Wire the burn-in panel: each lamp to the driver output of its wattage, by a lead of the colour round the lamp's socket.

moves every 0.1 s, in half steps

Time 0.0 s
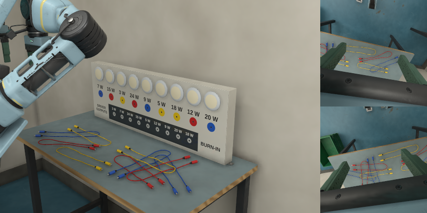C518 R397565530500600501426500567110e447525474 L345557566501600500426501567110e280523606

hold
B504500500
B513501499
B526503498
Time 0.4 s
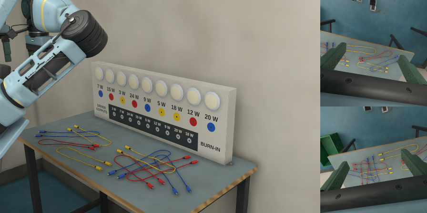C518 R399564532501600501426500568110e448525476 L346557568501600500426501567110e282523607

B539505498
B550506498
B558506497
B561506496
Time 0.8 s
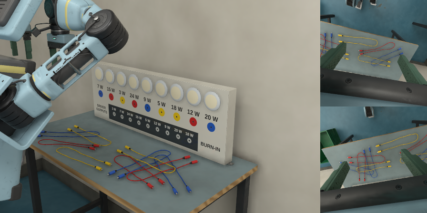C518 R413565551500600501427500568110e460525491 L361557587501600499426501568110e294523624

B563507496
B561507497
B556506497
B548505497
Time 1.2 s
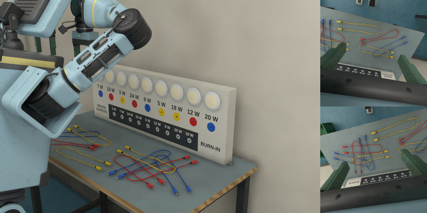C518 R429565571500600500428500569110e475525511 L377558608501600499427501568110e311523646

B538504498
B526503499
B514501499
hold
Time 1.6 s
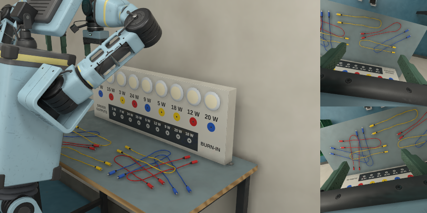C518 R435565579500600500428500569110e483525521 L384558616501600499427501569110e320523656

hold
hold
hold
hold
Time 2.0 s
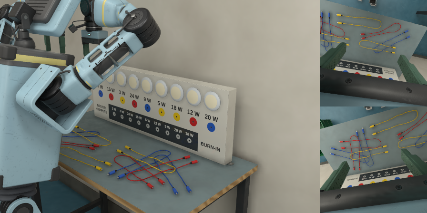C518 R434565578500600501428500569110e483525520 L383557615501600500427501569110e320523656

hold
hold
hold
L498512507499504502460
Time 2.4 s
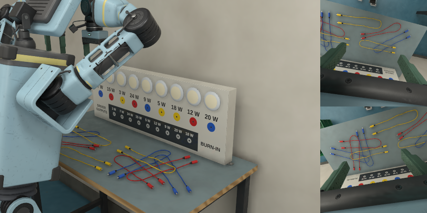C518 R434565578500600501428500569110e483525520 L383558615501600499427501569108e320523656

L496528516495512505460
L492552531492522508460
L489572544490530511464
L484594556488538516500
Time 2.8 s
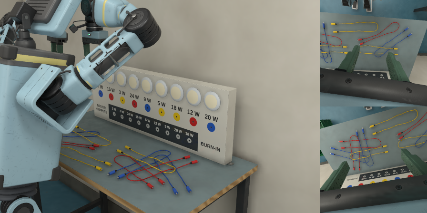C518 R435565578500600501428500569110e483525520 L381570623493600494441501581051e319532662

L483602560489544520500e496572538
Re500500500 L481606563491546521500e497566530
L482606565491546521500e500562525
L480608567493546522500
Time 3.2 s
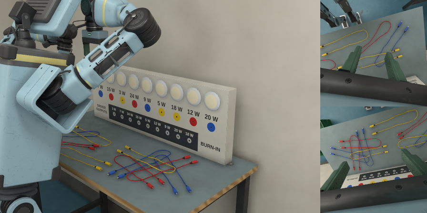C518 R435565578500600501428500569110e483524520 L377594637475596492471501596050e319547669

L481608569495546522500e510548516
L481608571498546523500e515526509
L481604571500546523500e522514505
L484604572502546522500e527524507
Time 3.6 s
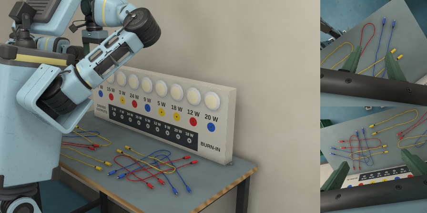C518 R434564578500600501428500569110e483524520 L373617652457590502505500600050e322554671

L486606572504546522500e532540510
L486606574506546521500e534546510
L487604576507546521500e535542505
L487608578509548520500e536544505
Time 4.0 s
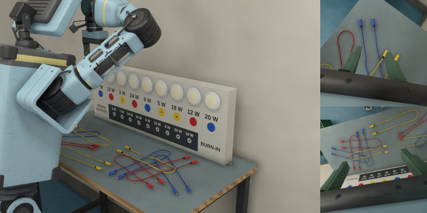C518 R435564578500600501428500569110e483525521 L369640668446582522538501592050e329564673

L489602577511548520500e532550502
L491596568511542518500
L495578559511536512500
L497558542510526508500
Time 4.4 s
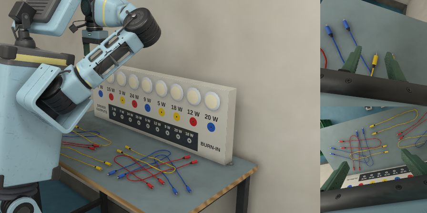C518 R435565578500600501428500569110e483524520 L367660682446572543563501577050e335574673

L501534527507516504500
L503514512
L501504504
hold
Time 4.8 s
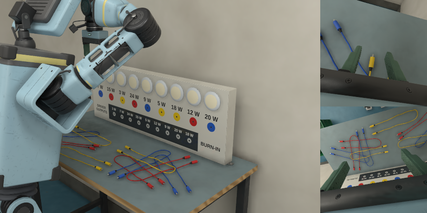C518 R435565578500600501428500569110e483524520 L367662685447571547567500574050e336577673

L500500500
L500500500500500500478
L502504499
L504512499
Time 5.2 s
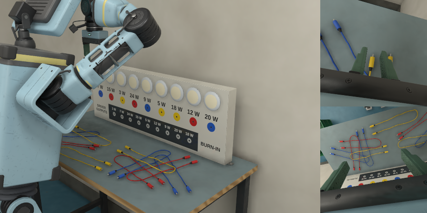C518 R435565578500600501428500569110e483525520 L367663685447571547567500574028e336577673

L508522500
L510530499
L508538500
L506540500
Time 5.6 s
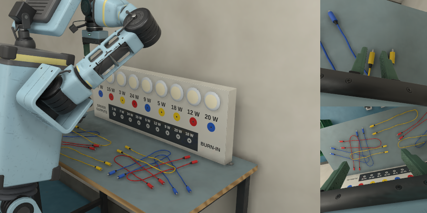C518 R435565578500600501428500569110e483525520 L369670685447570547567500574028e340581673

L504536499e505534497
L502530499e498532499
L500520500e498522499
L501510502501500498472
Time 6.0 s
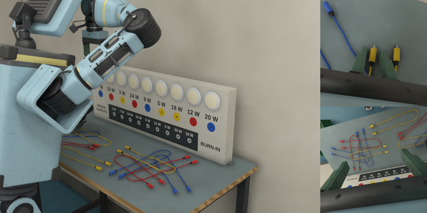C518 R435565578500600501428500569110e483525521 L370676685447571547567500574027e340587672

L500504500
L499504498
hold
L499500498498500501500
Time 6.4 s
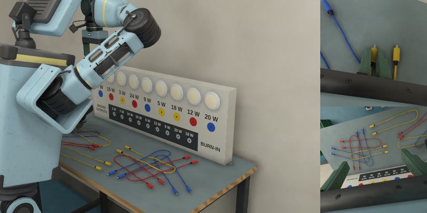C518 R435565578500600501428500569110e483525521 L370676685448571548567499574012e340587672

L499494498
L500484500
L504468501500504500500
L509454502500510500500
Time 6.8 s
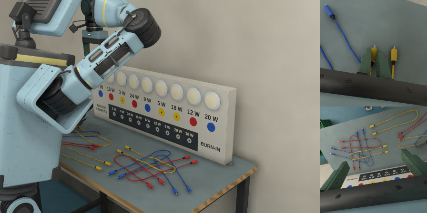C518 R435565578500600501428500569110e483525521 L370671684449571548569500573011e339585672

L520450507500524500500
L532454512500540500500
L547462515500558500500
L560470517500572500500e476484504
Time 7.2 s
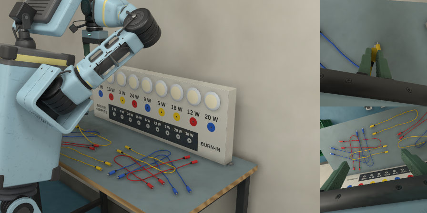C518 R435565578500600501428500569110e483525521 L378662687468571563589500546011e337578673

L566476516500580500500e457500503
L568478515500582500500e443508503
L568476513501582498500e442496501
L567480509499582498500e438498500
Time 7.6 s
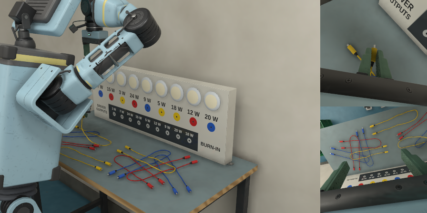C518 R434565578500600501428500569110e483525520 L393657690509571570599500486011e327578674

L570478508499580498500e440492499
L567484509499576498500e454486498
L565496518499564498500e474492496
L561512527500550500500e491510498
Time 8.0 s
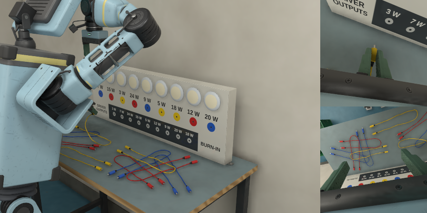C518 R434564578500600501428500569110e483525520 L407654693543571557580500439012e317576673

L557528537500530500500
L550538543500514500500
L544528542499506498500
L531520533
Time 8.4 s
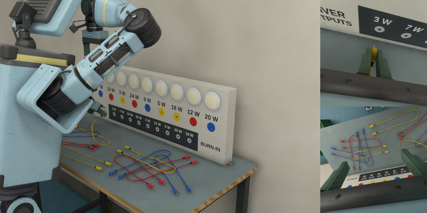C518 R435565578500600501428500569110e483525520 L417661701549570551572500431012e324580674

L520512522
L512504513
hold
hold
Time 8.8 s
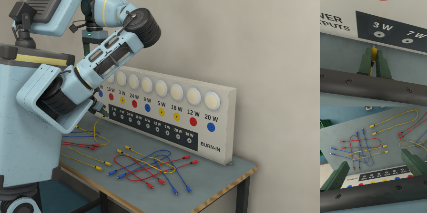C518 R435565578500600501428500569110e483525520 L419662704549570551573500431012e327581674

L500500500
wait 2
L507502504
L514502507
L519500508499502502500
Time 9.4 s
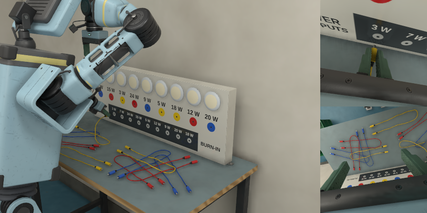C518 R435565578500600501428500569110e483525520 L421662705549571551572500431012e329581674

L517500508
L513500509
L510502508
L512500513
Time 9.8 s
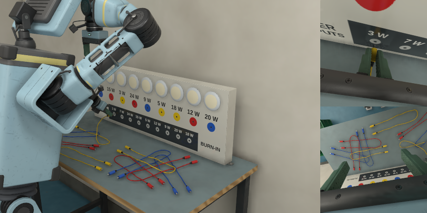C518 R435565578500600501428500569110e483525520 L424662707549571551572500431012e332580674

L515500517
L518500520
L520500520
L518502520
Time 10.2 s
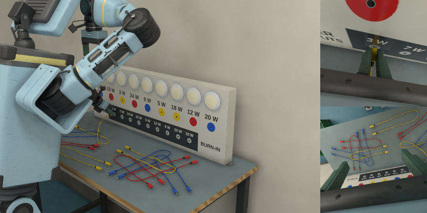C518 R434564577500600501428500569110e483525521 L426662709548572550572500431012e336580673

L520502522
hold
L512500515
L506500507
L500500500
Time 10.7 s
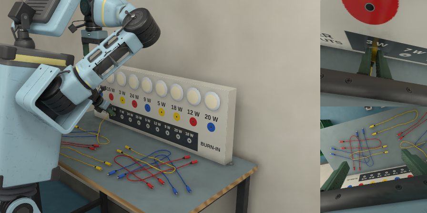C518 R434565578500600501428500569110e483525520 L427662710548572550572500431012e336580673

L499500498
L499500498
hold
hold
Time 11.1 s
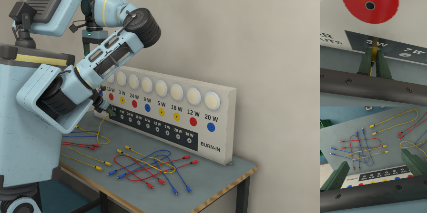C518 R435565578500600501428500569110e483525520 L427662710549571551572500431012e336581673

L499498498500500500517
hold
hold
hold
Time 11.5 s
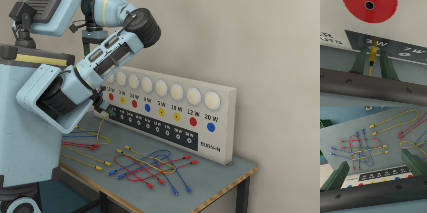C518 R435565578500600501428500569110e483525520 L427662709549571551572500431029e335581673

hold
L497496497
L492486492
L484472486500498500500
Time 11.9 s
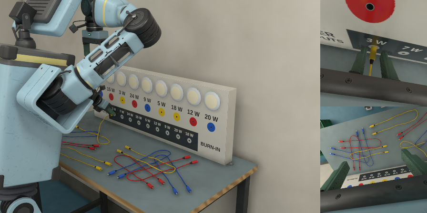C518 R435565578500600501428500569110e483525521 L426660708549571551572500431029e334580673

L474466478500494500500
L455466470500480500500
L438474467500464500522
L417488466500446500500e477500500
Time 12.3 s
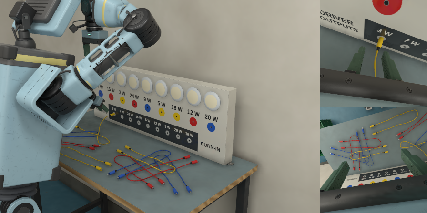C518 R434565578500600501428500569110e483525520 L415653702538571559584500446044e326577674

L400502464500428500500e492508500
L390510460500418500500e502518499
L385516456500414500500e508526498
L383514454501412502500e508526498
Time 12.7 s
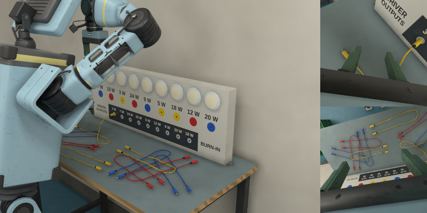C518 R435564578500600501428500569110e483525520 L391656693499571570600499503051e325580674

L382516450501412502500e506530498
L383516448501414502500e497530497
L383516446501412502500
L386512445501412502500e481512497
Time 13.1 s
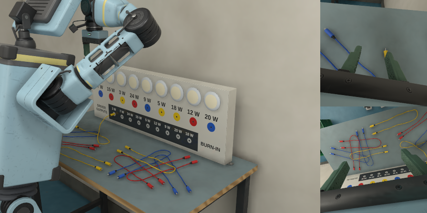C518 R435564578500600501428500569110e483525520 L366659682457571556579499561051e323586673

L386516443499412502500e481496499
L389514440501412502500e465492499
L393516439501414502500e445504494
L404514442499420502500
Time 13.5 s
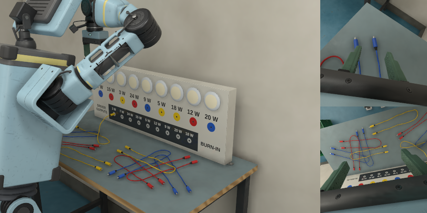C518 R435565578500600501428500569110e483525521 L343662669432571519527500596051e315586672

L421510452500432500500
L444508467500452500500
L465506478498470501500
L485502489
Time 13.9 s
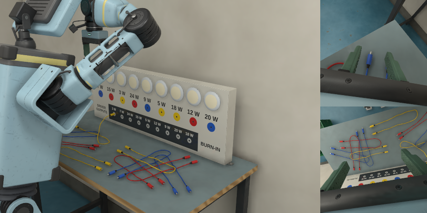C518 R434565578500600501428500569110e483525521 L332663663430571497495500600051e303586670

L497502497500496500500
hold
L500500500
L500500500500500500478
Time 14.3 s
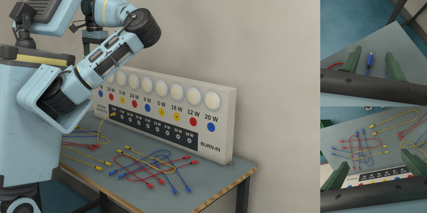C518 R435565578500600501428500569110e483525521 L332663663430571496495500600049e303587670

L501508502
L502518501500502500500
L504530499500504500500
L504542499500506500500
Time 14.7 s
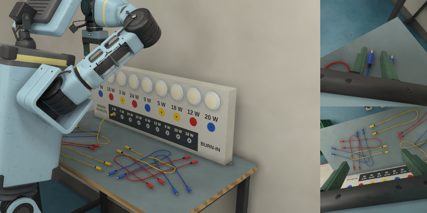C518 R435565578500600501428500569110e483525521 L333668663429571498496500600029e305588670

L502546499
L502542499500504500500
L502530501
L500518500500500500471
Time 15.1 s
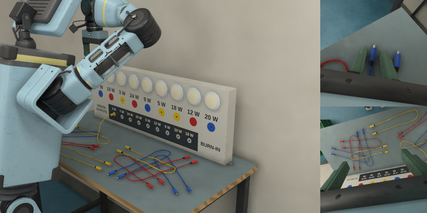C518 R435565578500600501428500569110e483525521 L333676663429571499499500600027e308592670

L500508500
hold
hold
hold
L499494498
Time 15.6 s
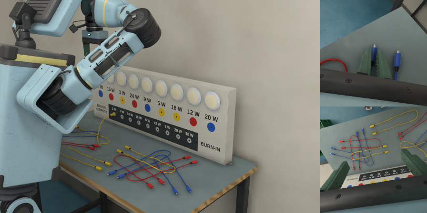C518 R435565578500600501428500569110e483525521 L333676663429570499498500600011e309593670

L499482498
L505466503500506500500e497478503
L514454505500512500500
L536452509500528500500
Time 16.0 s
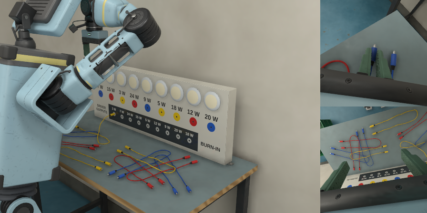C518 R434564578500600501428500569110e483525520 L334670663429571502503500600011e308589670

L556458516500544500500
L581468526500564500500
L599476530500576500500
L607482530500584500500e581486508
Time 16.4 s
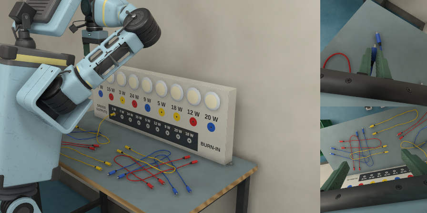C518 R435565578500600501428500569110e483525521 L350663668437571532545500589011e320587673

L609484529500584500500e574478506
L613484528500584500500e563476502
L614486526500584500500e548474500
L616484524499584498500e535468499
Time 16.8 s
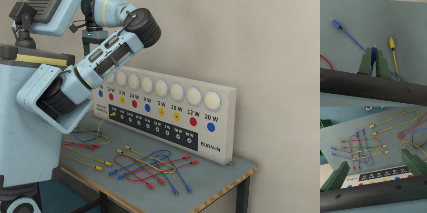C518 R435564578500600501428500569110e483525520 L375659674467570563589501545011e334582673

L615486520499584498500e523466500
L614486518498584499500
L616484515498584499500e488484503
L616484515499584498500e482488503
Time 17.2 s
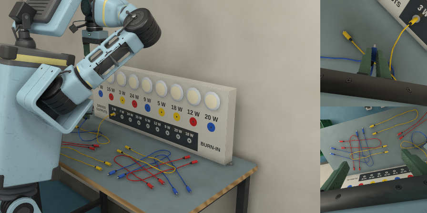C518 R435565578500600501428500569110e483525521 L400655678511571570599500484011e336576673

L612490516499580498500e484488502
L605498522499570498500e487502499
L594514527498556499500e500514500
L576530538498534499500
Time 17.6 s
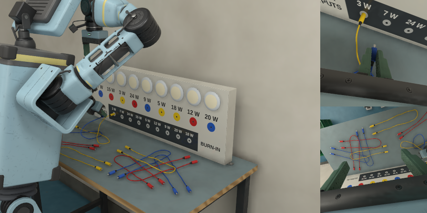C518 R434564578500600501428500569110e483525520 L422655682544571555578501437011e335576673

L562540546500518500500
L547530546499506498500
L534522537
L521514525
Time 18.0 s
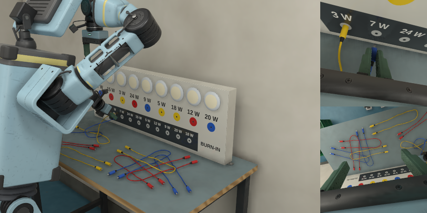C518 R435565578500600501428500569110e483525521 L434661691549571551572500431011e342580672

L510506516
hold
L501500502
hold
hold
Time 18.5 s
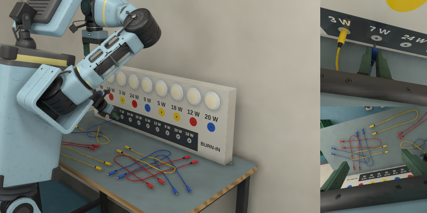C518 R435565578500600501428500569110e483525521 L435662693549571551573500431011e344581672

L505500503499502502500
L510500508497502503500
L511498512
L512500513
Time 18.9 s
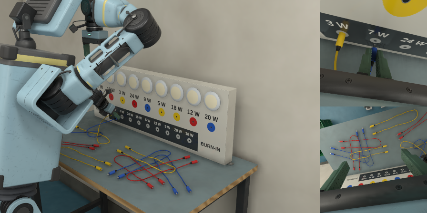C518 R435565578500600501428500569110e483525521 L437662694548572550572500431011e345580672

L517500518
L520500522
L520500522
L520502522
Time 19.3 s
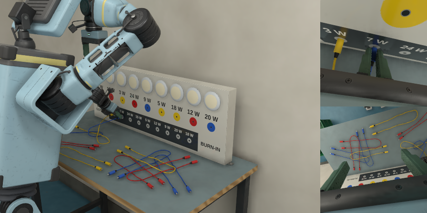C518 R434564577500600501428500569110e483525521 L439662697548573549572500431011e348580671

L518502520
L512500515
L506500507
L500500500
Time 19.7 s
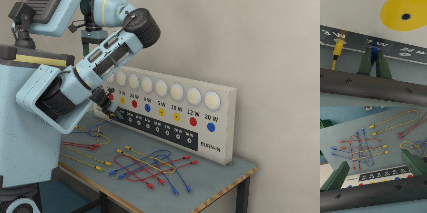C518 R434565578500600501428500569110e483525521 L440662697548573549572500431011e349580671

L498500499
hold
hold
hold
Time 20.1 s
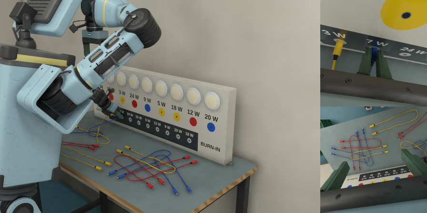C518 R435565578500600501428500569110e483525521 L440662697548572550572500431011e348580671

L499500498500500500517
hold
hold
hold
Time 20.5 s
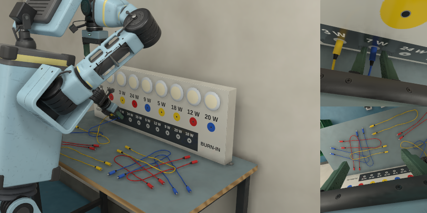C518 R435565578500600501428500569110e483525521 L439662697548572550572500431028e348580671

L498498501
L498494499
L494488493
L486476487
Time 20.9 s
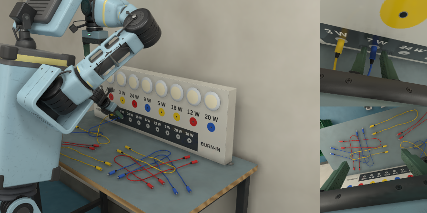C518 R435565578500600501428500569110e483525521 L438660696548572550572500431028e347579671

L479466483500498500500
L464466482500486500500
L447476487500472500522e478482504
L427490498500452500500
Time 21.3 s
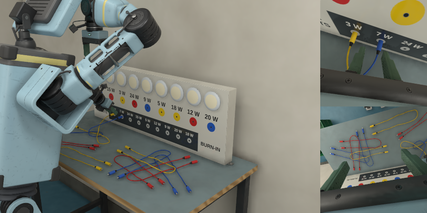C518 R434564578500600501428500569110e483525521 L429654693541572556581500442043e341575673

L413502506501438502500
L401516509501426502500
L395520511502422501500
L393520509502418501500
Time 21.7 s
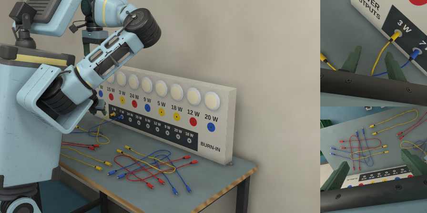C518 R435565578500600501428500569110e483525521 L408657695506572570600500492050e339578673

L390520508502418501500e501522498
L392522506502418501500
L396522505502420501500
L405520502501426502500
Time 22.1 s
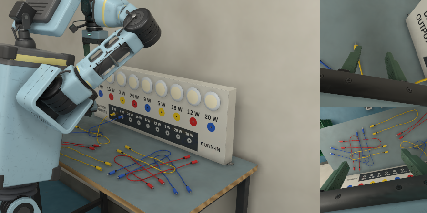C518 R435565578500600501428500569110e483525520 L385662696465571562587500549050e338584673

L423514499501440502500
L446510498500458500500
L467506498500474500500
L485502500500488500500
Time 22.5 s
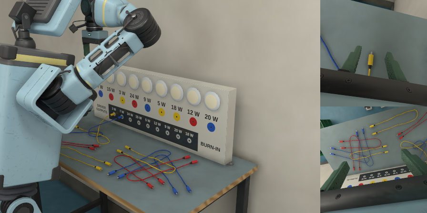C518 R434565578500600501428500569110e483525520 L375663696449571549570500572050e335587673

hold
hold
L502508501500498500478
L504518501
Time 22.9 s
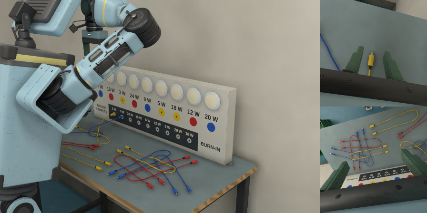C518 R435565578500600501428500569110e483525520 L375665696449571549569500573035e335588672

L504530499501496502500
L506540498501494502500e525518493
L504546499
L504540501500498500500
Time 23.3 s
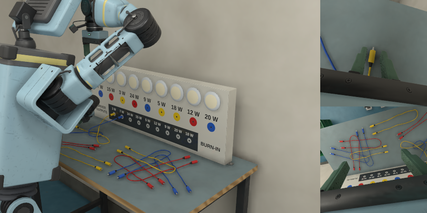C518 R435565578500600501428500569110e483525520 L376673696447570547566501575028e340592671

L500528500
L502516499499500498471
L500508500
hold
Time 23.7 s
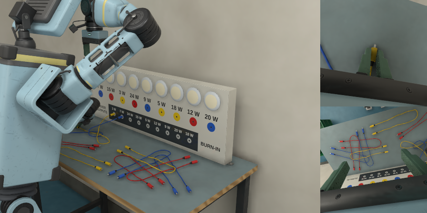C518 R435565578500600501428500569110e483525520 L376676696447571547566500575012e341594670

hold
hold
L498494499
L499484498
L504466499500502500500
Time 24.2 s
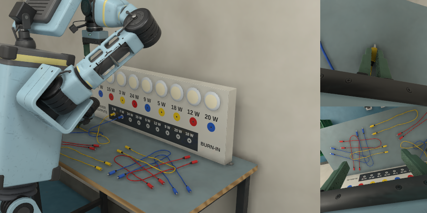C518 R435565578500600501428500569110e483525521 L376675696447571547566500575011e340593671

L510454497500508500500
L523444494500522500500
L539440490500538500500
L558440485500556500500e500454506
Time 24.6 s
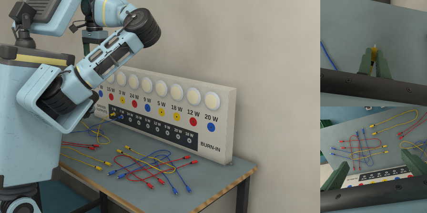C518 R435565578500600501428500569110e483525520 L381663695455571555578500563011e338587672

L574446481500568500500e503452505
L583446476500576500500
L586448473500580500500
L586448471500580500500
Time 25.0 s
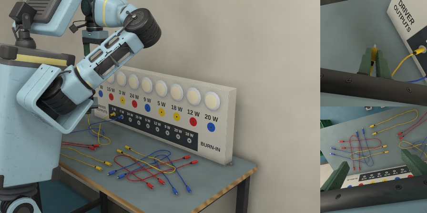C518 R435565578500600501428500569110e483525521 L396653690485570569598500521011e338577673

L585450470498580501500
L585450468498578499500e478458502
L585452470499576498500e479458499
L582458481499568498500
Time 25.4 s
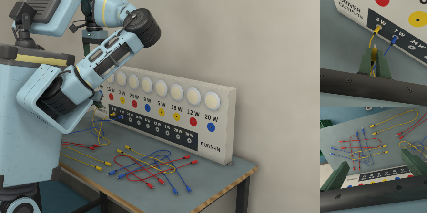C518 R435565578500600501428500569110e483525520 L416641683530571564590500456011e334569673

L578470498500554500500
L571488519498536501500
L562498533498522501500
L547504539
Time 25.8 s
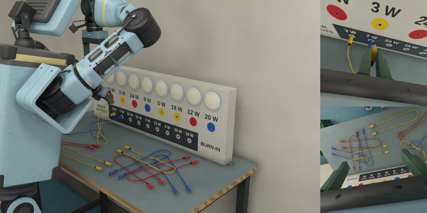C518 R435565578500600501428500569110e483525520 L432637686548571552573501432011e336566673

L533504533
L521504524
L512502513
hold
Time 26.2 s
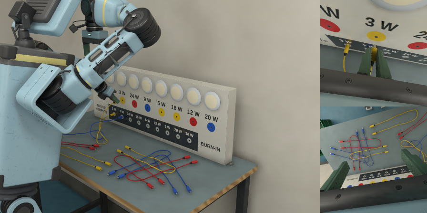C518 R435565578500600501428500569110e483524520 L437637691548571551573500431011e340567672

hold
L500500500
hold
hold
L505498503498502501500
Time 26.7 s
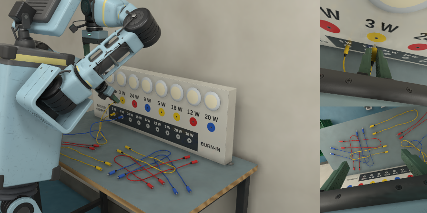C518 R435565578500600501428500569110e483524520 L437637691548571551573500431011e340567672

L510498508497502503500
L511498512
L512500513
L515500519
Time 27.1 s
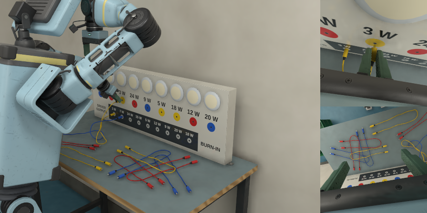C518 R435565578500600501428500569110e483524520 L440637694548572550572500431011e342566672

L520500522
L520502520
L520502520
hold
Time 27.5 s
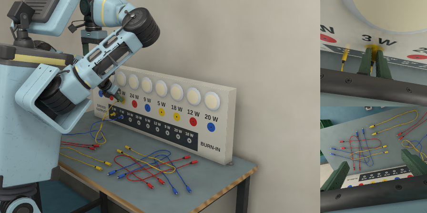C518 R434564577501600501428500569110e483524520 L441637695547573549572500431011e345567671

hold
L506500507e500494500
L500500500
L499500498
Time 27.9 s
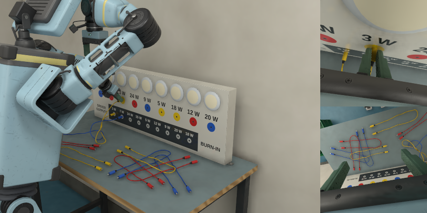C518 R435565578500600501428500569110e483525520 L441637695547573550572500431011e344566672

hold
hold
hold
L499500498500502500517
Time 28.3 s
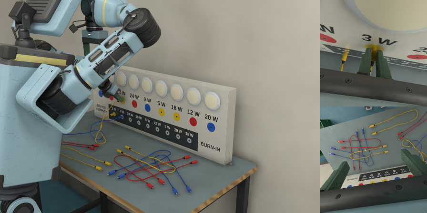C518 R435565578500600501428500569110e483525520 L441637695547572550572500431011e344566672

hold
L500500500500500500500
hold
hold
L495496497
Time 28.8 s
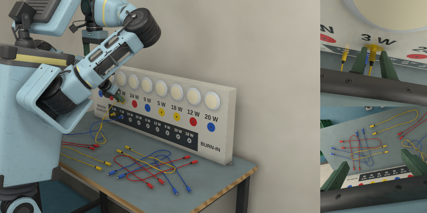C518 R435565578500600501428500569110e483525520 L441637695548572550572500431028e344566672

L492488494
L486476487
L478470481500496500500
L461472479500486500500
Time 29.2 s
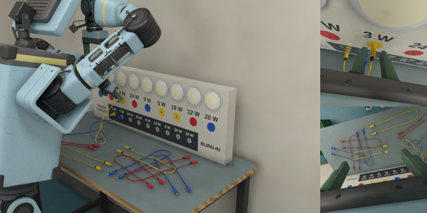C518 R435565578500600501428500569110e483525520 L438633693547572550573500431028e341563672

L441484480500472500522
L419502484500456500500
L399522487500440500500
L385538489502430499500e495518503
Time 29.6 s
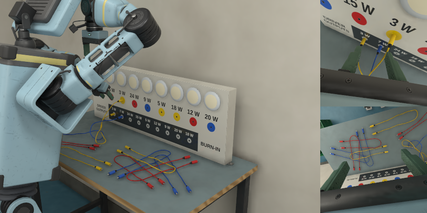C518 R435565578500600501428500569110e483525520 L422632689530572562590500456050e336563673

L377546487502424501500e501522504
L374548485501420502500e501530504
L372550484501420502500e495536503
L374548483502420501500e488538503
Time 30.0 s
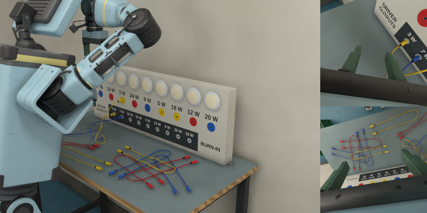C518 R435565578500600501428500569110e483525521 L396642686492572569599500512050e334569673

L373550481501420502500e480542503
L374550477501420502500e469542502
L374548475501420502500e461540500
L378546476501422502500
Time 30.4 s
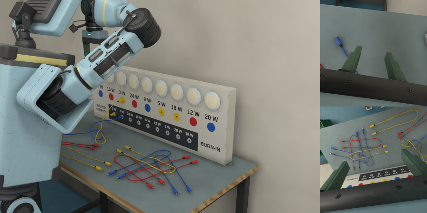C518 R435564578500600501428500569110e483525520 L369653682455571553576500565050e328578674

L383548473501424502500
L396540475501430502500
L414534479501442502500
L440524485501460502500
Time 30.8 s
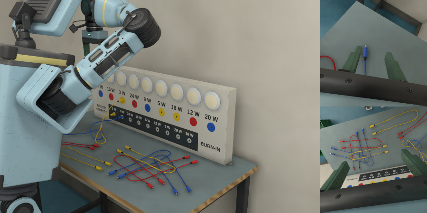C518 R434565578500600501428500569110e483525520 L346662677434571525535500594050e316584673

L464514489500476500500
L484506496500488500500
L496502499
hold
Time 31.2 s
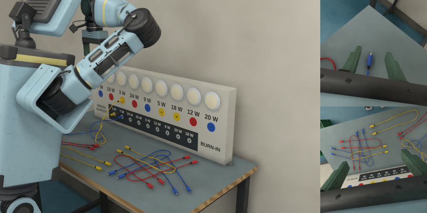C518 R435565578500600501428500569110e483525520 L341664675431570517524500597050e313585672

hold
L502508499500500500478
L502518499
L502532499500502500500
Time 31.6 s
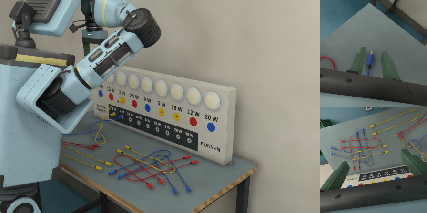C518 R435565578500600501428500569110e483525520 L342666675431570517524500597028e313586672

L504540501e519514501
L504544499e523516500
L504540499
L502530499
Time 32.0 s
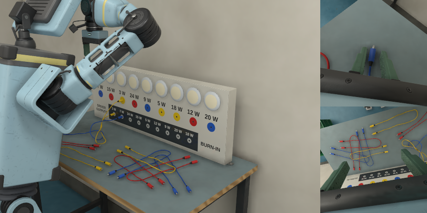C518 R435564578500600501428500569110e483525520 L342674675431570517524500597028e318590672

L500518500500500500472
L500506500
hold
hold
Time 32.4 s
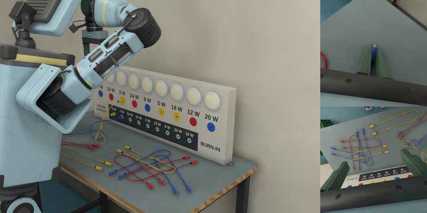C518 R435565578500600501428500569110e483525520 L343676675431570518524499597011e319591672

hold
L498494499
L498484499
L503466503499504498500
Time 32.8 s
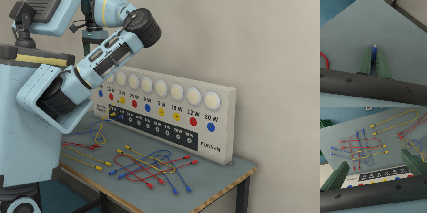C518 R435565578500600501428500569110e483525521 L342674675431570518525500597011e318590672

L508450508499512498500
L520442520500528500500
L531442533501544502500
L544450549501560502500e503462505
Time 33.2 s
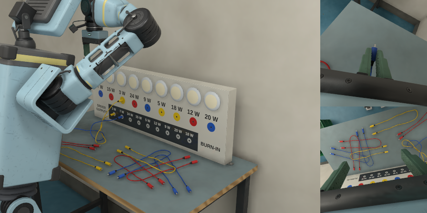C518 R435565578500600501428500569110e483525520 L348662681438571534548500588011e316584673

L556454556500574500500e499460504
L563458558499582498500e488462501
L565458558500584500500e472464497
L567458557500584500500e457472493
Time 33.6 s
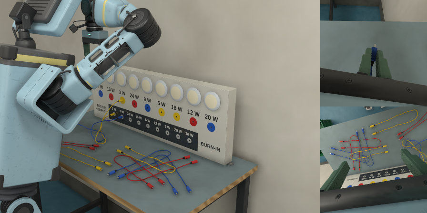C518 R435564578500600501428500569110e483525521 L361652693468571563590500545011e313576673

L568458555500584500500e437486488
L567462551499584498500e429494483
L567458551499584498500e426496478
L566458549500584500500
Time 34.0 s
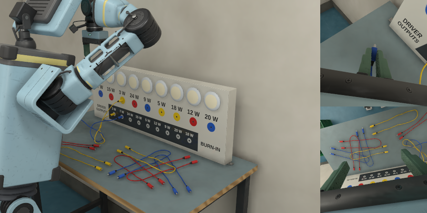C518 R435565578500600501428500569110e483525521 L375644704511571570599501484011e300574670

L568458546499584498500
L568466546499576498500
L567474551499564498500
L566484555499544498500
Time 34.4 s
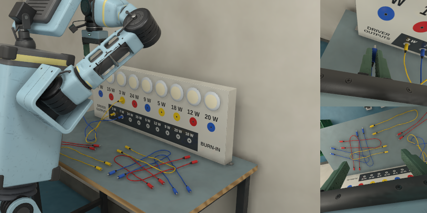C518 R434565578500600501428500569110e483525521 L390637714544571555578501437009e294572667

L562496556498526499500
L552504550498512499500e559486520
L540506541500504500500
L523504525
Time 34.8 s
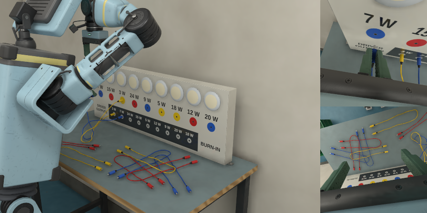C518 R435565578500600501428500569110e483525521 L399637724549571551572500431009e305569671

L512502513
L504500507
hold
hold
hold
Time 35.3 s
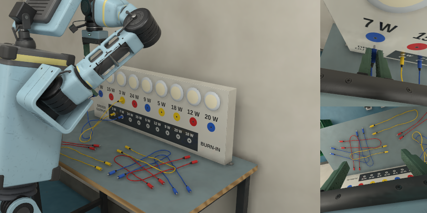C518 R435565578500600501428500569110e483525521 L401637725549571551572500431011e307569671

L502500506488500511500
L505498511480502520500e537486507
L512494513485502514500
L512500513493500506500
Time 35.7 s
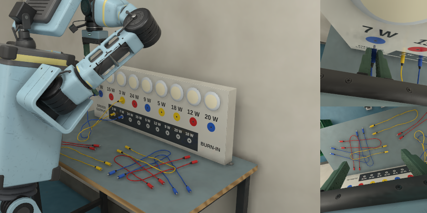C518 R435565578500600501428500569110e483525520 L402637727542579544572500431011e313567672

L517500518
L521500524
L518502522
L518502522
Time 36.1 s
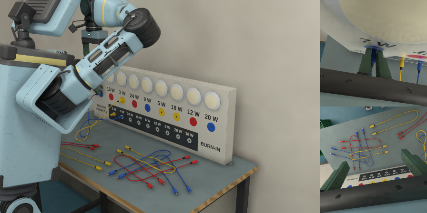C518 R434564577500600501428500569110e483525521 L405636730541580543572500431011e318568673

hold
hold
L504500507
L498500501
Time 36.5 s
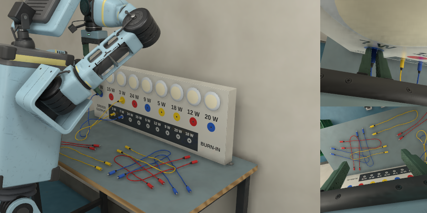C518 R434565578500600501428500569110e483525521 L405636731541581543572500431011e318568673

L498500499
hold
hold
hold
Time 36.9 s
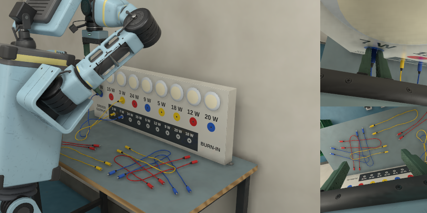C518 R435565578500600501428500569110e483525520 L405637731542580544572500431011e317568673

L499500498500500500517
hold
hold
hold
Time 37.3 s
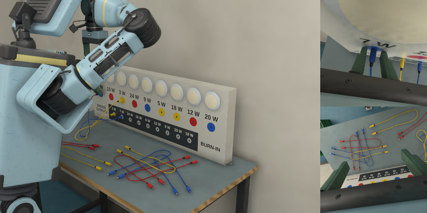C518 R435565578500600501428500569110e483525520 L405637730542580544572500431028e317568673

hold
L498496499
L492488494
L486474485
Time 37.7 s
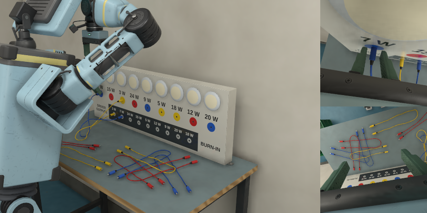C518 R435565578500600501428500569110e483525521 L404635729542580544572500431028e315567673

L483466475500502500500
L488470455499508498500
L493482436501516498522
L504502414501526498500e460496490
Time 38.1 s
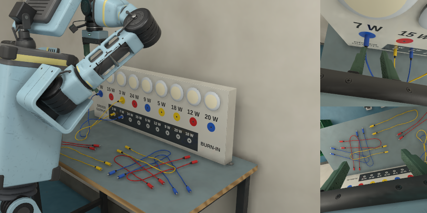C518 R435565578500600501428500569110e483525521 L402630718546579541566500425038e307565671

L514518397501532498500
L522532385503538497500
L524538378503540495500
L522540378500540494500
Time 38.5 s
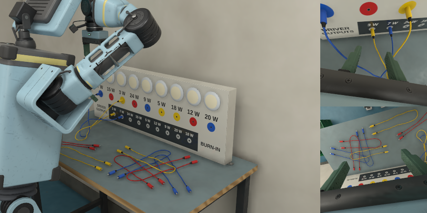C518 R435565578500600501428500569110e483525521 L406637693558577528543500410050e302568670

L522542378500540494500
L522546380501540496500
L522548380501540496500
L523550382500540494500
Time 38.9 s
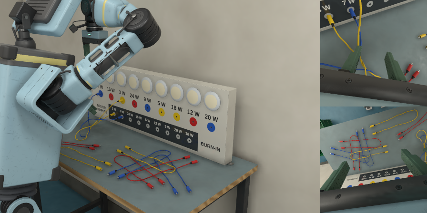C518 R435565578500600501428500569110e483525520 L411647668566574510514501401050e304573671

L521552383498538494500
L519552383499538496500
L520552385501538496500
L516548396498534494500
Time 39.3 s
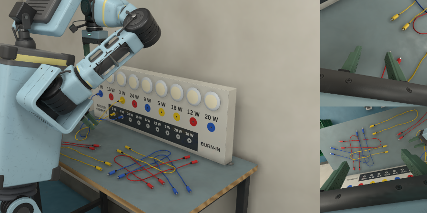C518 R435565578500600501428500569110e483525521 L415658642569572491486500401050e312581672

L512538412499528496500
L509526438499520498500
L507516463499514498500
L502508485
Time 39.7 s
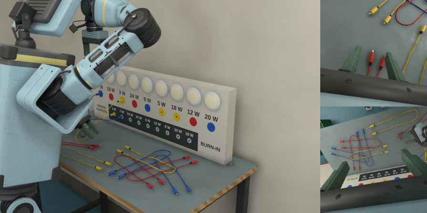C518 R435565578500600501428500569110e483525521 L417663631568571481473500404050e319587673

hold
L500500500
L500500500
L500500500500500500470
L500504500
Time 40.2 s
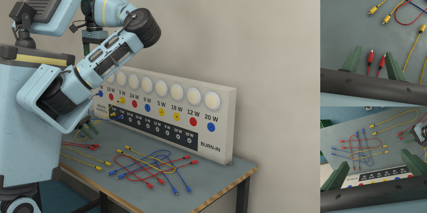C518 R435565578500600501428500569110e483525521 L417664630568571481473500404043e319588673

L502508499
L504516499
L504524499500502500500
L504532499
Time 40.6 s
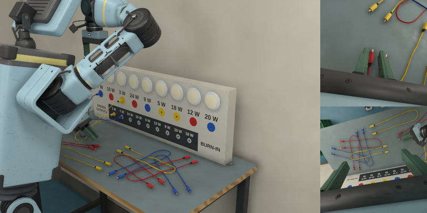C518 R435565578500600501428500569110e483525521 L418668630568571480472500404020e320590672

L504538499
L502538501
L500532500
L500522500
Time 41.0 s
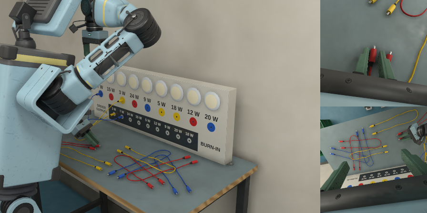C518 R435565578500600501428500569110e483525521 L418675630568571480472500404020e321595671

L500514500500500500480
L500508500
hold
hold
L501502502
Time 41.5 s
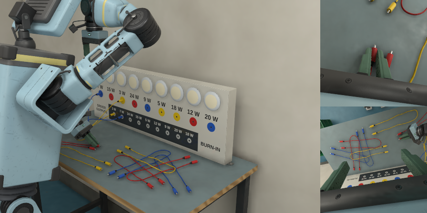C518 R434565578500600501428500569110e483525520 L418676630568570480471500404011e322596671

L501494502
L501482504
L498462509500496500500
L496448518500490500500
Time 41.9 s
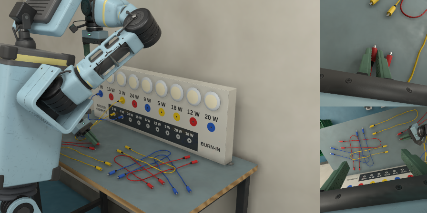C518 R435565578500600501428500569110e483525521 L418672631568571481473500404011e321594672

L495436543500478500500
L492434572500466500500
L486436599500454500500
L483440616500446500500
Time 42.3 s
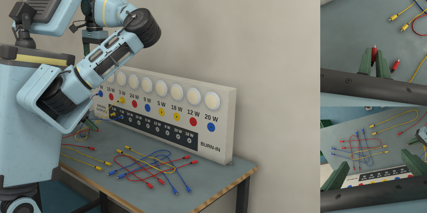C518 R435565578500600501428500569110e483525520 L416658645571571497496500400011e311586672

L479442625500440500500
L479442625500438500500
L479444625500438500500
L479444625500440500500
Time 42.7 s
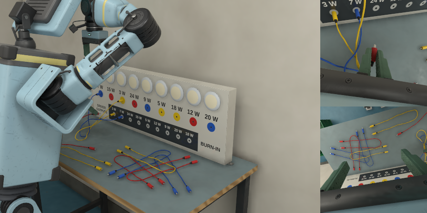C518 R434565578500600501428500569110e483525520 L412646672565571528540499409011e303582670

L484448622502446501500
L495458615502452501500
L516476601500464500500
L532490585500478500500
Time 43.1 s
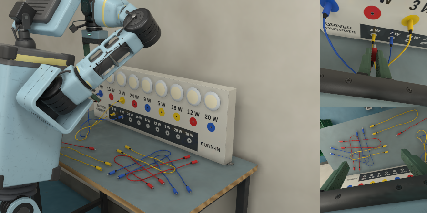C518 R434565578500600501428500569110e483525521 L411637697551571549569499428011e307579672

L538500565e550494510
L537504546
L526504528
L514504513500500500500
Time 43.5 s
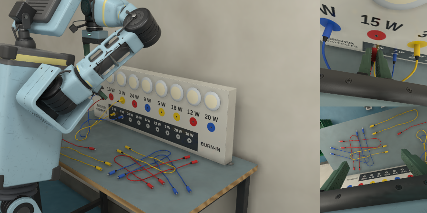C518 R435565578500600501428500569110e483525520 L418637708549571551572500431011e316579673

L505500505
hold
L500500500
hold
hold
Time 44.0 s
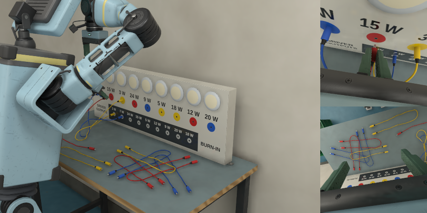C518 R435565578500600501428500569110e483525520 L419637708549571551572500431011e317579673

L503500503499500502500
L508500508497498503500
L511500512
L514500513498500501500
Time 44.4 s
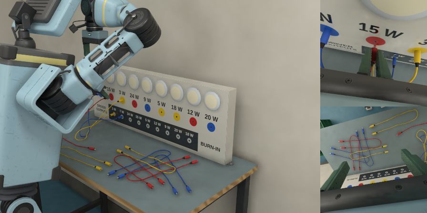C518 R435565578500600501428500569110e483525520 L421637710548572550573500432011e319578673

L517500518
L520500522
L520500520
L520500522
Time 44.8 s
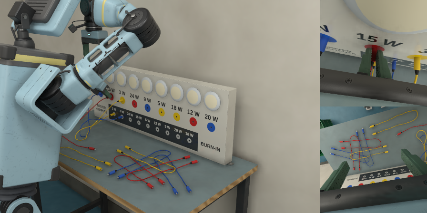C518 R434564578500600501428500569110e483525520 L423637713547573549573499432011e323578674

hold
L512500515
L506500507
L500500500
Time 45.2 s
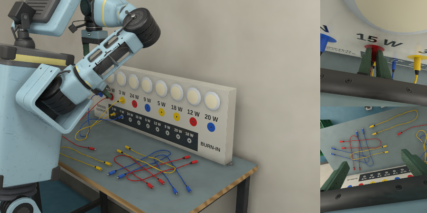C518 R434565578500600501428500569110e483525520 L423637713547573549573499431011e323578674

L498500499
L499500498
hold
hold
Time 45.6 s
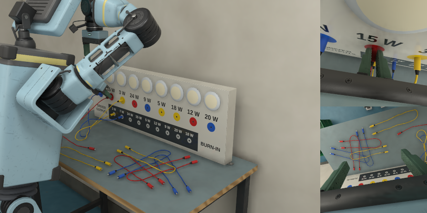C518 R435565578500600501428500569110e483525520 L423637713548572550573499431011e322579674

L499500498500500500517
hold
hold
hold
hold
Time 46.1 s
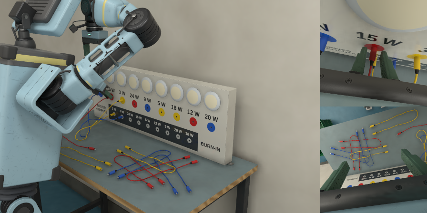C518 R435565578500600501428500569110e483525520 L423637712548572550573499431028e322579674

L497494497
L492486494
L486474485500502500500
L482468472500504500500
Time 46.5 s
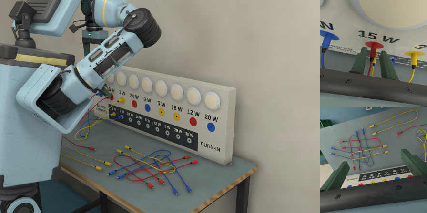C518 R435565578500600501428500569110e483525520 L421633710548572550572500431028e320577674

L482470453500512500500
L484484432500522500522
L488504408500534500500e459494494
L492522389500546500500
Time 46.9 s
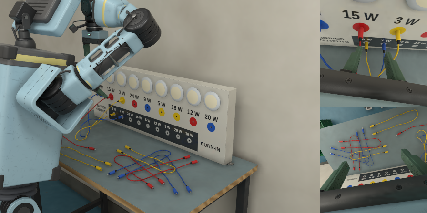C518 R435565578500600501428500569110e483525520 L418632693557572539557500418050e311575672

L495538379500552500500
L495548377499554498500
L494556375499554498500
L495558377499554498500
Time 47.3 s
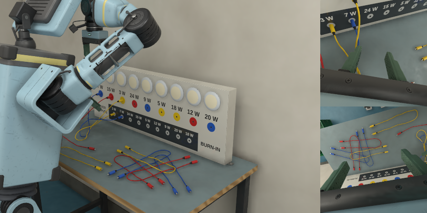C518 R434565578500600501428500569110e483525520 L416642667568571515521500402050e306579671

L495558377499554498500
L492558376500554500500
L490558376500552500500
L491556378498552499500
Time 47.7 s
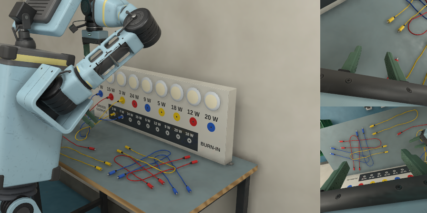C518 R435565578500600501428500569110e483525520 L415655641569571488482500402050e309584671

L490552389498548499500
L490544407500540500500
L493530436500528500500
L496518462498518501500
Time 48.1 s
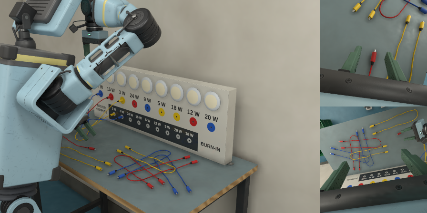C518 R435565578500600501428500569110e483525521 L413663623564571470457500410050e317587672

L499508482
L500502494500502500500
hold
hold
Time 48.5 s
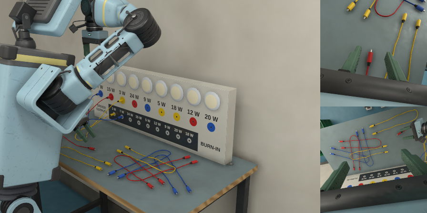C518 R435565578500600501428500569110e483525521 L413664622563571468455500411050e319587673

L501508502500500500478
L502518501
L504532499
L504540499500498500500
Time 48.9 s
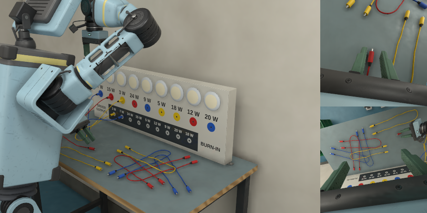C518 R435565578500600501428500569110e483525521 L413668621563571468455500411028e320590672

L504544499
L502540501
L502530501
L500518500500500500472
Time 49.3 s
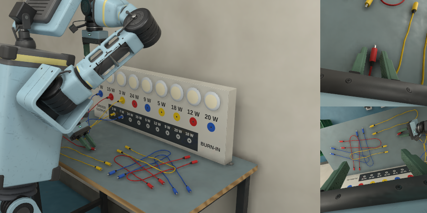C518 R435565578500600501428500569110e483525521 L414676622563571468455500410028e321596671

hold
hold
hold
hold
L500496500
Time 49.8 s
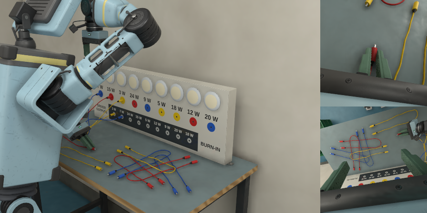C518 R435565578500600501428500569110e483525521 L414676622564571469456500410011e321596671

L500486500
L505466503500496500500
L510454508500490500500
L526450522500476500500
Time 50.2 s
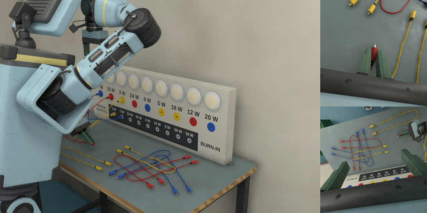C518 R435565578500600501428500569110e483525520 L416669623565571472461500408011e320594671

L542450541500460500500
L558458557500442500500
L570466571502428499500
L576470577502420499500
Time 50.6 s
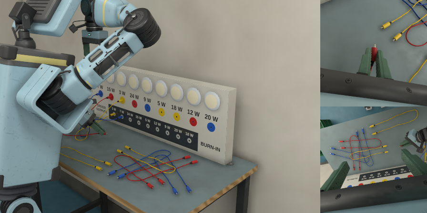C518 R434565578500600501428500569110e483525521 L428660635570571503504500400011e322600670

L579470581502418499500
L577472579502420499500
L574478576502422499500
L568494571502434499500
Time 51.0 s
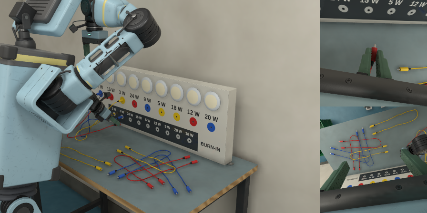C518 R435565578500600501428500569110e483525521 L445655652558571541558500419011e341608666

L565510566502452499500
L557526561502472499500
L552534555500486500500
L543530545
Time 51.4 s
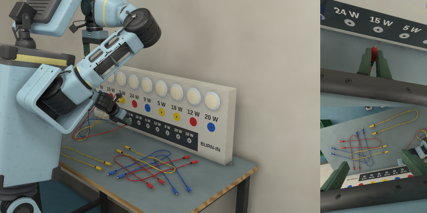C518 R435565578500600501428500569110e483525521 L456660664548571551573500432011e355610660

L534520535
L523510523
L514504513
hold
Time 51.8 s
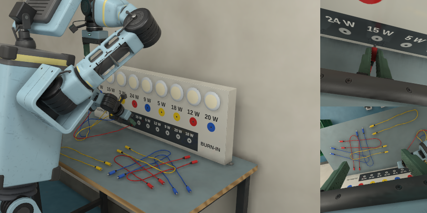C518 R435565578500600501428500569110e483525521 L461662669549571551573500431011e359611659

hold
hold
L505500503499500502500
L510502508497500503500
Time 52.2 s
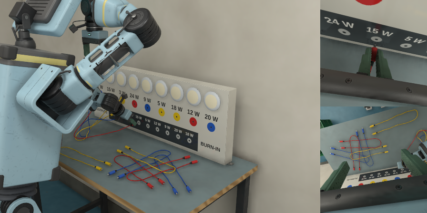C518 R434565578500600501428500569110e483525521 L461662669548572551573500431011e359610658

L513500509497500503500
L511502512
L517500516
L520500522
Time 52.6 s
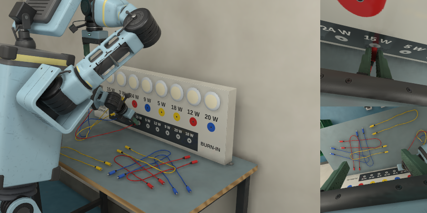C518 R434565578500600501428500569110e483525521 L464662672547573550573500431011e362609658

L520500520
L518500520
L515500517
hold
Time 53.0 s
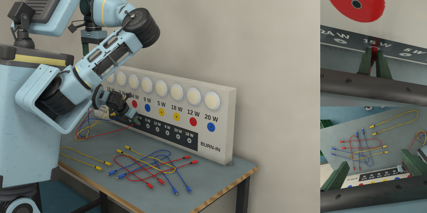C518 R434564577500600501428500569110e483525520 L465662673546574549573500431011e364609657

L506500509
L500500500
L498500499
hold
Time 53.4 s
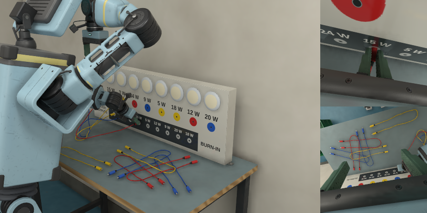C518 R435565578500600501428500569110e483525521 L465662673547573550573500431011e363609657

hold
hold
L500500500500500500517
hold
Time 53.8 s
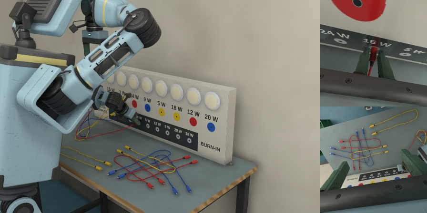C518 R435565578500600501428500569110e483525521 L465662673547573550572500431026e363609657

hold
hold
L499498498
L497494497
L492488494
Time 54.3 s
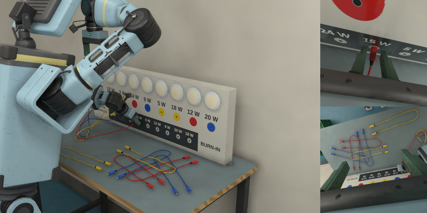C518 R435565578500600501428500569110e483525521 L465662672547573550572500431028e363609657

L486476487
L482468478500502500500
L479466458500512500500
L476474438500522500522
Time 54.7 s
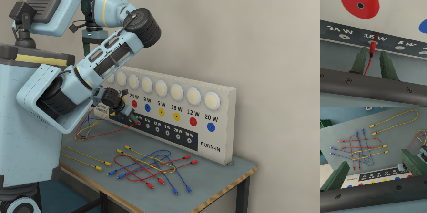C518 R435565578500600501428500569110e483525521 L461656667549573548570500428028e359607660

L473488414500536500500
L473502396500548500500
L472510383500556500500
L474514377499560498500
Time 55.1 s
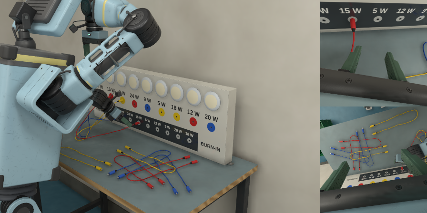C518 R435565578500600501428500569110e483525521 L455655646562572530543500410050e351608663

L473518373499562498500
L470518371500562500500
L469518372500564500500
L467518372499564498500
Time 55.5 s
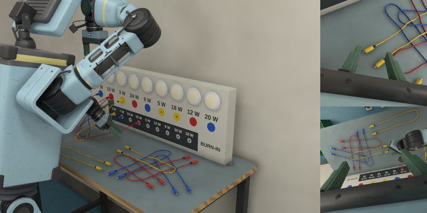C518 R435565578500600501428500569110e483525520 L448659618570572499498501400050e348608664

L467518372498562499500
L468516376498560501500
L469514388500556500500
L472512408499548498500
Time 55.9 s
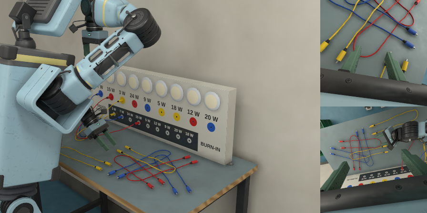C518 R435565578500600501428500569110e483525521 L441662592563571469456501410050e353606663

L481508435498534501500
L488504462498518501500
L495504483500508500500
L498502494
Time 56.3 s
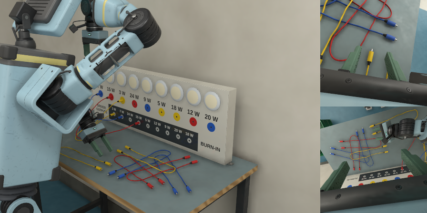C518 R435565578500600501428500569110e483525521 L438664582557571459441500419050e358604662

hold
hold
L502508499498502501478
L504516499
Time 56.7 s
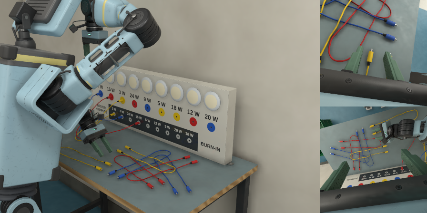C518 R435565578500600501428500569110e483525521 L438665582557571458440500420036e358604662

L504530499500502500500
L506540498500504500500
L504546499
L504542499500502500500
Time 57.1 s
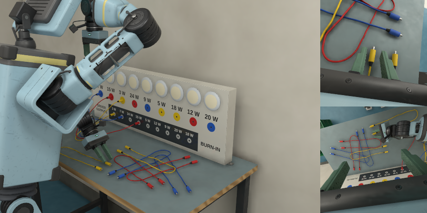C518 R435565578500600501428500569110e483525521 L439673582556571456439500421028e359607660

L502528499
L500516500500500500471
hold
hold
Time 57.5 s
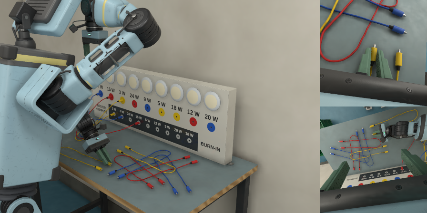C518 R435565578500600501428500569110e483525521 L440676582556570456439500421012e359609659

hold
hold
L499494496
L499482498
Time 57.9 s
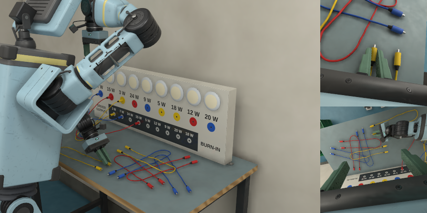C518 R435565578500600501428500569110e483525521 L439675582556571456438500421011e359609659

L504464507500496500500
L507452521500486500500
L520448544500470500500
L531452572502452499500
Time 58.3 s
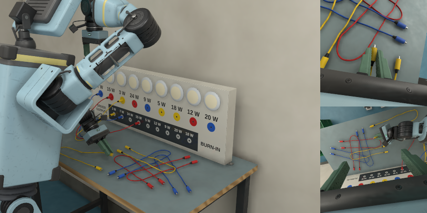C518 R435565578500600501428500569110e483525520 L443665589562571466452500412011e357606661

L541460601502432499500
L545470618500420500500
L545474627500414500500
L544474629502412499500e515530478
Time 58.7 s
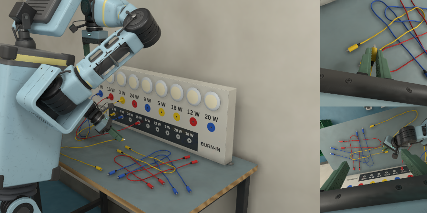C518 R434565578500600501428500569110e483525521 L452658614570571505508499400011e353611661

L544474627502412499500
L542478628502414499500
L543490617502426499500
L544506604502440499500
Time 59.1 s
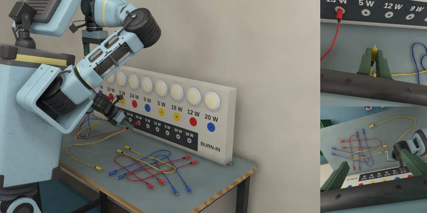C518 R435565578500600501428500569110e483525520 L461655640556571543562500421011e361614655

L547524585502462499500
L549534570500478500500
L545532554
L537524540
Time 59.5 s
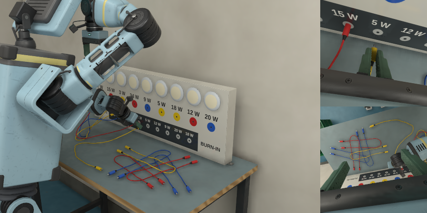C518 R435565578500600501428500569110e483525521 L470661654548571551573500431011e369615650

L525514524
L516506512
hold
L502500501
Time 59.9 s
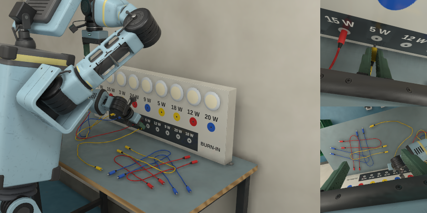C518 R435565578500600501428500569110e483525521 L473662656549571551572500431011e372614649

hold
hold
L505500503499500502500
L510500506497502503500
L513500509
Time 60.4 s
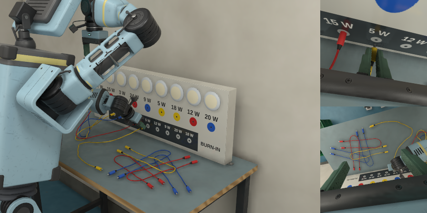C518 R435565578500600501428500569110e483525520 L474662657548572550572500431011e373613648

L514500513498500501500
L517500518
L520500522
L518500520
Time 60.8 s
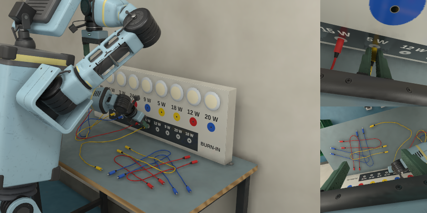C518 R434564578500600501428500569110e483525520 L477662660548573549572500431011e375612647

L520502522
hold
hold
L506500509
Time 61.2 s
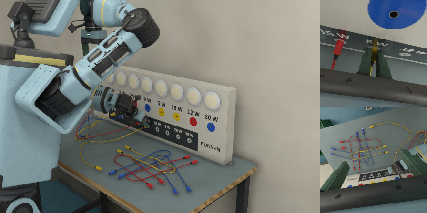C518 R434564577501600501428500569110e483525520 L478662661547574549572500431011e376612646

L500500500
L498500499
hold
hold
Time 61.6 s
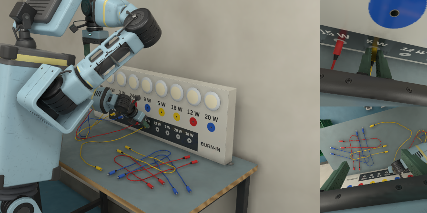C518 R435565578500600501428500569110e483525521 L478662661548573549572499431011e375612647

hold
L499500498500500500517
hold
hold
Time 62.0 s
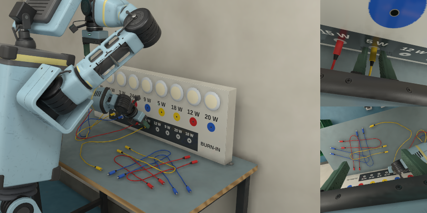C518 R435565578500600501428500569110e483525520 L478662660548573549572499431029e375612647

hold
hold
L498494499
L492486494
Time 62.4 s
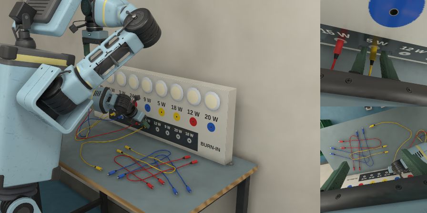C518 R435565578500600501428500569110e483525521 L477661660548573549572499431028e375612647

L486474485
L477464477
L466454463
L452450451502500499500
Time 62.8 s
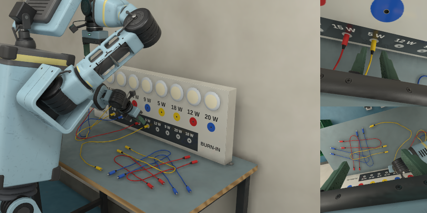C518 R435565578500600501428500569110e483525520 L471653653548573549572499430028e371611651

L440452437
L431456427502498499500
L432462429502498499500
L440468435
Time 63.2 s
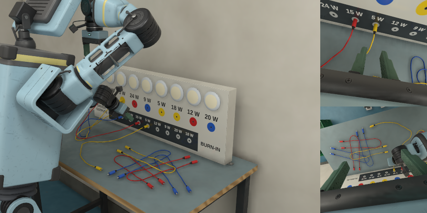C518 R435565578500600501428500569110e483525520 L457644639549571550572500431028e366611654

L455478456502500499500
L472488472
L488496487
hold
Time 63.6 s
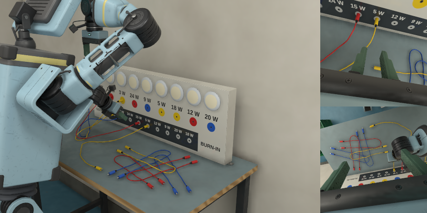C518 R435565578500600501428500569110e483525520 L452642634549571551572500431028e365612655

hold
L500500500
hold
B500498500
B500494500
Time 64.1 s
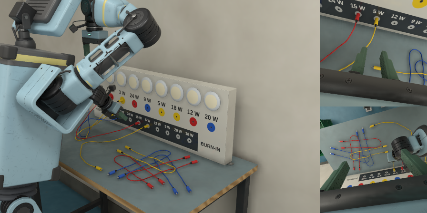C518 R435565578500600501428500569110e483525520 L452642633549571551572500431028e365612654

B500489500
B500484500
B500480500
B500476500
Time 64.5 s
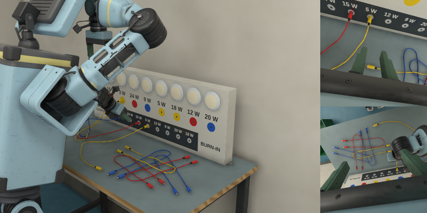C518 R440565573500600501428500569110e488525516 L457642628549571551572500431028e370612650

B500473500
B501470500
B501468500
B501465500
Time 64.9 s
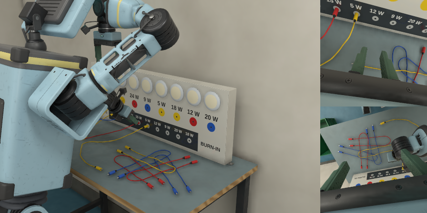C518 R450565564500600501428500569110e497525508 L467642620549571551572500431028e379612642

B500463499
B500462499
B500462500
B501463500
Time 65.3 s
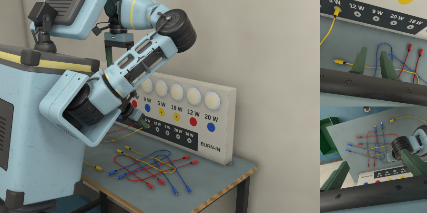C518 R462565552500600501428500569110e509525496 L479642608549571551572500431028e391612630

B501463500
B501464500
B500466500
B500468500
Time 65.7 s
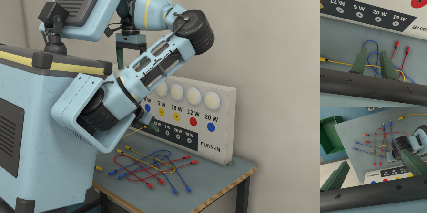C518 R473565542500600501428500569110e520525486 L491642598549571551572500431028e402612620

B500470500
B500474500
B500477500
B501481500
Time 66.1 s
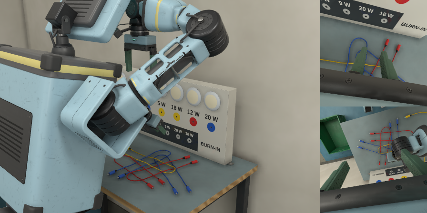C518 R481565534500600501428500569110e529525478 L499642590549571551572500431028e411612612

B501486500
B500490500
B500494500
hold
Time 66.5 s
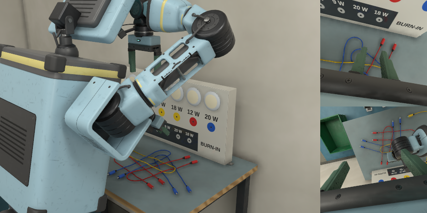C518 R484565532500600501428500569110e532525475 L502642588549571551572500431028e415612609

hold
hold
L489504507500490500522
L475510515500478500500
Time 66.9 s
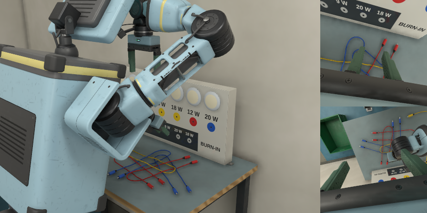C518 R484565532500600501428500569110e532525475 L500642589546571553575500434044e414612609

L453518527500460500500
L433526538500444500500
L428528540500440500500
L433528536500444500500e500488508
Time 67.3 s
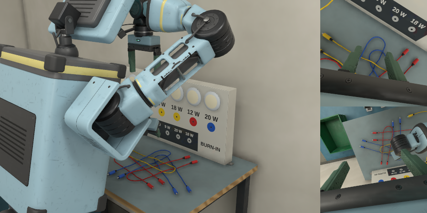C518 R484565532500600501428500569110e532525475 L486648596523571566595500468050e412618607

L436526533500446500500e517426535
L425528538501438502500e527394540
L411532546501426502500e518408530
L401538547501418502500e506436521
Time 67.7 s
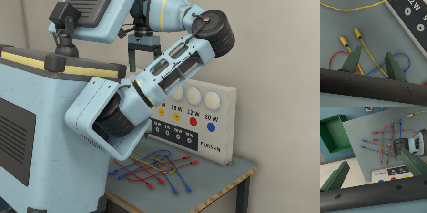C518 R484565532500600501428500569110e532525475 L470654605489570570599500516050e416601613

L398540543498414501500e491462519
L401538540498418501500e482472519
L414532535500426500500e480474518
L434524525500442500500e485476512
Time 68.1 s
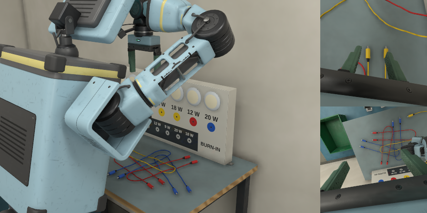C518 R484565532500600501428500569110e532525475 L450662614453571553574499567050e413594617

L458518515500462500500e492480508
L479510507500480500500e497486505
L492504502
hold
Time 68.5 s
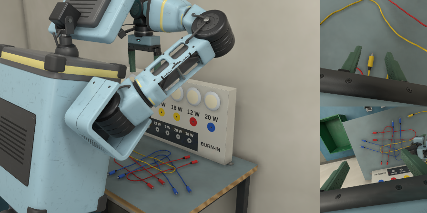C518 R484565532500600501428500569110e532525475 L446664615446571546565500576050e412591619

hold
L502508499498500501478
L504516499e513498495
L506530498e522498490
L508540498e521510486
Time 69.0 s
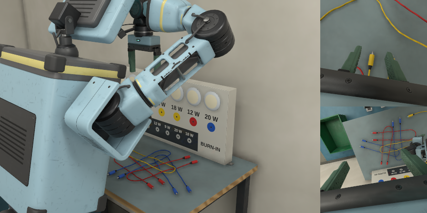C518 R484565532500600501428500569110e532525475 L446667615446571545565500576050e414591618

L504544499
L504540501
L502530499
L502516499500500500468
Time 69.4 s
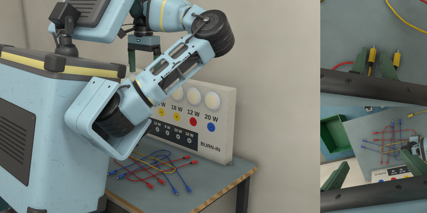C518 R484565532500600501428500569110e532525475 L447675615446571545565500576028e416595615

L500506500
hold
hold
hold
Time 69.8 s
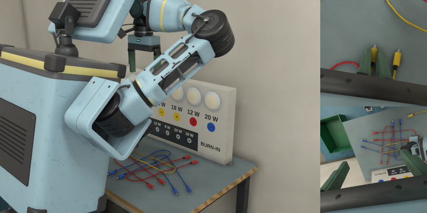C518 R484565532500600501428500569110e532525475 L448676615446571546564500576012e417595615

L498496499
L499484498500502500500
L506466498500504500500
L514454498500510500500
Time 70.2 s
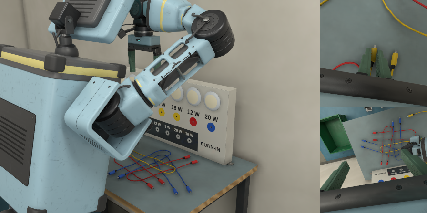C518 R484565532500600501428500569110e532525475 L448671615447571547566500575012e416594616

L533450493500526500500
L557454487500542500500
L584462480500560500500e546460478
L602472478500574500500e553460472
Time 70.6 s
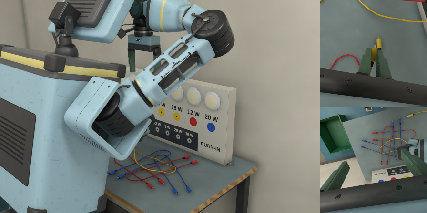C518 R484564532500600501428500569110e532525475 L462662611467571562588500547012e421586614

L613476473500580500500
L612480469500582500500
L616476468499584498500
L615478466498582499500
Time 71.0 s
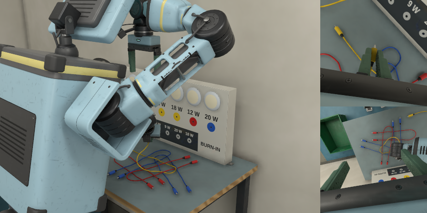C518 R484565532500600501428500569110e532525475 L486657605509571570599500488011e430579608

L615480464498580499500e517464487
L611484467499578498500e512468489
L603498481499566498500
L591512499499550498500
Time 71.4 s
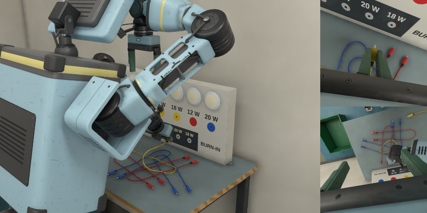C518 R484564532500600501428500569110e532524474 L510655599543570557580500439011e433573606

L573530520498532501500
L559534536498516501500
L545532538
L532522535
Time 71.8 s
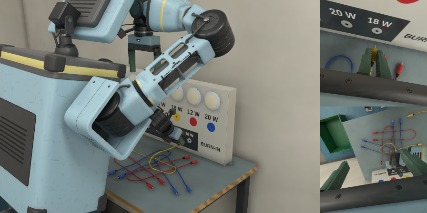C518 R484565532500600501428500569110e532525475 L522661605549571551572501431011e435579603

L519512526
L510506516
L506502507
hold
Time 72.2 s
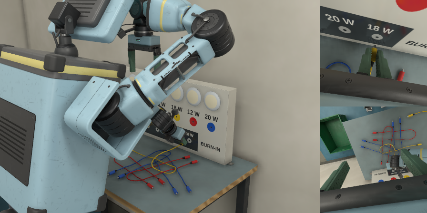C518 R484565532500600501428500569110e532525475 L524662608549571551572500431011e436581602

L500500500
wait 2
L505498503498500501500
L510496508497500503500
L510498508497500503500
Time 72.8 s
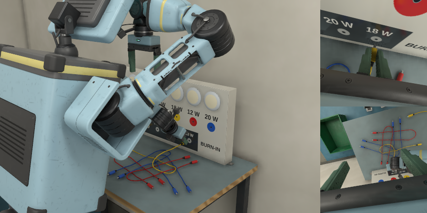C518 R484565532500600501428500569110e532525474 L525662609548572550572500431011e436581602

L509500510
L512502513
L515500519
L517500518
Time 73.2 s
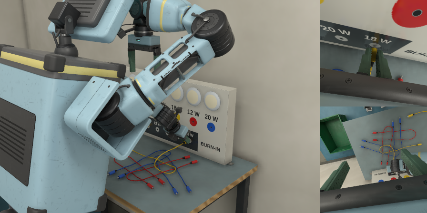C518 R484565532500600501428500569110e532525474 L528662612548573550572500431012e437582601

L518500520
L518502520
L518502522
hold
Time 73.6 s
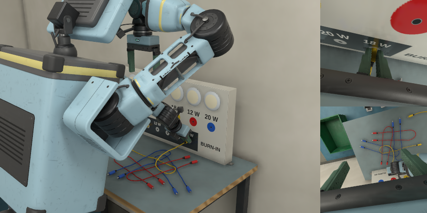C518 R483564532500600501428500569110e532525474 L529662613547574549572500431012e438583600

L512500515
L506500509e504494499
L498500501
L498500499
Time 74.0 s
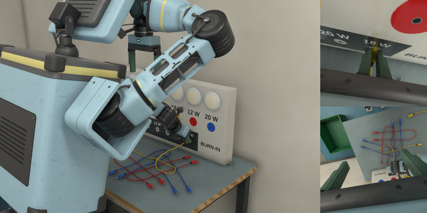C518 R484565532500600501428500569110e532525475 L529662613547573549572500431011e438581600

hold
hold
hold
L498500499500500500517
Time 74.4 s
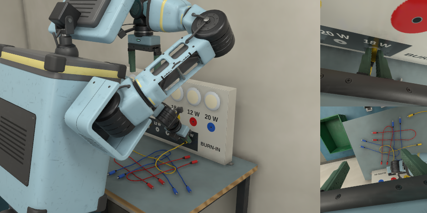C518 R484565532500600501428500569110e532525475 L529662613548572550572500431011e438582600

hold
hold
hold
hold
L497494497
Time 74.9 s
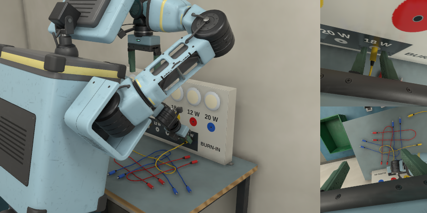C518 R484565532500600501428500569110e532525475 L528662613548572550572500431028e438581601

L494488493
L488476487500498500500
L478466481500496500500
L467464476500484500500
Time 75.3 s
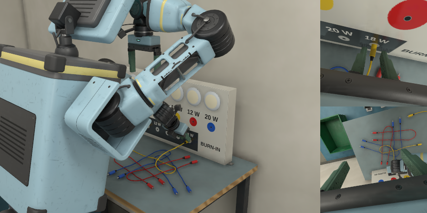C518 R484565532500600501428500569110e532525475 L526657610547572550573500432028e436577602

L454472475500470500522
L443484472501452502500
L433496472501436502500e526502473
L426506470502424501500
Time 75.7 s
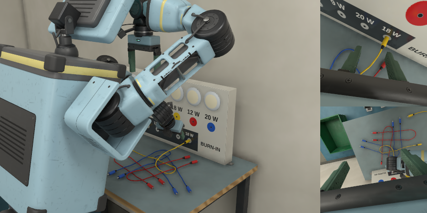C518 R484565532500600501428500569110e532525475 L516653605532573561588500453050e438575600

L422510469502418499500
L419512467502416499500
L419512467501416502500
L420512463501418502500e514534476
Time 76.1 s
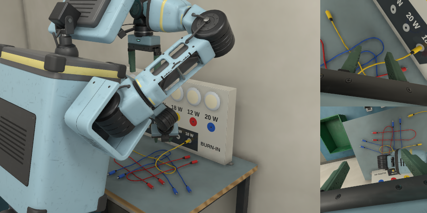C518 R484565532500600501428500569110e532525475 L497655598488572568598499518050e443582594

L421510459501418502500e510528483
L423510458501418502500e509510487
L422512456501418502500e503502495
L425508458502418501500e497494505
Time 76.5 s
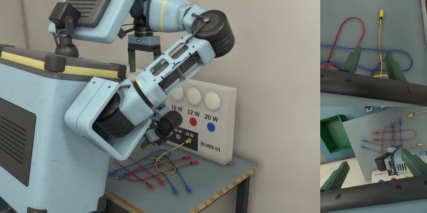C518 R484565532500600501428500569110e532525475 L480658589451572549570500571050e444584592

L426512455501418502500e485502521
L428512453501416502500e469516539
L430510452500416500500e453522551
L432510452500418500500e441520559
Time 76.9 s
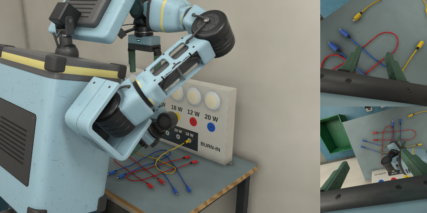C518 R484565532500600501428500569110e532525475 L465660579431571511516500599050e438587599

L435512451500418500500e432516563
L435514451498416501500e418518567
L440510454498418501500e408518566
L448508458500426500500e402522559
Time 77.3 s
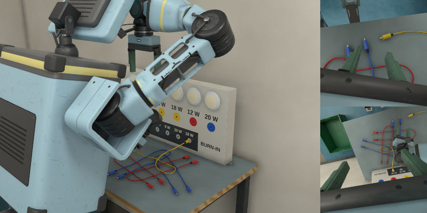C518 R484565532500600501428500569110e532524474 L453662570434571475464500593050e422590613

L457510464498438501500e413522546
L471506477498456501500
L484502486500472500500
L494502491500488500500
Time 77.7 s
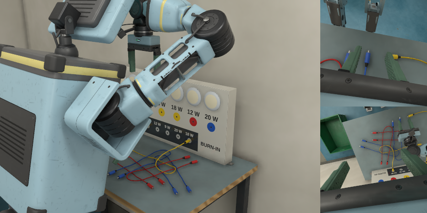C518 R484565532500600501428500569110e532525475 L444664563450571450429500570050e407593620

hold
L500500500
hold
L500500500500500500478
L502508499
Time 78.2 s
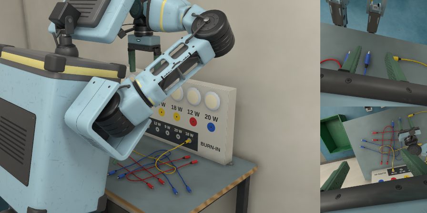C518 R484565532500600501428500569110e532525475 L444664563451571449428500569050e407593620

L502518499
L503532497500502500500
L507542496
L505544497
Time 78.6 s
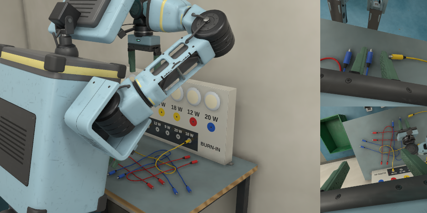C518 R484565532500600501428500569110e532525475 L445670562450571449429500570028e409597618

L504540499
L502530499
L500518500500502500471
hold
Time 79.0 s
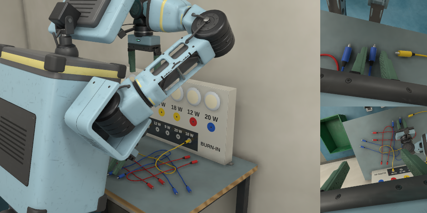C518 R484565532500600501428500569110e532525475 L446676562450570449429500570021e410601617

hold
L498504501
L498502501
L498496501
L498486501
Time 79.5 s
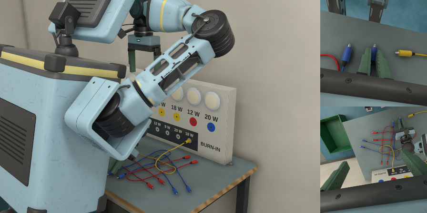C518 R484565532500600501428500569110e532525475 L446676562450570450429500570011e410601617

L501468502500504500500e502476508
L504456507500510500500e508468506
L506454517500524500500e522468498
L512458530500540500500
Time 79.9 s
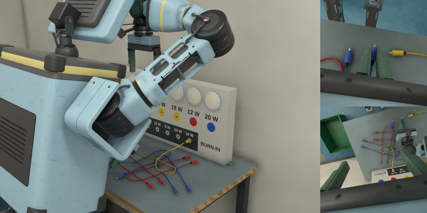C518 R484564532500600501428500569110e532525475 L446668564446571454435500576011e412595617

L517470543500560500500
L522480552500572500500
L525488557500580500500e567478462
L528488561500582500500e560474462
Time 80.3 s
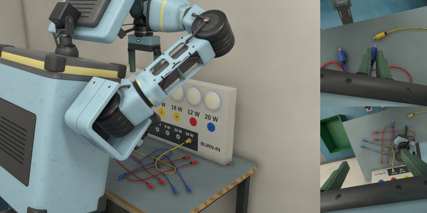C518 R484565532500600501428500569110e532525475 L450663573432571480473500596011e424591611

L530488560500582500500e558458462
L532488560500580500500e549450466
L535490561500580500500e535458474
L538488560499582498500e521464484
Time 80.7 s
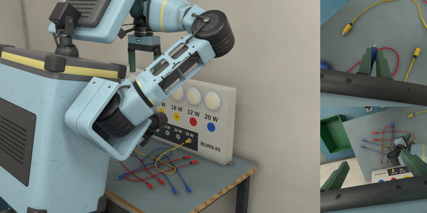C518 R484565532500600501428500569110e532525475 L457660587435571528540500592011e435582604

L540488558499584498500e510464491
L539490556500582500500e504462499
L541490553500580500500e490468511
L543490553500582500500
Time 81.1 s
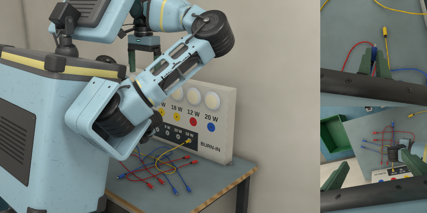C518 R484565532500600501428500569110e532525475 L466658599463571560585500552011e435575604

L545486552499582498500
L544490549498582499500e461468531
L545490546498582501500e442488546
L547488544499580498500e425502555
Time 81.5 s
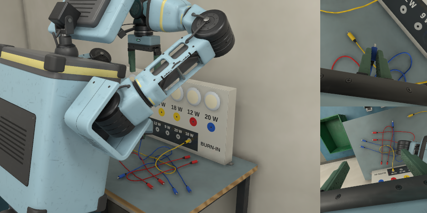C518 R484564532500600501428500569110e532525474 L476655610504571570600501493012e427568611

L546490542499580498500e412512558
L546492540499576498500e408516553
L544506542499562498500e425524538
L547520546499548498500e446532524
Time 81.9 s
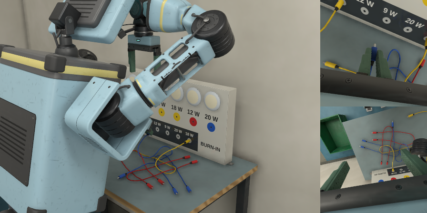C518 R484565532500600501428500569110e532525475 L485654619540571558582500443012e409572622

L550530549499530498500e473540509
L548538549500514500500e499538498
L543532545e517528494
L532522535500500500500e519518493
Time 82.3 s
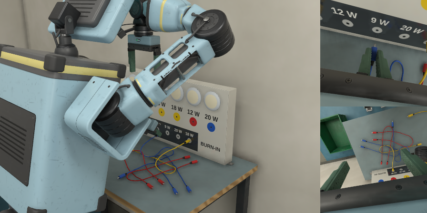C518 R484565532500600501428500569110e532525475 L496661629548571551572500431012e408579622

L521510524e513508495
L514500513499500498500e507500496
hold
L501502502
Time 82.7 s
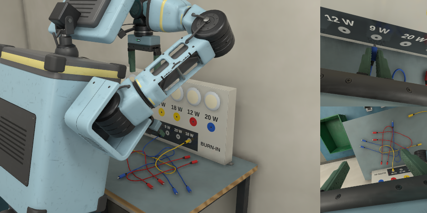C518 R484565532500600501428500569110e532525475 L499662632549571551572500431012e410580621

hold
hold
L503502505497500503500
L508500508493500506500
L511498512493500506500
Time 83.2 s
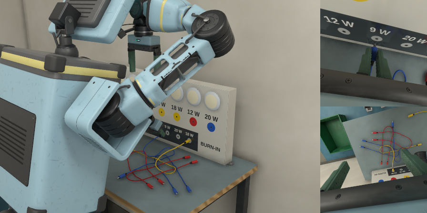C518 R484565532500600501428500569110e532525475 L499662634547573549572500431012e410579621

L514500513
L517502518
L520500522
L518500522
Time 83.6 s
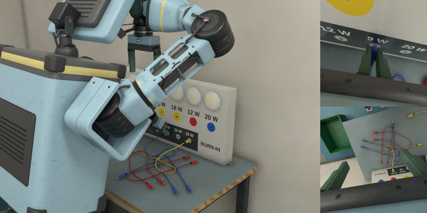C518 R484565532500600501428500569110e532525475 L502662636546575548572499431012e413579620

L518500522
L515500519
L512500515
L504500509
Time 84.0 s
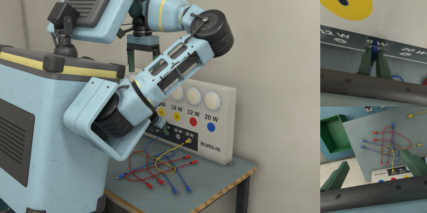C518 R483564532500600501428500569110e532525475 L503662637546575547572499431011e414579619

L498500501
L498500499
hold
hold
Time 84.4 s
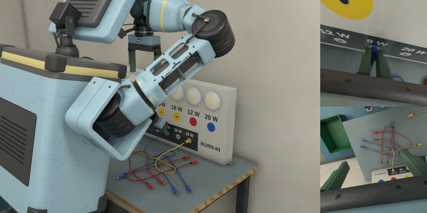C518 R484565532500600501428500569110e532525475 L503662637547574548572499431011e413579620

L498500501502500499517
hold
L498500499500500500500
hold
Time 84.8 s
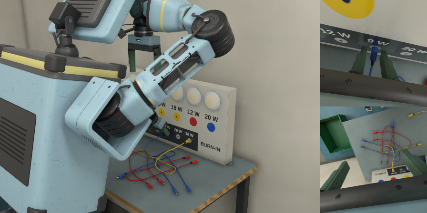C518 R484565532500600501428500569110e532525475 L503662637547574549572500431028e413579620

L499496498
L497490495
L491480490
L485470481
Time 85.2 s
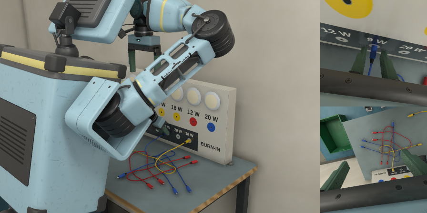C518 R484565532500600501428500569110e532525475 L502660636547574549572500431028e412578620

L489466466500502500500
L499470449500506500500
L517484429502510499500
L537502412501514498500e544502478
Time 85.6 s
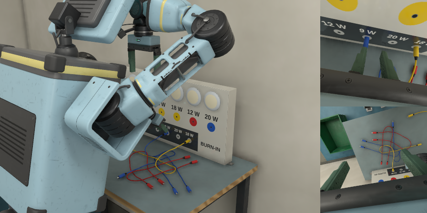C518 R484565532500600501428500569110e532525475 L502654625549573547569500428028e411574621

L552518398501516498500
L557528394503518497500
L554536399503518497500
L548536413501514498500
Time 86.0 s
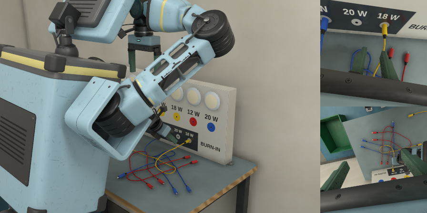C518 R484565532500600501428500569110e532525475 L513660603556572542560500420028e424580613

L535530435501510498500
L522522457501508498500
L511514479
L504506493500502500500
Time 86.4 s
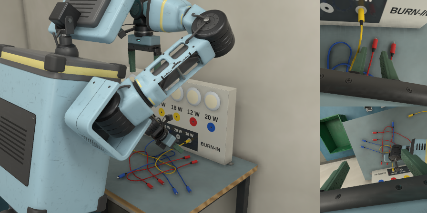C518 R484565532500600501428500569110e532525475 L518665593559570539555500416028e430585607

hold
hold
L502504501
L507512504500502500500
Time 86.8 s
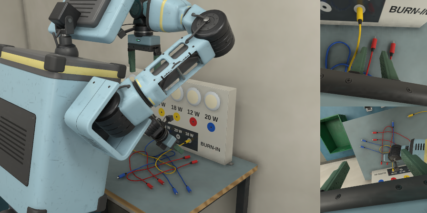C518 R484565532500600501428500569110e532525475 L519666593559571539554500416028e431585607

L515522509500506500500
L522528513498506501500
L527532516
L527534516500502500500
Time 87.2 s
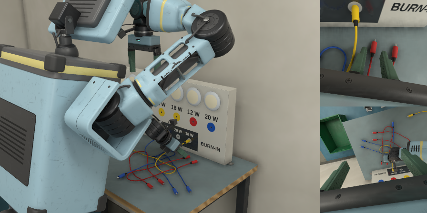C518 R484565532500600501428500569110e532525475 L524672596560571536552500414028e432589605

L524530514
L521524515
L515514511
L510508506500500500471
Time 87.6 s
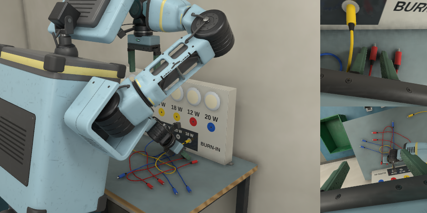C518 R484564532500600501428500569110e532525475 L527675598561571536551500414028e434593602

hold
hold
hold
hold
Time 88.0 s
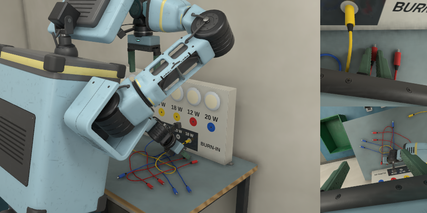C518 R484565532500600501428500569110e532525475 L528675598561571536551500414012e435593601

L498502501
L491494496
L476478488
L464458480e484460525
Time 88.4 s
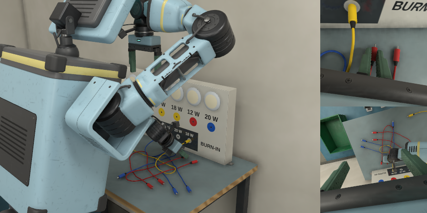C518 R484565532500600501428500569110e532525475 L524673596561571536551500414012e433592603

L459442478
L458434482
L454434498500498500500
L448442522500494500500
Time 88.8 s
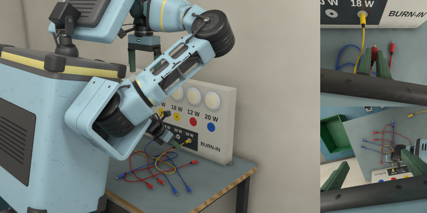C518 R484565532500600501428500569110e532525475 L515659594560571537552500415012e428581610

L432460549500488500500
L419474571500484500500
L410486583500484500500e419476546
L406492591500482500500e412478542
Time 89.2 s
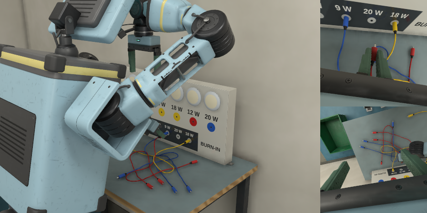C518 R484565532500600501428500569110e532525475 L497654610556571543561500421012e413574620

L406494591500482500500
L408496590500482500500e399500533
L429508585501486502500e413518523
L455520582501488502500
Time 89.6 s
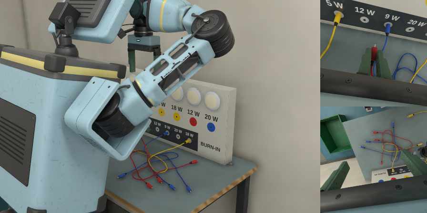C518 R484565532500600501428500569110e532525475 L480654629550571550570500429012e392574627

L492530572500492500500
L518540561500496500500
L532534550
L533522539
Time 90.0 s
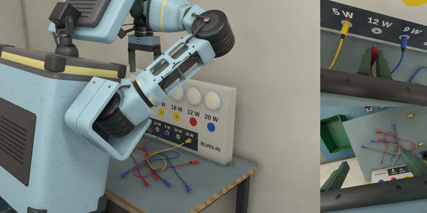C518 R484565532500600501428500569110e532525475 L484661642549571551572500431012e393579627

L523512525
L514504515
hold
hold
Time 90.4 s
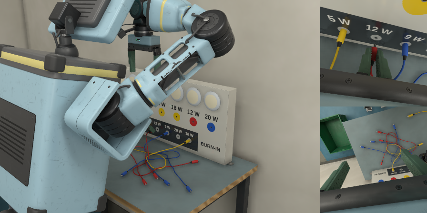C518 R484565532500600501428500569110e532525475 L486662645549571551572500431012e396580626

hold
hold
L503500505
L507500511498498501500
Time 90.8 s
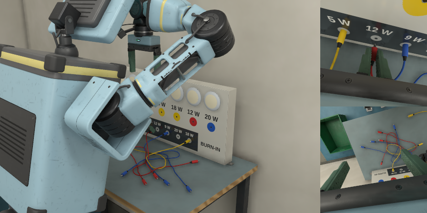C518 R484565532500600501428500569110e532525475 L487662645549571551573500431012e396580626

L509500512
L512498513
L517500518
L521500524
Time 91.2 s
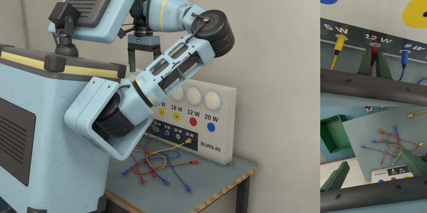C518 R484565532500600501428500569110e532525475 L489662648548571551573499432012e398580625

L518502522
L519502524502500499500
hold
hold
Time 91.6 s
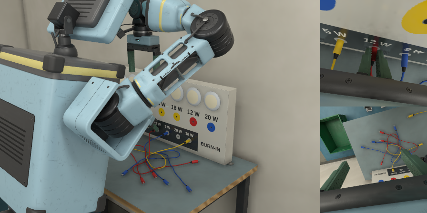C518 R484564532500600501428500569110e532525475 L490662649548572550573500432012e400580624

L504500509
L498500501
L498500499
hold
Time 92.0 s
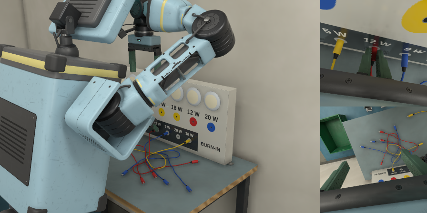C518 R484565532500600501428500569110e532525475 L490662649548571551573500432011e399580625

hold
hold
L498500499500500500517
hold
hold
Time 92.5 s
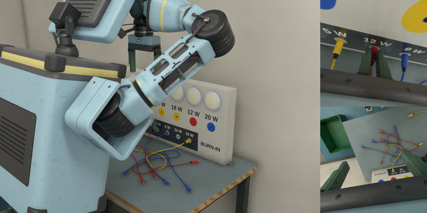C518 R484565532500600501428500569110e532525475 L490662649549571551573500431011e399580625

hold
hold
hold
hold
hold
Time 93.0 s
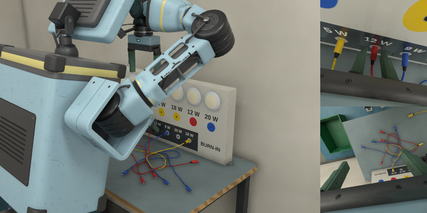C518 R484565532500600501428500569110e532525475 L490662649548571551573500432028e399580625

hold
L498496499
L494488493
L488476487
L483468482500498500500
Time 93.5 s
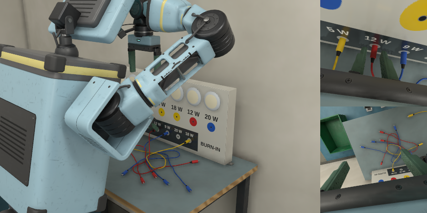C518 R484565532500600501428500569110e532525475 L489660647548571551573500431028e397578626

L474466480500486500500
L467472478500474500522e498482501
L463486479500458500500
L458500482501442502500
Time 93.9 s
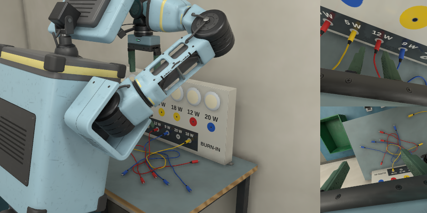C518 R484564532500600501428500569110e532525475 L482654643538571559584499446043e396575626

L454512481501430502500
L452514482502424501500
L449518480501422502500e553530480
L449518478500422500500e548530479
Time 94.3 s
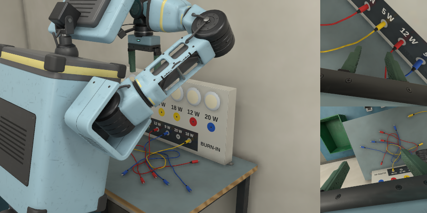C518 R484565532500600501428500569110e532525475 L471657639502571570600500498050e406581623

L450516476502422499500
L449518472501420502500
L451518471501422502500
L453518471501424502500e530516482
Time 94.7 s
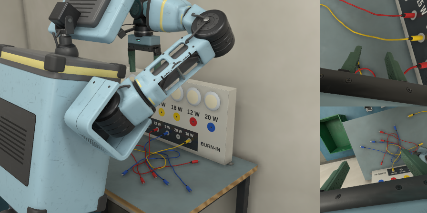C518 R484565532500600501428500569110e532525475 L461661633462571560584500554050e413589618

L459516471501432502500e531494486
L469508477500444500500e520494491
L477508481500462500500e509502494
L487504489500476500500e505500497
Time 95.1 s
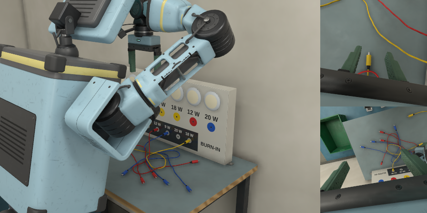C518 R484564532500600501428500569110e532525475 L454663628441571539555500583050e417589616

hold
L498502499
L501498502500500500500
hold
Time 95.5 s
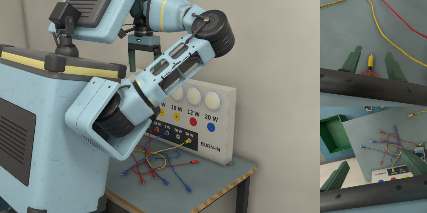C518 R484565532500600501428500569110e532525475 L453664627439571536551500586050e418589616

hold
L502508499500498500478
L502518499
L504530499500494500500
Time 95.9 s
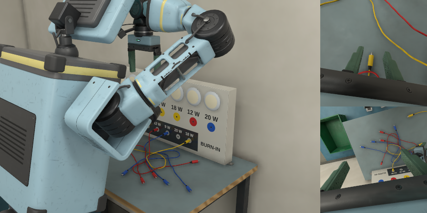C518 R484565532500600501428500569110e532525475 L453665627439571535550500587035e418590615

L506540498500492500500
L508544498500494500500
L506540498
L502528499
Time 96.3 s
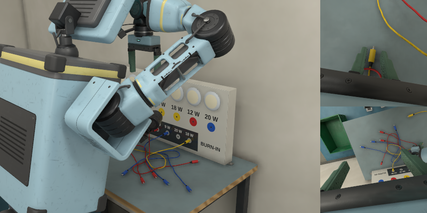C518 R484565532500600501428500569110e532525475 L454674627437571532546501589028e422596611

L500516500500500500471
L500508500
hold
L499504498500500500500
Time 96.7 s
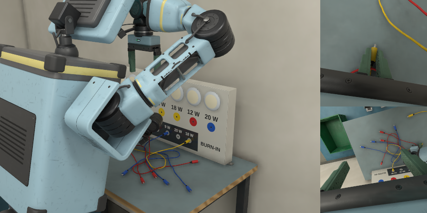C518 R484565532500600501428500569110e532525475 L454676627437570533546500589012e422598611

L499502498
L499494498
L499484498
L504462499500504500500
L510448497500512500500e495458514
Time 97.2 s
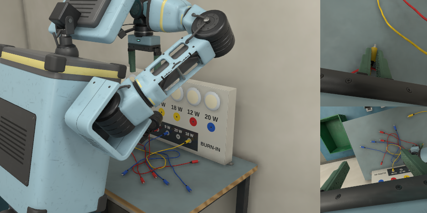C518 R484565532500600501428500569110e532525475 L455672627437570533547500588011e421596612

L522440496500530500500
L537440490500548500500
L552444484500564500500
L563448481500578500500
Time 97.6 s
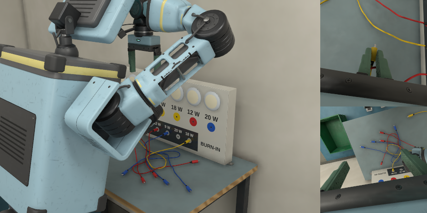C518 R484565532500600501428500569110e532525475 L462660625452571552573500568011e422585614

L569450480500584500500e506440500
L571452477498584501500e502438501
L572452473498584499500e495440503
L573452471498586499500
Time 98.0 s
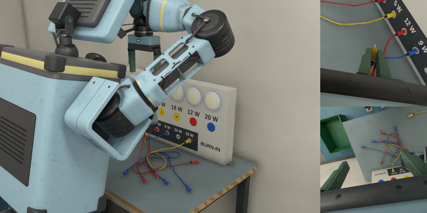C518 R484565532500600501428500569110e532525475 L477649620492571570599500512011e422572614

L572450469499586498500
L570454469500584500500
L573458477500578500500
L571466488498566499500
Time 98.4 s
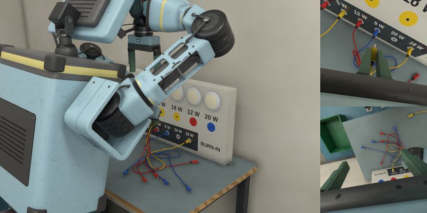C518 R484565532500600501428500569110e532525475 L493639613534571562587501451011e417562616

L567482509498546499500e488482503
L564494531500530500500
L554502540500514500500
L541506539
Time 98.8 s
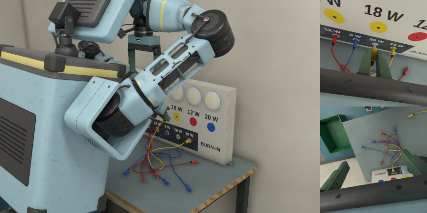C518 R484565532500600501428500569110e532525475 L506637618548571551573500431011e416561617

L526504528
L512502515
L503500505
L502500501
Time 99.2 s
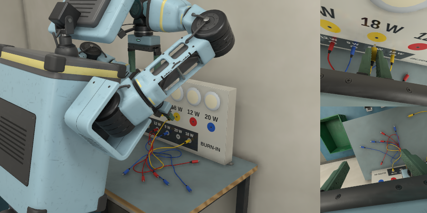C518 R484565532500600501428500569110e532525475 L510637622548571551573500431011e418562616

hold
hold
hold
L503498503498502501500
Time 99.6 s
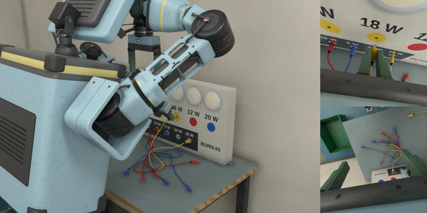C518 R484565532500600501428500569110e532525475 L510637622548571551573500431011e418562616

L508496508497502503500
L511498512
L512500513
L517502518
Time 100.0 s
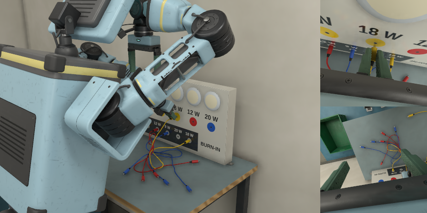C518 R484565532500600501428500569110e532525475 L512637625548572550572500431012e419562616

L520500522
L518500520
L518500522
L517500518
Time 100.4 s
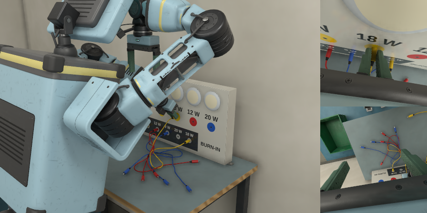C518 R483564532500600501428500569110e532525475 L514637627547573549572500431012e420563615

L512500515
L506500507
L498500501
L498500499
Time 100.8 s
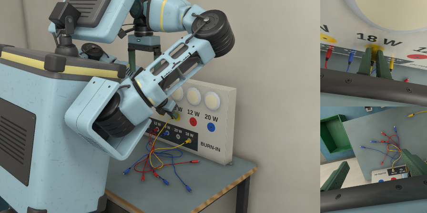C518 R484565532500600501428500569110e532525475 L514637627548572550572500431011e420563615

hold
hold
L498500499500500500517
hold
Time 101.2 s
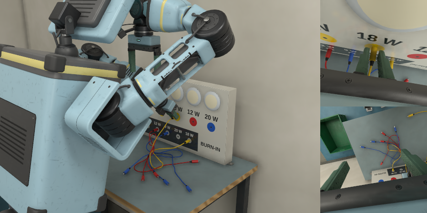C518 R484565532500600501428500569110e532525475 L514637626548572550572500431018e420563615

hold
hold
R503506503498496501460 L499496498
R506516509497488503460 L497490495
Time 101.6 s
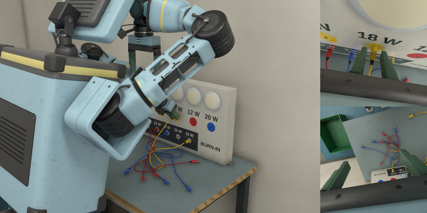C518 R484565533500600500426500568099e532525475 L513636626548572550572500431028e419563615

R515536517495474505460 L489480490
R526558528490458509460 L481470484
R537578540484444508473 L467464486500498500500e475464507
R544592549481432507500 L447464495500494500500
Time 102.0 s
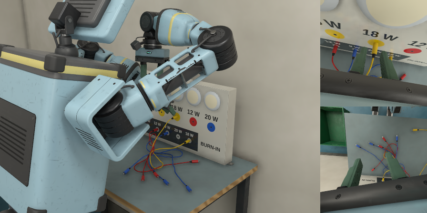C518 R491579539496599490408500539051e537535482 L508630623548572551573500432028e416558616

R546600550479426507500e509572566 L422470510500490500500
R549604551478424504500e494550564 L401482526500488500500
R551602553477424500500e479530563 L390490537500484500500
R553600552478424495500e472522565 L383492543500482500500
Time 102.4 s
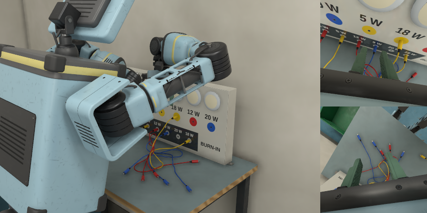C518 R501601550504596472401500484051e536547496 L486626629543572555580500439028e400553622

R557602553480422493500e466522567 L380496546502482499500
R558602555481424491500e462524568 L378500546500482500500e382524523
R559598559482424486500e459530564 L380492546502482499500e374534514
R559600559483424484500e464544559 L377498544501484502500e373544506
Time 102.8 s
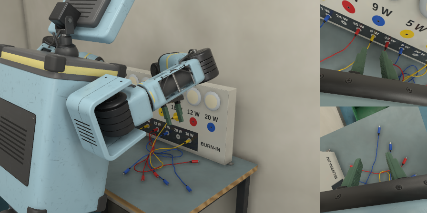C518 R514624562529590466426499433051e529553511 L460625639535571561587500450028e375556626

R562600562487422481500e466548550 L387494544502484499500
R560600563490422478500e473558540 L400498538500484500500
R561598567494422477500 L423494530502488499500e417530484
R557602570496422476500 L449500518501492502500e444534490
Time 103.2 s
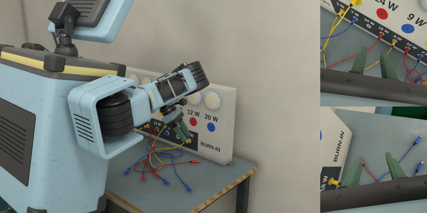C518 R526646575557581484473499404051e522565520 L440625647529571564591500459028e352563624

R553592567498428478500 L471500510
R547578562501434479500e493552506
R535564549502448485500e503552495
R523544533503464489500e506542492 L502502499
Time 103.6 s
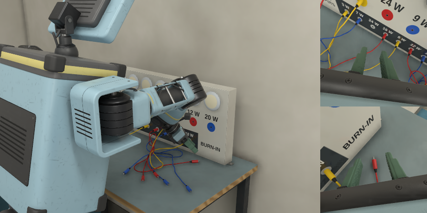C518 R535662586569572510516499401051e521577522 L438624648528571565591500460028e348565623

R513522519504480493500e508526492
R504506509
hold
hold
hold
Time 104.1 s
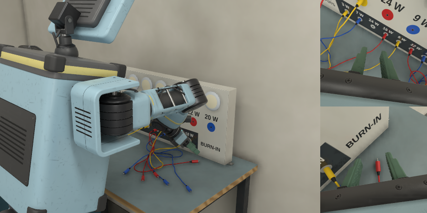C518 R536663588569570516522500402051e522581521 L438624648528571565591500460028e348565623

R500506500500500500478
R499512498500498500500
R497522497500496500500
R499528496500494500500e506524492
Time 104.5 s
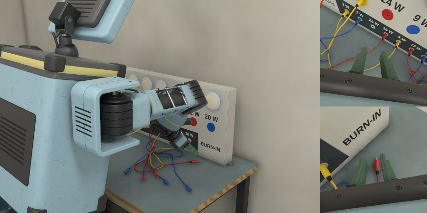C518 R535667588569570517524500403029e522582521 L438624648528571565591500460028e348565623

R497536497500494500500e507538488
R497542497500494500500
R498536499
R499528498500498500500
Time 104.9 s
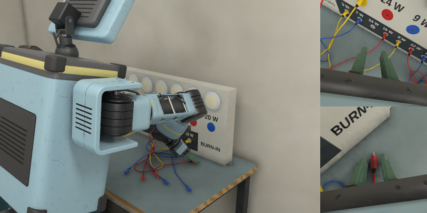C518 R535675587569570519527500404029e522589520 L438624648528571565591500460028e348565623

R500518500
R500510500500498500472
hold
R500502500
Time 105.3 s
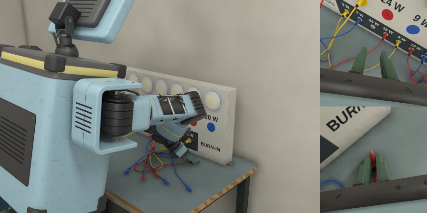C518 R535677587568570520528500404012e521591520 L438624648528571565591500460028e348565623

hold
R500500500
R500494500
R500482500
R496460501500498500500
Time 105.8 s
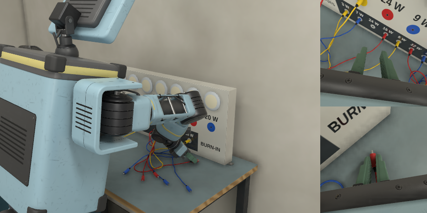C518 R535675587568570520528500404011e522590519 L438624648528571565591500460028e348565623

R488440501500494500500
R476420504500484500500
R460408506500472500500
R443400511500460500500e520416482
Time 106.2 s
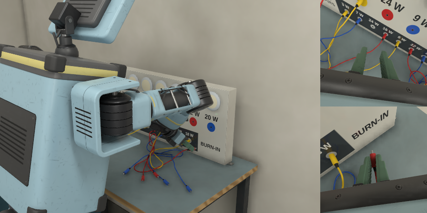C518 R530659588565570528539500408011e527578517 L438624648528571565591500460028e348565623

R433398513498454501500e514412482
R441408520498456501500e509426481
R458426528498460501500e508444483
R490450540500470500500e504466491
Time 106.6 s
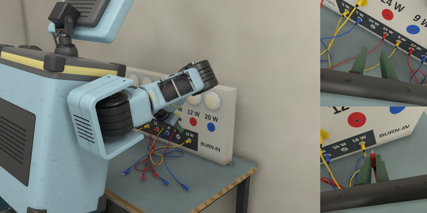C518 R518639592553571547567500426011e529562513 L438624648528571565591500460028e348565623

R515476548501482502500
R530490550
R533500541
R524504527
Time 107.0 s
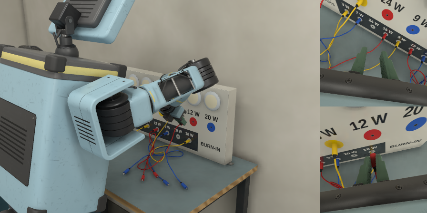C518 R523636602549571551572500431011e528562514 L438624648528571565591500460028e348565623

R514502515
hold
R502500501
hold
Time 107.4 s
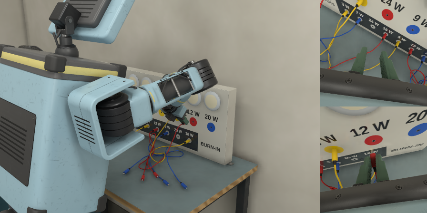C518 R525636604549571551572500431011e528563514 L438624648528571565591500460028e348565623

hold
hold
R506502500
R511506503
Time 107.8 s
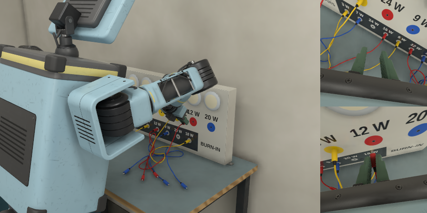C518 R525636604549571551572500431011e528563514 L438624648528571565591500460028e348565623

R516508504498500501500
R514506505
hold
hold
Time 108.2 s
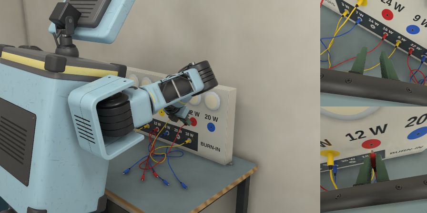C518 R528638605548571550572500431011e528564514 L438624648528571565591500460028e348565623

R500500500
hold
R502500499
R505500503
R506500507
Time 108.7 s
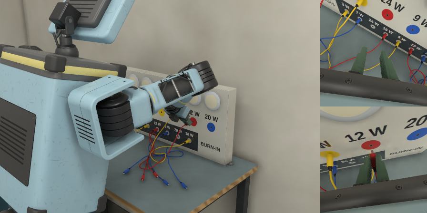C518 R528638605549571550572500431011e529564514 L438624648528571565591500460028e348565623

R509500510
R511500512
R517500518
R518500522
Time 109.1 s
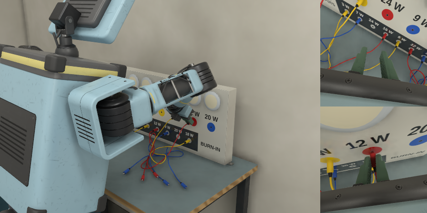C518 R531638608548572550572500431011e528565515 L438624648528571565591500460028e348565623

R518498520500500500500
R518498520
hold
hold
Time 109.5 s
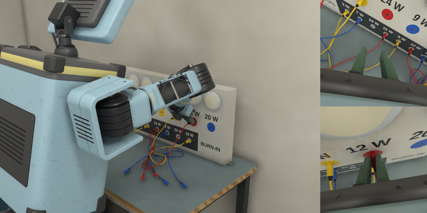C518 R532638609548573549572499431011e527566516 L438624647528571565591500460028e348565623

R506498507
R499498498e501490496
R497498497
hold
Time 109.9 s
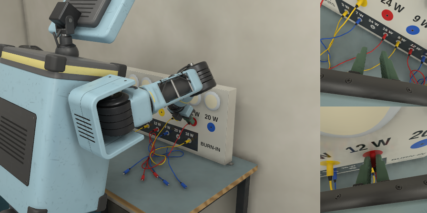C518 R532638609548572550572499431011e527565516 L439624648528571565591500460028e348565623

hold
hold
R500500500
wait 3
R499500498500500500517
hold
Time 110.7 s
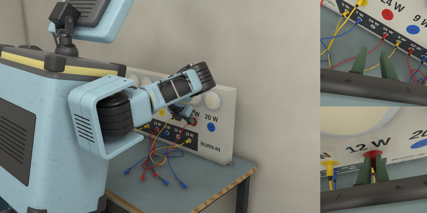C518 R532638609548572550573500431011e527565516 L438624648528571565591500460028e348565623

hold
hold
hold
hold
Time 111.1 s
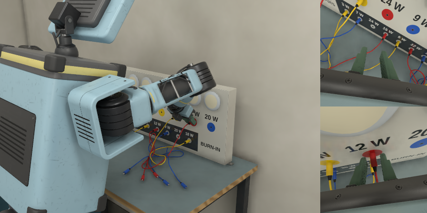C518 R532638609548572550572500431028e527565515 L438624648528571565591500460028e349565623

hold
R497494497
R492486492
R488476485
R484468477500502500500
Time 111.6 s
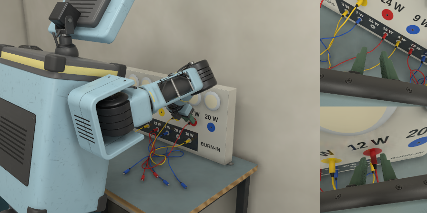C518 R530635607548572550573500431028e528563514 L438624648528571565591500460028e348565623

R482468463500514500500
R482476449498528501522
R489494433498546501500
R493510417500564500500
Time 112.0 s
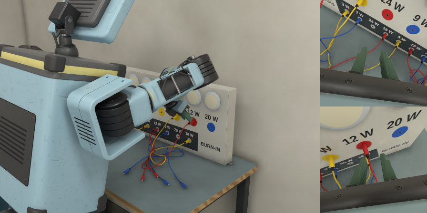C518 R527630597557572540558500418028e528558513 L438624648528571565591500460028e348565623

R494528406500576500500e481514523
R495538402499580498500e482524525
R494546398499584498500e487540522
R494552396499584498500e493552514
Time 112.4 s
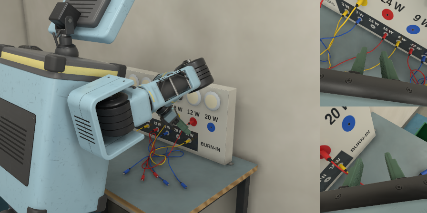C518 R526638576570572503504500400050e525564517 L438624648528571565591500460028e349565623

R490554399499584498500e500556506
R488558398498584501500e502552501
R484564399498584501500e506542498
R483562403500582500500e512544489
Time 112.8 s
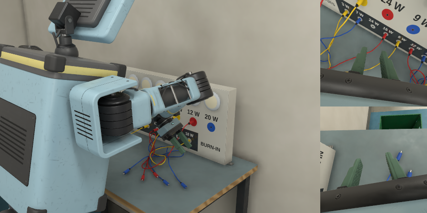C518 R523650554559571462446500416050e526574518 L438624648528571565591500460028e348565623

R483566411500576500500e519556478
R487560425500566500500e522552472
R488548445498548501500
R491530467500530500500
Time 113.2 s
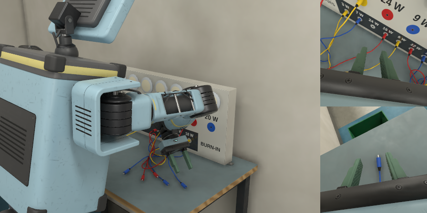C518 R520663538534571438413500451050e530584512 L438624648528571565591500460028e348565623

R495512487500514500500
R498504494
hold
R500500500500500500500
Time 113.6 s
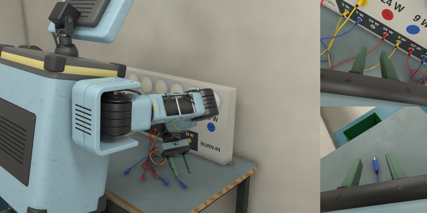C518 R519664536530571436410500457050e531586511 L438624648528571565591500460028e348565623

R501500502500500500478
R501506502
R502514499
R502528499
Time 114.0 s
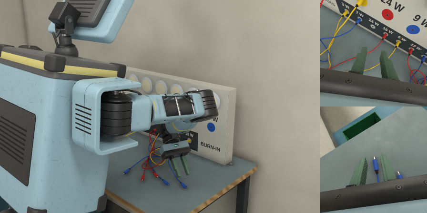C518 R519666536530571436410500457028e530587511 L438624648528571565591500460028e349565623

R504540499
R502546499
R502542499
R502532499
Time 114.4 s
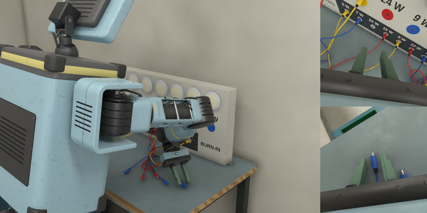C518 R520675535530570436410500457028e528593512 L438624648528571565591500460028e349565623

R502520499500500500472
hold
R496504499
hold
hold
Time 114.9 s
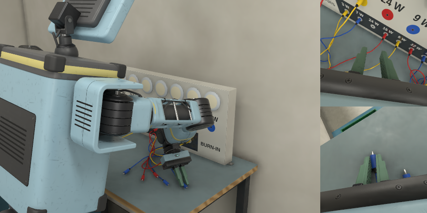C518 R520677536531570436410500457012e527594513 L438624648528571565591500460028e349565623

R495498497
R495490497
R500472500502498499500
R503456505500492500500e510462499
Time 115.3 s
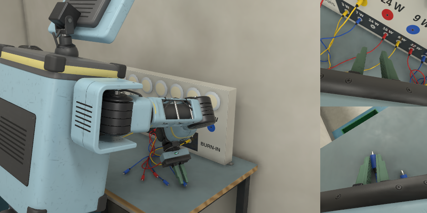C518 R520673536532571437410500456012e529593512 L438624648528571565591500460028e348565623

R509446512500480500500
R514442523500464500500
R521444534500446500500
R524450545498432501500
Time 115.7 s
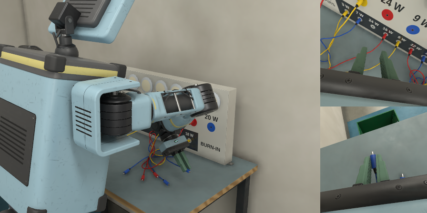C518 R523661542549571450429500430012e530582513 L438624648528571565591500460028e348565623

R526456551499424498500e496442509
R527456555499420498500e499438502
R525456556500420500500e506438490
R523456556500420500500e511438480
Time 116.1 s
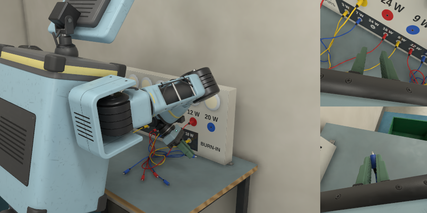C518 R529651554569571486480500402012e530570513 L438624648528571565591500460028e348565623

R521458557500420500500e517440471
R517458558500420500500
R515456558501420502500e536464441
R513458557501422502500e540476432
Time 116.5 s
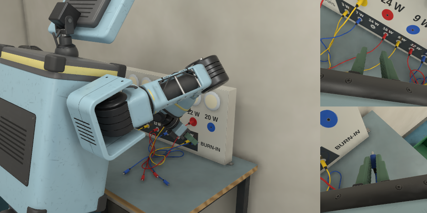C518 R532642566565571527538500408012e535559505 L438624648528571565591500460028e348565623

R520464559500428500500e540492432
R527472563500440500500e532502442
R537488561501460502500e519508468
R543494561502476499500
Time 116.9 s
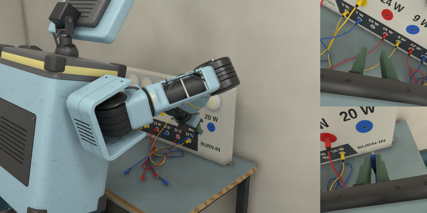C518 R539637579550571550570500429012e541558493 L438624648528571565591500460028e348565623

R540502551502488499500
R535504540
R526504526
R514502515
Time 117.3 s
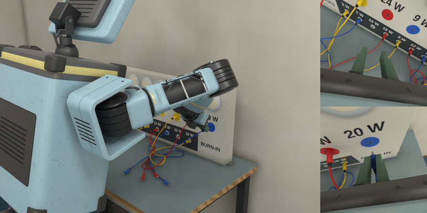C518 R545638587549570552573500431012e541560496 L438624648528571565591500460028e348565623

R506500507
hold
hold
R503502503
R506502509
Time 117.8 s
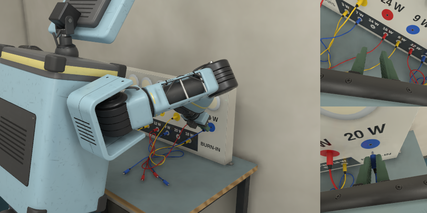C518 R546638587549570552573500431012e540560496 L438624648528571565591500460028e348565623

R507500511
R507500511
R512500513
R517500516
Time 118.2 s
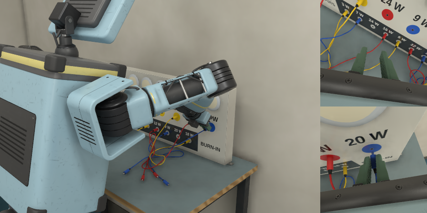C518 R548638590549570552573500431012e540561498 L438624648528571565591500460028e348565623

R518500520
R518498520502500499500
R520500520
R522500521
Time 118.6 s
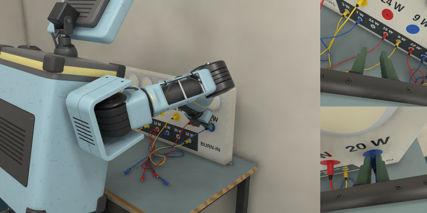C518 R550638592548571551573500431012e539561499 L438624647529571565591500460028e348565623

hold
R514500515
R508498506
R499500498
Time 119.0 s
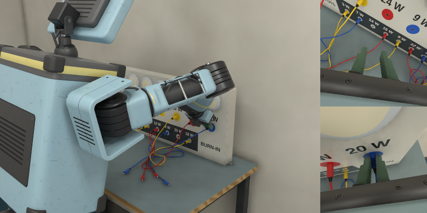C518 R550638592548571551573500431012e539562499 L438624647528571565591500460028e348565623

hold
R498498499
hold
hold
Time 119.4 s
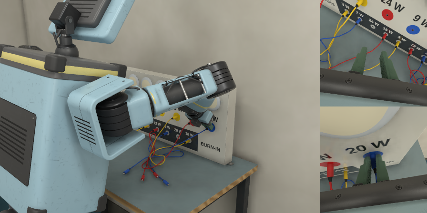C518 R550638592549570552573500431012e539562499 L438624648528571565591500460028e348565623

R498498499500500500517
hold
hold
hold
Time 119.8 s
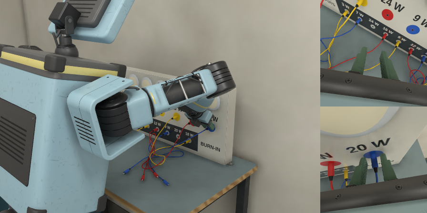C518 R550638592549570552573500431029e539562498 L438624648528571565591500460028e348565623

hold
R499496496
R494490491e499484496
R488478487
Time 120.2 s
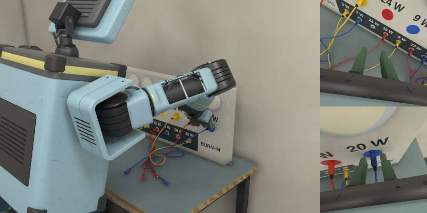C518 R549636591549570552573500431029e539560498 L438624648528571565591500460028e348565623

R486468479
R490464461500502500500
R497466443498506501500
R513474422498512501500
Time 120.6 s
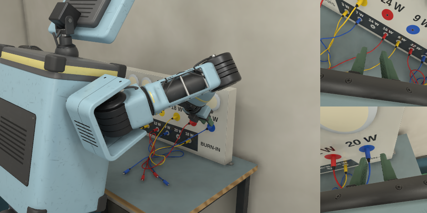C518 R548629581550570550571500429029e541554491 L438624648528571565591500460028e348565623

R528482408500514500500e529496420
R539490395500516500500e532510403
R543494387498518501500e527512398
R544496385498518501500e523522391
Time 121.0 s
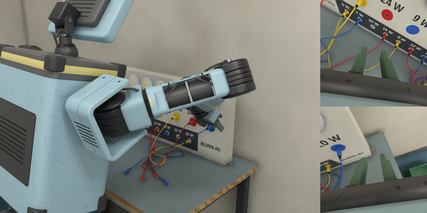C518 R556626558556570544561500421029e547554471 L438624648528571565591500460028e348565623

R543498387498518501500e516526388
R543494387500520500500e506524389
R542492392500518500500e498532389
R536498402498516501500e493534401
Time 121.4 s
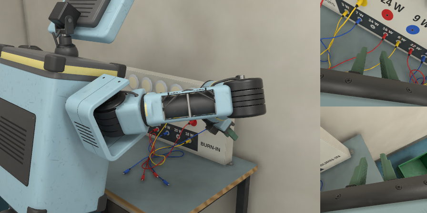C518 R564625534561571536550500414029e549561447 L438624648528571565591500460028e348565623

R532498417498514501500
R523496444500510500500
R514500465500506500500
R506500484
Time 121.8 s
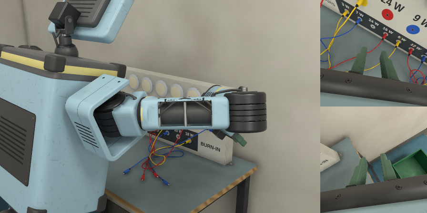C518 R569625523563571532545500411029e547565433 L438624648528571565591500460028e348565623

hold
hold
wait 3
R501498502
hold
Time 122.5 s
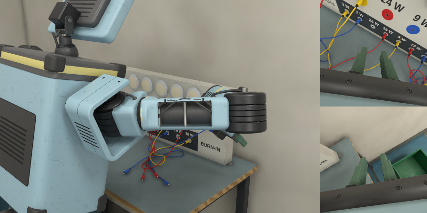C518 R569625523563571532545500411029e547565433 L438624648528571565591500460028e349565623

hold
hold
B500502500
B500508500
B500516501
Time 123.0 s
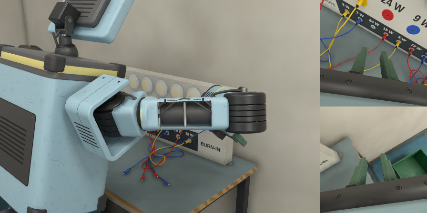C518 R568625524563571532545500411029e546565434 L438624648528571565591500460028e348565624

B500523501
B500528501
B500531500
B500530500
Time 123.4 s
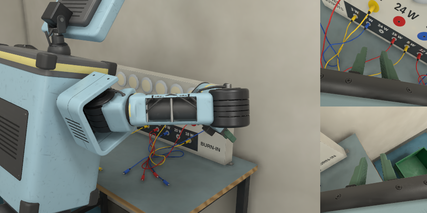C518 R560624532563571532545500411029e538565442 L429624657528571565592500460028e339565631

B500527500
B499521501
B499514501
hold
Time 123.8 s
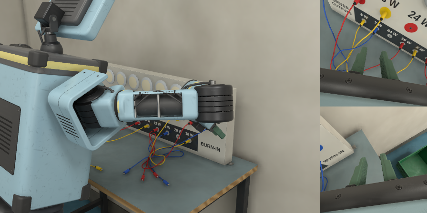C518 R552624539563571532545500411029e531565449 L421624663528571565592500460028e332565638

hold
hold
hold
hold
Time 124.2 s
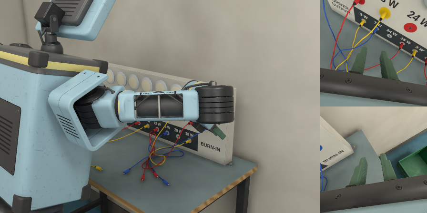C518 R553625539563571532545500411029e531565449 L422624663528571565592500460028e332565638

hold
hold
hold
L503506489500506500522
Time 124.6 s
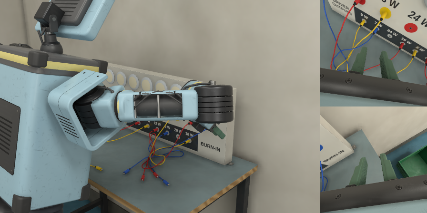C518 R553625539563571532545500411029e531565449 L422624663528571565592500460028e332565638

L505512472500516500500
L509524448500532500500
L513534424500546500500
L515544401500558500500e466532488
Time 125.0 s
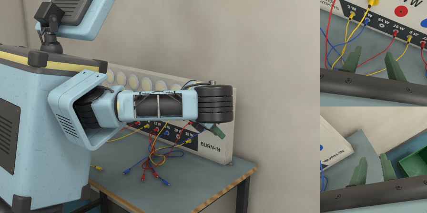C518 R553624539563571532545500411029e531565449 L424629652541571557581501441050e328568637

L518548386499566498500e465536486
L518552380498570499500e472534489
L518552378500572500500e484530494
L515554376500572500500e498530499
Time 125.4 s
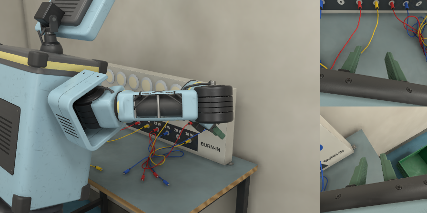C518 R552625539563571532545500411029e531565449 L427640627564571530542501409050e323575635

L515554374498570499500e509530504
L513556375498572501500e528526511
L511554375500572500500
L509556376500572500500e562524523
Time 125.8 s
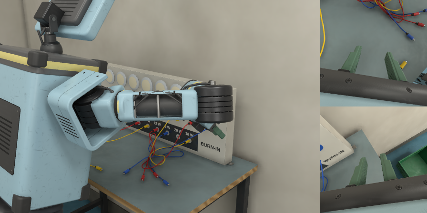C518 R552624539563571532545500411029e531565449 L430652600570571493490501401050e329581637

L508552380498570501500e579522525
L505546391498562501500e591514524
L503540408498552501500
L502528435500538500500
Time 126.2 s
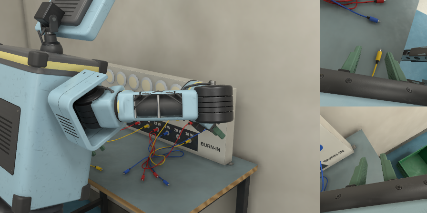C518 R553624539563571532545500411029e531565449 L431662577560571462447500415050e347585642

L501516463500522500500
L499508482500510500500
hold
hold
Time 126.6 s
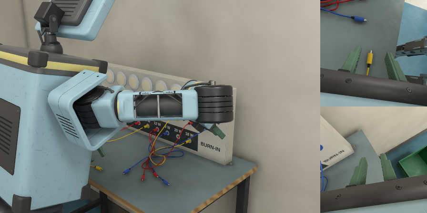C518 R553624539563571532545500411029e531565449 L431664571555571456438500422050e354585642

hold
L501506502500500500478
L501516502
L500530500500498500500
L500540500498496501500
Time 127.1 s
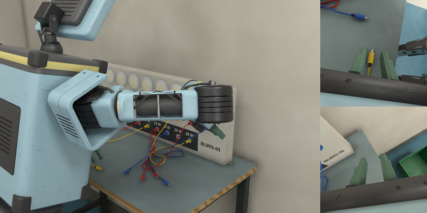C518 R553624539563571532545500411029e531565449 L431668571556571457438500421028e354588642

L502542501
L502538501500498500500
L500528500
L500516500500500500471
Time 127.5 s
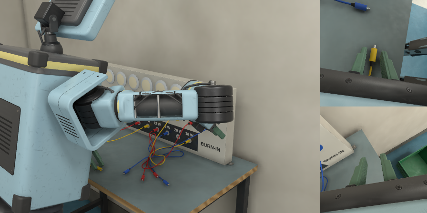C518 R553625539563571532545500411029e531565449 L431676572556571457440500420028e354595640

L500506500500500500500
hold
hold
hold
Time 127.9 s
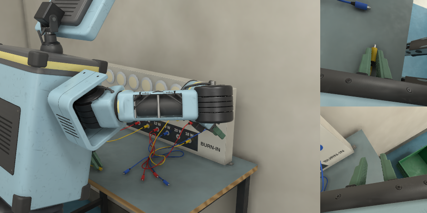C518 R553625539563571532545500411029e531565449 L431676572556571457440500420011e354595640

L498494499
L500484500
L505466505500496500500
L511452512500490500500
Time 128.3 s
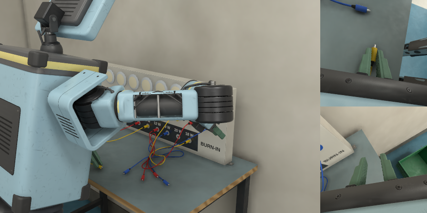C518 R553625539563571532545500411029e531565449 L432673572557571458441500420011e353592641

L528442528500478500500
L546438548500464500500
L563442568502450499500
L576446584502438499500
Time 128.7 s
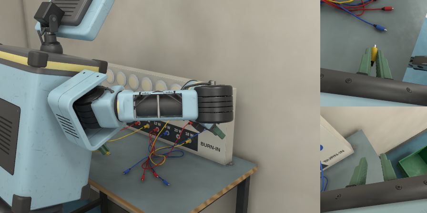C518 R552624539563571532545500411029e531565449 L441660581565571473462500407011e351589641

L582450592500432500500
L583450594500430500500
L583450594502428499500
L581450595502430499500
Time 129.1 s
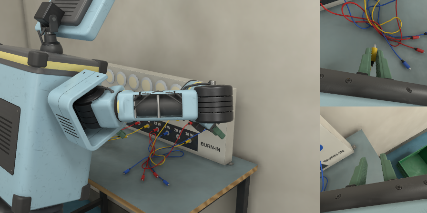C518 R553624539563571532545500411029e531565449 L458649601570571509513500401011e360590642

L578450593502430499500
L576450592502432499500
L575458590502438499500
L574468586500448500500
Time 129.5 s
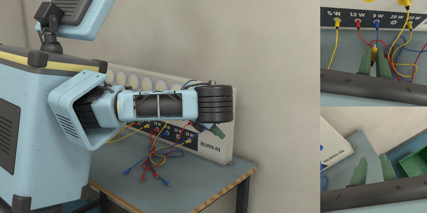C518 R553624539563571532545500411029e531565449 L475639621557571541559500419011e378589640

L570482579500464500500
L561494569502480499500
L550504555502492499500
L538506542
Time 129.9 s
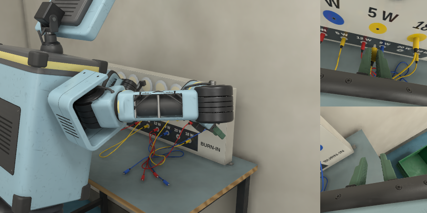C518 R553625539563571532545500411029e531565449 L488636636548571551573500432011e390588636

L523506525
L514504513
hold
hold
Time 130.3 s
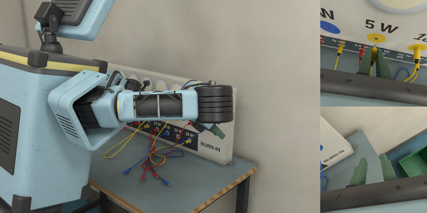C518 R553624539563571532545500411029e531565449 L492637639549571551573500431011e392588636

L500500500
hold
hold
L503500505497500503500
L508500508495498505500
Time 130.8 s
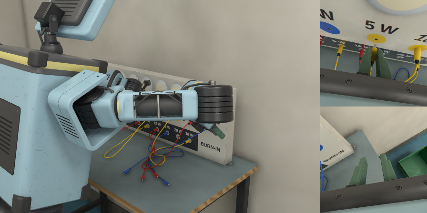C518 R553624539563571532545500411029e531565449 L492637640548572550573500431011e392588635

L511500510
L511500512499500502500
L517500518
L521498524
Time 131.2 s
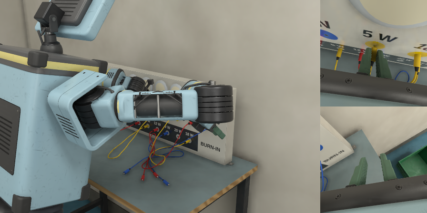C518 R552624539563571532545500411029e531565449 L495637643546574550573500432012e394587634

L520500522
L521502524501500498500
L520502522
L514500515
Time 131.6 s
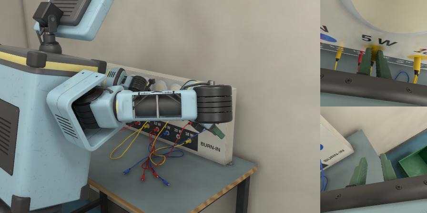C518 R552624539563571532545500411029e531565449 L496637644545574549573500432011e396587634

L506500509
L500500500
L498500499
hold
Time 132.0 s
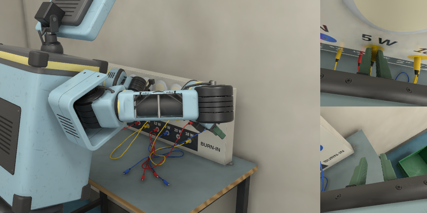C518 R553624539563571532545500411029e531565449 L496637644546573550573500432011e395588634

hold
hold
hold
L499500498500500500517
hold
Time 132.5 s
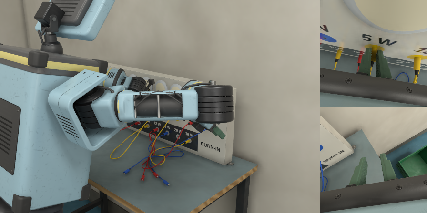C518 R553624539563571532545500411029e531565449 L496637644547573550573500432015e395588634

hold
hold
L498496501
L495492497
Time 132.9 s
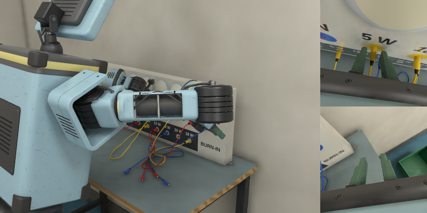C518 R553625539563571532545500411029e531565449 L496637643547573550573500432028e395588634

L489480490
L481468482
L465462484500498500500
L447464493500494500500
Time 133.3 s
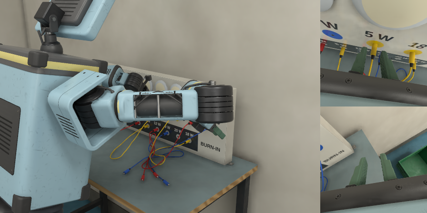C518 R553624539563571532545500411029e531565449 L491631641546573550573500432028e391585636

L423472508500490500500
L403480523502488499500
L387490534502486499500
L380494540502482499500e395488519
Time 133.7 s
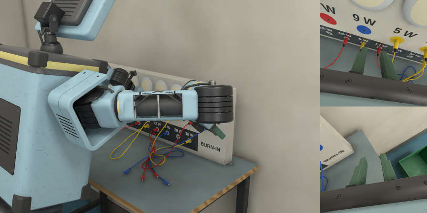C518 R553625539563571532545500411029e531565449 L472626645543572554579500438028e375583641

L376496541500482500500
L378496540500482500500
L378498540500482500500
L376498541502482499500
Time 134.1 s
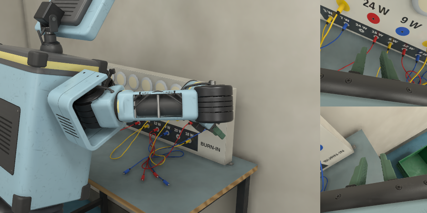C518 R553625539563571532545500411029e531565449 L445626654536572560586500449028e351581642

L384496539502482499500
L399496535502484499500
L422496527501488502500
L447498518501492502500
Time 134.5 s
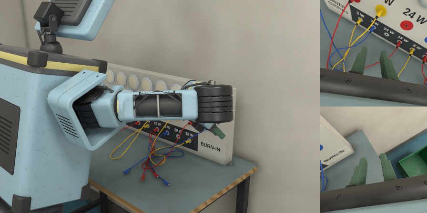C518 R552624539563571532545500411029e531565449 L423625661529571564591500459028e331579638

L473500509
L490502503
hold
hold
hold
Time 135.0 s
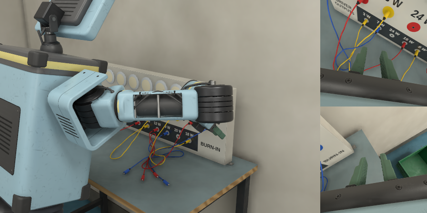C518 R553625539563571532545500411029e531565449 L420625662528571565592500461028e327579636

B500503500
B500507500
L499500502 B500511500
B500515500
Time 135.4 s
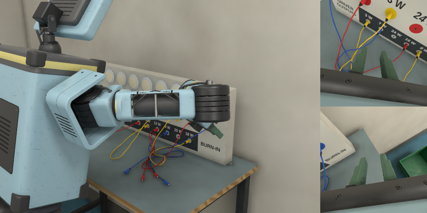C518 R550625541563571532545500411029e529565450 L417625664527571565592500461028e326579638

B501518500
B501521499
B500523499
B500527500
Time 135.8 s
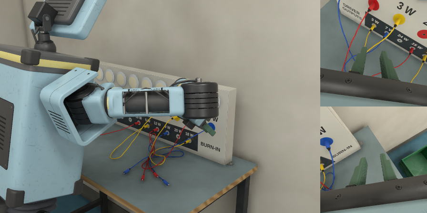C518 R544625547563571532545500411029e522565456 L411625671527571565592500461028e320579644

B501530500
B501532499
B501533499
B500535500
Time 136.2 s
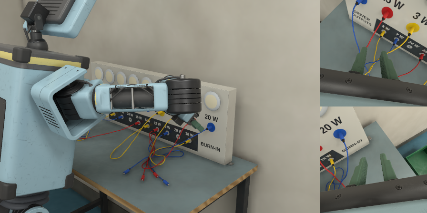C518 R534625557563571532545500411029e513565466 L401625681528571565592500461028e310579654

B500537500
B501538499
B501539499
B501539499
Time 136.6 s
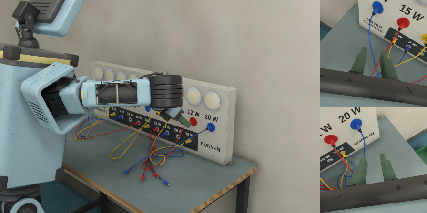C518 R522625569563571532545500410029e501565477 L389625693528571565592500460028e299579666

B501539499
B501539500
B500539500
B500537499
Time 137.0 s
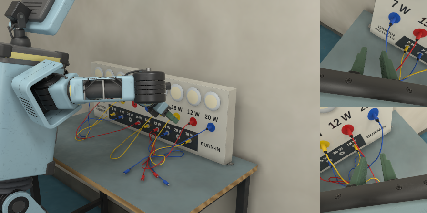C518 R511625579563571531544500410029e489565489 L379625703528571565592500460028e287579678

B501536499
B501534500
B501532500
B501530499
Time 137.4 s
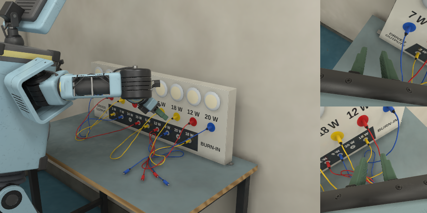C518 R500624590563571531544500410029e478565499 L368625715528571565592500460028e277579688

B500528499
B500525500
B500522500
B501519500
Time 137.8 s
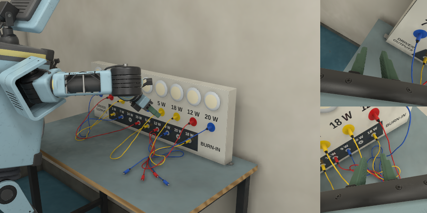C518 R492624597564571531544500410029e470565506 L360625722528571565592500460028e269579696

B501515500
B500511500
B500508499
B500505499
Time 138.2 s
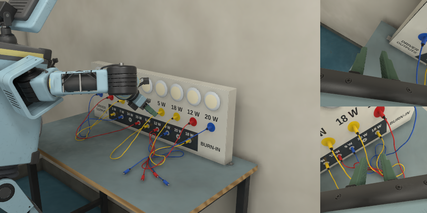C518 R489624600564571531544500410029e467565510 L358625725528571565592500460028e265579700

hold
hold
hold
hold
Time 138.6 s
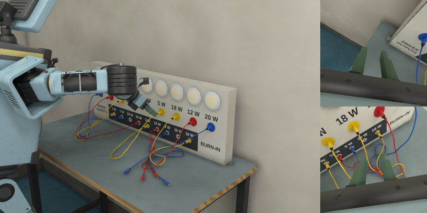C518 R489625600564571531544500410029e466565510 L358625725528571565592500460028e265579700

hold
hold
R499504496500508500522
R497510490500518500500
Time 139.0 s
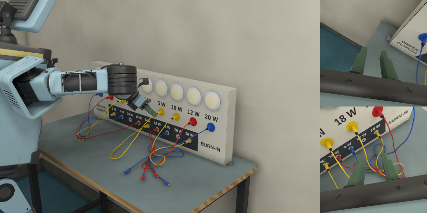C518 R489625600565571529540500408041e466565511 L358625725528571565592500460028e265579700

R491518482500534500500
R487526472500548500500
R485534465498564501500
R481538459498576501500
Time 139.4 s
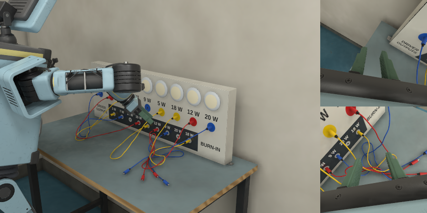C518 R486631593570571502502500400051e469566521 L357625725528571565592500460028e265579700

R476542457499580498500e512516584
R474542455499580498500e507520573
R472540456500580500500
R470540456500580500500e499524552
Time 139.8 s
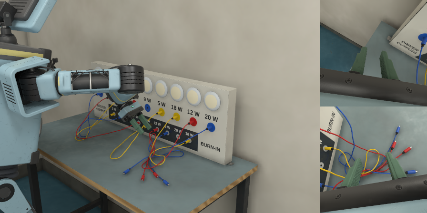C518 R480640584559571462445500416051e471570537 L357625725528571565592500460028e265579700

R469544459498580501500e499516544
R467540461500580500500e497506536
R463540462500580500500e497514521
R464540466500580500500e499526504
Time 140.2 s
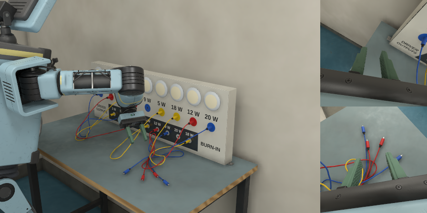C518 R473649575528570435408500461051e470573544 L357625725528571565592500460028e265579700

R462544466501580502500e502534491
R465542468502580501500e501534479
R463540470500580500500e500532469
R464540474500578500500e499528465
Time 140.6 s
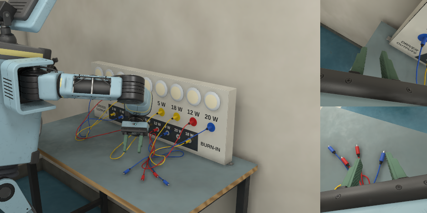C518 R465658568486570430402500519051e470581541 L358624725528571565592500460028e265579700

R467538478500568500500
R475528484502558499500
R482520488500540500500
R490514492500524500500
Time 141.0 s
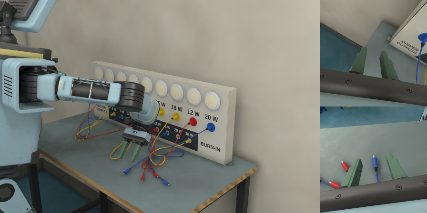C518 R460664565462571440416500554051e470585533 L358625725528571565592500460028e265579700

R495506497500512500500
hold
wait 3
R499500498
hold
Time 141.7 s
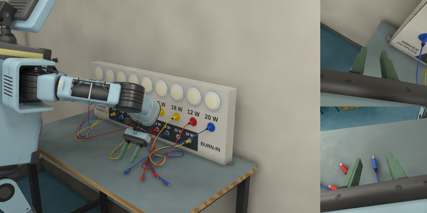C518 R460664564460571442418500557051e470586532 L357625725528571565592500460028e265579700

hold
hold
R499508498500500500478
R501518496500498500500
R500532494
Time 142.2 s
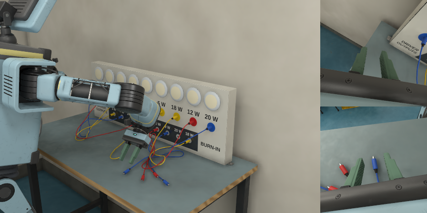C518 R460666564460571441417500556035e470586532 L357625725528571565592500460028e265579700

R502540493
R500544494
R501540496502498499500
R501530498
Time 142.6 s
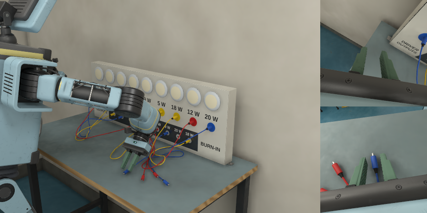C518 R460675563461571441417500556029e469591534 L358625725528571565592500460028e265579700

R500518500500500500471e501502510
hold
hold
hold
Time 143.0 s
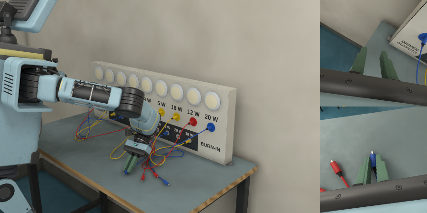C518 R461676562461570441417501556012e469591536 L358625725528571565592500460028e265579700

R496504501
R496498501
R496486501502500501500
R499466502502496499500
R500452508500490500500
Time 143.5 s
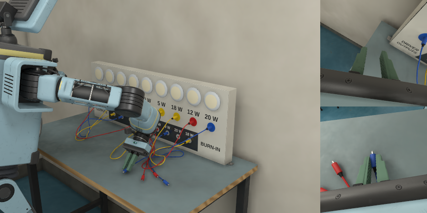C518 R460673563462571441416500555012e470589534 L358625725528571565592500460028e265579700

R501448520500474500500
R504450532500456500500
R506456548498438501500
R507466558498426501500e495478578
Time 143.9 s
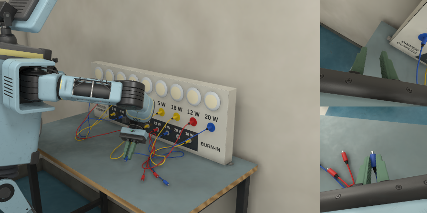C518 R461663569481571432404500527012e470585541 L358625725528571565592500460028e265579700

R509470566500420500500e492474581
R510470570499418498500
R508472570499418498500
R509470574500416500500
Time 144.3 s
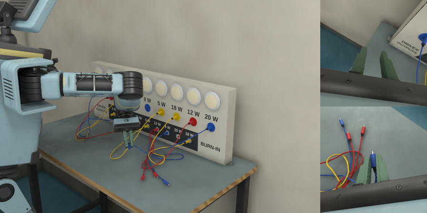C518 R463656585524571433406500467012e468580557 L357625725528571565592500460028e265579700

R508470577500418500500e486466549
R506472577500418500500e486462543
R504472580500416500500e488460532
R502472580500418500500e491462521
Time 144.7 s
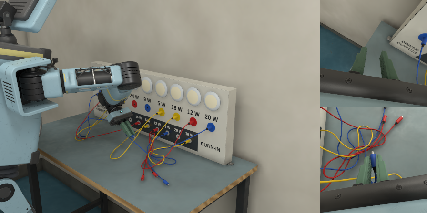C518 R464650602558571459443500418012e465572566 L357625725528571565592500460028e265579700

R501470582502418499500e493460512
R499472583500418500500e496460501
R497470583500418500500e498458492
R495470584500418500500e502458483
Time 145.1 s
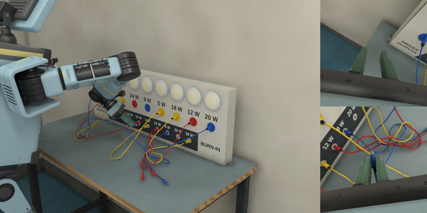C518 R464643620571570500500500400012e464564567 L358624725528571565592500460028e265579700

R491474585501418502500e508474469
R491474585501418502500e515492455
R499474583502426501500e514494457
R508482578502438501500
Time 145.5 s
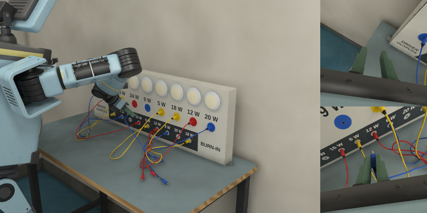C518 R463638638559571539556500417012e466560560 L358625725528571565592500460028e265579700

R524490576500458500500
R537500569500476500500
R539506556
R535504540502496501500
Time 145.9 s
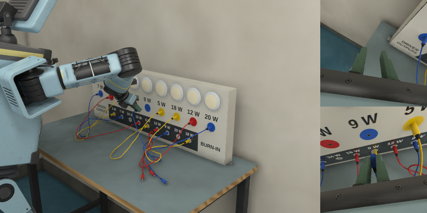C518 R470637652549571551572499431012e465560562 L357625725528571565592500460028e265579700

R523502525
R514500513
R505500505
hold
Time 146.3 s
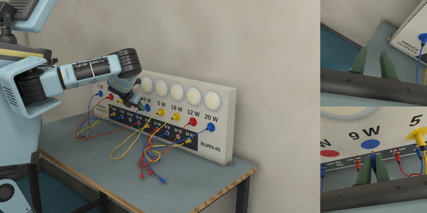C518 R473638656548571552573500432012e465561563 L358625725528571565592500460028e265579700

hold
R502500506503500497500
R504500509505500495500
R507500513
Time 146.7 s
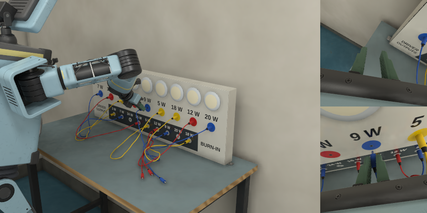C518 R474638657550569553573500432012e465562564 L358625725528571565592500460028e265579700

R512500513502500499500
R517500518
R522500521
R518498520
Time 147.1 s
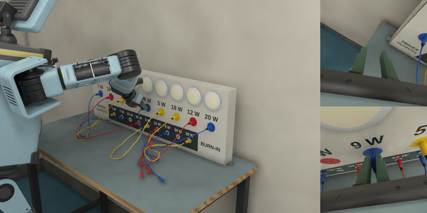C518 R476638660549569553573500432012e464562565 L357625725528571565592500460028e265579700

R518498520
R520498520
R515498517e496498507
R505498505e498496501
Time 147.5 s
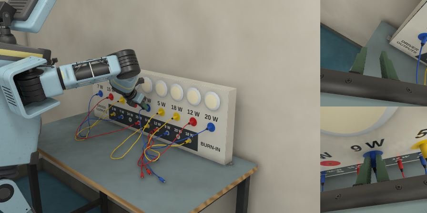C518 R477638661549569553573500432012e464562566 L357624725528571565592500460028e265579700

R499498498
R497498497
hold
hold
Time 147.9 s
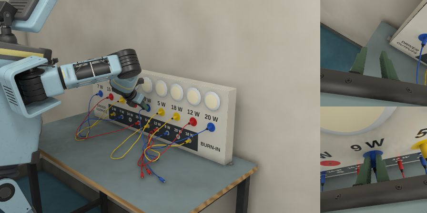C518 R477638661550568554573500432012e464562566 L358625725528571565592500460028e265579700

hold
R500500500
hold
hold
hold
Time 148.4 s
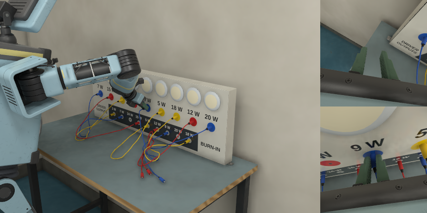C518 R477638661550568554573500432012e464562566 L358625725528571565592500460028e265579700

R499500498500500500517
hold
hold
hold
hold
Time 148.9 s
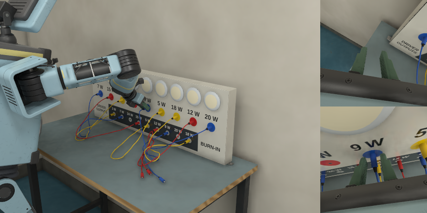C518 R477638660550568554573500432029e464562566 L358625725528571565592500460028e265579700

R497494497
R492486492
R486476485
R483468475500502500500
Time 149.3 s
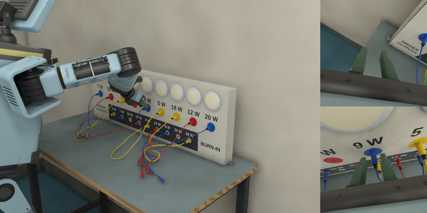C518 R475634658550568554573500432029e464560564 L358625725528571565592500460028e265579700

R489468457498510501500
R498476436498520501522
R512494412499534502500
R526512392497546503500
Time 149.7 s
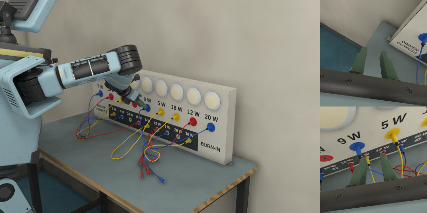C518 R476631642558569543559501419029e466557556 L357625725528571565592500460028e265579700

R535524379497554505500e518530444
R538532376497556505500
R538540370497558505500
R535540373497556505500
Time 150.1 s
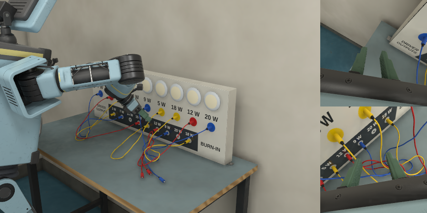C518 R483638615568572515521501402051e469563544 L358625725528571565592500460028e265579700

R534542375497556505500
R534544375498556507500e504542437
R532544376500556506500
R531546374501556504500
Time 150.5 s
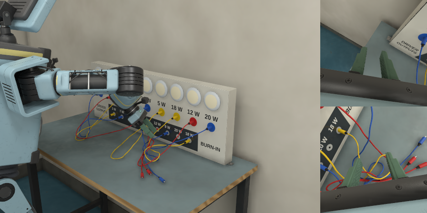C518 R490647588565575487480501402051e470570530 L358625725528571565592500460028e265579700

R530546376501556504500
R529542381502554506500
R529542381502554506500
R526544379502556506500
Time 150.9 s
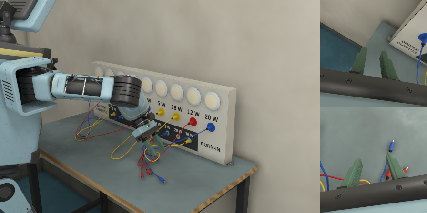C518 R496656562552578464442500418051e468576516 L357625725528571565592500460028e265579700

R524540393503550503500e488510454
R521534406503544503500
R515524432502532501500
R510514458501520502500
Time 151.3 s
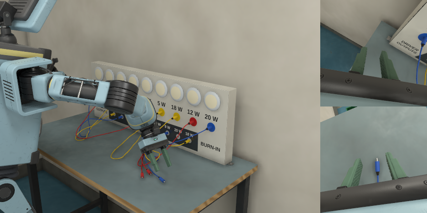C518 R500663544538579452421500438051e466578507 L358625725528571565592500460028e265579700

R505508480500510500500
hold
hold
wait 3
R499500502
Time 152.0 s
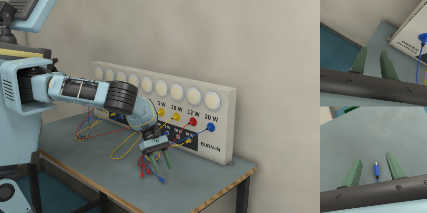C518 R500664542537579451420500440051e465578507 L358625725528571565592500460028e265579700

hold
R501500502
hold
hold
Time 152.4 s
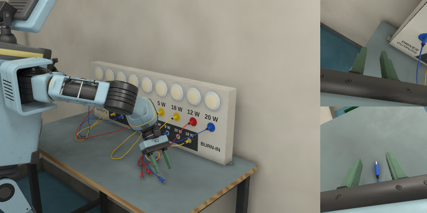C518 R500664543537579451420500440051e466578507 L358625725528571565592500460028e265579700

R499504502498502499478
R495510505495504497500
R492518510490508494500
R491526515488510493500
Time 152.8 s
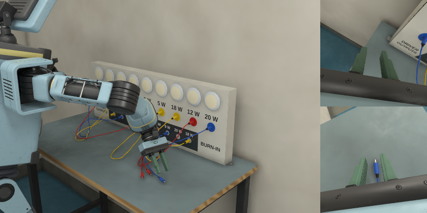C518 R499667544537575446417500444029e467579511 L357625725528571565592500460028e265579700

R489534515488510493500
R493538512490508492500
R496536507
R499530502
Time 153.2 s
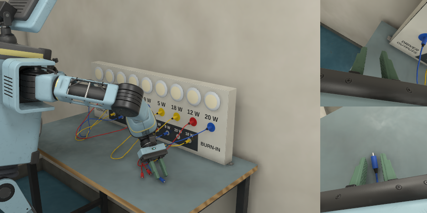C518 R498674546537571440415500448029e469585522 L358625725528571565592500460028e265579700

R498522501
R500514500500500500471
hold
hold
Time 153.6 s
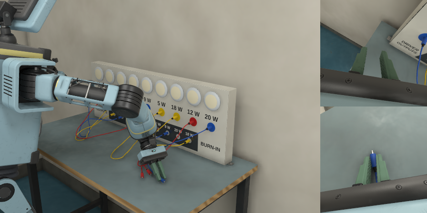C518 R498676547537570439415500448012e469586523 L357625725528571565592500460028e265579700

R499504498
hold
R499496498
R499486498
R503466503500496500500
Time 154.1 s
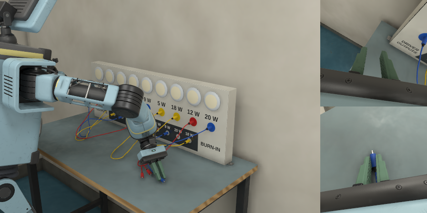C518 R498675546537571440415500448012e469586522 L358625725528571565592500460028e265579700

R505450511500490500500
R509438527500474500500
R513436542500458500500
R520440561500440500500
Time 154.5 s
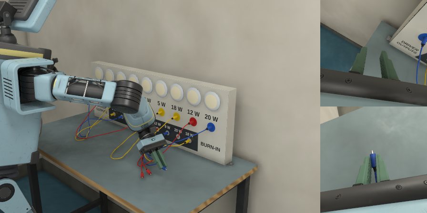C518 R500663552547571448426500433012e469580518 L358625725528571565592500460028e265579700

R524446574500426500500
R524448585500418500500
R523448589500416500500
R519448590502416499500
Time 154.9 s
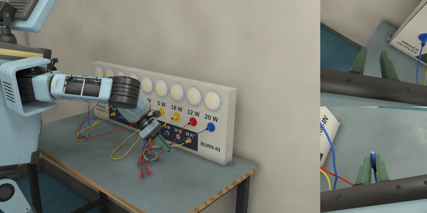C518 R505651570568571482475499403012e467575512 L357625725528571565592500460028e265579700

R517448589502418499500
R515446589502416499500
R515446589502416499500
R512454584502422499500
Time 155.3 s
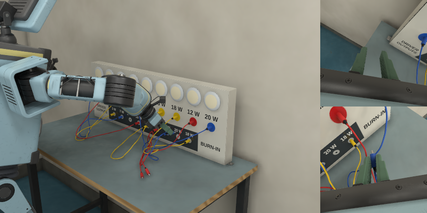C518 R508640588566571525535500406012e465572504 L357625725528571565592500460028e265579700

R510468576502430499500
R512496561502444499500
R512524546502462501500
R512556530501480502500
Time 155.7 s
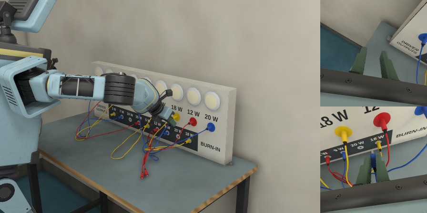C518 R511639602550571550570500429012e465571506 L357625725528571565592500460028e265579700

R511576520
R511582518
R509578520
R502562524
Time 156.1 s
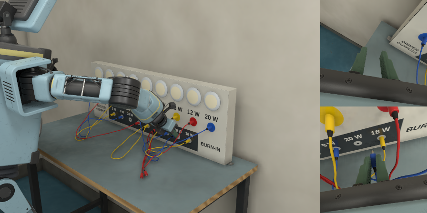C518 R513655606548571551572500431012e468577515 L358625725528571565592500460028e265579700

R494546533
R490528540e508512546
R488516542
R492508539
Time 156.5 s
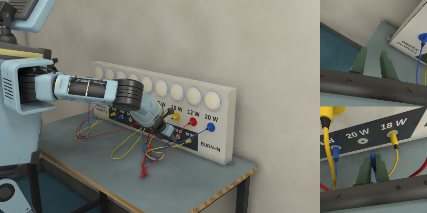C518 R511662614549571551572500431012e470581524 L358625725528571565592500460028e265579700

R494506533
R500502523
R504500514
hold
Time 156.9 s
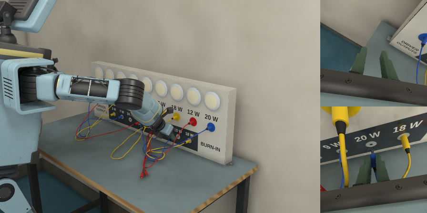C518 R511663620549571551572500431012e470581529 L358625725528571565592500460028e265579700

hold
hold
R503500503500498500500
R508500508
R511500510
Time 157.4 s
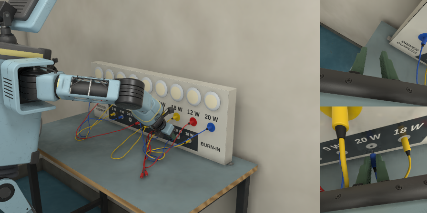C518 R512663620548571552573500431012e470581530 L358625725528571565592500460028e265579700

R512500513
R515500519
R520500522
R520498522
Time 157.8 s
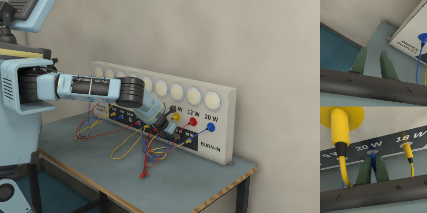C518 R514663623548571551573500432012e470581534 L357624725528571565592500460028e265579700

R520498522
R520498520
R514498515
R506498507
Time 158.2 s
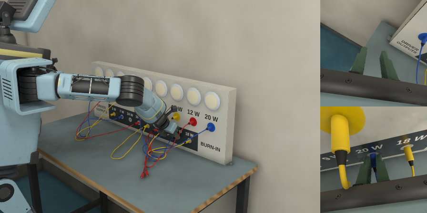C518 R515663624547572551573500432012e470581536 L357624725528571565592500460028e265579700

R500498500
R498498499
hold
hold
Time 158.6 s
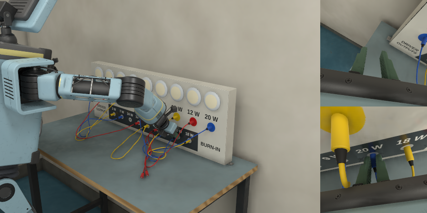C518 R515663624548571551573500431012e471581535 L358625725528571565592500460028e265579700

hold
R500500500500500500500
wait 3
R499500498500500500517
hold
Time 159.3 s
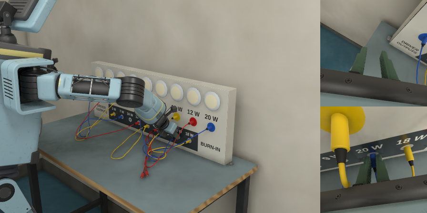C518 R515663624548571551573500432017e470581534 L358625725528571565592500460028e265579700

hold
R500500500
hold
R498496499
R495490495
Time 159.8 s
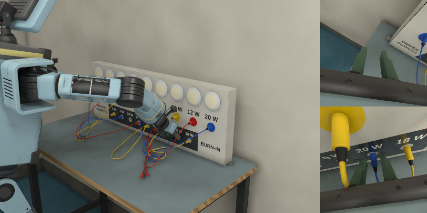C518 R515663623548571551573500432029e470581534 L358625725528571565592500460028e265579700

R488478487
R480468480
R469462467
R457462453501500502522
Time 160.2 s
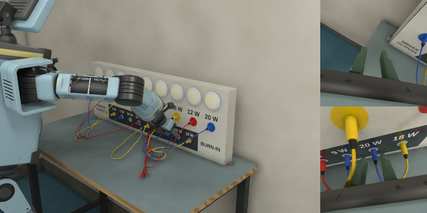C518 R510657619548571551573500431029e470578527 L358625725528571565592500460028e265579700

R445466438
R434474428
R427482420498502501500
R427486418498508501500
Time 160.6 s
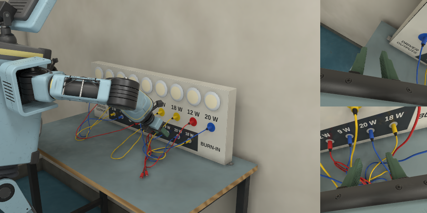C518 R497650604548571551572501431051e466576508 L358625725528571565592500460028e265579700

R441494424498522501500
R460504434500538500500
R479512443500556500500e505506511
R493518450498570501500
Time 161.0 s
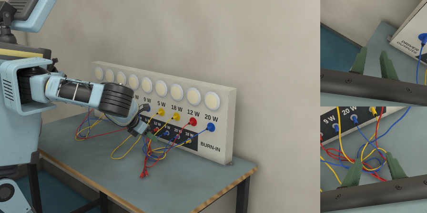C518 R487650589560571536551501414051e463578501 L357625725528571565592500460028e265579700

R500518454498578499500
R500522452498580501500
R498520453498582501500
R494520454498582501500
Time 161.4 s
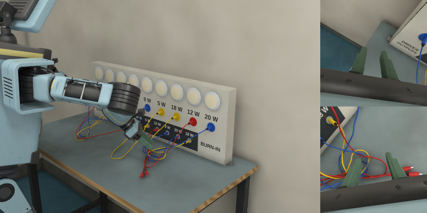C518 R487654579570571497496501400051e468582514 L358625725528571565592500460028e265579700

R492520454498582499500e511518565
R490522455498582499500e508518554
R488520455498582501500e503520543
R486522456498580501500e501524529
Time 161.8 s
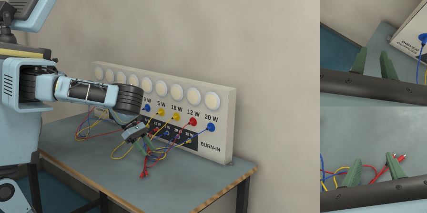C518 R485659569556571457439500421051e469586526 L357625725528571565592500460028e265579700

R485518458500580500500e499522521
R483520459500580500500e500516515
R485514467500572500500e501502512
R487514472500560500500e500500506
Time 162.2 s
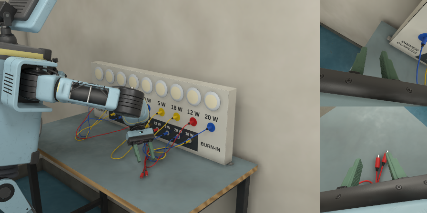C518 R482663561524571433406500467051e469589529 L358625725528571565592500460028e265579700

R489510482500544500500
R493508487500530500500
R496506493500514500500
hold
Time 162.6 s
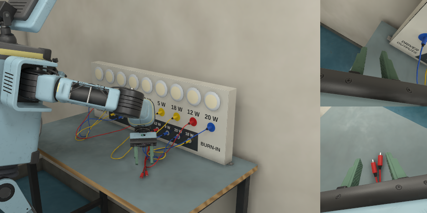C518 R480664557507571429400500490051e469590529 L358625725528571565592500460028e265579700

hold
R498502494500504500467
R495506487500510500500
R490512478500516500500
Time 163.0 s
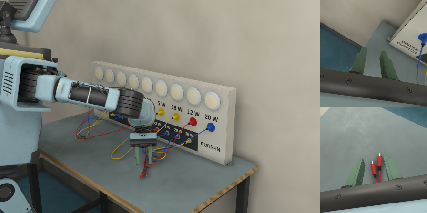C518 R479665556505571429400500494032e469590528 L357625725528571565592500460028e265579700

R489516472501520502500
R488520470501522502500
R489520472500522500500
R491528482500516500500
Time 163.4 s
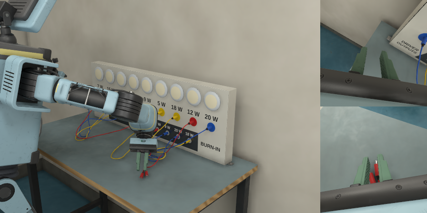C518 R477669550493571430400500509018e468592524 L358625725528571565592500460028e265579700

R496532493500508500500
R498532501
R502526508
R502514514
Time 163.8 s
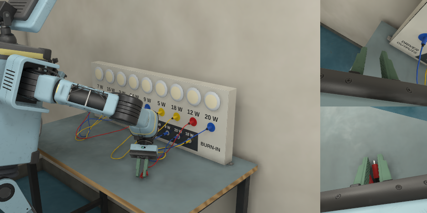C518 R476675550491571430401500513018e468595526 L357625725528571565592500460028e265579700

R503504518
R503500520
R503502518
R502504514
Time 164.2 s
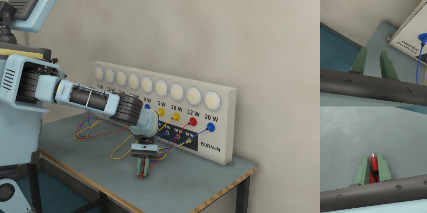C518 R477676554491571430401500513018e468596529 L357625725528571565592500460028e265579700

R500504508
hold
hold
R501502504500500500482
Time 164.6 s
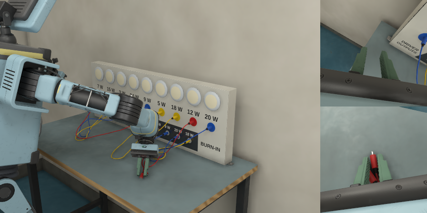C518 R477676554491570429401500513018e468596530 L357625725528571565592500460028e265579700

hold
hold
hold
hold
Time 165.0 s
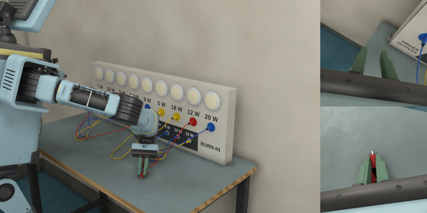C518 R477676555491570429401500513011e468597531 L357625725528571565592500460028e265579700

R498498501
R498490501
R500476500
R500466500
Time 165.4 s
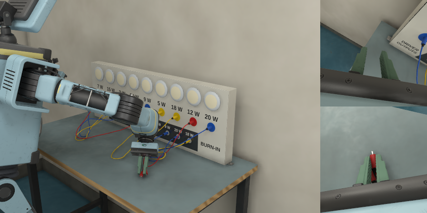C518 R477674555491570430401500513011e468595530 L358625725528571565592500460028e265579700

R499462498e505476488
R499462498
R500470500
R500482500
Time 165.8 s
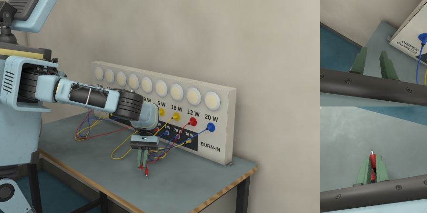C518 R477666555491571430401500513011e469591527 L357625725528571565592500460028e265579700

R500492500
hold
hold
hold
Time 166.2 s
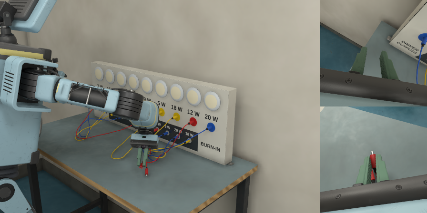C518 R477665555491570430401500513011e469591527 L358625725528571565592500460028e265579700

R498490509500492500500e502488508
R495478520500484500500e507474519
R486460541500472500500e510456537
R480446559500458500500e510444553
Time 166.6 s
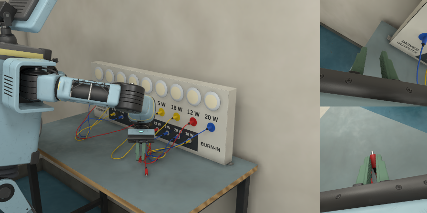C518 R475659561502571429400500497011e470586531 L358625725528571565592500460028e265579700

R474436583500444500500e505432575
R469444595498434501500e498444587
R465456610500426500500e490462596
R461472618500422500500e482476598
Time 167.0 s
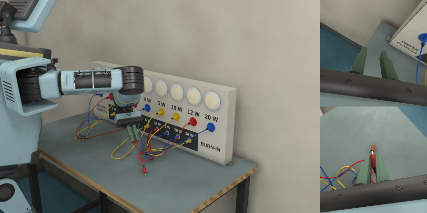C518 R468649583536571439414500449011e470574549 L357625725528571565592500460028e265579700

R460482624500418500500e476482597
R459484629500416500500e470482592
R455486630500418500500e468482585
R453486630502418499500e466478575
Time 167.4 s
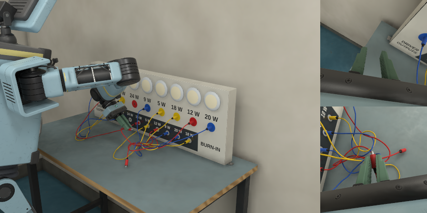C518 R460645607563570466453499412011e463570569 L358625725528571565592500460028e265579700

R451486631502418501500e465476563
R450486633501416502500e468480552
R448492633501416502500e474490542
R447502630501420502500
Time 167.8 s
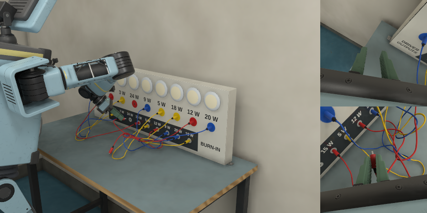C518 R448643639569571514520499402011e456567582 L357625725528571565592500460028e265579700

R446514626502422501500
R450532618502426501500
R466554606502438501500
R485566595502452501500e480538526
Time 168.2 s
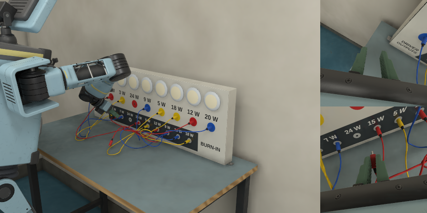C518 R439651664554571546565499424011e452570588 L357625725528571565592500460028e265579700

R511566580502470501500
R530556567501484502500
R536544551
R537526538
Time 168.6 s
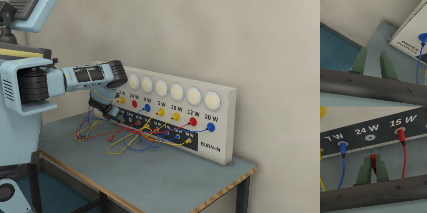C518 R445662677548571551573499432011e448578593 L358625725528571565592500460028e265579700

R525512524
R516504514
R508502506
hold
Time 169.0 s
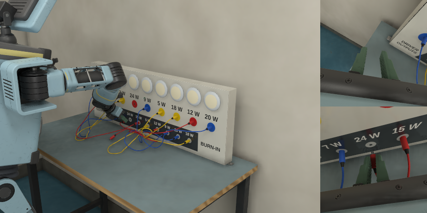C518 R448663680549571551573500431011e447580594 L358625725528571565592500460028e265579700

R500502500502500499500
hold
hold
hold
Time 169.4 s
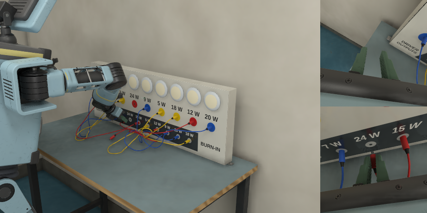C518 R448663680549570552573500431011e447580594 L358625725528571565592500460028e265579700

R503500505
R505500511
R507500513499500502500
R512500515
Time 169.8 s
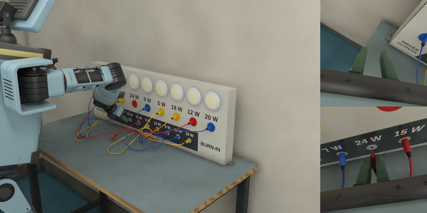C518 R449663682548571551573500431011e446581594 L357625725528571565592500460028e265579700

R518498520
R521500524
R519498524502500499500
R521498524
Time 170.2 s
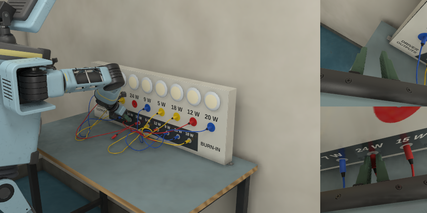C518 R451663684548572550572500431011e445581595 L357624724528571565592500460028e265579700

hold
hold
R506498507
R498498501
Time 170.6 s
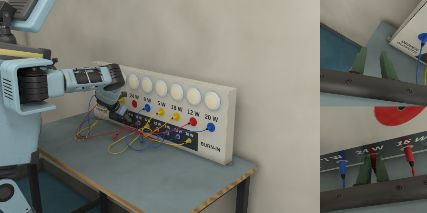C518 R452663685548572550573500431011e445582596 L357625725528571565592500460028e265579700

R498498499
hold
hold
hold
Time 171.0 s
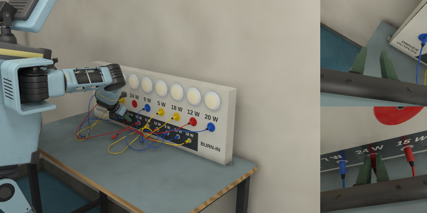C518 R452663685548571551573500431011e445582595 L358625725528571565592500460028e265579700

R498498501500500500517
hold
R498498499
hold
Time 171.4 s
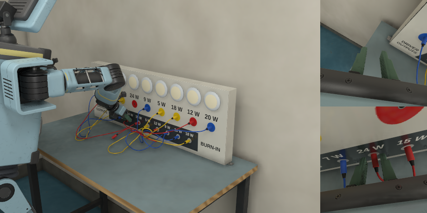C518 R451663685548571551573500431028e445582595 L357625725528571565592500460028e265579700

hold
R499494498
R494488493e502484499
R488474485
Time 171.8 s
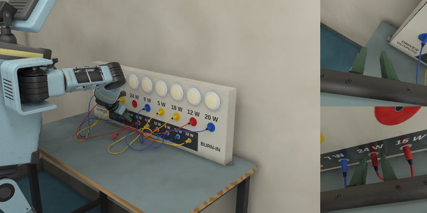C518 R451661684548571551573500431028e445580595 L358625725528571565592500460028e265579700

R484464477
R491452465500502500500
R500440452500504500500
R515430438500506500500
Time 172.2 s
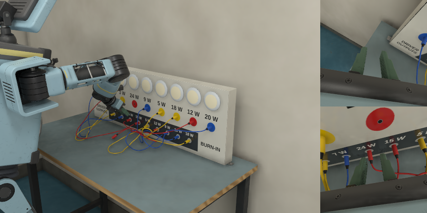C518 R449650675549571551571501430028e450571590 L358625725528571565592500460028e265579700

R529426428500508500500
R541426419498510501500e540434430
R547430411498512501500
R551440404499514498500
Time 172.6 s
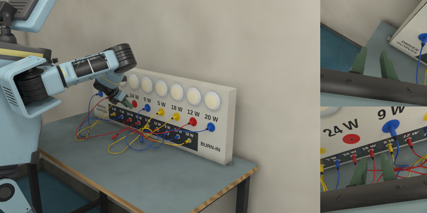C518 R458634658553571547566500425028e459558575 L358625725528571565592500460028e265579700

R555450401500514500500
R558462396498514501500
R559470394498514501500
R557480392500514500500e526510386
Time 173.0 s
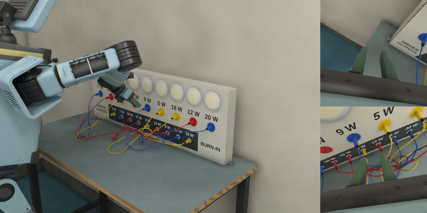C518 R470626635557571541558500419028e466552553 L358625725528571565592500460028e265579700

R559486392500516500500e522524378
R560496389500516500500e515538374
R559496394500514500500e503532375
R551502404500512500500e494534390
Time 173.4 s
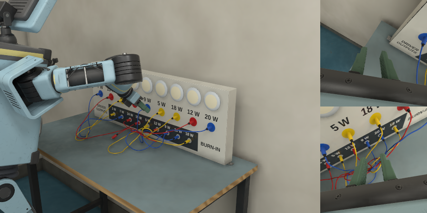C518 R481625614561571536550501413028e469559526 L358625725528571565592500460028e265579700

R541498421499510498500e489536410
R528502443498508501500
R520498466500506500500
hold
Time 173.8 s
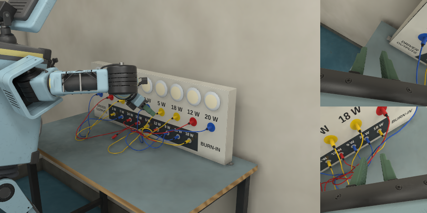C518 R488625601563571532544501410028e467564511 L357625725528571565592500460028e265579700

R503502497
hold
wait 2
B500497500
B500491501
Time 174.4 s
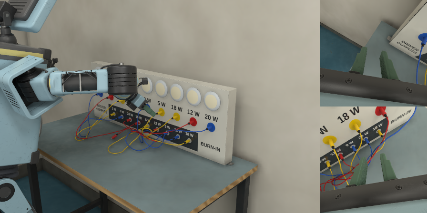C518 R488625601563571531544500410028e467565511 L358625725528571565592500460028e265579700

B500484501
B500478501
B499472500
R501500498 B499469500
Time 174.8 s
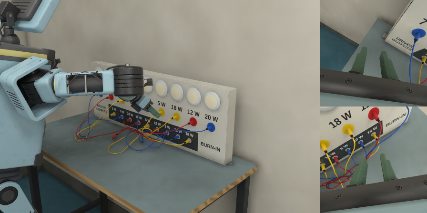C518 R494625595563571531544500410028e473565505 L364625719528571565592500460028e271579694

B499467501
B499465501
B499465501
B500467501
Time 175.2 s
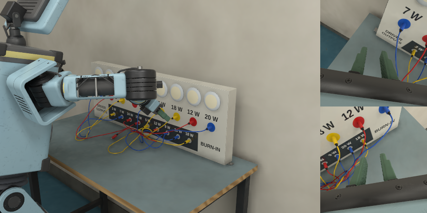C518 R505625584563571532545500411028e484565495 L374625708528571565592500460028e282579683

B500470501
B499473500
B499479500
B499484500
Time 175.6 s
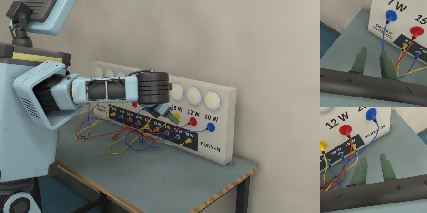C518 R513625576563571532545500411028e492565486 L382625700528571565592501460028e290579675

B500490500
hold
hold
hold
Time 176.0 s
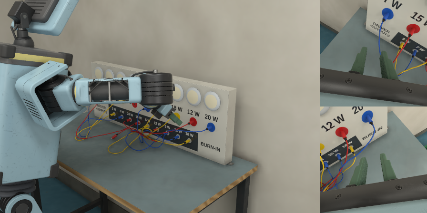C518 R515625575563571532545500411028e494565485 L384625698528571565592500460028e292579673

hold
hold
hold
hold
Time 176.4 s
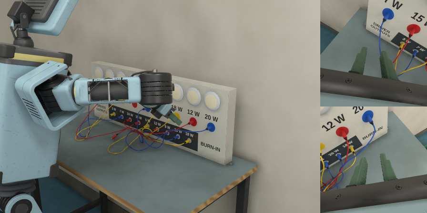C518 R515625575563571532545500411028e494565485 L384625698528571565592500460028e291579673

hold
L505504495498492501522
L513508488496482501500
L529516476490466503500
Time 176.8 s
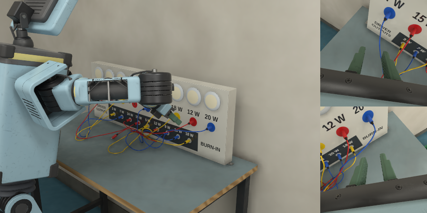C518 R514625575563571532545500411028e494565485 L385626697523572565594500466043e296580674

L538524465486450504500
L550530454482436503500
L558534444480426501500e655518509
L562538436479422497500e652496497
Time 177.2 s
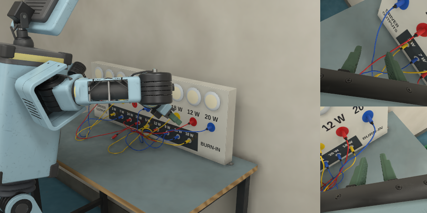C518 R515625575563571532545500411028e494564485 L395632687494581559599500510050e324584679

L564536436480422495500e637474487
L564536436481422491500e621470479
L568534435482420488500e606468472
L570538434484422486500e589488470
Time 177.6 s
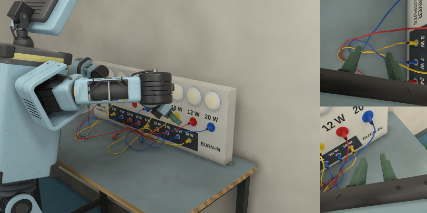C518 R515625575563571532545500411028e494564485 L409640673470589536577500564050e351579674

L572538436485422481500e572518469
L572546436489422480500e558540468
L573550438493422479500e550546468
L566554444495430481500e538544471
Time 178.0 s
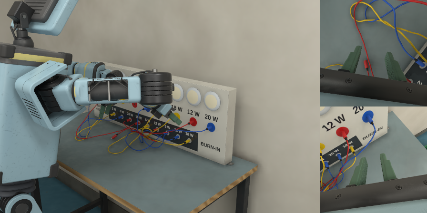C518 R515625575563571532545500411028e494565485 L424649659470595509529500596050e365585667

L557548456497442482500
L540534471499460488500
L522524482500476492500
L512510491501488496500
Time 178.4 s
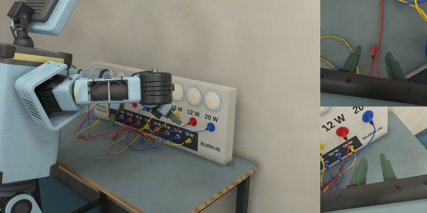C518 R515625575563571532545500411028e494565485 L434657652477597499497500600050e370591663

L503504497
hold
hold
hold
hold
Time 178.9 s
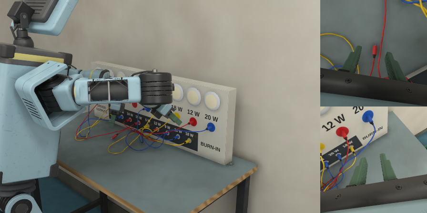C518 R515625575563571532545500411028e494565485 L434658652478598499495500600050e370592663

L504502499499498498469
L510504497499496498500
L515508496501494496500
L517510495501492496500
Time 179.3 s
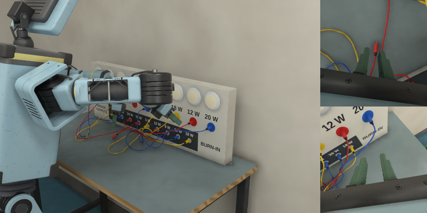C518 R515625575563571532545500411028e494565485 L436659651480598498492500600019e371592662

L515516496501492496500
L512522497499492496500
L504532499499496498500
L498538499
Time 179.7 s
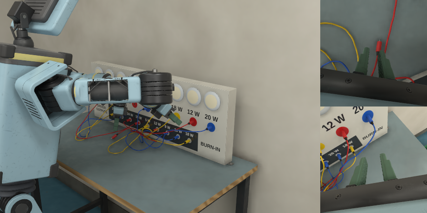C518 R515625575563571532545500411028e494565485 L438663650482598497487500599019e372595660

L493534504
L493526512
L494518518
L494516518
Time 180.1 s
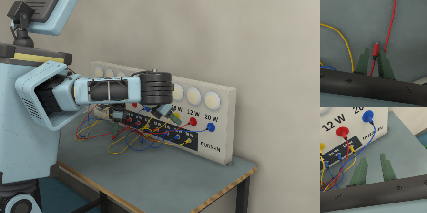C518 R515625575563571532545500411028e494565485 L437670653482598498488500599019e371598660

L495520512
L495526503
L496524499
L498516501
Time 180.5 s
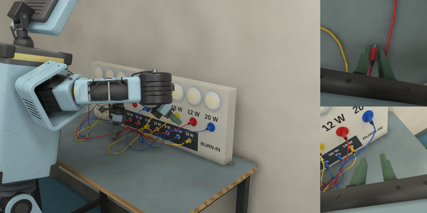C518 R515625575563571532545500411028e494565485 L436674654482598498488500599019e371600659

L498508501
hold
L500500500
L500500500500500500480
hold
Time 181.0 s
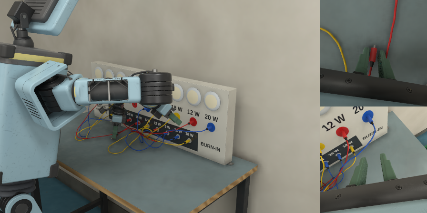C518 R515625575563571532545500411028e494565485 L436675654482598498488500599019e370601659

L500500500
hold
hold
L502494499
L502488501e503486503
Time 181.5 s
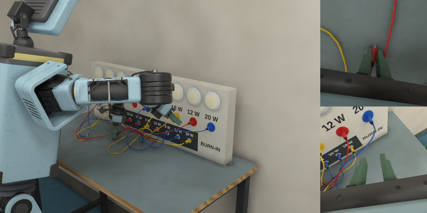C518 R515625575563571532545500411028e494565485 L436675654482598498488500599011e370601659

L504476501
L507464502
L508454500
L511448501
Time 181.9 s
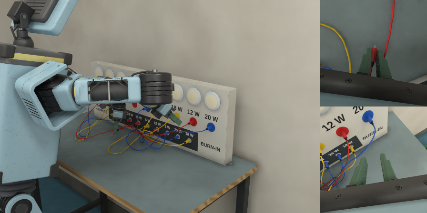C518 R515625575563571532545500411028e494565485 L437668654482598498488500599011e371596660

L509452502
L506458500
L504472501
L504484501
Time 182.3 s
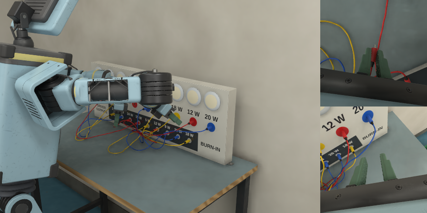C518 R515625575563571532545500411028e494565485 L438659654482598498488500599011e372592661

L502492499
hold
L500500500
hold
L500500500
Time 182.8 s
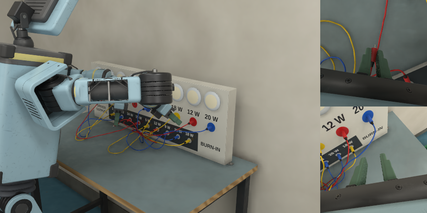C518 R515625575563571532545500411028e494565485 L439658654482598498488500599011e372592661

L498498501501508502500
L498494501499518504500
L496488501500536508500
L494482502502554514500
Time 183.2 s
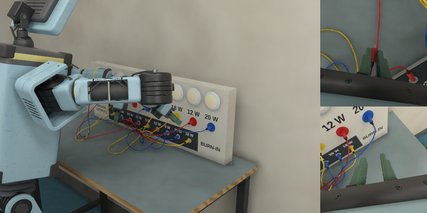C518 R515625575563571532545500411028e494565485 L438656655477597502508500600011e373591660

L495478505503570518500e526472487
L496476509505578519500e524468488
L499474511509582518500e516470492
L501472512510582516500e509470496
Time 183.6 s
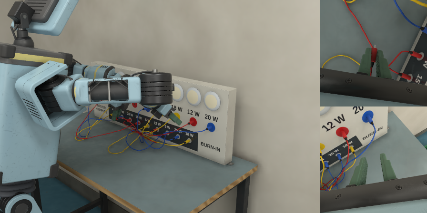C518 R515625575563571532545500411028e494565485 L437651657471593522561500579011e378585658

L501474512514582515500e502468501
L504472514516582512500
L505474513517582510500
L509474512519582508500
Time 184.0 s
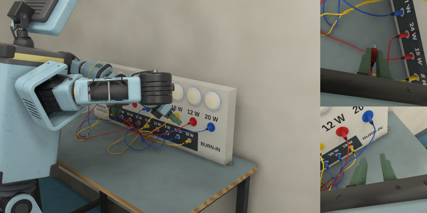C518 R515625575563571532545500411028e494565485 L438645659486586548596500529012e377578660

L511474510519582503500
L512472507519582501500e463456526
L512472507518582497500e456454530
L514472507517580495500e447460533
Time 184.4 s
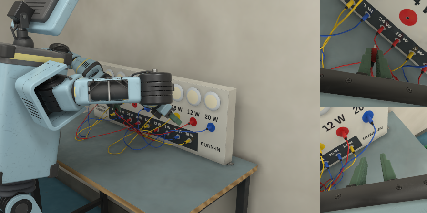C518 R515625575563571532545500411028e494565485 L441639661520578559595500469012e369569665

L519480509515572494500e446474531
L529482517512562491500e451482525
L537494530509544494500
L544500542505526495500
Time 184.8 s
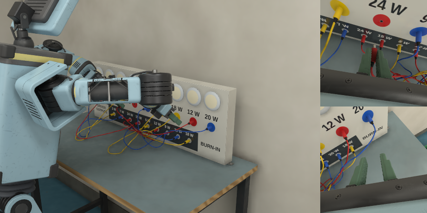C518 R515625575563571532545500411028e494565485 L448636666546571552575500434012e360566670

L545504544501512498500
L537506540
L526504526
L514502513
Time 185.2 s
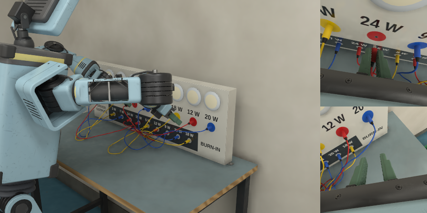C518 R515625575563571532545500411028e494565485 L455637673548571551573500431012e361567670

L506502507
hold
hold
hold
L503500503
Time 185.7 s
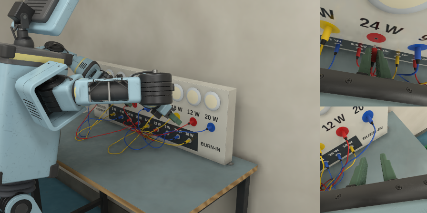C518 R515625575563571532545500411028e494565485 L456637674548571551573500431012e361568670

L506502509
L511502512
L514500515
L517500518
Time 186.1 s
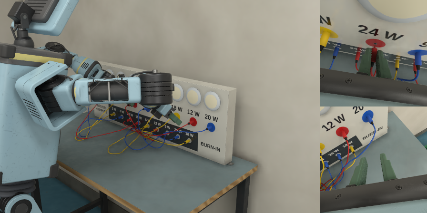C518 R515625575563571532545500411028e494565485 L458637677548571551573500431012e363568669

L520500522502502499500
L518500522
L519500524501500498500
L519500524
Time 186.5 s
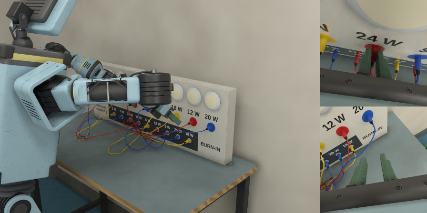C518 R514624574563571532545500411028e494565485 L460638678548572550572500431012e364569668

L515500517
L504500509
L498500501
L498500499
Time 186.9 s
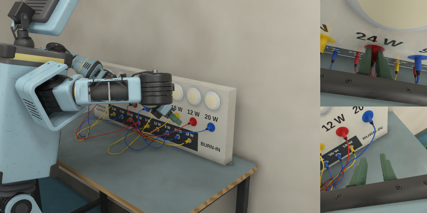C518 R515625575563571532545500411028e494565485 L460638678549571551572500431012e363569669

hold
hold
hold
L498498499500500500516
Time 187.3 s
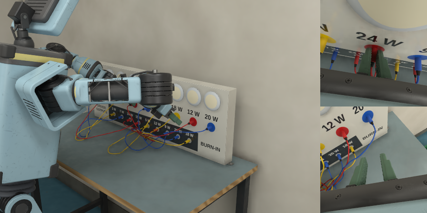C518 R515625575563571532545500411028e494565485 L460638678549570551572500431012e363569669

hold
hold
hold
hold
L497496497
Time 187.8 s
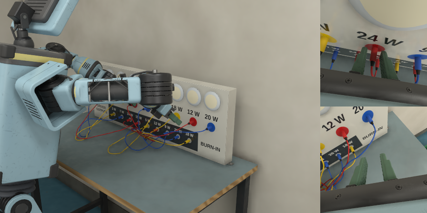C518 R515625575563571532545500411028e494565485 L459637678549570551572500431028e363569669

L492486492e496484499
L485472483
L476460473
L460462457
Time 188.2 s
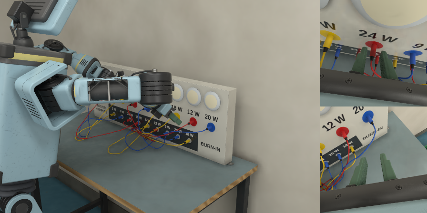C518 R515625575563571532545500411028e494564485 L456632675549570551572500431028e361565670

L444458444
L429466426
L422474417e476470504
L423480419
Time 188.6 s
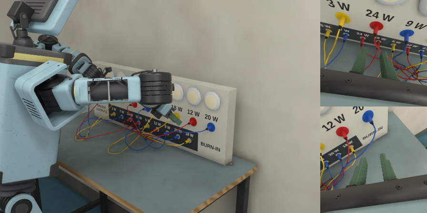C518 R515625575563571532545500411028e494564485 L442625660549570551572500431028e354558671

L432484429
L451490447
L471494466
L486498485
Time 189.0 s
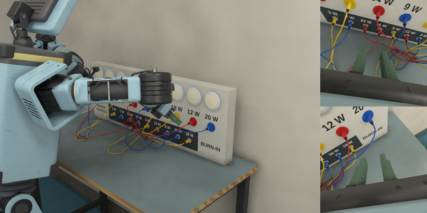C518 R515625575563571532545500411028e494564485 L431622648549570551572500431028e353556671

hold
L500500500
hold
hold
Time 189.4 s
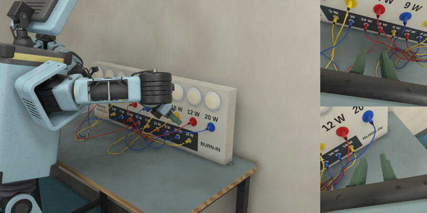C518 R515625575563571532545500411028e494564485 L430622647549571551573500431028e353556671

hold
hold
hold
hold
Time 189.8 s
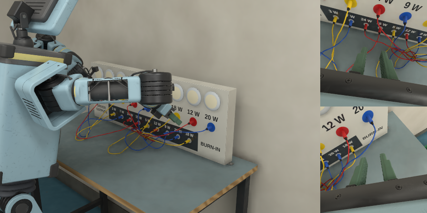C518 R515625575563571532545500411028e494564485 L430622647549571551573500431028e353556671

done
